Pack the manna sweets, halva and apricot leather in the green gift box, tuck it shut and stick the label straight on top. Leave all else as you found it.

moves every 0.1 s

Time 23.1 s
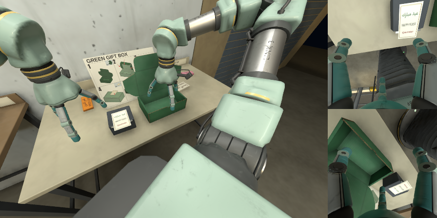C545 R501581354500600500434500425142t500418647i571541647m429541647e568501340 L428570312500600500566500575142t500582647i571459647m429459647e396520250 E451545

R500498498 L500499498
R500498499
R502498499
R504497501501501500500
R507497502
R510495503502502500500
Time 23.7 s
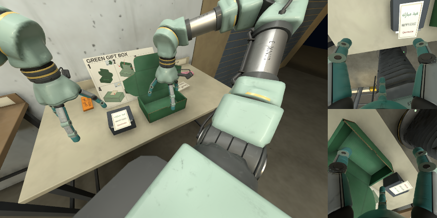C545 R502580354500600500434500425142t500418647i571541647m429541647e569501339 L428570312500600500566500575142t500582647i571459647m429459647e396520250 E451545

R513495504
R516494505502502500500
R519494506502503500500
R522493506502503500500e519508493
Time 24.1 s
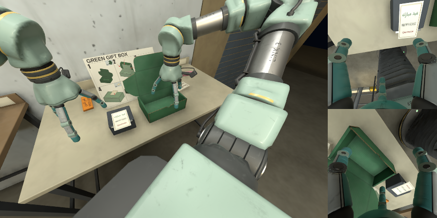C545 R507579356500600502432501427142t500418647i571541647m429541647e573502337 L428570312500600500566500575142t500582647i571459647m429459647e396520250 E451545

R524493506502504499500e521510493
R526494506502504499500e522512493
R528495506502504500500e523514492
R529496505502504500500e525515491
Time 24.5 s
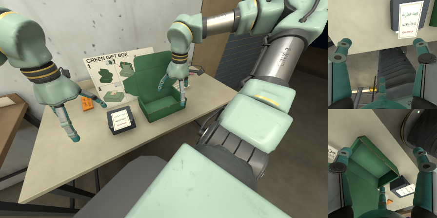C545 R515578358500600504429503430142t500418647i571541647m429541647e581505334 L428570312500600500566500575142t500582647i571459647m429459647e396520250 E451545

R529497504501504500500e525517491
R529499503500504500500e524520492
R529501502500504500500e524523492
R527503501500503501500e523526493
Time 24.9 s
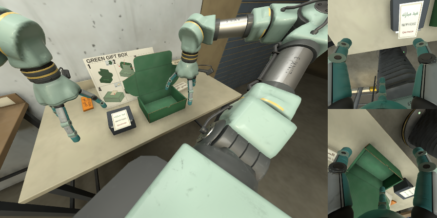C545 R524577360499600504426502433142t500418647i571541647m429541647e589512331 L428570312500600500566500575142t500582647i571459647m429459647e396520250 E451545

R526505499499502501500e522528494
R523507498498502501500e519530497
R520508498498501501500e517532499
R517509497498500501500e514534501
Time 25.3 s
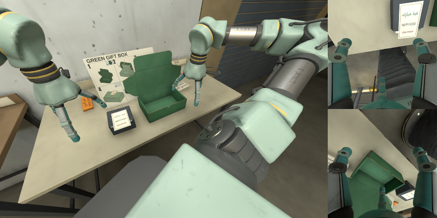C545 R531580360497600503425500434142t500418647i571541647m429541647e597521329 L428570312500600500566500575142t500582647i571459647m429459647e395520250 E451545

R514510497498499501500e511535503
R510511496497498501500e509536505
R506511496497498501500e506536507
R503510496497497501500e502534509
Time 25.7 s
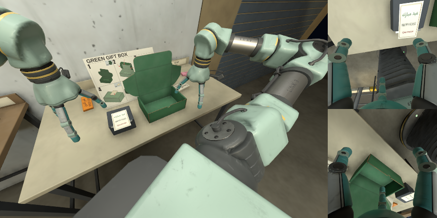C545 R535584359496600500425497433142t500418647i571541647m429541647e601532329 L428570312500600500566500575142t500582647i571459647m429459647e395520250 E451545

R500509496497496501500e500533510
R498508496498495501500e497531511
R495507497498495500500e494527513
R493505497499495500500e490525515
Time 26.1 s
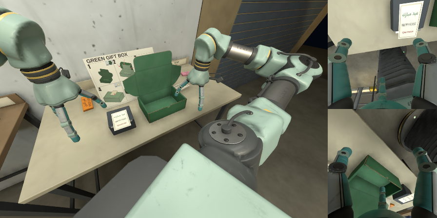C545 R535587359494600497429494430142t500418647i571541647m429541647e601542331 L428570312500600500566500575142t500582647i571459647m429459647e395520250 E451545

R492503498499495499500e489523516
R490501498500494500500e489520515
R490500499500494499500e487516516
R490498499500494499500e488513515
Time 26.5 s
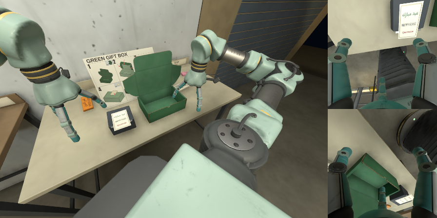C545 R532588358495600496433494426142t500418647i571541647m429541647e598548336 L428570312500600500566500575142t500582647i571459647m429459647e395520250 E451545

R490496499501495499500e486509515
R490495499501495499500e487507514
R490494499501495499500e487504514
R491494500502495498500e488503512
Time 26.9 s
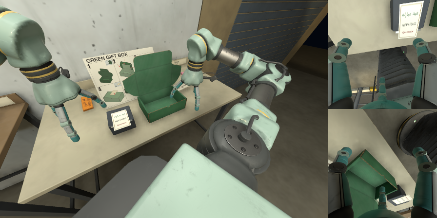C545 R529587359496600496437495423142t500418647i571541647m429541647e594551340 L428570312500600500566500575142t500582647i571459647m429459647e396520250 E451545

R492493500e488502511 Le501501502
R493492500502497498500e490500510
R494492499502497499500e491499508
R495492499502497499500e492498507
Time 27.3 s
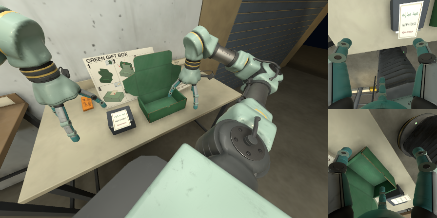C545 R526585359498600498440497420142t500418647i571541647m429541647e590551343 L428570312500600500566500575142t500582647i571459647m429459647e396520250 E451545

R496494499e494499506
R497494499501498499500e494499506
R497495499e495498505
R498495499501499499500e496498504
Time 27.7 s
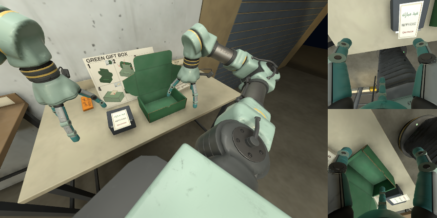C545 R525583359499600499442499418142t500418647i571541647m429541647e589551344 L428570312500600500566500575142t500582647i571459647m429459647e396520250 E451545

Re497498503
hold
hold
hold
hold
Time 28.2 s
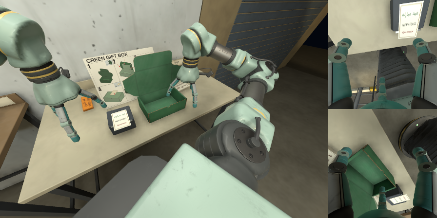C545 R525583359500600500443500418142t500418647i571541647m429541647e588550345 L428570312500600500566500575142t500582647i571459647m429459647e396520250 E451545

hold
R500498498
R500497497
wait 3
R496500502t500503500i497498500m503498500 L495500497500499500500t500497500i497502500m503502500
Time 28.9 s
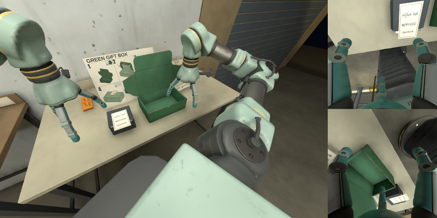C545 R525583359500600500443500418142t500418647i571541647m429541647e588550345 L428570312500600500566500575142t500582647i571459647m429459647e396520250 E451545

R491501507t500512500i490494500m510494500 L488503495501498500500t500488500i490506500m510506500
R482504515i490494500m510494500 L476507491501496500500t500488500i490506500m510506500
R473507522t500510499i492495499m508495499 L464511488501494500500t500490500i490505500m510505500
R464510529t500503501i494497501m506497501 L452515484500491500500t500493500i490505500m510505500
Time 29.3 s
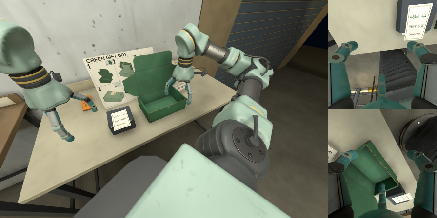C545 R519585364500600500443500418120t500431647i559534647m441534647e584549348 L420572310500600501562499578120t500568647i559466647m441466647e392522247 E451545

R459512533500499500500t500497500i499499500m501499500 L443518482500490500500t500495500i490506500m510506500
R459512534t500499500 L438520480500489500500t500495500i497502500m503502500
R463511531t500502499 L436521479500489500500t500494500i497502500m503502500
R471508524t500508501i490495501m510495501 L436521478500489500500t500499500i499501500m501501500
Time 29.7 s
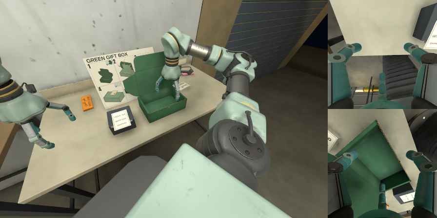C545 R507589375500600499443499418119t500432647i558533647m442533647e573547355 L401579304500600500553499585105t500561647i552470647m448470647e384526237 E451545

R479506517t500516501i478488500m522488500 L436520478500489500500t500498501i489507500m511507500
Rt500500499i501501499m499501499 L436521478500489501500t500500499i498501500m502501500
Rt500495499i509505499m491505499 L436520478500489501500t500497500i497501500m503502500
R498499500 L436521478500488501500t500497499i504498499m496498499
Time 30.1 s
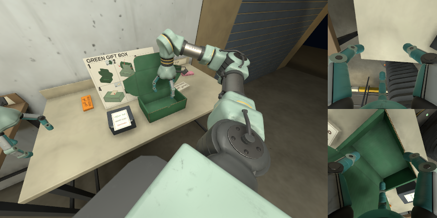C545 R503590379500600499443500418112t500434647i555532647m445532647e568547357 L381586298500600500542500591097t500560647i547472647m453473647e378530228 E451545

R499498499501500500500 L436521478500488500500t500497500
L436521479500488500500i502499500
R500498499 L436521479500489500500m499499500
L435521479500489501500
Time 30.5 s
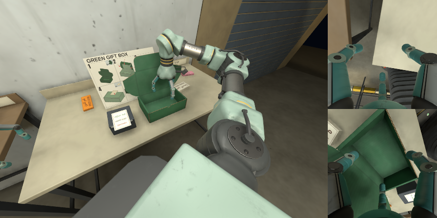C545 R503590379500600500443500418118t500433647i558534647m442534647e568547357 L360593292501600500530500595099t500558647i550471647m450471646e375535223 E451545

L437521479500489501500
L441518480500490501500
L449516482500491501500
L460512486500493501500
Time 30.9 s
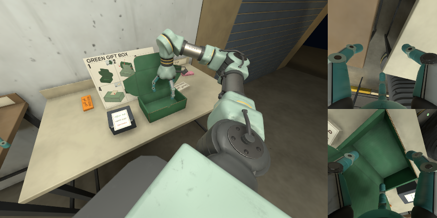C545 R503590379500600500443500418118t500433647i558534647m442534647e568547357 L344598287500600500520500598099t500558647i550471647m450471646e374539223 E451545

L472509490500495501500
L485505493
L493501496
hold
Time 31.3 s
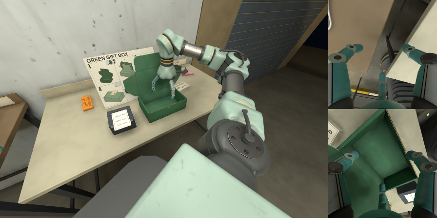C545 R503590379500600500443500418118t500433647i558534647m442534647e568547357 L336601285500600500516500599099t500558647i550471647m450471646e375541225 E451545

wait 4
L501498498
L502498497
hold
hold
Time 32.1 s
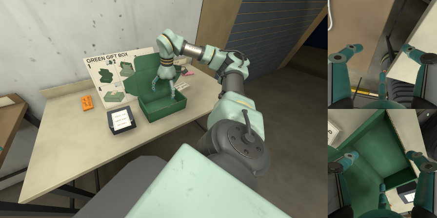C545 R503590379500600500443500418118t500433647i558534647m442534647e568547357 L336601285500600500516500599099t500558647i550471647m450471646e374541225 E451545

hold
hold
B502497496
B508488484
B516475466
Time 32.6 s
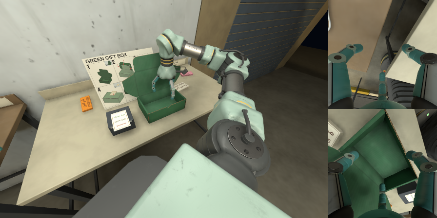C544 R503589379500600501443501418118t500433647i558534647m442534647e569547359 L336601285500600501516500599099t500558647i550471647m450471646e375541227 E451545

B524462450
B529453438
B532448431
B532447430
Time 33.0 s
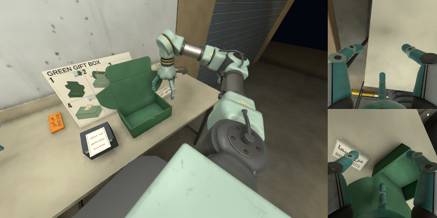C545 R503590380501600500443500418118t500433647i558534647m442534647e572547359 L337601286500600500516500599099t500557647i550471647m450471646e376541232 E451545

B529451436
B524460446
B517472461
B510485479
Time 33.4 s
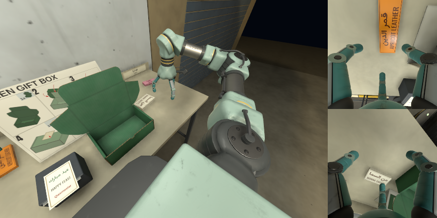C545 R503591378500600499443500418118t500433647i558534647m442534647e570547356 L336601284499600499516501599099t500558647i550471647m450471646e374541225 E451545

hold
hold
hold
hold
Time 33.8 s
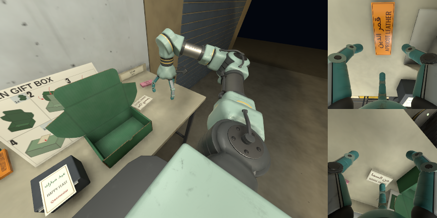C545 R503589379500600500443501418118t500433647i558534647m442534647e569547358 L336601285500600500516500599099t500557647i550471647m450471646e375541225 E451545

L503499503500500500500
hold
hold
hold
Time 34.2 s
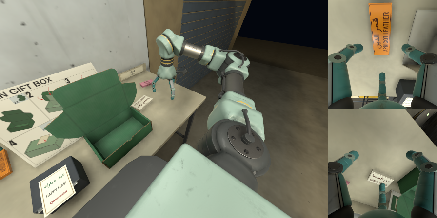C545 R503590379500600500443500418118t500433647i558534647m442534647e568547357 L336601285500600500516500599099t500557647i550471647m450471646e374541224 E451545

hold
hold
hold
hold
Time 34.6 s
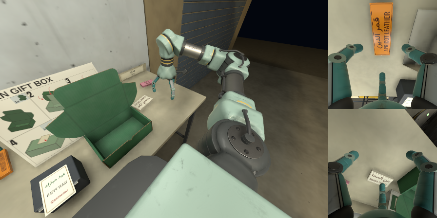C545 R503590379500600500443500418118t500433647i558534647m442534647e568547357 L336601285500600500516500599099t500557647i550471647m450471646e374541225 E451545

E511500
E536500
E570500
E604500
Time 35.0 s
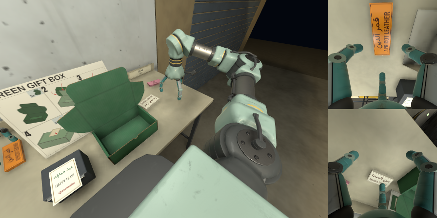C545 R519590377500600500435500424118t500433647i558534647m442534647e581547349 L343601302500600500526500596099t500557647i550471647m450471646e374541238 E457545

E630500
E642500
E639500
E620500
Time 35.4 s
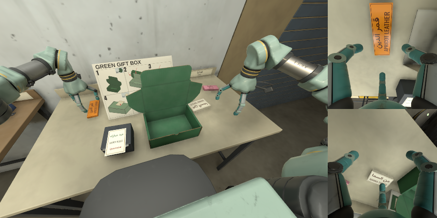C545 R592590345500600500405500469118t500433647i558534647m442534647e630547289 L402601372500600500573500569099t500557647i550471647m450471646e396541301 E488545

E588500
hold
hold
hold
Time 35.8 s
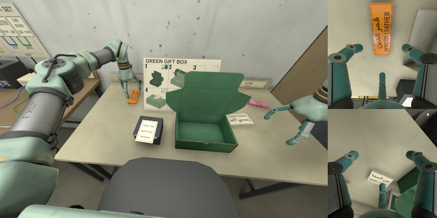C545 R621590313500600500400500499118t500433647i558534647m442534647e642547247 L448601394500600500590500544099t500557647i550471647m450471646e421541328 E505545

hold
hold
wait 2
L499507499t500495500i496502500m505503500
L498516499500499500500
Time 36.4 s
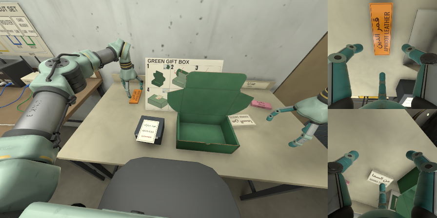C545 R622590312500600500400500499118t500433647i558534647m442534647e642547246 L449601394500600500590500544097t500557647i549472647m451471646e422541329 E506545

L498529500i496502500m505503500
L498537500500498500500t500498500i496502500m505503500
L498538500i496502500m505503500
L498534500t500499500i496503500
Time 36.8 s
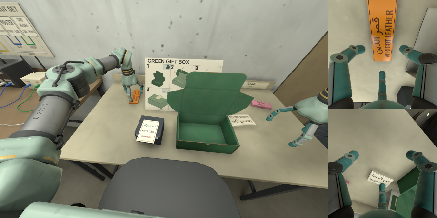C545 R622590312500600500400500499118t500433647i558534647m442534647e642547246 L449610395500600500589500545087t500552647i545474647m456475646e422548329 E506545

L498525499t500496500i496503500m504503500
L499518498t500495500i496503500m504503500
Lt500495500i496502500m504502500
L499504498t500495500i496502500m504502500
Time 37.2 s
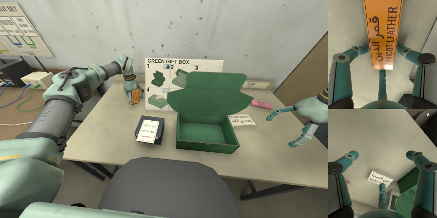C545 R622590312500600500400500499118t500433647i558534647m442534647e642547246 L449618395500600500589500545077t500548647i540477647m461478646e422552329 E506545

Lt500495500i495502500m504502500
Lt500495500i496502500m504502500
Lt500495500i496503500m504502500
Lt500495500i496503500m499500500
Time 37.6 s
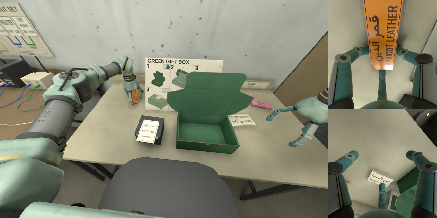C545 R622590312500600500400500499118t500433647i558534647m442534647e642547246 L449619395500600500589500545067t500542647i537479647m465480646e422552330 E506545

Lt500500499i495503500m499499500
Lt500497499i496502499m503502499
Lt500490498i488507497m512507497
Lt500483496i481511494m520512494
Lt500482495i479513493m521512493
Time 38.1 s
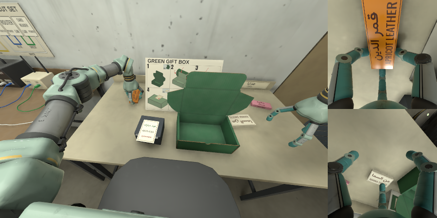C545 R622590312500600500400500499118t500433647i558534647m442534647e642547246 L449619395500600500589500545060t500539646i534479646m469482646e422552329 E506545

Lm517510494
Li480515493m515509495
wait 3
L499495499i481516493
L499488499
L499475499
L499463498
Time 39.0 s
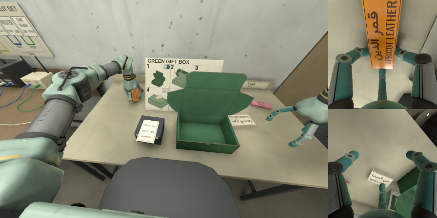C545 R622590312500600500400500499118t500433647i558534647m442534647e642547246 L449617395500600500589500545059t500539646i534480646m471483645e422551329 E506545

L499459498i481517493m515508495
L499462498
L499474498
hold
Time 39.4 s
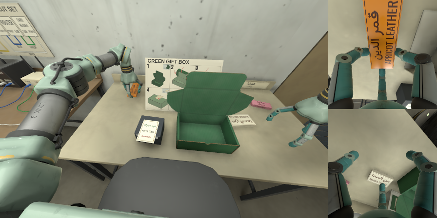C545 R622590312500600500400500499118t500433647i558534647m442534647e642547246 L449605395500600500589500545059t500539646i534480646m471483645e422544329 E506545

hold
hold
Li481518492m513509495
hold
R498499502 L500498496500499500500
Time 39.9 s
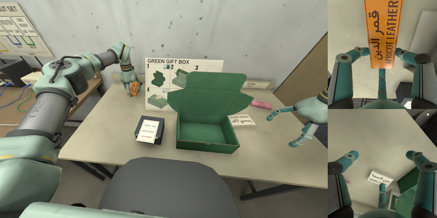C545 R622590312500600500400500499118t500433647i558534647m442534647e642547246 L449604395500600500589500545059t500539646i535481646m472483645e422543329 E506545

R497500507 L502496490500497500500
R495501516 L504493480500493500500
R493503527500499500500 L507490469501489500500m512508496
R491506538 L511487457501484499500
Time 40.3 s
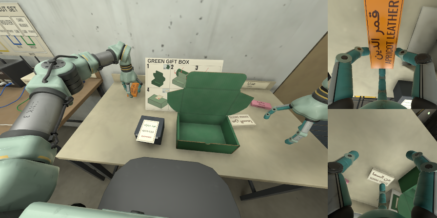C545 R621591316500600500400500499118t500433647i558534647m442534647e641547250 L450603390500600500586500550059t500540646i535481646m472483645e417542327 E506545

R488509548 L516484447500480499500
R485512553501499500500 L521482441500477499500
R481515555501498500500 L527482438499476500500
R479517551 L531483438500475500500t501483496m511508497
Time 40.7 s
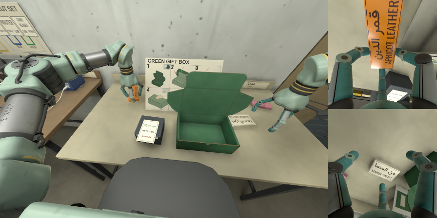C545 R617595332500600500400500498118t500433647i558534647m442534647e636547265 L456598374500600501573499569059t500540646i535481646m472483645e406539323 E506545

R478518545 L535484439500475500500e495502498
R480516535501499499500 L538485441500475500500e503503502
R483512525 L541486442499476500500t501481495i480518492m510507497
R488507515 L543487444499476500500
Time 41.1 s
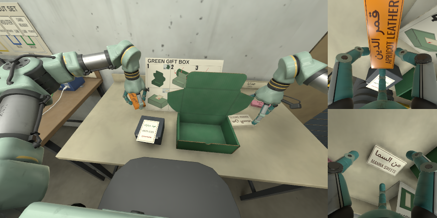C545 R611600345500600500400500496118t500433647i558534647m442534647e630549277 L468594355500600501552499586059t500540646i535482646m471483645e405539322 E506545

R493503507 L546488445499477500500
L548489448500477499500t501483495i481517492
L551490451500477499500
L554491456500476499500
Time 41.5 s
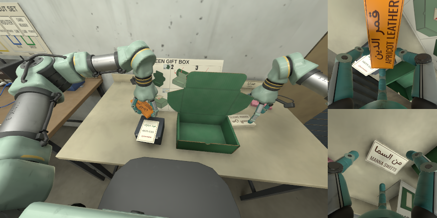C545 R610601347500600500400500496118t500433647i558534647m442534647e629550279 L481591340500600501532499595059t500540646i535482646m471483645e414539326 E506545

L557492460499476500500t501482495i480518492m509507497
L560493466499477500500
L563494471499478500500
L566494477500478500500
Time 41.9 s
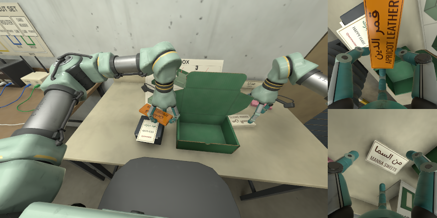C545 R610601347500600500400500496118t500433647i558534647m442534647e628550279 L501588327500600500504500600059t500540646i535482646m471484645e432540330 E506545

L567496482500478500500
L568498486500478500500t501483495i481518492m508506497
L569500490501478499500
L568504492501479499500e570510491
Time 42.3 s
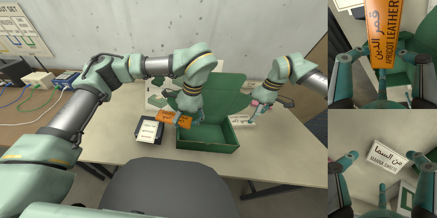C545 R609601347500600500400500496118t500433647i558534647m442534647e628550279 L520588322499600500482500598059t500540646i535482646m471484645e455541331 E506545

L567509494501481499500
L563518497500485500500
L556527500500489500500
L545537503501493500500
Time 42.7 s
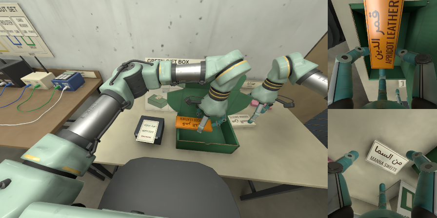C545 R609601347500600500400500496118t500433647i558534647m442534647e628550279 L544593321499600500462500592059t500540646i535482646m471484645e475545326 E506545

L533546506501496499500
L520550507
L510549507
L503541506
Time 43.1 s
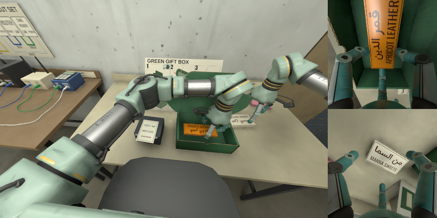C545 R609601347500600500400500496118t500433647i558534647m442534647e628550279 L552606323499600500458500591059t500540646i535482646m471484645e482555323 E506545

L500532503
L499522501
L499513500
L499507499
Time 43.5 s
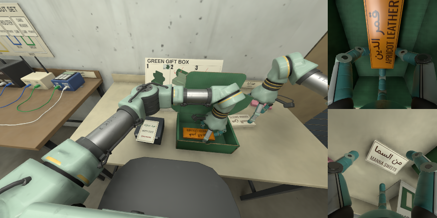C545 R609601347500600500400500496118t500433647i558534647m442534647e628550279 L553617324500600500458500591059t500540646i535482646m471484645e483561323 E506545

hold
hold
Lt501482496i483518493m507507498
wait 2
R499506500500499500500t500506500i496498500m504498500 Lt500491498i491509497m504503499
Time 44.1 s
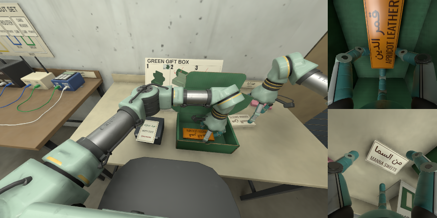C545 R609601347500600500400500496118t500433647i558534647m442534647e628550279 L553618324500600500459500591059t500540646i535482646m471484646e483561323 E506545

R499515500 Lt500500499i499500500m501500500
R499527501 L499498499t500501500i501499500m499499500
R499535501i496498500m504498500 L499497499t500502500i502499500m498498500
R499536501i496498500m504498500 L499495499t500503500i503498500m497498500
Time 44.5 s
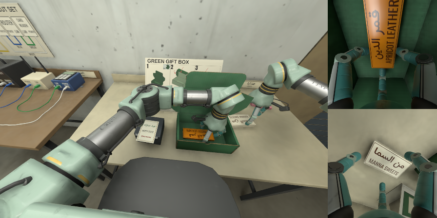C545 R609608348500600500400500495108t500439647i554531647m446531647e628554279 L553618324500600500459500591063t500543646i536480646m469483646e483561323 E506545

R499532500t500501500i496498500m504498500 L498491499t500507500i507496500m490494500
R499523499t500502500i496498500m504498500 L496483499t500509500i508495500m488493500
R499516498t500503500i496498500m504498500 L494474499t500505500i506496500
R499508499t500503500i496497500m504497500 L489462497
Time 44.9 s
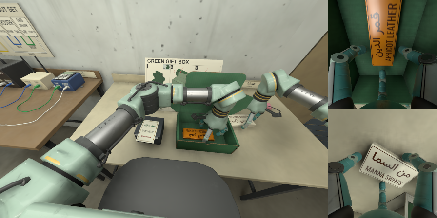C545 R609618348500600500400500495100t500440647i549529647m451529647e627559279 L553614324500600500459500591082t500551646i543476646m459477646e482558323 E506545

Rt500504500i496497500m504497500 L483453496
Ri496497500m504497500 L474446493i500499500e481468508
Rt500503500i500500499m504498500 L465445492e471470510
Rt500503500i500501500m504498500 L456450491
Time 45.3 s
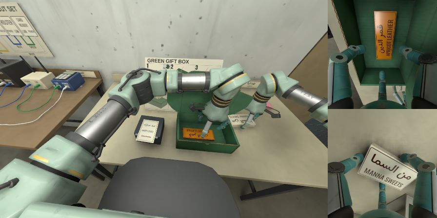C545 R609618348500600500400500495092t500444647i547527647m454526647e628559279 L546598323500600501459500591084t500551646i544475646m457476646e476548326 E506545

Rt500504500i501501500m504498500 L447456491
Rm504497500 L439468492
Rt500504500m504497500 L433477492
Rt500499500m504497500 L430486493
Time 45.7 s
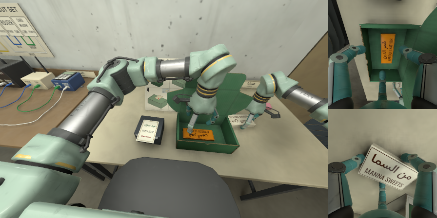C545 R609619348500600500400500495088t500447647i548528647m458524647e628559279 L529587321501600501459500591084t500551646i544475646m457476646e460543330 E506545

Rt500498500m501500500 L428492494
Rt500508500i490494500m509495499 L427496494
Rt500517498i479488498m519489496 L426498494
Rt500523496i472484494m527485492 L426499494e429508494
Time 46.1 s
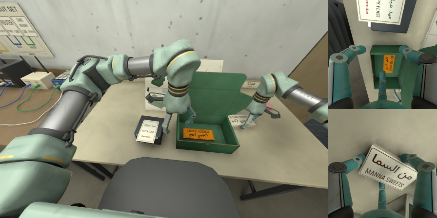C545 R609619348500600500400500495082t500451647i546526647m460522646e628559279 L506586319501600501459500591084t500551646i544475646m457476646e439542331 E506545

Rt500519496i472485494m527486492 L427499494
Rt500515497m527489492 L433499495
R499498499i472487494 L441499495
R499494499 L454499496
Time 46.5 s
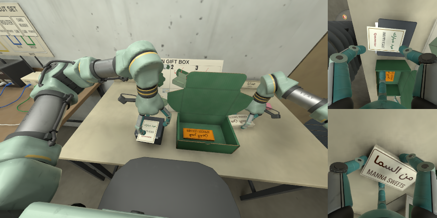C545 R610619348500600500400500495078t500454646i545524646m460520646e628559279 L485586318501600501458500591084t500551646i544475646m457476646e418544328 E506545

R500488499i472488494m527490492 L467499496
R500474499 L481499498
R500462499
R499458499i471489494m528490492
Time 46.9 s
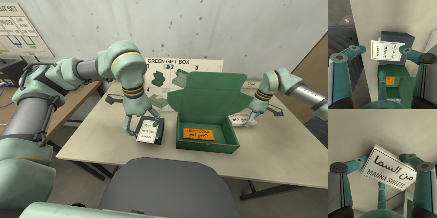C545 R610613348500600500400500495078t500454646i545524646m461520646e628556279 L477586318500600500459500591084t500551646i544475646m457476646e409544325 E506545

R499462499
R498474499
Ri470489494m529491492
hold
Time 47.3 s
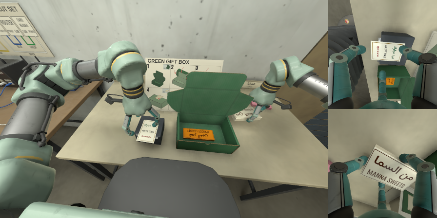C545 R610604348500600500400500495078t500455646i545525646m460521646e628551280 L476586318500600500459500591084t500551646i544475646m457476646e409544325 E506545

R499497499
hold
Ri470490494m529492492
R500497496 Lt500497500i496502500m504502500
R503497490500501500500 Lt500493500i492505500m508504500
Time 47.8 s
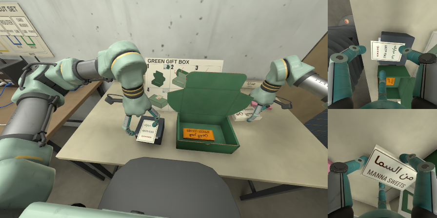C545 R610604347500600500400500495078t500455646i545525647m461521646e628551279 L477586318500600500459500591081t500549646i542476646m458476646e409544325 E506545

R505495481500502500500t500513498i471491494m528492493 Lt500498500i497502500m503501500
R508493469500504500500 L499498498t500501500i502499500m498498500
R506489457500506500500
R502484447500508501500t500512498i469490494m530492492
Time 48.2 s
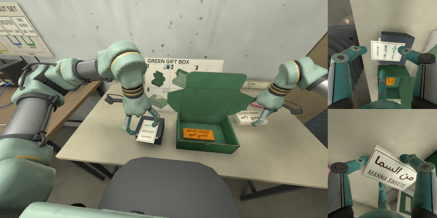C545 R612602338500600500400500500078t500456646i545526646m460522646e632551272 L476586317500600500459500591080t500548646i542476646m459476646e409544325 E506545

R492480443500509501500
R481476444499509501500t500511498i470490494
R468473451499509500500i470491494m529493492
R457472460499509500500
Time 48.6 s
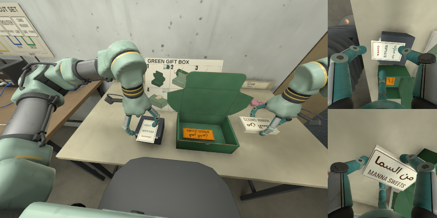C545 R606595321500600500400500510078t500456646i545527647m461522646e638550260 L476585318500600500459500591081t500549646i542476646m458475646e409544325 E506545

R447474471499509500500
R440478481499509500500t500510498
R434482490500509500500
R432488496500508500500
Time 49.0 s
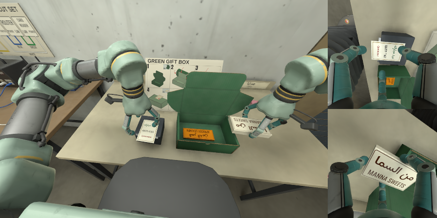C545 R591589316501600500402500519078t500456646i545527647m461522646e636548265 L476585318500600500459500591081t500549646i542476646m458475646e409544325 E506545

R431494501500507501500
R432501505500506501500t500509499i470491494m530494492 L499499499
R435511508499506501500i470492494
R439521510
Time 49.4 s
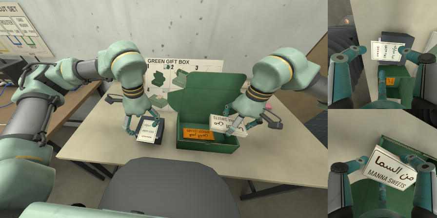C545 R567590318501600500404501527078t500456646i545527646m461523646e627549282 L477586318500600500459500591081t500549646i542476646m458475646e409544325 E506545

R447532511500503501500 L499499499
R456541510i469492494
R467545508t500508499
R476545506
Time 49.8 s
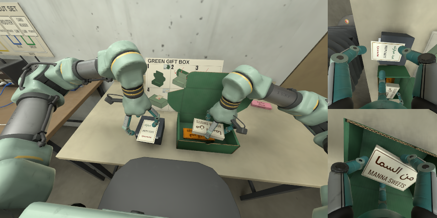C545 R554603321500600500404500529078t500456646i545527646m461523646e617558293 L477586317500600500459500591081t500549646i542476646m458475646e410544325 E506545

R485538503m530494492
R491530501i469492494
R496520499t500507499
R498513499
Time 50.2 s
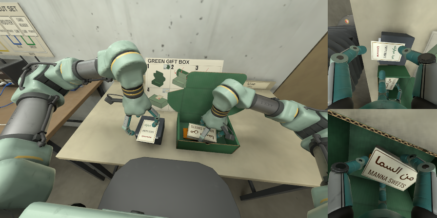C545 R551613322500600500404500529078t500456646i545527646m461523646e614566295 L477586317500600500459500591081t500549646i542476646m458475646e409544325 E506545

Ri469493494
R500502499
hold
R500499499
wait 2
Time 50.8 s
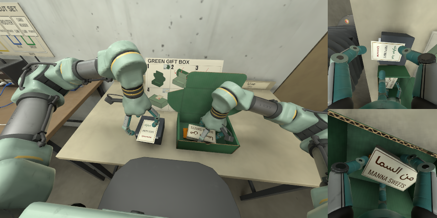C545 R551615322500600500404500528078t500456646i545527646m461523646e614567295 L477586317500600500459500591081t500549646i542476646m458475646e409544325 E506545

hold
Rt500505499i478491497m521492495
Rt500502500i492498500m508498499
Rt500499500i501501500m500501500
Rt500498500i502502500m499502500
Rt500497500i502502500m498502500
Rt500496500i503502500m497502500
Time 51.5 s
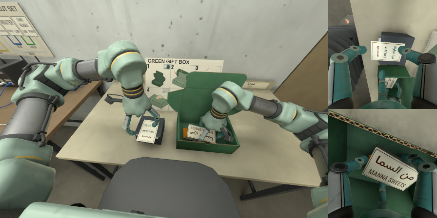C545 R551615322500600500404500528084t500454647i548528647m458524647e614567295 L477586317500600500459500591081t500549646i542476646m458475646e409544325 E506545

Rt500486500i510506500m488507500
Rt500487500i509505500m490506500
Ri504502500
Ri498498500
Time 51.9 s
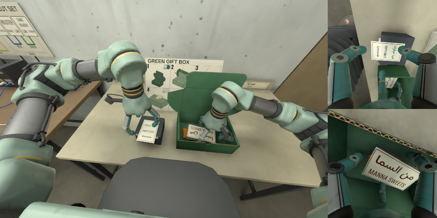C545 R551614322500600500404500528107t500441647i556533647m448530647e614567295 L477586318500600500459500591081t500549646i542476646m458475646e409544325 E506545

Ri496497500
R500498499
R500497499
R500494499
R499491499
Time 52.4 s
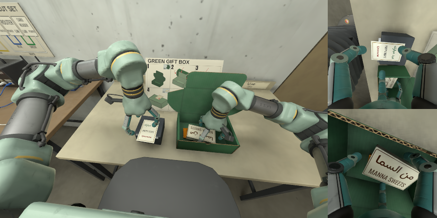C545 R551614322500600500404500529105t500440647i553531647m448530647e614567295 L477586318500600500459500591081t500549646i542476646m458475646e409544325 E506545

R500483498
R502473496
R506461493
R512452491
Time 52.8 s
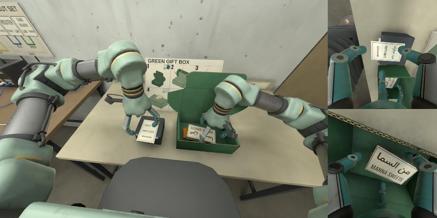C545 R551607321500600500404500529105t500440647i553531647m448530647e615563295 L477586317500600500459500591081t500549646i542476646m458475646e409544325 E506545

R521447487
R531447484500501499500
R543454483
R552463483500502500500
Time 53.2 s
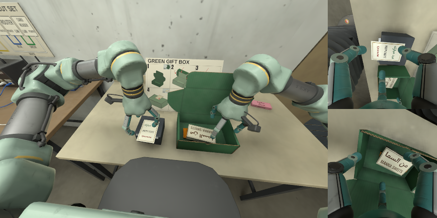C545 R560591317500600501404500529105t500440647i553531647m448530647e621552289 L477586317500600500459500591081t500549646i542476646m458475646e410544325 E506545

R561476485499503500500
R567486488499504500500
R570495493499505500500
R570502500500505500500
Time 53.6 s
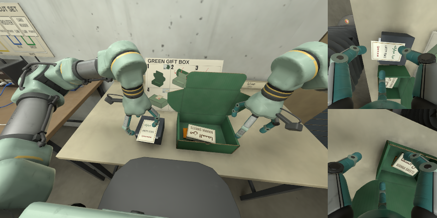C545 R577586313500600500405500532105t500440647i553531647m448530647e633547272 L476586318500600500459500591081t500549646i542476646m458475646e409544325 E506545

R567506510500505499500
R564509519500505499500
R558511531500505499500
R551512541501506499500
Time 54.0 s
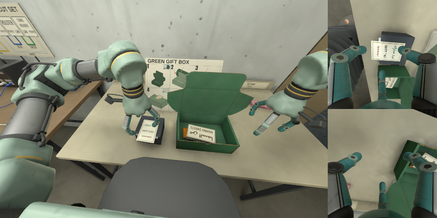C545 R600588318499600499407499538105t500440647i553531647m448530647e637548261 L476586318500600500459500591081t500549646i542476646m458475646e409544325 E506545

R542513551501506499500
R533514559501505499500
R521513564500505499500
R511513567500505499500
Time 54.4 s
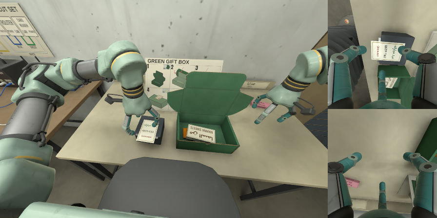C545 R613593335499600499410499543105t500440647i553531647m448530647e634548270 L476586318500600500459500591081t500549646i542476646m458475646e409544325 E506545

R497512568501505499500
R486512567501505499500
R475512565501505499500
R466512562501504499500
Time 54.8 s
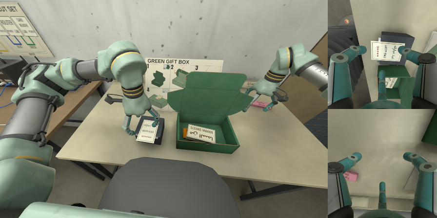C545 R612597356499600499412500548105t500440647i553531647m448530647e622549287 L476586317500600500459500591081t500549646i542476646m458475646e409544325 E506545

R463510556501504499500
R463508548501503499500
R469506536501503499500
R477504525
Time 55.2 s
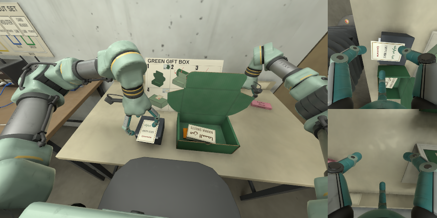C545 R603600371500600499414500551105t500440647i553531647m448530647e606549303 L476586317500600500459500591081t500549646i542476646m458475646e409544325 E506545

R486502513
hold
R497499501
hold
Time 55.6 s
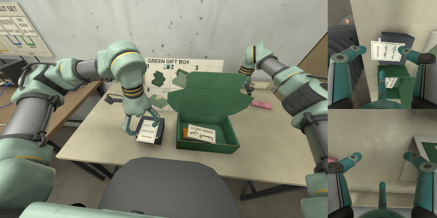C545 R599601377500600500415500552105t500440647i553531647m448530647e601549306 L476585317500600500459500591081t500549646i542476646m458475646e409544325 E506545

R499498499
hold
B500498501
B499491503
B497481506
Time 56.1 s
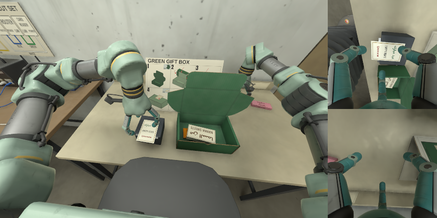C545 R599601377500600500415501552105t500440647i553531647m448530647e602549306 L477586317500600500459500591081t500549646i542476646m458475646e410544324 E506545

B495470509
B494459512
B492450515
B491443517
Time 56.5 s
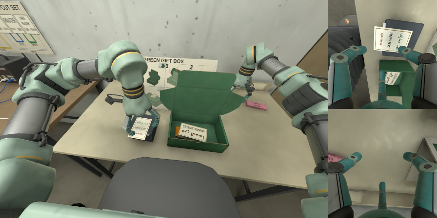C545 R599601377500600500415500552105t500440647i553531647m448530647e602549306 L477586317500600500459500591081t500549646i542476646m458475646e411544325 E506545

B491437519
B491432521
B490429522
B489428522
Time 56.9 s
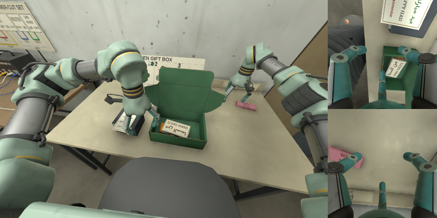C545 R599601377500600500415500552105t500440647i553531647m448530647e601549306 L477586317500600500459500591081t500549646i542476646m458475646e410544325 E506545

B490428522
B490430522
B491433521
B491438519
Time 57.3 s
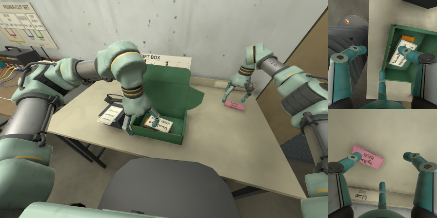C545 R598601377500600500415500552105t500440647i553531647m448530647e600549306 L476585317500600500459500591081t500549646i542476646m458475646e409544325 E506545

B492445517
B493453514
B494462512
B495471509
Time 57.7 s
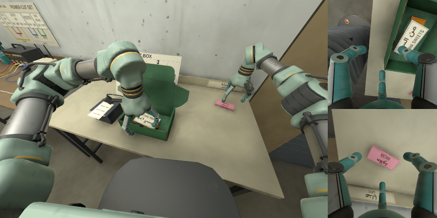C545 R598601377500600500415500552105t500440647i553531647m448530647e600549307 L476585318500600500459499591081t500549646i542476646m458475646e408544325 E506545

B497482506
hold
hold
hold
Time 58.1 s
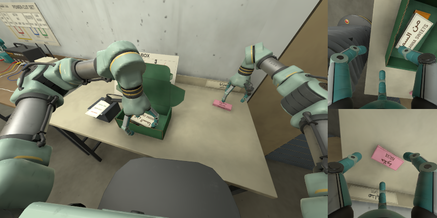C545 R598601377500600500415500552105t500440647i553531647m448530647e600549307 L476586318500600500459500591081t500549646i542476646m458475646e408544325 E506545

hold
hold
hold
hold
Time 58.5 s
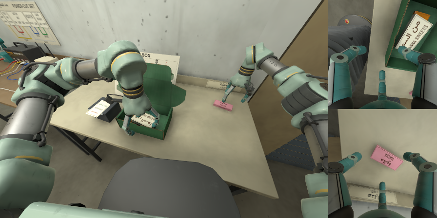C545 R599601377500600500415500552105t500440647i553531647m448530647e601549306 L476585317500600500459500591081t500549646i542476646m458475646e409544325 E506545

hold
hold
R499506498t500504500i496498500m504497500
R500515497500501500500
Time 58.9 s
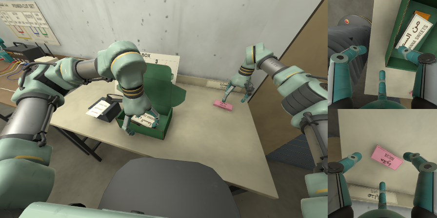C545 R599601377500600500415500552103t500440647i552530647m448530647e601549306 L477586317500600500459500591081t500549646i542476646m458475646e409544325 E506545

R500527496i496498500m504497500
R500535495500502500500t500502500i496498500m505497500
R500536495t500502500i496497500
R500532496t500502500i496497500m505498500
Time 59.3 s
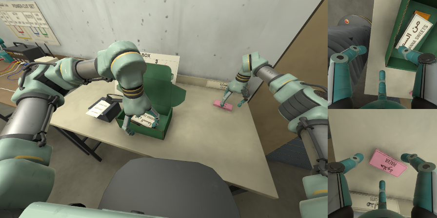C545 R599611376500600499415500553092t500444647i547527647m454526647e602555305 L476586317500600500459500591081t500549646i542476646m458475646e409544325 E506545

R500523498t500503500i496497500m505498500
R499516498t500503500i496498500m504498500
Rt500504500i496498500m504497500
Rt500505500i496498500m504497500
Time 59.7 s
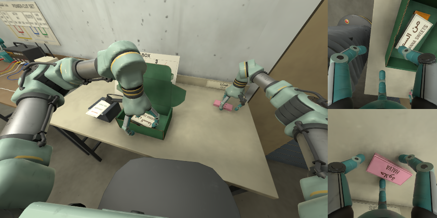C545 R599618376500600499416500554083t500448647i543525647m459524647e602560305 L476586317500600500459500591081t500549646i542476646m458475646e409544325 E506545

Rt500505500i496497500m504497500
Rt500505500i496497500m504498500
Rt500505500i496497500m504498500
Rt500505500i495498500m504498500
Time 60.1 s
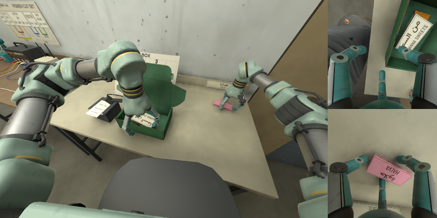C545 R599618376500600500416500554072t500454647i538522647m463521647e602560305 L476586317500600500459500591081t500549646i542476646m458475646e409544325 E506545

Rt500505500i495498500m504498500
Rt500505500i495498500m504498500
Rt500505500i495497500m504498500
Rt500505500i495497500m504497500
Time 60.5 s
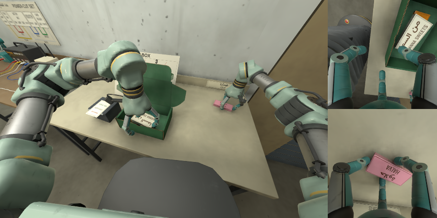C545 R599618376500600500416500554062t500459647i533520647m466519647e602560305 L476586317500600500459500591081t500549646i542476646m458475646e409544325 E506545

Rt500505500i495497500m499500500
Rt500503499i496498499m504498499
R499499499t500508498i488493496m513494496
Rt500513496i481490493m521489493
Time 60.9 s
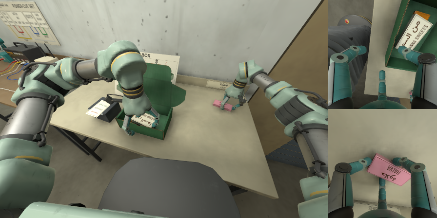C545 R599618376500600500416500554056t500463646i530517647m468518646e602560305 L476586317500600500459500591081t500549646i542476646m458475646e409544325 E506545

Rt500515495i479489491m523488491
Rm522489492
Ri478491491
Rt500509498i478493492m522493493
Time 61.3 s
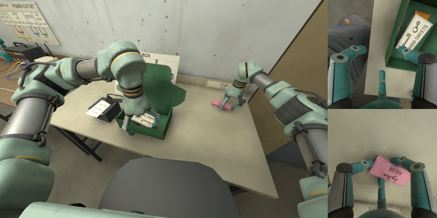C545 R599619376500600500416500554049t500469645i530514646m469514646e602560305 L476586317500600500459500591081t500549646i542476646m458475646e409544325 E506545

Ri477493492
Ri477494492m523494493
Rm523494492
R500497498
R500494498m524494491
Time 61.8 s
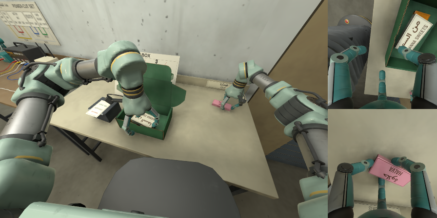C545 R599619376500600500416500554049t500469645i529515646m469515646e602560305 L476586317500600500459500591081t500549646i542476646m458475646e409544325 E506545

R499487498t500508497i476494491
R499475498m524495491
R499463498i477495492m524495492
R499459498t500507498i477495492m523495492
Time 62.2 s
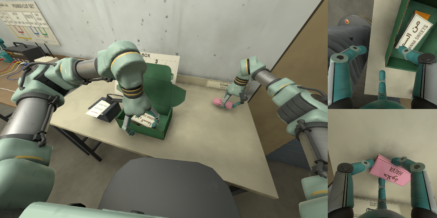C545 R599615376500600500416500554049t500470645i529515646m470516646e603556305 L476586317500600500459500591081t500549646i542476646m458475646e409544324 E506545

R499462498t500506498m523495492
R499474498i476495492
hold
R499494499t500505498
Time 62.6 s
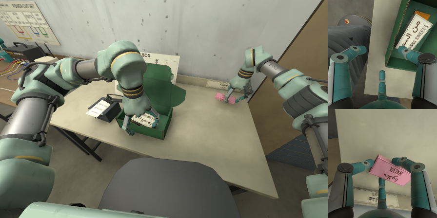C545 R599604376500600500416500554049t500470645i530516646m470516646e603551305 L476586317500600500459500591081t500549646i542476646m458475646e409544325 E506545

Ri476495491m524496492
Rt500505499
Rt500504499i476496491
hold
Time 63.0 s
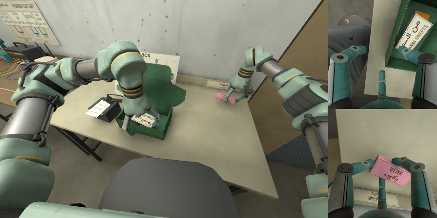C545 R599604376500600500416500554049t500470645i530516646m470517646e602550305 L476586317500600500459500591081t500549646i542476646m458475646e409544325 E506545

Ri475496491
R499498497m524496492
Rt500503499
Ri475496491
R500498498m525497492
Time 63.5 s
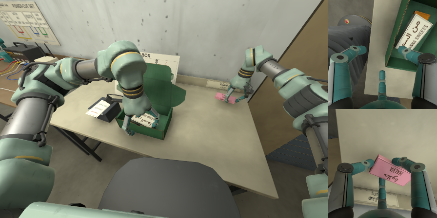C545 R599603376500600500416500554049t500470645i530516646m470517646e603551305 L476586317500600500459500591081t500549646i542476646m458475646e409544325 E506545

Ri475497491
Rt500502499
R499498499501500500500
R496498496 L496499500
R492497492 L491499503
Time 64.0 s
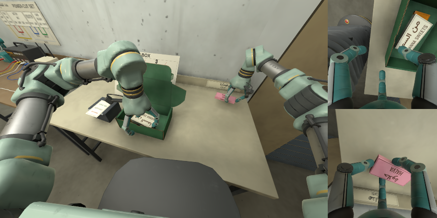C545 R599603375500600500416500554050t500470644i530517646m470517646e603551305 L476586317500600500459500591081t500549646i542476646m458475646e409544324 E506545

R484496485500499500500t500502500 L481499508
R475495477500498500500 L470498514
R464494468500496500500 L458498520
R455493460500495500500 L448498526
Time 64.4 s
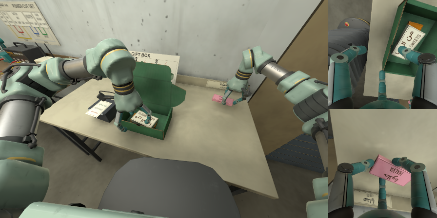C545 R591603369501600500414500552050t500470645i529517646m470517646e608552301 L467585322500600500459500591081t500549646i542476646m458475646e401543320 E506545

R449492455500495501500 L440498529
R447491453500495501500m525496491 L437499531
R445491453499495501500 L436499531
R445491453499495500500 L436499532
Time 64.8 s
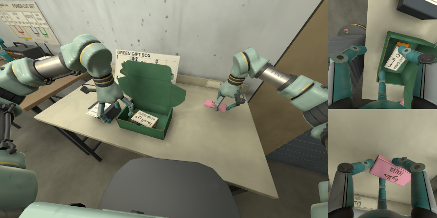C545 R574600355500600501412500547050t500470645i530517646m470517646e613553297 L448585333500600500459500591081t500549646i542476646m458475646e385542310 E506545

R444490454499495500500 L436499532
R444489456499495500500 L436498532
R442488458500495501500 L436498532
R441487461500495501500e477505518 L436498531
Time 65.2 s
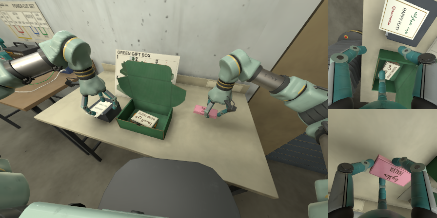C545 R556597341501600501409500542050t500470645i529517646m470517646e611553299 L428585344501600500459500591081t500549646i542476646m458475646e376541300 E506545

R439487465500495501500 L439499530
R437485470499494501500i475496491 L444498527
R435485475499494501500 L455499522
R434485482499494500500 L466499516
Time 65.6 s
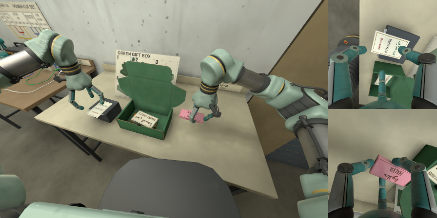C545 R536594332500600500407500536050t500470645i530517646m470517646e601555307 L411586352501600500459500591081t500549646i542476646m458475646e372541295 E506545

R433486489500495500500 L479498510
R433488497500495500500 L489498505
R433491504500495501500
R433496511500496501500
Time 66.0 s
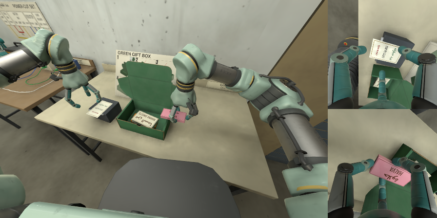C545 R515591332501600500405501531050t500470645i530517646m470517646e582552315 L406586355500600500459500591081t500549646i542476646m458475646e372541294 E506545

R434502516500496501500
R436509519
R440518521
R446526521
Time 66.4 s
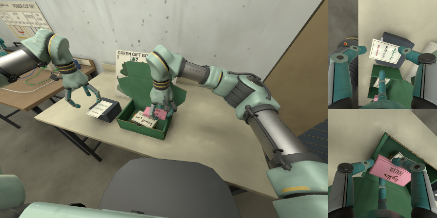C545 R494594338501600499404501528050t500470645i530517646m470517646e562551320 L407586354500600500459500591081t500549646i542476646m458475646e372541294 E506545

R455531519
R465534516
R476532512
R486526507
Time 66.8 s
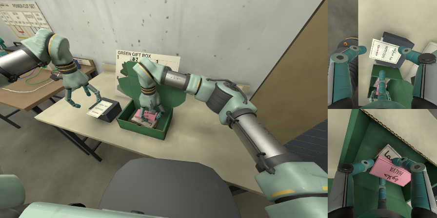C545 R483605344500600499404501528050t500470645i530517646m470517646e549557320 L407586354500600500459500591081t500549646i542476646m458475646e372541294 E506545

R494519503
R498512501
R500507499
hold
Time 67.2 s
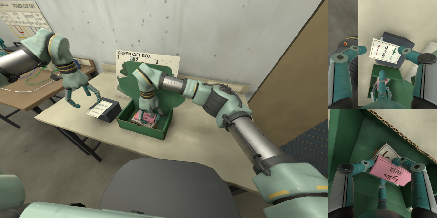C545 R482609345500600500404500528050t500470645i530517646m470517646e547561320 L407586354500600500459500591081t500549646i542476646m458475646e372541294 E506545

hold
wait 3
Rt500501500
R502499499 L502498499
R503499499
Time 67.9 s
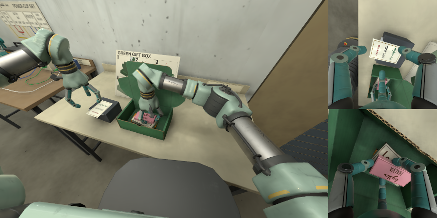C545 R482610345500600500404500528050t500469645i530517646m470517646e547561320 L407586354500600500459500591081t500549646i542476646m458475646e372541294 E506545

hold
R502498499 L502498499
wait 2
Rt500501500i488497497m512497497
Rt500499500i499500500m501500500
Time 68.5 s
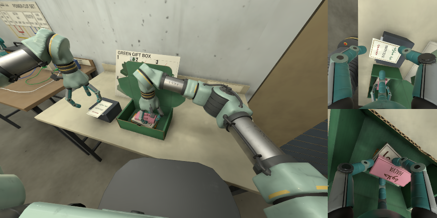C545 R482610345500600500404500528050t500469645i530517646m469517646e548561320 L407586355500600500459500591081t500549646i542476646m458475646e372541294 E506545

Rt500498500i501501500m499501500
Rt500497500i502502500m498502500
Rt500496500i502502500m497502500
Rt500491501i506504500m494504500
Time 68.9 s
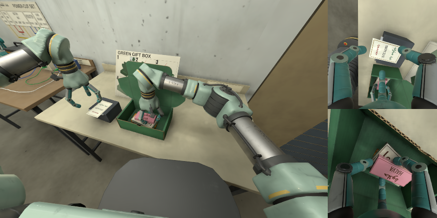C545 R482610345500600500404500528056t500466646i532518647m467518646e548561320 L407586355500600500459500591081t500549646i542476646m458475646e372541295 E506545

Rt500489501i508505500m492505500
Rt500491501i506504500m495504500
Rt500495500
hold
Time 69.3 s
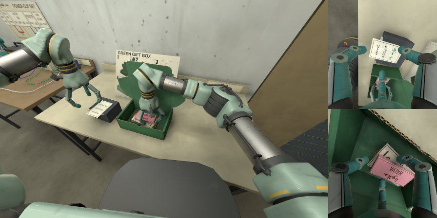C545 R482610345500600500404500528074t500455647i539522647m460523646e548561320 L407586355500600500459500591081t500549646i542476646m458475646e372541295 E506545

Rt500499500
R501498499t500499500
R501497499
R501496499
R501492499
R501487499e498496500
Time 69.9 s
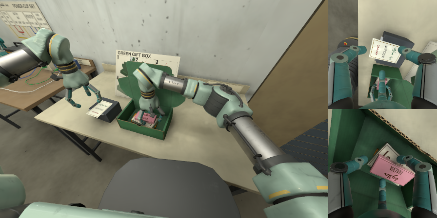C545 R482609345500600500404500528075t500454646i539522647m460523646e548560320 L407586355500600500459500591081t500549646i542476646m458475646e372541295 E506545

R500479497
R499471495
R498464492
R498461489
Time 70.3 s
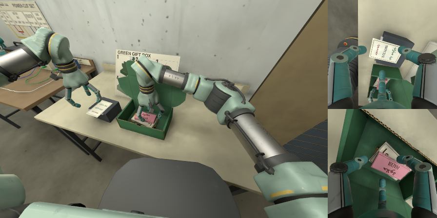C545 R482601344500600500404500528075t500454646i539522647m460523646e547556320 L407585355500600500459500591081t500549646i542476646m458475646e372540294 E506545

R497464487
R498471488
R498481490
hold
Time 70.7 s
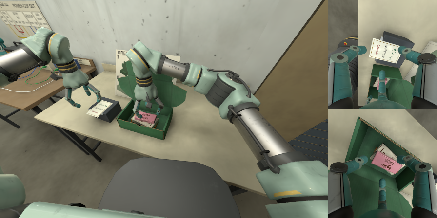C545 R481591341500600500404500528075t500454646i539522647m460523646e546549320 L407585355500600500459500591081t500549646i542476646m458475646e372540295 E506545

hold
R501497498
hold
hold
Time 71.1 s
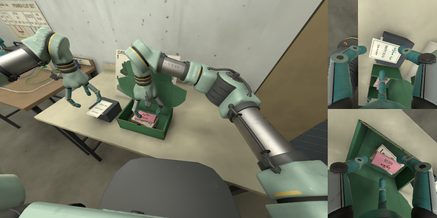C545 R481590340500600500404500528075t500454646i539522647m460523646e546548320 L407586355500600500459500591081t500549646i542476646m458475646e372540295 E506545

hold
R501499499 B498506497
B495516492
B491528486
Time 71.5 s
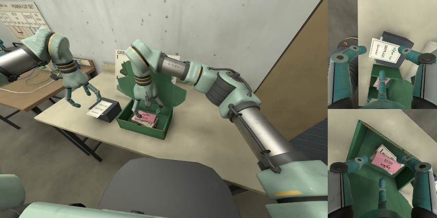C545 R480590340499600500404500528075t500454646i539522647m460523646e544548320 L407585354500600500459500591081t500549646i542476646m458475646e370540294 E506545

B487538481
B484547477
B482555473
B481560471
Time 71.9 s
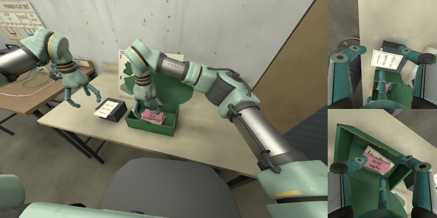C545 R480590340500600500404500528075t500454646i539522647m460523646e545548320 L407585354500600500459500591081t500549646i542476646m458475646e372540294 E506545

B480562469
B480561470
B481559471
B483555473
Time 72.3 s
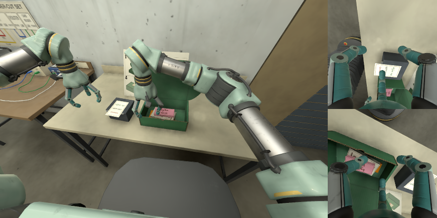C545 R481590340500600500404500528075t500454646i539522647m460523646e547548320 L407586355500600500459500591081t500549646i542476646m458475646e373540295 E506545

B485548476
B487538481
B491527487
B495516492
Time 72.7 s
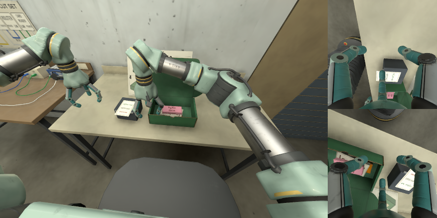C545 R482590340500600500404500528075t500454646i539522647m460523646e548548320 L408586355500600500459500591081t500549646i542476646m458475646e374540295 E506545

hold
hold
hold
hold
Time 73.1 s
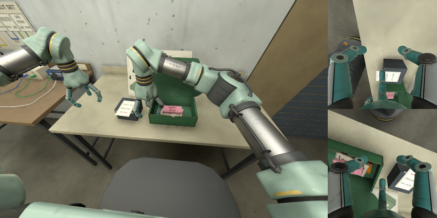C545 R481590340500600500404500528075t500454646i539522647m460523646e546548320 L408585355500600500459500591081t500549646i542476646m458475646e372540295 E506545

hold
hold
hold
hold
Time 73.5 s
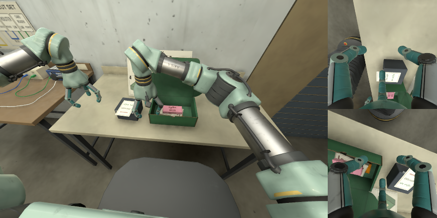C545 R481590340500600500404500528075t500454646i539522647m460523646e547548320 L407586355500600500459500591081t500549646i542476646m458475646e373540295 E506545

R503497500501498499500t500503500i497498500m503498500 L504498500501502500500
R504494500503496498500t500505500i496498500m504498500 L507497502503504500500
R507490502505492497500t500505500i496498500m504498500 L513496504506507501500
R510486503507489496500t500505500i496498500m504498500 L519494507509510501500
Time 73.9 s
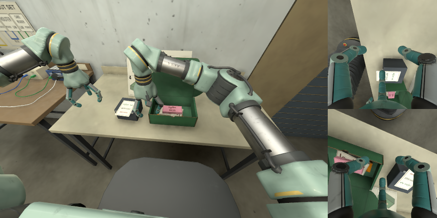C545 R481589340502600502403501525068t500458646i536521647m464521646e546546320 L409585355500600503462498592081t500549646i542476646m458475646e373540295 E506545

R514482506509485494500t500505500i496498500m504497500 L525493510512514501500
R517479507511482493500t500505500i496498500m504497500 L530492512514516501500
R518477508512480492500t500505500i496497500m504497500 L532492514515518502500
R518476509512480492500t500505500i496497500m504498500 L532492515516518502500
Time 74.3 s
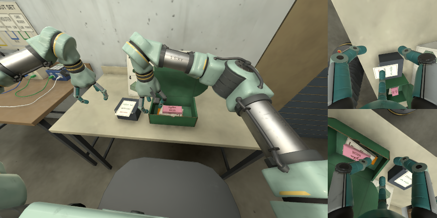C545 R486584343507599514400506508057t500464647i532519647m468518647e549538319 L417583360500599516477484596081t500549646i542476646m458475646e374541296 E506545

R518476509513480492500t500505500i496497500m504498500 L531491516516519502500
R518475509513480492500t500505500i495498500m504498500 L530491516516519501500
R518475509513479492500t500505500i495498500m504498500 L530491517516519501500
R518475509512479492500t500505500i495498500m504498500 L529491517515519501500
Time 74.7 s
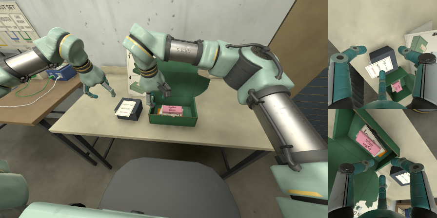C545 R492576347511595529402515487045t500470646i527516647m472516647e554530318 L426581365504594533497467594081t500549646i542476646m458475646e375542299 E506545

R517475510512480492500t500505500i496497500m504498500 L528491518515519502500
R517475510512480492500t500505500i496497500m504498500 L527490519516519502500
R517474510513480492500t500505500i496497500m504498500 L526490520516519502500
R516473510513479492500t500505500i495498500m504498500 L525490521516519501500
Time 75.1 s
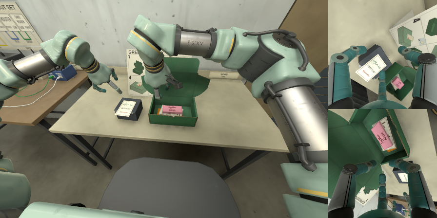C545 R497568351511589544409527468034t500477646i522512647m477514647e560523315 L435579372510588547517452586081t500549646i542476646m458475646e377543301 E506545

R516473511513480492500t500505500i495498500m504498500 L524490522516519501500
R515473511513480491500t500505500i495498500m504497500 L523490523516519501500
R515473512513480491500t500505500i496497500m504497500 L522490524516519501500
R515472512513479492500t500505500i496497500m504497500 L521489525516519502500
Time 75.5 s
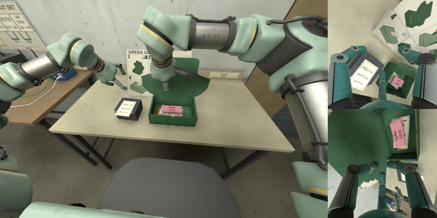C545 R501560355508581558421541454022t500483646i517510647m481511647e566517312 L443575380520579558534439571081t500549646i542476646m458475646e378546303 E506545

R514472513513479492500t500505500i495497500m504498500 L521489526516519502500
R514471513513479492500t500505500i495497500m504498500 L521488526516518502500
R513472513513480492500t500505500i495497500m504498500 L521489527516518501500
R512472514512480492500t500503500i495497500m504498500 L520489527516518501500
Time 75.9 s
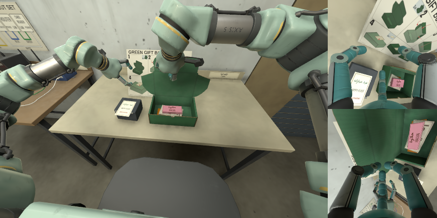C545 R505551360500572570437554444011t500489647i511507647m486508647e575514309 L449572389531569565548430552081t500549646i542476646m458475646e380549305 E506545

R511472514512480492500m505497500 L518490525515517501500
R511471516513480492500m505497500 L516490522513515501500
R512472516513480492500t500502499i496498498m503498498 L513492517510512501500
R511473516513479492500t500501500i500500499m502499500 L511493512507509501500
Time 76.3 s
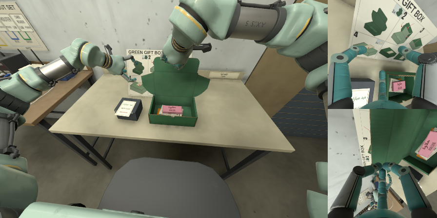C545 R508542365489562578456567440003t500491646i508504647m491505646e583514306 L455569397542560568557424532081t500549646i542476646m458475646e383551307 E506545

R511475516513479492500t500500501i501500500 L507496506504505500500
R510477517513479492500t500499501
R510479518513480492500
R509482518513480492500 L500498499501500500500
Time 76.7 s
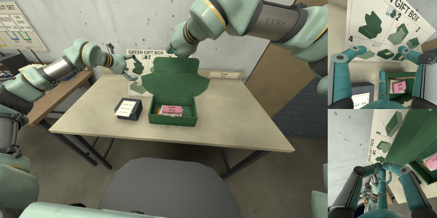C545 R511535371476553582476578442003t500490647i508504647m491505647e591517304 L456569399545558568558423527081t500549646i542476646m458475646e383552308 E506545

R508486519513480493500
R508489519513479493500
R508495519513479493500t500500499
R508500518513479492500
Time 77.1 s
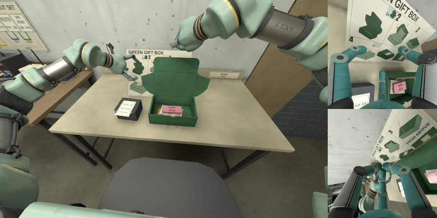C545 R512531378462544581495587450003t500490647i508504647m491505647e597523303 L456569399545557569558423526081t500549646i542476646m458475646e383552308 E506545

R508507517513479492500
R507513516513480492500
R506516514512481493500
R505517512511484494500
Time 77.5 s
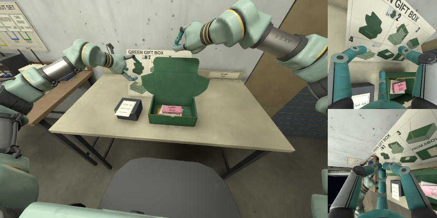C545 R514534383448538577514592464003t500490646i508504647m492505647e602532303 L456569399545557569558423526081t500549646i542476646m458475646e383552308 E506545

R504514508508487496500
R503511505506491497500
R502506502
hold
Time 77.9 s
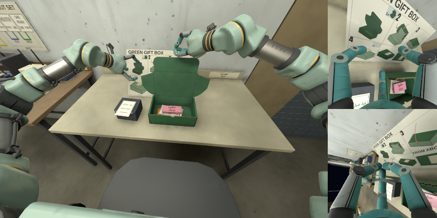C545 R514539386441534573521594473003t500490646i508504647m492505647e604538303 L456569399545557568558423526081t500549646i542476646m458475646e383552308 E506545

hold
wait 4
R500499498
R499499498
hold
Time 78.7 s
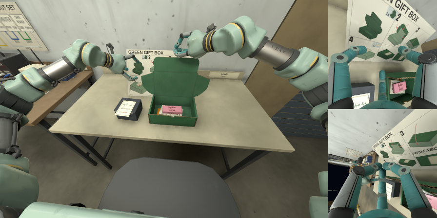C545 R515539386441534573522594473003t500490646i508504647m492505647e604538303 L456569399545557569558423526081t500549646i542476646m458475646e383552308 E506545

hold
hold
hold
R501502497
R501505496500499500500
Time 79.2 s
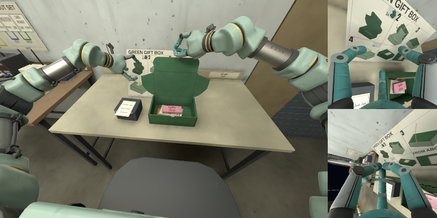C545 R514539386440534573522594473003t500490646i508504647m492505647e604538303 L456569399545557569558423526081t500549646i542476646m458475646e383552308 E506545

R501510495
R501512494
R501511491
R500508487
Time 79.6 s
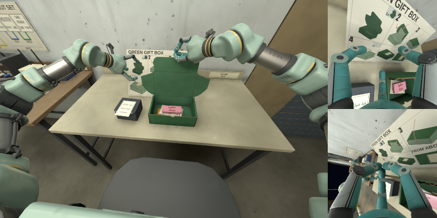C545 R514543384440534572522594474002t500490646i508504647m492503646e606540302 L456569399545557568558423526081t500549646i542476646m458475646e383552308 E506545

R499506483
R499505481
R499505480m500504501
R499505480499500499500t500501500i499501500m500505501
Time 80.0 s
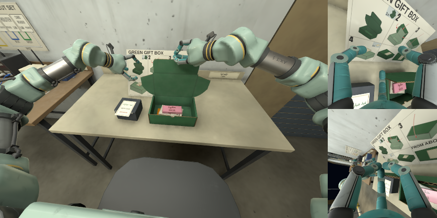C545 R514544379440534572522594474002t500490646i509504647m492501646e608541301 L456568399545557569558423526081t500549646i542476646m458475646e383552308 E506545

R499507480m500506501
R499508479498500498500i499502500m500507501
R499510479m500508501
R499512478497501498500
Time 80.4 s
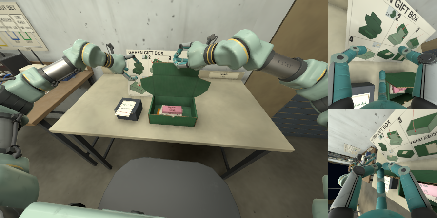C545 R513545372440536572523593473002t500490647i508504647m492500645e610541300 L456568399545557569558423526081t500549646i542476646m458475646e383552309 E506545

R499515478496501498500i500502500m500509502
R499519478495501497500m500510502
R499522480493500495500m500511503
R499525483492500493500m500512503e499494500
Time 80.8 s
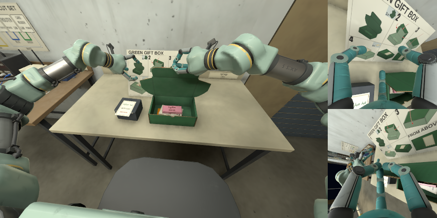C545 R513548365441540570526592469003t500489647i508504646m491498645e611541299 L456568399545557569558423526081t500549646i542476646m458475646e383553309 E506545

R499527487490500492500m499513504e495491502
R499529491489501491500m499515504e495491503
R499526494489501491500m500515503e491490505
R499523495490500491500i500499500m502515502
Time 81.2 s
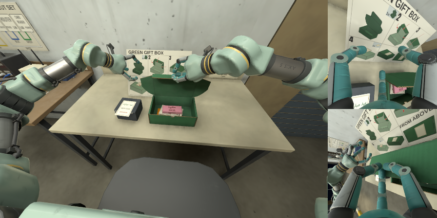C545 R512557362446553565533585459005t500490647i508506647m489507648e610538299 L456569399545557568558423526081t500549646i542476646m458475646e383553308 E506545

R500521496490500491500m503512500
R500521498490500491500m503508500
R500521501491500492500
R500521504492500493500m501506501
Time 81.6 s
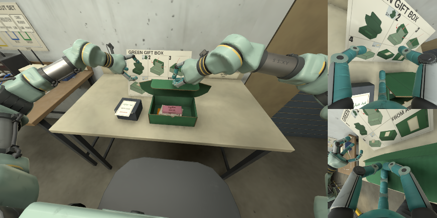C545 R512563361451564559541577451003t500491646i508505647m495509646e606535301 L456568399545557569558423526081t500549646i542476646m458475646e383552309 E506545

R503519506493500494500m500506501
R506516506493500494500m498506502
R516504502
R528489495m499505501
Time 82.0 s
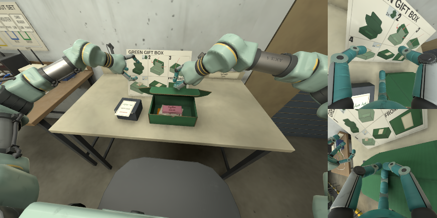C545 R515567363454570555545571446005t500491646i508505647m493511647e605534302 L456569399545557568558423526081t500549646i542476646m458475646e383552308 E506545

R544476491m499503501
R554469491500500499500m498499501
R562467494m498497501
R566469498m498496500
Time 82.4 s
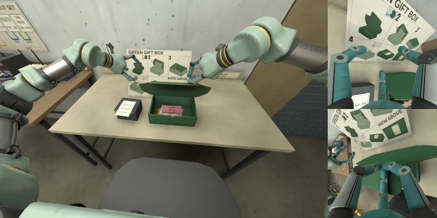C545 R531558360455571555545571446005t500491646i508505647m492510648e614531293 L456568399545557569558423526081t500549646i542476646m458475646e383552308 E506545

R567475502501499499500m500498500
R566483507502497498500m500498499
R561498514505492494500m500497499 L501499499
R556513521507488491500
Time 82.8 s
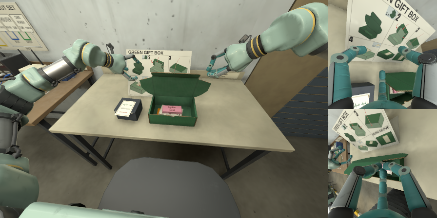C545 R551554363455571554550570450003t500491646i508505647m492506647e624532283 L456568399545557569558423526081t500549646i542476646m458475646e383552308 E506545

R549527527510484488500
R542534530511483487500m500499500
R532540531512482486500
R521542529512482486500
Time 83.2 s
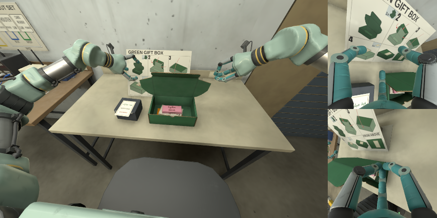C545 R563563371455571554565568466003t500491646i508505647m491505647e626539281 L456569399545557568558423526081t500549646i542476646m458475646e383552308 E506545

R510539524511484487500
R503532519509488490500e492513513
R500520511506493494500
R499510505503497497500
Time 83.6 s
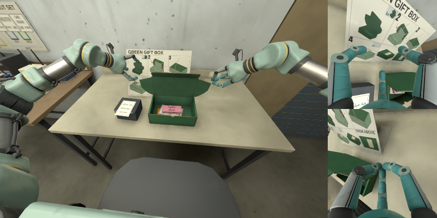C545 R566574378455571554577562483003t500491646i508505647m491505647e625543284 L456568399545557568558423526081t500549646i542476646m458475646e383552308 E506545

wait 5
R500498499
R499498499
hold
R499498499
hold
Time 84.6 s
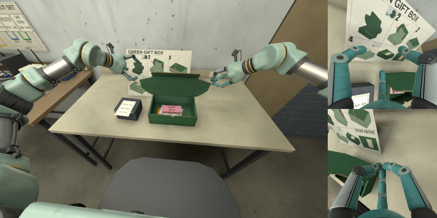C545 R566575379455571555578561484003t500491646i508505647m491505647e624544285 L456568399545557569558423526081t500549646i542476646m458475646e383552308 E506545

hold
R501501494503498499500 L506493497501504502500
R503503489507496498500 L512488495502508504500
R505508481513493496500 L522479491505513507500
R506510475518490495500 L530474488506517509500
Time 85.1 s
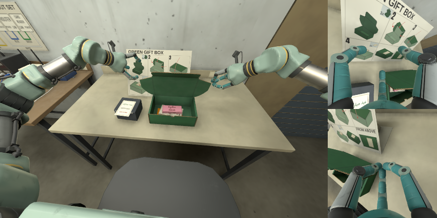C545 R566576377455569557579560490003t500491646i508505647m491505647e627545281 L459566398548558566562425521081t500549646i542476646m458475646e384551309 E506545

R503512471521489494500 L536470485507520510500
R500513471522488493500 L539470484507522511500
R495512473522488493500 L541471483508522511500
R490512476522488493500 L541473481508522511500
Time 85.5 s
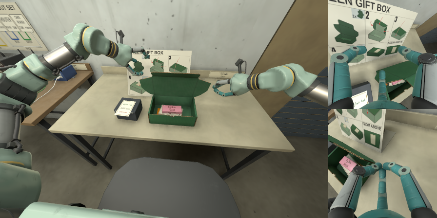C545 R567580369452558566583554514003t500491646i508505647m491505647e633551271 L471557393555558560573432500081t500549646i542476646m458475646e389545313 E506545

R484511479522488494500 L542475480508522511500
R479511483522488494500 L543476479507522511500
R475510487522488494500 L544477479507522511500
R472509491522488493500 L545479478507522511500
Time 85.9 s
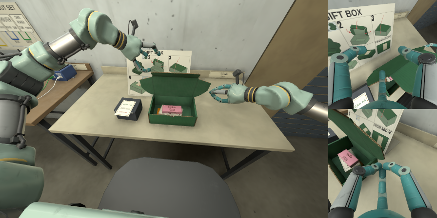C545 R561584364447545572584541536003t500491646i508505647m491505647e636557266 L485550387561561551578442476081t500549646i542476646m458475646e396539317 E506545

R469508495522488493500 L546480477508522511500
R467507499522488493500 L547482476508522511500
R465507502522488494500 L547485474508522511500
R465506505522488494500 L548487472507522511500
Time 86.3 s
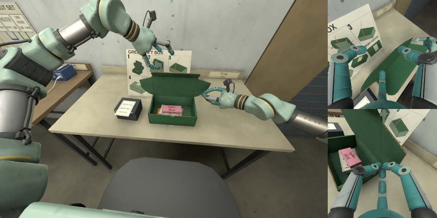C545 R551586363440532574580524555003t500491646i508505647m491505647e634564268 L500544379564565541576454453081t500549646i542476646m458475646e406532321 E506545

R465506508521488494500 L547490471507522511500
R466504511520489494500 L544493471507520510500
R470501512516491495500 L534498473506516508500
R476498513512494496500 L523503477504511505500
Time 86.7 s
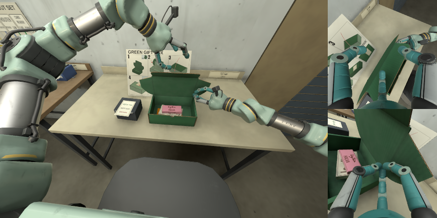C545 R540588366433520571574505568003t500491646i508505647m491505647e629572274 L514542370565569532568467434081t500549646i542476646m458475646e416526324 E506545

R483496511 L511508480502506503500
R488496508 L503511483
L499514484
L498516485e492508500
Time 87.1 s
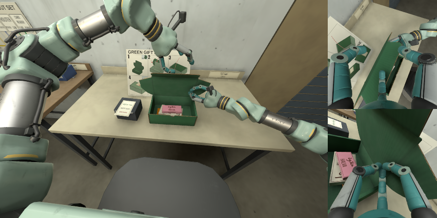C545 R536587370431518571572500570002t500491646i507504646m491505647e626574278 L517545364564571530565470430081t500549646i542476646m458475646e417527324 E506545

L498517488m499501501e493508500
Ri502501501 L499517490
L499518493
L499518495
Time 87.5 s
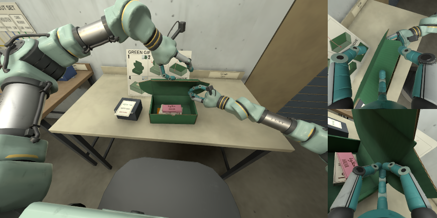C545 R536587370431518571572500570002t500491646i507504646m491505647e626574278 L517551361564571529565470430080t500549646i542476646m460477647e414529324 E506545

L499518498m497499500
L499518500
R503499499i502502501 L499518502m495497500
R507501497i503502501 L499516504m495496501
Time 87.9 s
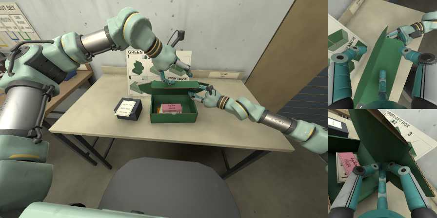C545 R536587370431518571572500570002t500491646i507504646m491505647e626574278 L517557361564571529565470430079t500549646i542476646m460478646e413532325 E506545

R516502494 L500515506m494495501
R523504491 L500513507
R528503487 L500512509m494494500
R531503485 L499511509m494493500
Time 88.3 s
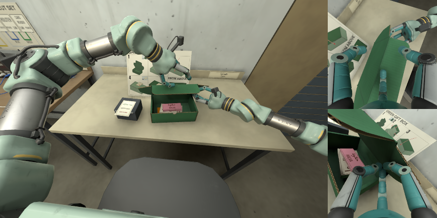C545 R542588368432518571572500570004t500491646i509505647m491505647e630571274 L517560363564571529565470430079t500549646i542476646m459479646e414535325 E506545

R530500486497502501500 L494504506m494492500
R527497488493503502500 L487494501m494492501
R523494491489506504500i499500500 L474480497
R519492494486507504500 L461470496
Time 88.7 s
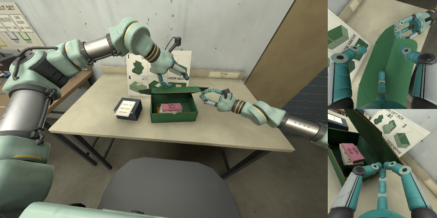C545 R552588364433520572574505567004t500491646i510506647m491505647e634564267 L514560364564571529565470430083t500549646i542476646m456472647e411535324 E506545

R516492496485508505500i498499499 L449464499
R515492498484509505500 L442464503m497500500
R515492499484509505500 L439469509499499499500
R514492501484509505500 L440476513498497498500m499502499
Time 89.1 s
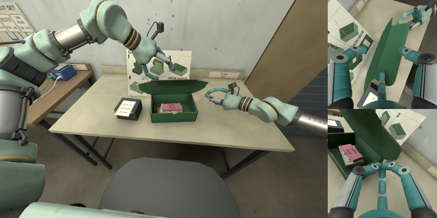C545 R558587364439529573579520558003t500491646i508505646m491505647e636558265 L497550365564571530565470430085t500549646i542476646m454471647e400532318 E506545

R513491502484508504500 L447486517497491495500m501503499
R513491503484508504500 L455496519495486493500m503503499
R512490504484508504500 L463504520494481491500m503502500
R511490505484509505500 L467507521493479490500m503502500
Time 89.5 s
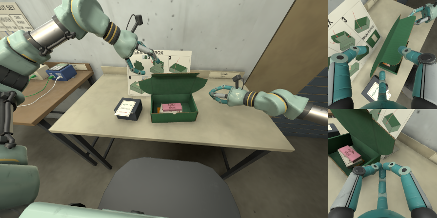C545 R562585364443537573582532548003t500491646i508505646m491505647e636551265 L483547371565568533569464438083t500549646i542476646m455474646e391534313 E506545

R510490506485509505500 L470509521493478489500
R509491507485508505500 L470510521493478488500
R508490508485508504500 L471511521493478488500
R506490509485508504500 L472512521493478489500
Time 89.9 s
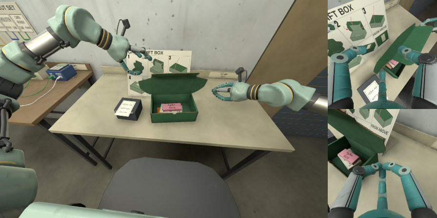C545 R566582367447546571584544533003t500491646i508505646m491505647e635546266 L474550378564564543577451459082t500549646i542476646m458476646e386539310 E506545

R505489510485509504500 L474513521493478489500
R503489511485509505500 L476514520492478489500
R502490511484509505500 L478516520493478489500
R500490511484508505500 L481517519493478489500
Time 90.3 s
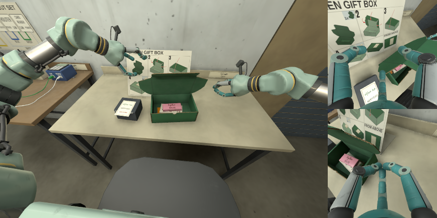C545 R568580370451556567583553515003t500491646i508505646m491505647e633542271 L465555386559560554577438485082t500549646i542476646m458476646e383543308 E506545

R498490512484508505500 L483519518493478489500
R496489512485508505500 L486520517493478489500
R495489512485509504500 L488522517493478488500
R494490512485508504500 L490522516493478489500
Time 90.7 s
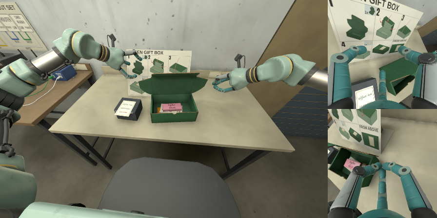C545 R567577374454565560581559498003t500491646i508505646m491505647e629538277 L460562393552558562569428508082t500549646i542476646m458476646e382548307 E506545

R494491510487507504500 L492520514494481490500
R495493508490506503500 L494515510495485493500
R497495504494504502500 L497509506497491495500
L498504502
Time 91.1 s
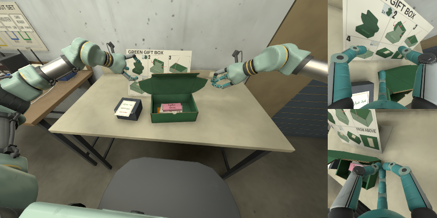C545 R565575377455570555578561485003t500491646i508505646m491505647e625535282 L457568397546557568559423525082t500549646i542476646m458476646e382551308 E506545

hold
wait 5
L499499499
hold
hold
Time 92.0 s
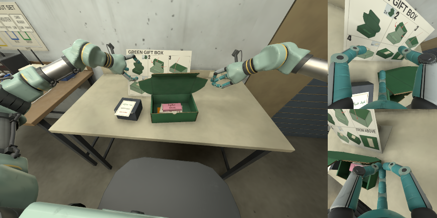C545 R565575377455571555578561484003t500491646i508505646m491505647e624535282 L457568397546557568558423526082t500549646i542476646m458476646e382551308 E506545

hold
hold
R498489495502498500500 L500500487499503501500
R494478490505496500500 L500502474498507503500
R487463485509492501500 L501506456497512505500
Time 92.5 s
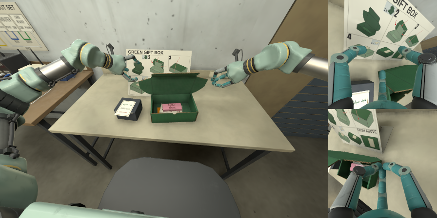C545 R565573377454570555578561486003t500491646i508505646m491505647e625534281 L457569395547558567560424525082t500549646i542476646m458476646e381551306 E506545

R479453482512489501500e503488492 L503509442496517506500e480496477
R470450482514487501500 L508513433496520507500
R462451484515487501500 L513516431495522507500
R456457487515486501500 L521521434495522508500
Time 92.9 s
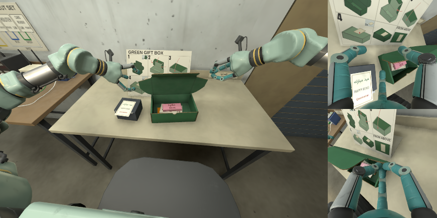C545 R557558372447562558578563505003t500491646i508505646m491505647e626531279 L459573376554564555569429515082t500549646i542476646m458476646e374550299 E506545

R451461490515486502500 L528525439494523508500
R447467491516486502500 L536528444494523508500
R444472491516486502500 L542530449494523508500
R441478490516486501500 L548531453494523508500
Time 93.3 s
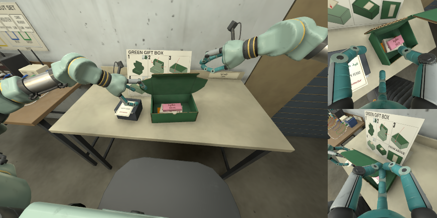C545 R540547369437551559575561527003t500491646i508505646m491505647e623529282 L469582357559572537577436501082t500549646i542476646m458476646e375552300 E506545

R439483490516485501500 L552531458495523508500
R436489490516485502500e478500525 L555529463494523508500
R436492490517485502500 L556528469495523508500
R439496490515487502500 L550527476495519507500
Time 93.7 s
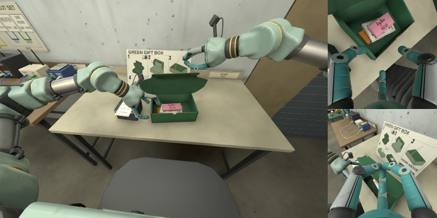C545 R520543367428540556568555548003t500491646i508505646m491505647e617528289 L485592344559579517581443485082t500549646i542476646m458476646e385553310 E506545

R447498491513489501500 L540527482497515505500e537505528
R458501493510491501500 L526525488e525509517
R469505495508493501500 L515523491
R481511498 L507517492
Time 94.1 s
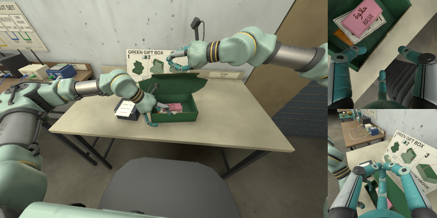C545 R505543365421533552561549562003t500491646i508505646m491505647e610529296 L496601339557582508581446476082t500549646i542476646m458476646e394556317 E506545

R490518500 L503513492
R496520500 L501507494500500500500
R499519499
R500517499
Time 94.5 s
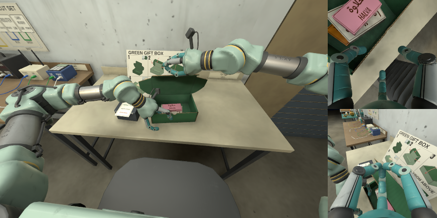C545 R503549365420531552560548564002t500491646i508505646m492504647e610533298 L497605338557582507581446476082t500549646i542476646m458476646e395559317 E506545

R500518500
R500519502
R500520503
R500521504m499502500
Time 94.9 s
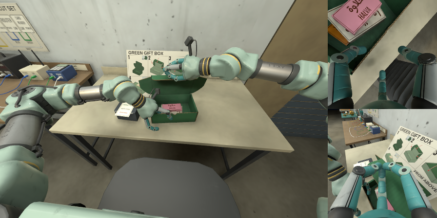C545 R503554366420531552560548564002t500491647i508505646m492503646e610537299 L497605338557582507581446476082t500549646i542476646m458476646e395559317 E506545

R500522504
R500523504
R500523505m499503501
R500522505
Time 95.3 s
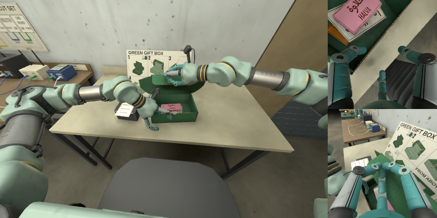C545 R503561367420531551560548564002t500491647i508505646m492503646e610542300 L497605338557582507581446476082t500549646i542476646m458476646e395559317 E506545

R500520505m499503501
R500519505m498504501
R499517506
R500515505m498505501
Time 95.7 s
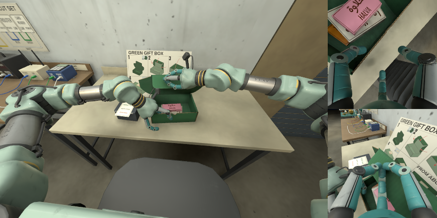C545 R503567369420531551560548564001t500491647i508505646m493503646e609547301 L497605338557582507581446476082t500549646i542476646m458476646e395559317 E506545

R500511505m497505502
hold
hold
Rm496506503
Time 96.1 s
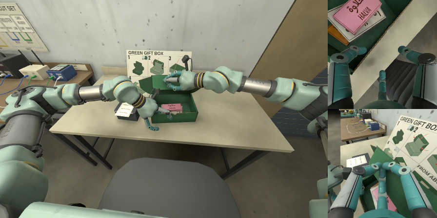C545 R503569370420531551560547565001t500491647i508504646m494503645e609548301 L497605338557582507581446476082t500549646i542476646m458476646e395559317 E506545

Rm495506503
hold
Rm494507504
hold
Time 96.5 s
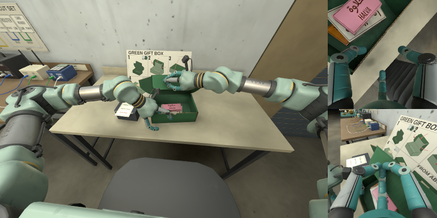C545 R503570370420531551560547565002t500491647i508505646m493504646e609548301 L497605338557582507581446476082t500549646i542476646m458476646e395559317 E506545

R501501498 L500498499
R501497496m494506503 L499496500
R504491492e504491496 L498492501
R508483488500500500500m494506503 L495487502
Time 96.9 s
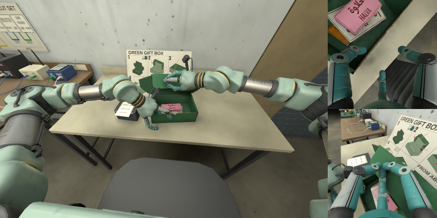C545 R503568369420531551560548564004t500491646i508505646m491506647e609548301 L496603338557582507580446476082t500549646i542476646m458476646e395558317 E506545

R515474485m495506503 L491482501
R523465484m497504502 L485477497
R532460486m499503501 L478475494500499500500
R542458489m501501500 L470476491500498500500
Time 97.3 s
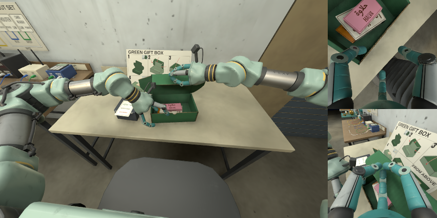C545 R511558365420531552560548564007t500491646i508505646m488509649e614539295 L491596338557582508581446476082t500549646i542476646m458476646e391554315 E506545

R550460493m501499500 L465477496501495499500
R556465499499500500500m503496498 L464478506502491498500
R558473505496502499500m503496498 L466476519503486496500
R556485514492505499500m503497498 L468474530504482494500
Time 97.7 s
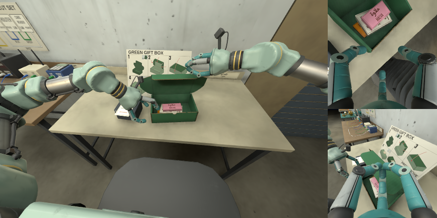C545 R528548365421532552561549562004t500491646i508505646m490506647e623538285 L480589340558580515581444484082t500549646i542476646m458476646e382552307 E506545

R551495521488508498500m502498499 L468472537505479494500
R545505526485510498500 L467471541505477493500
R541512528483511497500 L467471543505476493500e487492485
R538518528483512497500 L467472544506475493500
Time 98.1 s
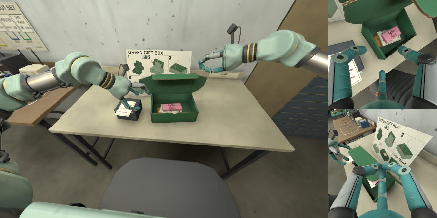C545 R541549372426541554567555550003t500491646i508505646m492505647e624538283 L471582352558575531579439498082t500549646i542476646m458476646e376550301 E506545

R536521527483513497500 L469473545506475493500
R533524526483513497500 L471475546506476493500
R531527524482513497500 L473478547506476493500
R528530522482513497500 L475481548506476493500
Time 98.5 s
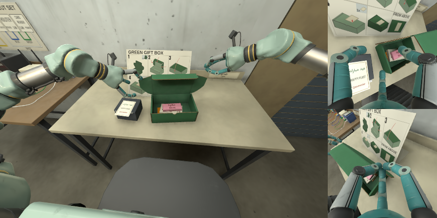C545 R554558382436555554575561526003t500491646i508505646m492505647e622536286 L461573370552567553571432517082t500549646i542476646m458476646e374549299 E506545

R525533520482513497500 L478485549506475493500
R522536517483513497500 L481488550506475493500
R517536514484512497500e484499517 L485490548505477493500
R513532509486510498500e486499514 L490492541505480494500
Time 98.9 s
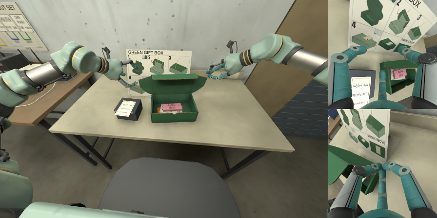C545 R561570387445567550578562504003t500491646i508505646m492505647e618536290 L455569386541560568560426530082t500549646i542476646m458476646e377549302 E506545

R508524505489507498500 L494493531504485496500
R505513502 L497496517
hold
R500500499
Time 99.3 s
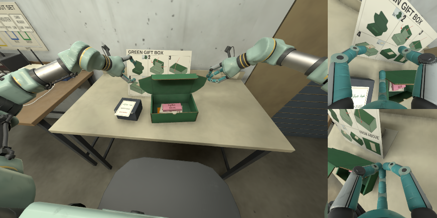C545 R563575388448571547579561496003t500491646i508505646m492505647e615535293 L453568392535557574554423534082t500549646i542476646m458476646e379550305 E506545

hold
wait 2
R498500497 L504499498
R496500496 L509500496
R492501494500501500500 L515501494
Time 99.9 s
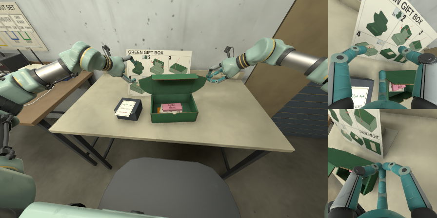C545 R562575388448571547579561495003t500491646i508505646m492505647e616535293 L454568392535557574554423534082t500549646i542476646m458476646e380550305 E506545

R490501492 L519502492
R490502490 L519502491500501500500
R492502488 L516502489500503500500
R495502486 L512502487500504500500
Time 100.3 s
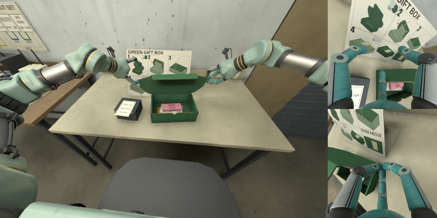C545 R559576386448571548579561495003t500491646i508505646m492505647e616535292 L460569390536557574555423533081t500549646i542476646m458475646e382550307 E506545

R496502484 L508502485500505499500
R496502482 L509503484500507499500
R494503481 L511504484499510498500m496501500
R492503480m498498500 L515504484498514497500
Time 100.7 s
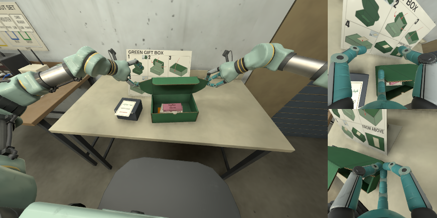C545 R558577382449571548579561495003t500491646i508505646m494507646e619535289 L462570386540557571556423530080t500549646i542476646m462474646e381551306 E506545

R489504479 L517504485497517496500m493502501
R486503479m497496500 L520505488496519495500m492502501
R483503479m496495501 L522505490496520494500m490506501
R482502482m495493501 L523506494496520494500m491508500
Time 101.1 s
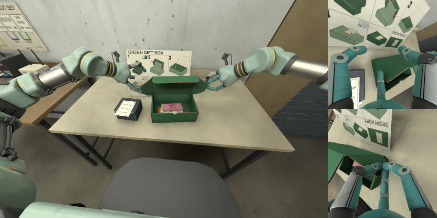C545 R555579375449571548579561495004t500491646i509505646m495511646e622534286 L468573381556559559559422521082t500549646i542476646m459471647e380553305 E506545

R482502485m495492501 L523506496495520494500m493506500e510506510
R482502487m495492500 L522505498495519495500m496506500
R482501488m496492500 L522505500496519496500
R482501489 L522504500497518496500m498504500
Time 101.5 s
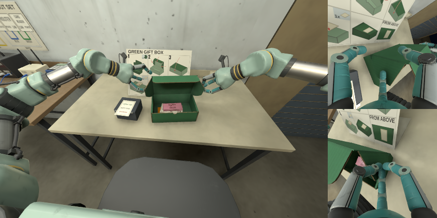C545 R550579371448571548579561495002t500492646i508505646m490503647e622533285 L475574380570558542559420513083t500549646i542476646m456476647e383554308 E506545

R482501491m499497500 L522504499499517497500m498503500
R483502492t500498501m502501499 L521504497501515497500
R485503492 L519505496504514497500m498502500
R489505492t500497501m502502499 L515505493507512497500m499501501
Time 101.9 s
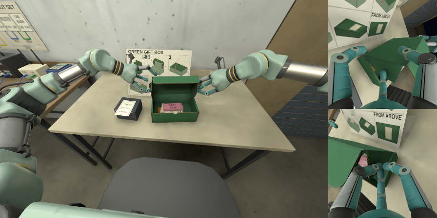C545 R545580369448571548579561494003t500492646i508505646m489502647e621532286 L481576379578556528558419502082t500549646i542476646m456478646e388557312 E506545

R492507491m502503500e498499503 L510505490510510497500
R495509490 L505506488512508497500m500499501
R497510490 L502506486513507497500
R499511490t500497501 L502507486513507497500
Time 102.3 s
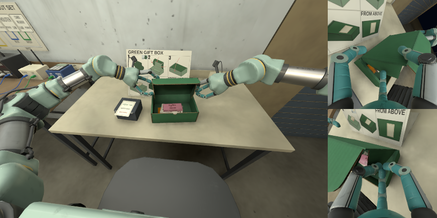C545 R543583366448571548579561495003t500491646i508505646m491505647e621533286 L484579376582551526555418487082t500549646i542476646m456477647e387562311 E506545

R500511491m501500500 L502508486513507498500m500499500
R501511492t500498501 L502508487514507498500
R501511493 L502508486514507499500m501499500
R502512494t500499501 L502509487514506499500m501500500
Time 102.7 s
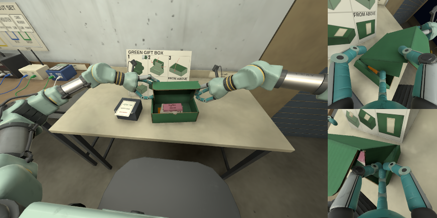C545 R543587364448571548579561495003t500490647i508505646m492505647e622534285 L484581372585545526552420471083t500549646i542476646m456475647e384566308 E506545

R504511495 L502508488512506500500
R512506500498500499500 L502506491510504500500m502501500
R519499509496500498500 L501504494
R518487526490500496500 L501502496
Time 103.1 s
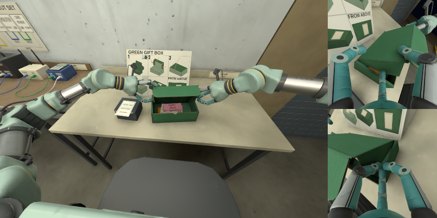C545 R546590363449572547579561494003t500490647i508505646m492505647e624536284 L485583370587542527550423459083t500550646i542476646m457475647e383569306 E506545

R510478541485499495500 L501500498502501500500
R491472549480499494500t500501499 Lt500499500
R473472548478499493500
R454479539478499493500 Lm502502499
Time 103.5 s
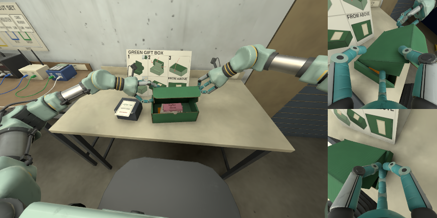C545 R547584377453582532583554484003t500490647i508505646m492505647e610531297 L485584369587542527549424458083t500550646i542476646m457475647e383570306 E506545

R441488528478499493500 L500499498t500498500
R432500515479499493500
R430508506480499493500 Lt500498501m502501500
R438512498483499494500
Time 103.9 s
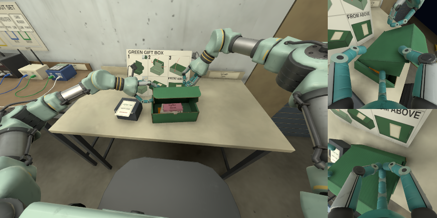C545 R528583384459591510587542474003t500490646i508505646m492505647e580528312 L485584369587542527549424458082t500549647i542476646m457475646e383569305 E506545

R451511495487500495500
R470508494492500497500
hold
R496501497 Lt500497499
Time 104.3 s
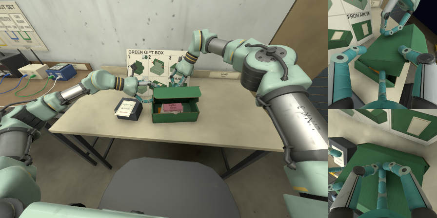C545 R515586383463593498589535469003t500490646i508505646m492505647e563531317 L485584369587541527549424458082t500549647i542476646m458475646e383569305 E506545

hold
hold
Lm502503500
Lm502503501
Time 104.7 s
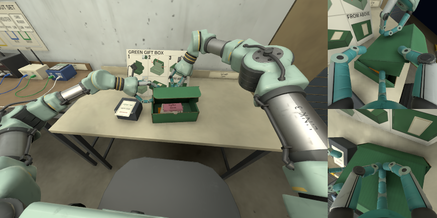C545 R515586383463593498589535469003t500490646i508505646m492505647e562531317 L485584369587542527549424458082t500548647i542476646m458475646e383569305 E506545

L501499499
R503499497
R503499496
Lt500499500
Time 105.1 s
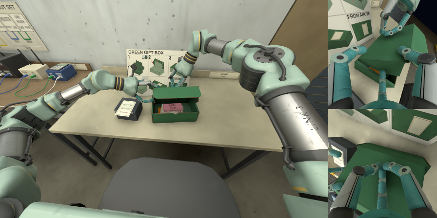C545 R515586382463593498589535469003t500490646i508505646m492505647e563531317 L485584369587542527549424458081t500548647i542476646m458476647e383569305 E506545

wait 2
Lm502502499
hold
R502499497
R502500495
R502502492 Lt500499499m501501500
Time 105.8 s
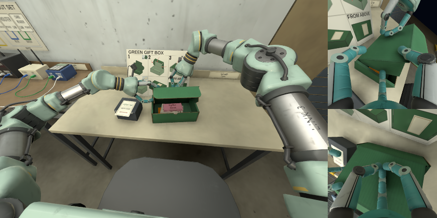C545 R515586382463593498589535469003t500490646i508505646m492505647e564531317 L485584369587541527549424458081t500549647i542476646m458476646e383570305 E506545

R503504488
R503506487 L500498498
R504506487500499500500 L497497499
R502505488 L493491497502500501500t500500501m500501500
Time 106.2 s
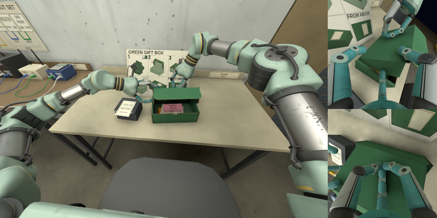C545 R516587380463593498589535469002t500490646i508505646m493503646e569530316 L485584369587542527549424458080t500548646i542476646m458476646e383569305 E506545

R501504491m498502501 L488482494503500502500t500501500
L486469488504500506500t500501500m500500501
R501501496m497503501 L486456480505501510500t500501500m500499500
R501501496 L493446474507501513500
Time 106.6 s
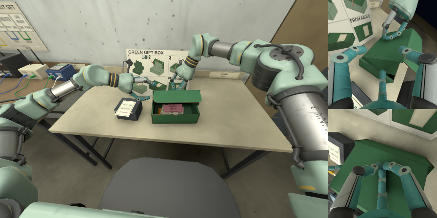C545 R516589378463593498589534470001t500490646i508505646m494503646e570530316 L480576366585545528553428455081t500549646i542476646m458476647e379564303 E506545

Rm496503502 L505443469508502515500
L519446468508502516500
Rm496504502 L535453468508502517500
Rm496504502 L547465470508501517500
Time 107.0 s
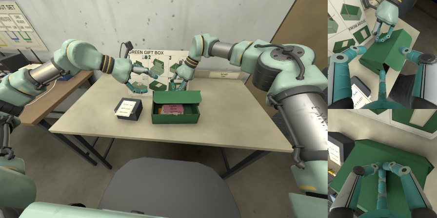C545 R516589377463593498589534470002t500490646i508505646m493504646e571530316 L484560357577556531563442448081t500549646i542476646m458476646e381550306 E506545

L557479472508501517500
Rm495504502 L562493475508501516500
L564505477508502516500
L560512480507502514500
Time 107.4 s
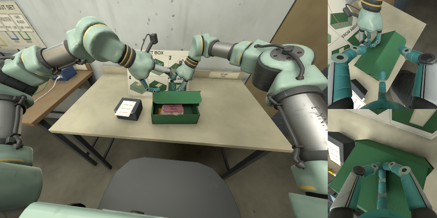C545 R516589377463593498589534470003t500490646i508505646m492504646e571530316 L499556350568565535570457443081t500549646i542476646m458476646e396537316 E506545

Rm496504502 L550514484506501511500
L536512489504501508500
R500500498m497504502 L520507493
L509502496
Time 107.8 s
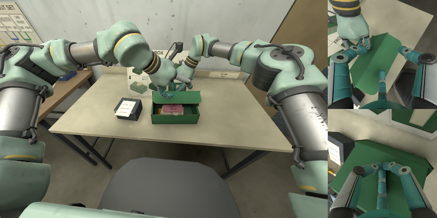C545 R516589377463593498589534470003t500490646i508505646m491504647e570530316 L514561345560571538574470440081t500549646i542476646m458476646e410532323 E506545

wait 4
Rm498503502
L501499499
hold
hold
R501501496500501501500 L501503496
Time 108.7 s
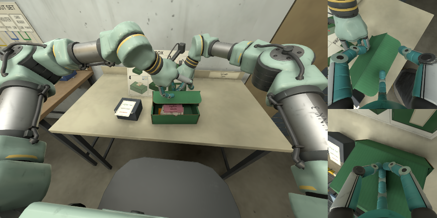C545 R516589377463593498589534470003t500490646i508505646m491505648e570530316 L515561345560571538574470440081t500549646i542476646m458476646e411532323 E506545

R502501493500502501500m499503500 L501508494500502500500
R504501490500504500500 L500515490500503500500
R504500488501504500500 L499520489500504500500
R504500489501504500500e511494496 L499523490500504500500
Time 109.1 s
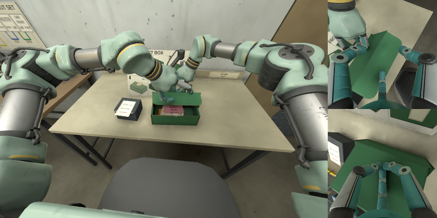C545 R517589375463593499588535467003t500490646i508505646m492505646e574529315 L515566343561571536572470438081t500549646i542476646m458476646e410534323 E506545

R503500491e507497498 L499524492
L500524497
R501500496m497502501 L500523502m499499500
R500500496 L500522507
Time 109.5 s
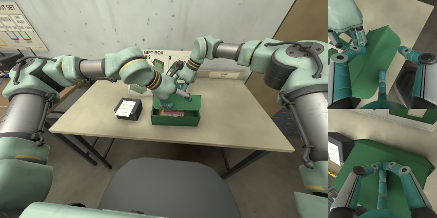C545 R517589374463593500587535465003t500490646i508505646m492506647e576528314 L515573342561571535571470436080t500549646i542476646m459476646e409539324 E506545

R500501496 L500520510m497499500
R500501495 L500520512
R500502495m497501501 L500519512m497498501
R500503495m498500501 L500518512
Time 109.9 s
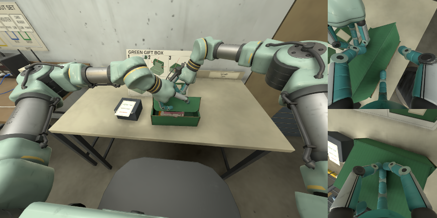C545 R517590373463593500587535465004t500490646i508505646m491506647e577528313 L515580346561571535571470436081t500549646i542476646m457478646e409544324 E506545

R500503494 L501516510m498496501
R500504494 L501514507
R500505493m498500501 L501513504m500495500
R500506493 L500512500
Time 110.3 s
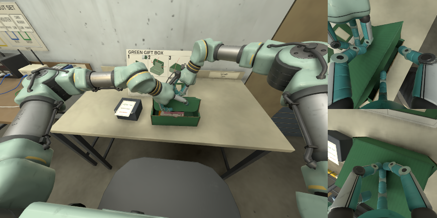C545 R517591371463593500587535465002t500490646i508505646m493504646e579528313 L515585348561571535571470436083t500549646i542476646m455477647e409548325 E506545

R500507493m496501502 L500511497m501495500
R500507494 L500510495m502495500
R500508494 L500508494
R499508494m494503503 L500505493m503496500
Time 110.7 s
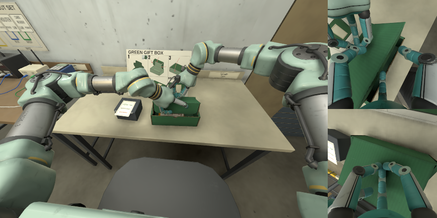C545 R517593370463593500587535465001t500490647i508505646m494503645e580528313 L515588347561571535571470436083t500549646i542476646m455475647e409551325 E506545

R499508494m493503504 L500502492
R499508495m493504504 L499497489m504497500
R499508495m492504505 L497493486e498494499
R499508495m492505505 L487489483m505499500e488491494
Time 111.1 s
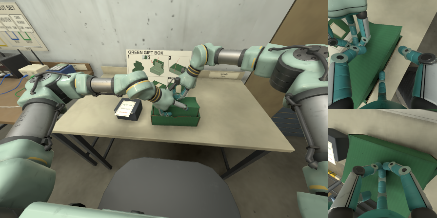C545 R517595369463593500587535465001t500490647i508504646m494503645e581530313 L514588344561571535571470436084t500549646i542476646m456473647e408551325 E506545

R499509495i500500501m491505505 L474487483m505500500e474489487
R499511495m491506505 L458488483m502502500
R499510495i500501501m491506504 L445486486m499503500
R499508495m491506504 L437485488
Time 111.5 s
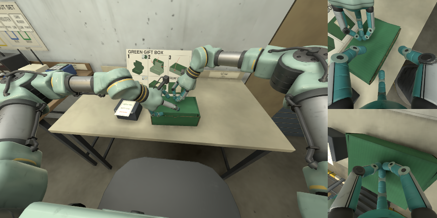C545 R517597369463593501587535466002t500490647i508504647m492504647e582530313 L501583339561571535571470436082t500549646i542476646m459474647e398547319 E506545

R499508495 L433484490
R500509496 L434484491
R501508497 L437483491
R501507498 L441483490
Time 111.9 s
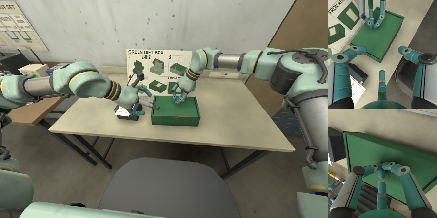C545 R517598368463593500587535465004t500490647i508504646m489505648e582531313 L481579337562571535571470436082t500549646i542476646m458475647e379546304 E506545

R501506498m496505502 L446482489
R501507498i500503501 L456484489
Rm497505502 L467487491
R505503500499502496500i501504501m498505502 L481492494
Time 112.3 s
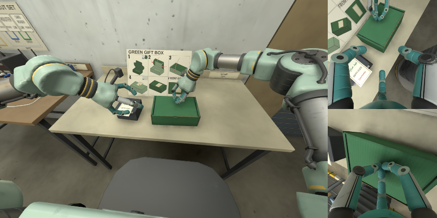C545 R517599368463593501587535465003t500490647i507503646m489504647e583531313 L466574335562570535571470436082t500549646i542476646m458475647e367546289 E506545

R511498502499503492500m498506502 L491496497
R520490505499506486500
R529481508499508482500i502505502m500507501
R533474510498510478500i501501501
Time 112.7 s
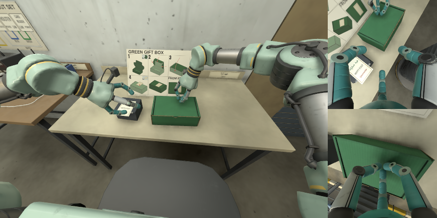C545 R524596370476597501589522459008t500490646i508507647m488509649e579527313 L465574334561571535571470436082t500549646i542476646m458475647e366546286 E506545

R533470510498510477500i500499500m503498499 L501498498
R529473508499509480500i500498499m503495498
R523478506499507484500i500498499
R515486504500505490500
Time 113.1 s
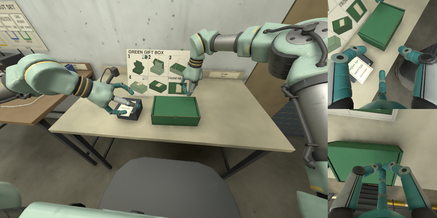C545 R533588373497600500587503451004t500490646i508505646m491505647e571519312 L465574334562571535571470436082t500549646i542476646m458475647e366546286 E506545

hold
R504497500
R502499499500500499500
R501499498
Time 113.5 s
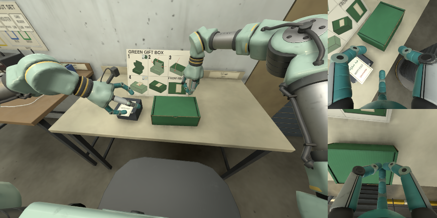C545 R534588373500600500586500449003t500490646i508505646m491505647e569518312 L465574334561571535571470436082t500549646i542476646m458475647e366546286 E506545

hold
hold
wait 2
L502500498500501499500
L503500497499501499500
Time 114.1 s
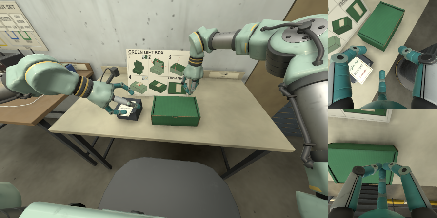C545 R534588373500600500586500450003t500490646i508505646m491505647e569518312 L465574334562571535570470436082t500549646i542476646m458475647e366546286 E506545

L504501497499502498500
L505502497498502497500
L506503496498503496500e502510503
L507503496497503496500e501514504
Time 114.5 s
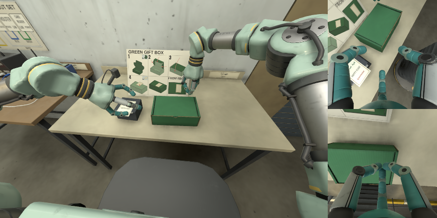C545 R534588373500600500586500450003t500490646i508505646m491505647e569518312 L466575333565569532568466435082t500549646i542476646m458475647e366547286 E506545

L507504495497504495500e501517504
Re498503502 L508504495497504494500e502519503
L508504495497504493500e502521502
L508504494496504493500e502522502
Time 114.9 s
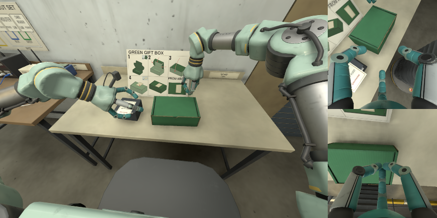C545 R534588373500600500586500450003t500490646i508505646m491505647e569518312 L469577331570566526563459434082t500549646i542476646m458475647e366553286 E506545

L507505494496504492500e500524499
L506505494496504492500e500526498
L504505495496504491500e500527496
L503505495496503490500e499527493
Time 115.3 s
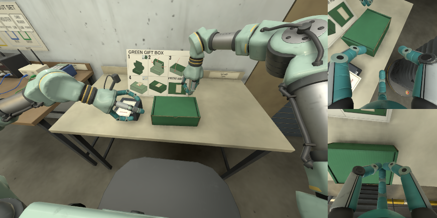C545 R534588373500600500586500450003t500490646i508505646m491505647e569518312 L470578330576561521557452433082t500549646i542476646m458475647e366561286 E506545

L502505496496502490500e499526492
L500505496496501489500e500528490
L498505497496501489500e501530489
L496504497496500489500e500530486
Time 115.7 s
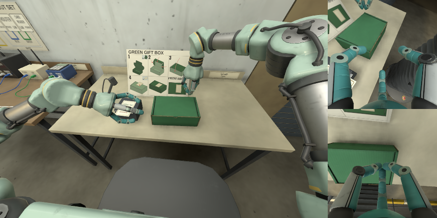C545 R534588373500600500586500450003t500490646i508505646m491505647e569518312 L470580329584552516548442435082t500549646i542476646m458475647e365569282 E506545

L494505498496499489500e499527484
L492505498496498489500e498526481
L490506499496498490500e498524481
L488505500497497490500e498523479
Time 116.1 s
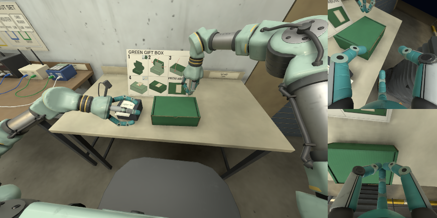C545 R534588373500600500586500450003t500490646i508505646m491505647e569518312 L468582329589542515542433438082t500549646i542476646m458475647e364577276 E506545

L486505500497496491500e498521478
L484506500498495491500e498519476
L483506500498495492500e498517476
L482506500498495493500e497514476
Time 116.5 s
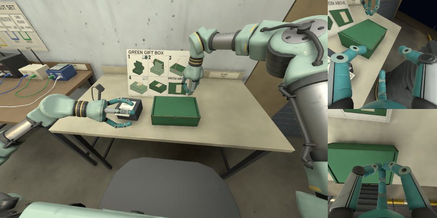C545 R534588373500600500586500450003t500490646i508505646m491505647e569518312 L463584329592534519538428442082t500549646i542476646m458475647e363583269 E506545

L481506500498494494500e498513477
L481505500499494494500
L481505500499494495500
L482505500499494495500
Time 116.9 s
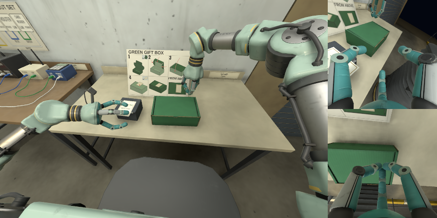C545 R534588373500600500586500450003t500490646i508505646m491505647e569518312 L456586330593528524537425446082t500549646i542476646m458475647e362586261 E506545

L482505499499495497500
L484504499499495497500
L485503499500496498500
L487503499500496498500
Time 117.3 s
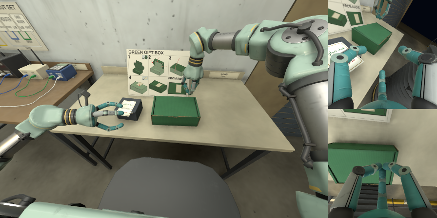C545 R534588373500600500586500450003t500490646i508505646m491505647e569518312 L451587330592525529537423449082t500549646i542476646m458475647e362587255 E506545

L488502498500496499500e499500488
L491501498e498499490
L493500498500498499500e498497494
L496500499e499499497
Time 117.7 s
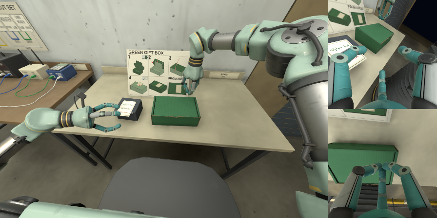C545 R534588373500600500586500450003t500490646i508505646m491505647e569518312 L448588330592524532538422450082t500549646i542476646m458475647e361587251 E506545

L498500499500499500500e500500499
hold
hold
hold
L499504502t500498501i498501501m501501500
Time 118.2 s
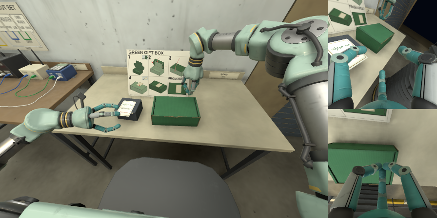C545 R534588373500600500586500450003t500490646i508505646m491505647e569518312 L447589331591524532538422450082t500549646i542476646m458475647e361588250 E506545

L497510506t500495501i496503501m504503500
L494519512t500495500
L492524517t500495500i496502500m504503500
L492525520t500495500i495502500m504503500
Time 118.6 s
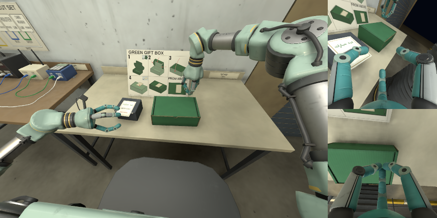C545 R534588373500600500586500450003t500490646i508505646m491505647e569518312 L446593333591524532538422450073t500545647i539478647m461478647e362590252 E506545

L494522521500500500500t500495500i495502500m504503500
L498516520t500494500i495503500m505503500
L500510519t500494500i495503500m505502500
L502505517t500494500i495503500m505502500
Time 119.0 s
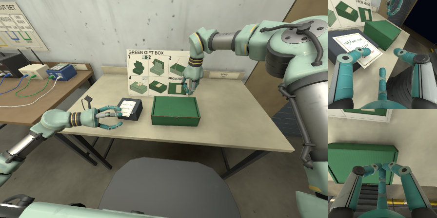C545 R534588373500600500586500450003t500490646i508505646m491505647e569518312 L444600341592524532538422450060t500537647i533481647m467481647e365594256 E506545

L502502514t500494500i495503500m505503500
L502500511t500494500i495503500m505503500
L502500508t500494500i495503500m505503500
Lt500494500i495503500m505503500
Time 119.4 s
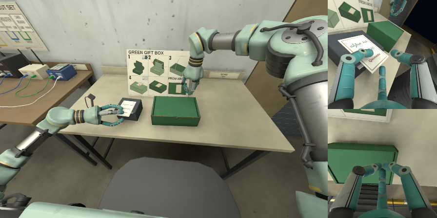C545 R534588373500600500586500450003t500490646i508505646m491505647e569518312 L445601345592524532538422450046t500529647i527484647m472484647e367596260 E506545

Lt500494500i495503500m505503500
L500499500t500494500i495503500m505503500
Lt500494500i495503500m505503500
L500500499t500494500i495503500m505503500
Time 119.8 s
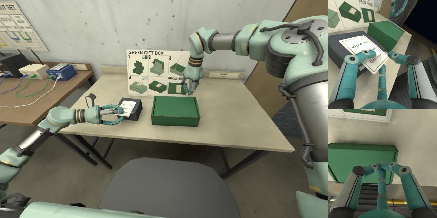C545 R534588373500600500586500450003t500490646i508505646m491505647e569518312 L445601346592524532538422450032t500522647i522487647m478487647e367596261 E506545

Lt500494500i495503500m505503500
Lt500494500i495503500m505503500
Lt500494500i495503500m505503500
L501499499t500494500i494503500m505503500
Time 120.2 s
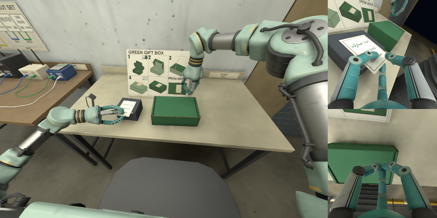C545 R534588373500600500586500450003t500490646i508505646m491505647e569518312 L445602346591524532538422450018t500514647i516491647m484491647e367596261 E506545

Lt500494499i494503499m505503499
L501500499t500494499i494503499m505503499
Lt500495500i495503500m505503500
L501500498t500496500i495503500
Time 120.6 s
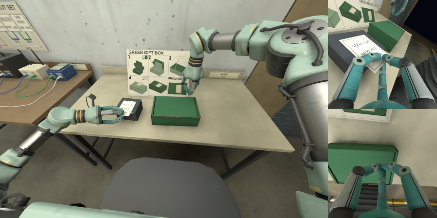C545 R534588373500600500586500450003t500490646i508505646m491505647e569518312 L445602346591524532538422450005t500507646i511495647m488494647e367596261 E506545

Lt500497501i494503500m505502500
Lt500498500i493503499
L502500499t500494497i490504494m509505495
Lt500488492i483508488m516509489
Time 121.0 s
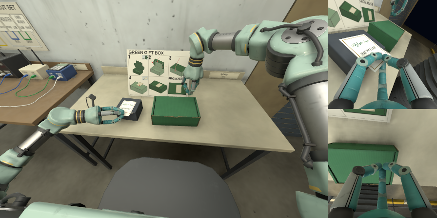C545 R534588373500600500586500450003t500490646i508505646m491505647e569518312 L445602346591524532538422450001t500506647i509497648m490495648e367596261 E506545

Lt500484489i478511483m521512484
Li478510484
Li478510485m519512487
Lt500485491
hold
L500497499
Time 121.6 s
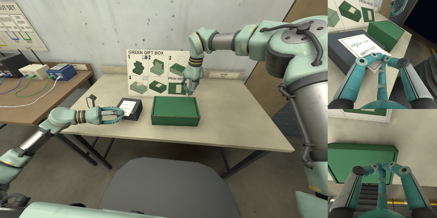C545 R534588373500600500586500450003t500490646i508505646m491505647e569518312 L445602346592524532538422450000t500504646i508498647m493495646e367597261 E506545

L500494498
L500488497
L499482495
L499474491
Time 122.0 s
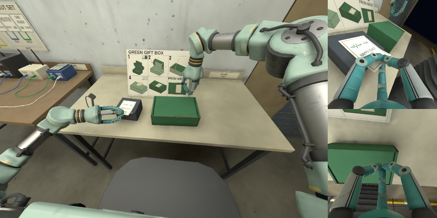C545 R534588373500600500586500450003t500490646i508505646m491505647e569518312 L445600345591524533538422450000t500504646i508497647m493495646e367595260 E506545

L499469488
L499465486t500490494i485507490m512509491
L500464486
L499467488
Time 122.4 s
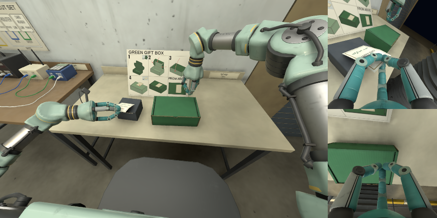C545 R534588373500600500586500450003t500490646i508505646m491505647e569518312 L444590342591524533538422450000t500504646i508497647m493495646e363589259 E506545

L500473490
L500483493
hold
hold
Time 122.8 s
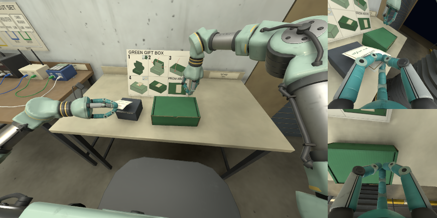C545 R534588373500600500586500450003t500490646i508505646m491505647e569518312 L444584340591524532538422450000t500504646i508497646m493495646e361586258 E506545

hold
L501498498
hold
L504498500
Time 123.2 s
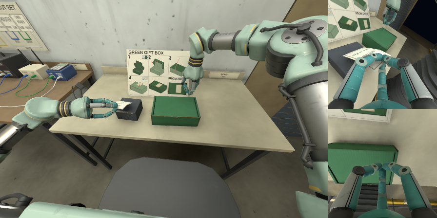C545 R534588373500600500586500450003t500490646i508505646m491505647e569518312 L444584340591524532538422450000t500504646i508497646m493495646e361586258 E506545

L509498504500499500500
L519498510500497500500
L530498517500495500500
L542497523500494500500
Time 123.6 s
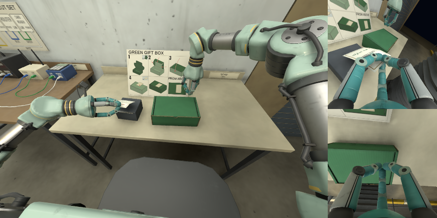C545 R534588373500600500586500450003t500490646i508505646m491505647e569518312 L448584343591524534539422451000t500504646i508497646m493495646e363586262 E506545

L553497526500493500500t500489494i483508490m513509491
L562496524500493500500t500487493i482509488m515510489
L568496519501494500500t500486492i480510486m517511488
L572496512501496500500t500485491i479511485m518512487
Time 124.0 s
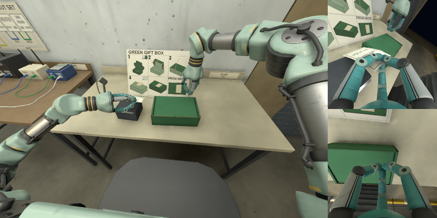C545 R534588373500600500586500450003t500490646i508505646m491505647e569518312 L463584350588525540542422454000t500504646i508497647m493495646e370590276 E506545

L574496505
L576497500e553530549
L577497496
L575498495t500488493i482509488m515511490
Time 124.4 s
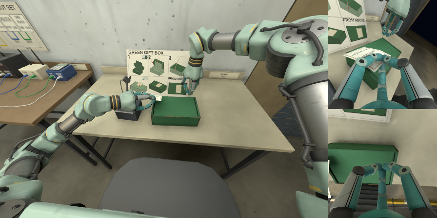C545 R534588373500600500586500450003t500490646i508505646m491505647e569518312 L489583352588524542543422455000t500504646i507497646m493495646e385599291 E506545

L573499495t500490495i485508491m512509492
R498499498 L566502496
R494500497500501500500 L558506496t500490494
R487502497 L545511496500499500500i484508490
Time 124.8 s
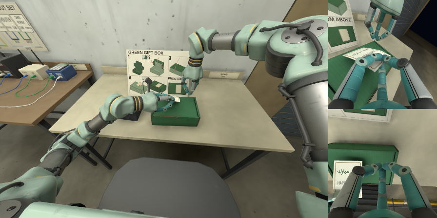C545 R533588373500600500586500449003t500490646i508505646m491505647e568518312 L510584351587524542543422455000t500504646i508497647m493495646e403606302 E506545

R480503496500502500500 L532515496
R475504495500502500500 L520518497
R472504494500503500500 L510518497
R474504494 L504516498
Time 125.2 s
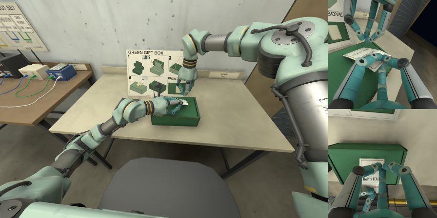C545 R527590372500600500585499447003t500490646i508505646m491505647e564519313 L519590350587524543543422455000t500504646i508497647m493495646e411611302 E506545

R478503495500502501500 L501512498
R484502496 L501508498
hold
R497500498501501500500
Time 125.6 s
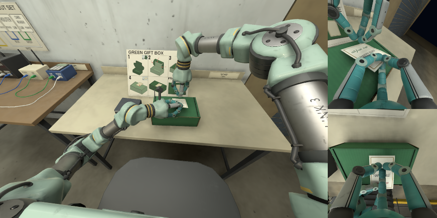C545 R521591371500600500584500446003t500490646i508505646m491505647e561520314 L519593350587524543543422455000t500504646i508497647m493495646e411613300 E506545

hold
hold
R501498499500500500500
hold
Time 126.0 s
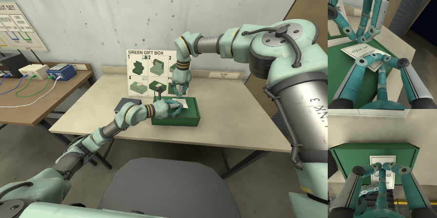C545 R520591371500600500584500445003t500490646i508505646m491505647e561519314 L519593350587524543543422455000t500504646i508497647m493495646e411613300 E506545

hold
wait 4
R500499499
hold
hold
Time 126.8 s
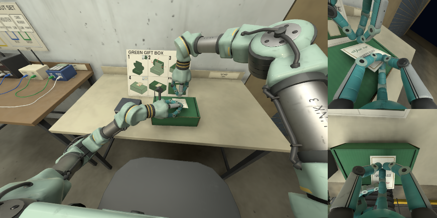C545 R520591372500600500584500446003t500490646i508505646m491505647e560520314 L519593350587524543543422455000t500504646i508497647m493495646e411613300 E506545

hold
R501501498 L500498499
R501504498
R501508498 L499498500
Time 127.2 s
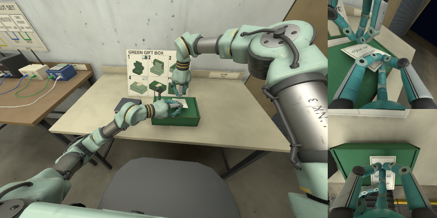C545 R520592371500600500584500445003t500490646i508505646m491505647e560520314 L519593350587524543543422455000t500504646i508497647m493495646e411613300 E506545

R501511498
R501514498 L499499500
R500516498 L500499500500499500500
R500516498
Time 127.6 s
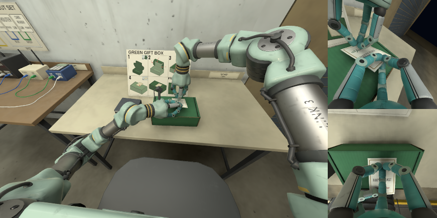C545 R520597371500600500584500446003t500490646i508505646m491505647e561522315 L518593350587524543544422455000t500504646i508497647m493495646e411613300 E506545

R500513498
R501509498
R501505498
R501503498
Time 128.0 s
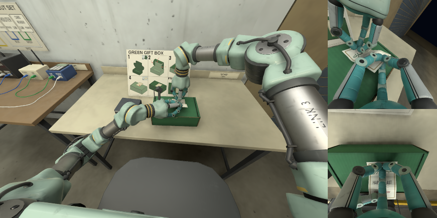C545 R520599371500600500584500446003t500490646i508505646m491505647e561524316 L518593350587524544544422456000t500504646i507497647m493495646e411613300 E506545

hold
hold
Rt500500501m501500500 Lt500495497i492504495m507505496
Ri500500501 Lt500501500i499500500m501500500
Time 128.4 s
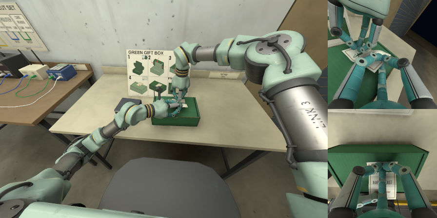C545 R520599371500600500584500446002t500491646i508505646m492505647e561524316 L518593350587524544544422456000t500505646i508496647m493495646e411613300 E506545

Rm501499500 Lt500502500i501499500m499499500
Lt500503500i502499500m498499500
Lt500503499i503498499m497498499
Rm499500500 Lt500509500i506496499m492496499
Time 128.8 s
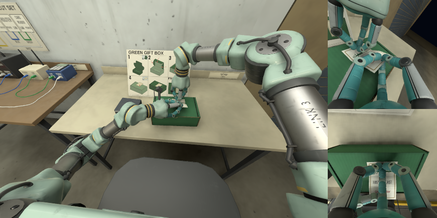C545 R520599372500600500584500446002t500491647i508505647m492505647e561524316 L518593350587524543544422456005t500508645i511495647m490493646e411613300 E506545

L500499499t500511501i507496500m489495500
Li505496500m489495500
Rt500499500 Lm489495501
R501503499i501500500 Lt500502500i501499500m489495501
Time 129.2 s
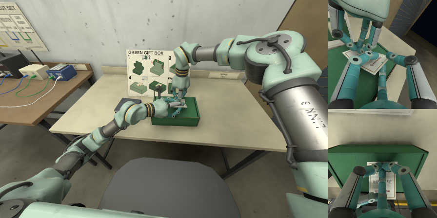C545 R520599371500600500584500446002t500491647i508504647m491505647e561524316 L518592351587524544544422456020t500518647i516491647m484491645e411613301 E506545

hold
Rt500499501 L500502497m490495502
L500502497
Ri502501501m501500500 L500501498m491495502
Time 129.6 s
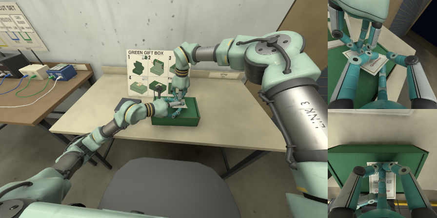C545 R520599372500600500584500446002t500491646i508505646m491505647e561524316 L518592351587524544544422456023t500519646i516491647m481490646e411612301 E506545

Rt500498501 L500501497
L500501496
L500501493
Rt500497501 L500501491m497497501
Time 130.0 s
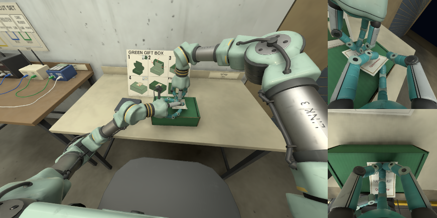C545 R520599372500600500584500445002t500491646i508505646m492505647e561524316 L518592350587524543544422456027t500519646i516491647m477488647e411612301 E506545

L500501488m498497501
L500500486m500498501
L500499484m502500500
L500498484m501501500
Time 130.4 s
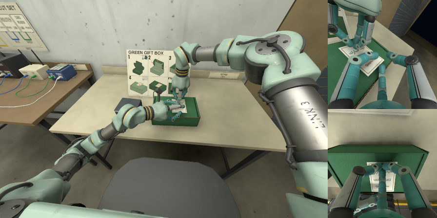C545 R520599372500600500584500445002t500491646i508504646m492504647e561524316 L518592345587524543544422456026t500519646i516491647m478486647e411614299 E506545

Rt500497502i502501502m500501500 L501498486m502502500
Lm504503500
Lm505503499
Ri503501501
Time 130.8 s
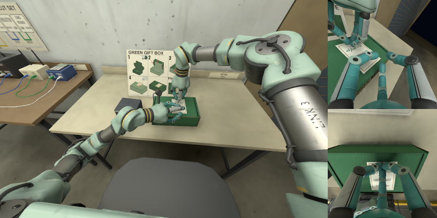C545 R520599372500600500584500445002t500491647i508504647m492505647e561524316 L518592343587524544544422456023t500519646i516491647m482489647e411615298 E506545

Ri503502501
Lm501501500
Rm500499500
Rt500496502 L499498499
L495496498
R501502498 L487494497
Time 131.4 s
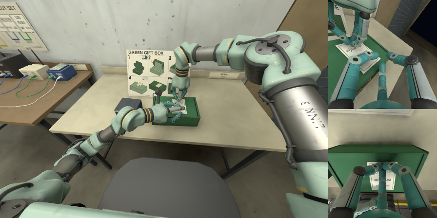C545 R520599372500600500584500445002t500491646i508505646m492505647e561524316 L518592343587524543544422456022t500519646i516491647m483490647e410615298 E506545

R501499498 L475490497
R501496498t500495502 L463486496
R501492495 L450482496
R500489490 L440480496
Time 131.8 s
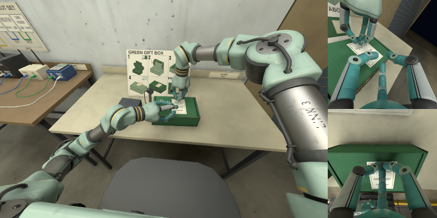C545 R520599371500600500584500446005t500489647i510506647m492504647e561524315 L510589342587524544544422456022t500519647i516491647m483490647e400610296 E506545

R500489480t500500499i499499500 L434479497
R500493472t500503498i498499499e512485493 L432479497
R500498471 L431479498
R500503476t500502499 L433479499
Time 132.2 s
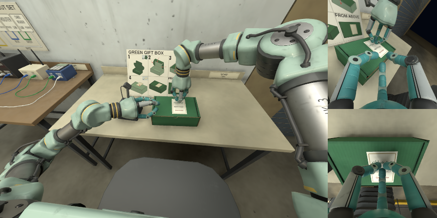C545 R520596365500600500584500446004t500489647i509505647m492504647e565518313 L486582341587524543544422456022t500519647i516491647m483490647e380598286 E506545

R501507484 L437480500
R501509492t500501500 L445482500
R501509496 L458486499
R501508498 L470489499
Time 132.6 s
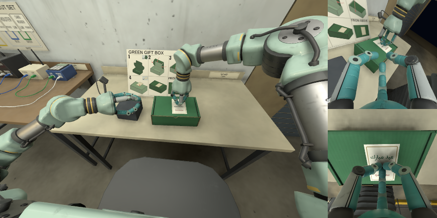C545 R520599361500600500584500445003t500490646i509505647m492504647e567518313 L468577342587524544544422456022t500519647i516491647m483490647e365584273 E506545

L483493499
hold
hold
hold
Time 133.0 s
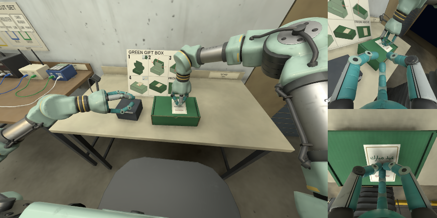C545 R520599361500600500584500446002t500491646i508505646m492504647e568519313 L463575342587524544544422455022t500519647i516491647m483490647e363580270 E506545

hold
Rt500500501
Ri500500501m500501500
hold
Rt500499501
hold
R501503495
R501503490i501500500
R501503484m500499500
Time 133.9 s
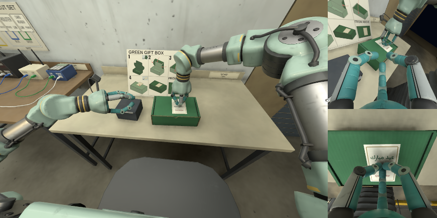C545 R520599361500600501584501445002t500491647i508504647m492505647e568518313 L463575342587524543544422456022t500519647i516491647m483490647e363580270 E506545

R500503478t500498500
R500503475
R500501474 L501499498
R500495478
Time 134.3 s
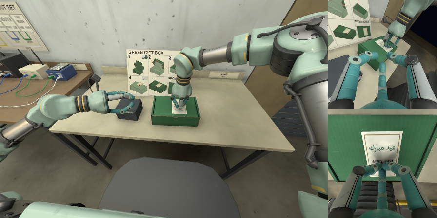C545 R519600354500600501584501446002t500490646i508504646m492504646e571516311 L463575342587524543544422456022t500519647i516491647m483490647e363580270 E506545

R500489483
R500484489t500499501
R500482493t500501500
R501487495
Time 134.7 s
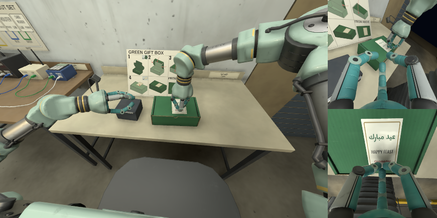C545 R519597350500600500584500446003t500489647i508505647m492504647e572513309 L463575342587524543544422456022t500519647i516491647m483490647e363580270 E506545

hold
hold
hold
hold
R506495499t500492500i507504500m492505500 Lt500509500i508496500m493496500
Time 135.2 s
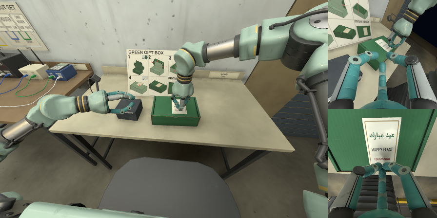C545 R519594350500600500584500446003t500490647i509505647m492504647e572512309 L463575342587524543544422456022t500519647i517491647m483490647e363580270 E506545

R513492499t500483500i514509500m485509500 Lt500517500i515491500m485492500
R525485499t500481500i520512500m479512500 Lt500524500i521488500m479488500
R537480498t500475500i524514500m476514500 Lt500526500i523486500m476486500
R550476498t500473500i525514500m476514500 Lt500526500i524486500m476486500
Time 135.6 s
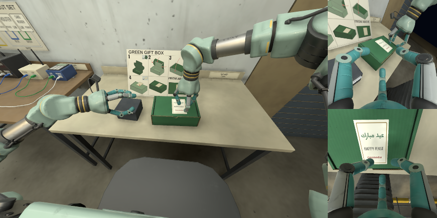C545 R527590350500600500584500446055t500465647i531518647m469518647e577510306 L463575342587524543544422456076t500548647i539477647m460477647e363580270 E506545

R559475497t500471500i525514500m475514500 Lt500524500i524486500m476486500
R566479497t500472500i525514500m475514500 Lt500526499i525486499m476486499
R570483497t500473500i524514500m475514500 Lt500519501i519489500m481489500
R571487497t500479500i521512499m479512499 Lt500513500i513493499m487492499
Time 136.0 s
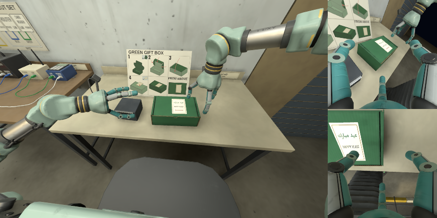C545 R547584349500600500584500446125t500428648i561535648m438535648e591507299 L463575342587524543544422456140t500577647i568461647m432461647e363580270 E506545

R571489497t500486499i514508499m487508499e543506476 Lt500506500
R566491497t500493499e539508478 Lt500504499
R559493497t500496499 Lt500502499
R546495498t500498500e525509486
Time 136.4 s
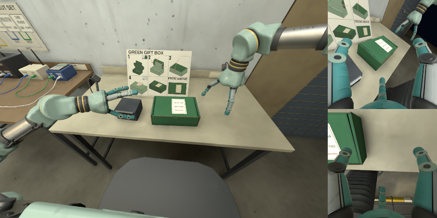C545 R567581348500600500584500446142t500418646i571541646m429541646e604509291 L463575342587524543544422456142t500582646i571459647m429459646e362580270 E506545

R533496498e519511491
R519497499t500501500
R510498498t500501500
hold
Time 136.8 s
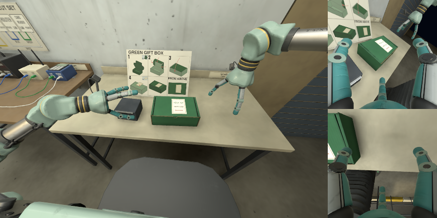C545 R574581348500600500584500446142t500418647i571541646m429541646e609511288 L463576342587524543544422456142t500582646i571459647m429459646e362580270 E506545

hold
hold
hold
R500499499
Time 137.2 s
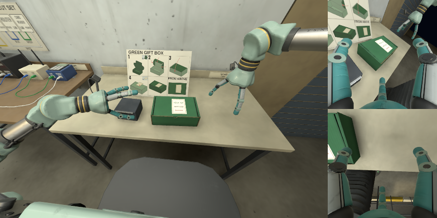C545 R574581348500600500584500446142t500418647i571541646m429541646e610511288 L463576342587524543544422456142t500582646i571459647m429459646e363580270 E506545

hold
hold
hold
hold
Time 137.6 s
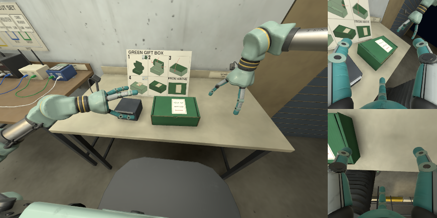C545 R574581348500600500584500446142t500418647i571541646m429541646e609511288 L463576342587524543544422456142t500582646i571459647m429459646e363580270 E506545

done
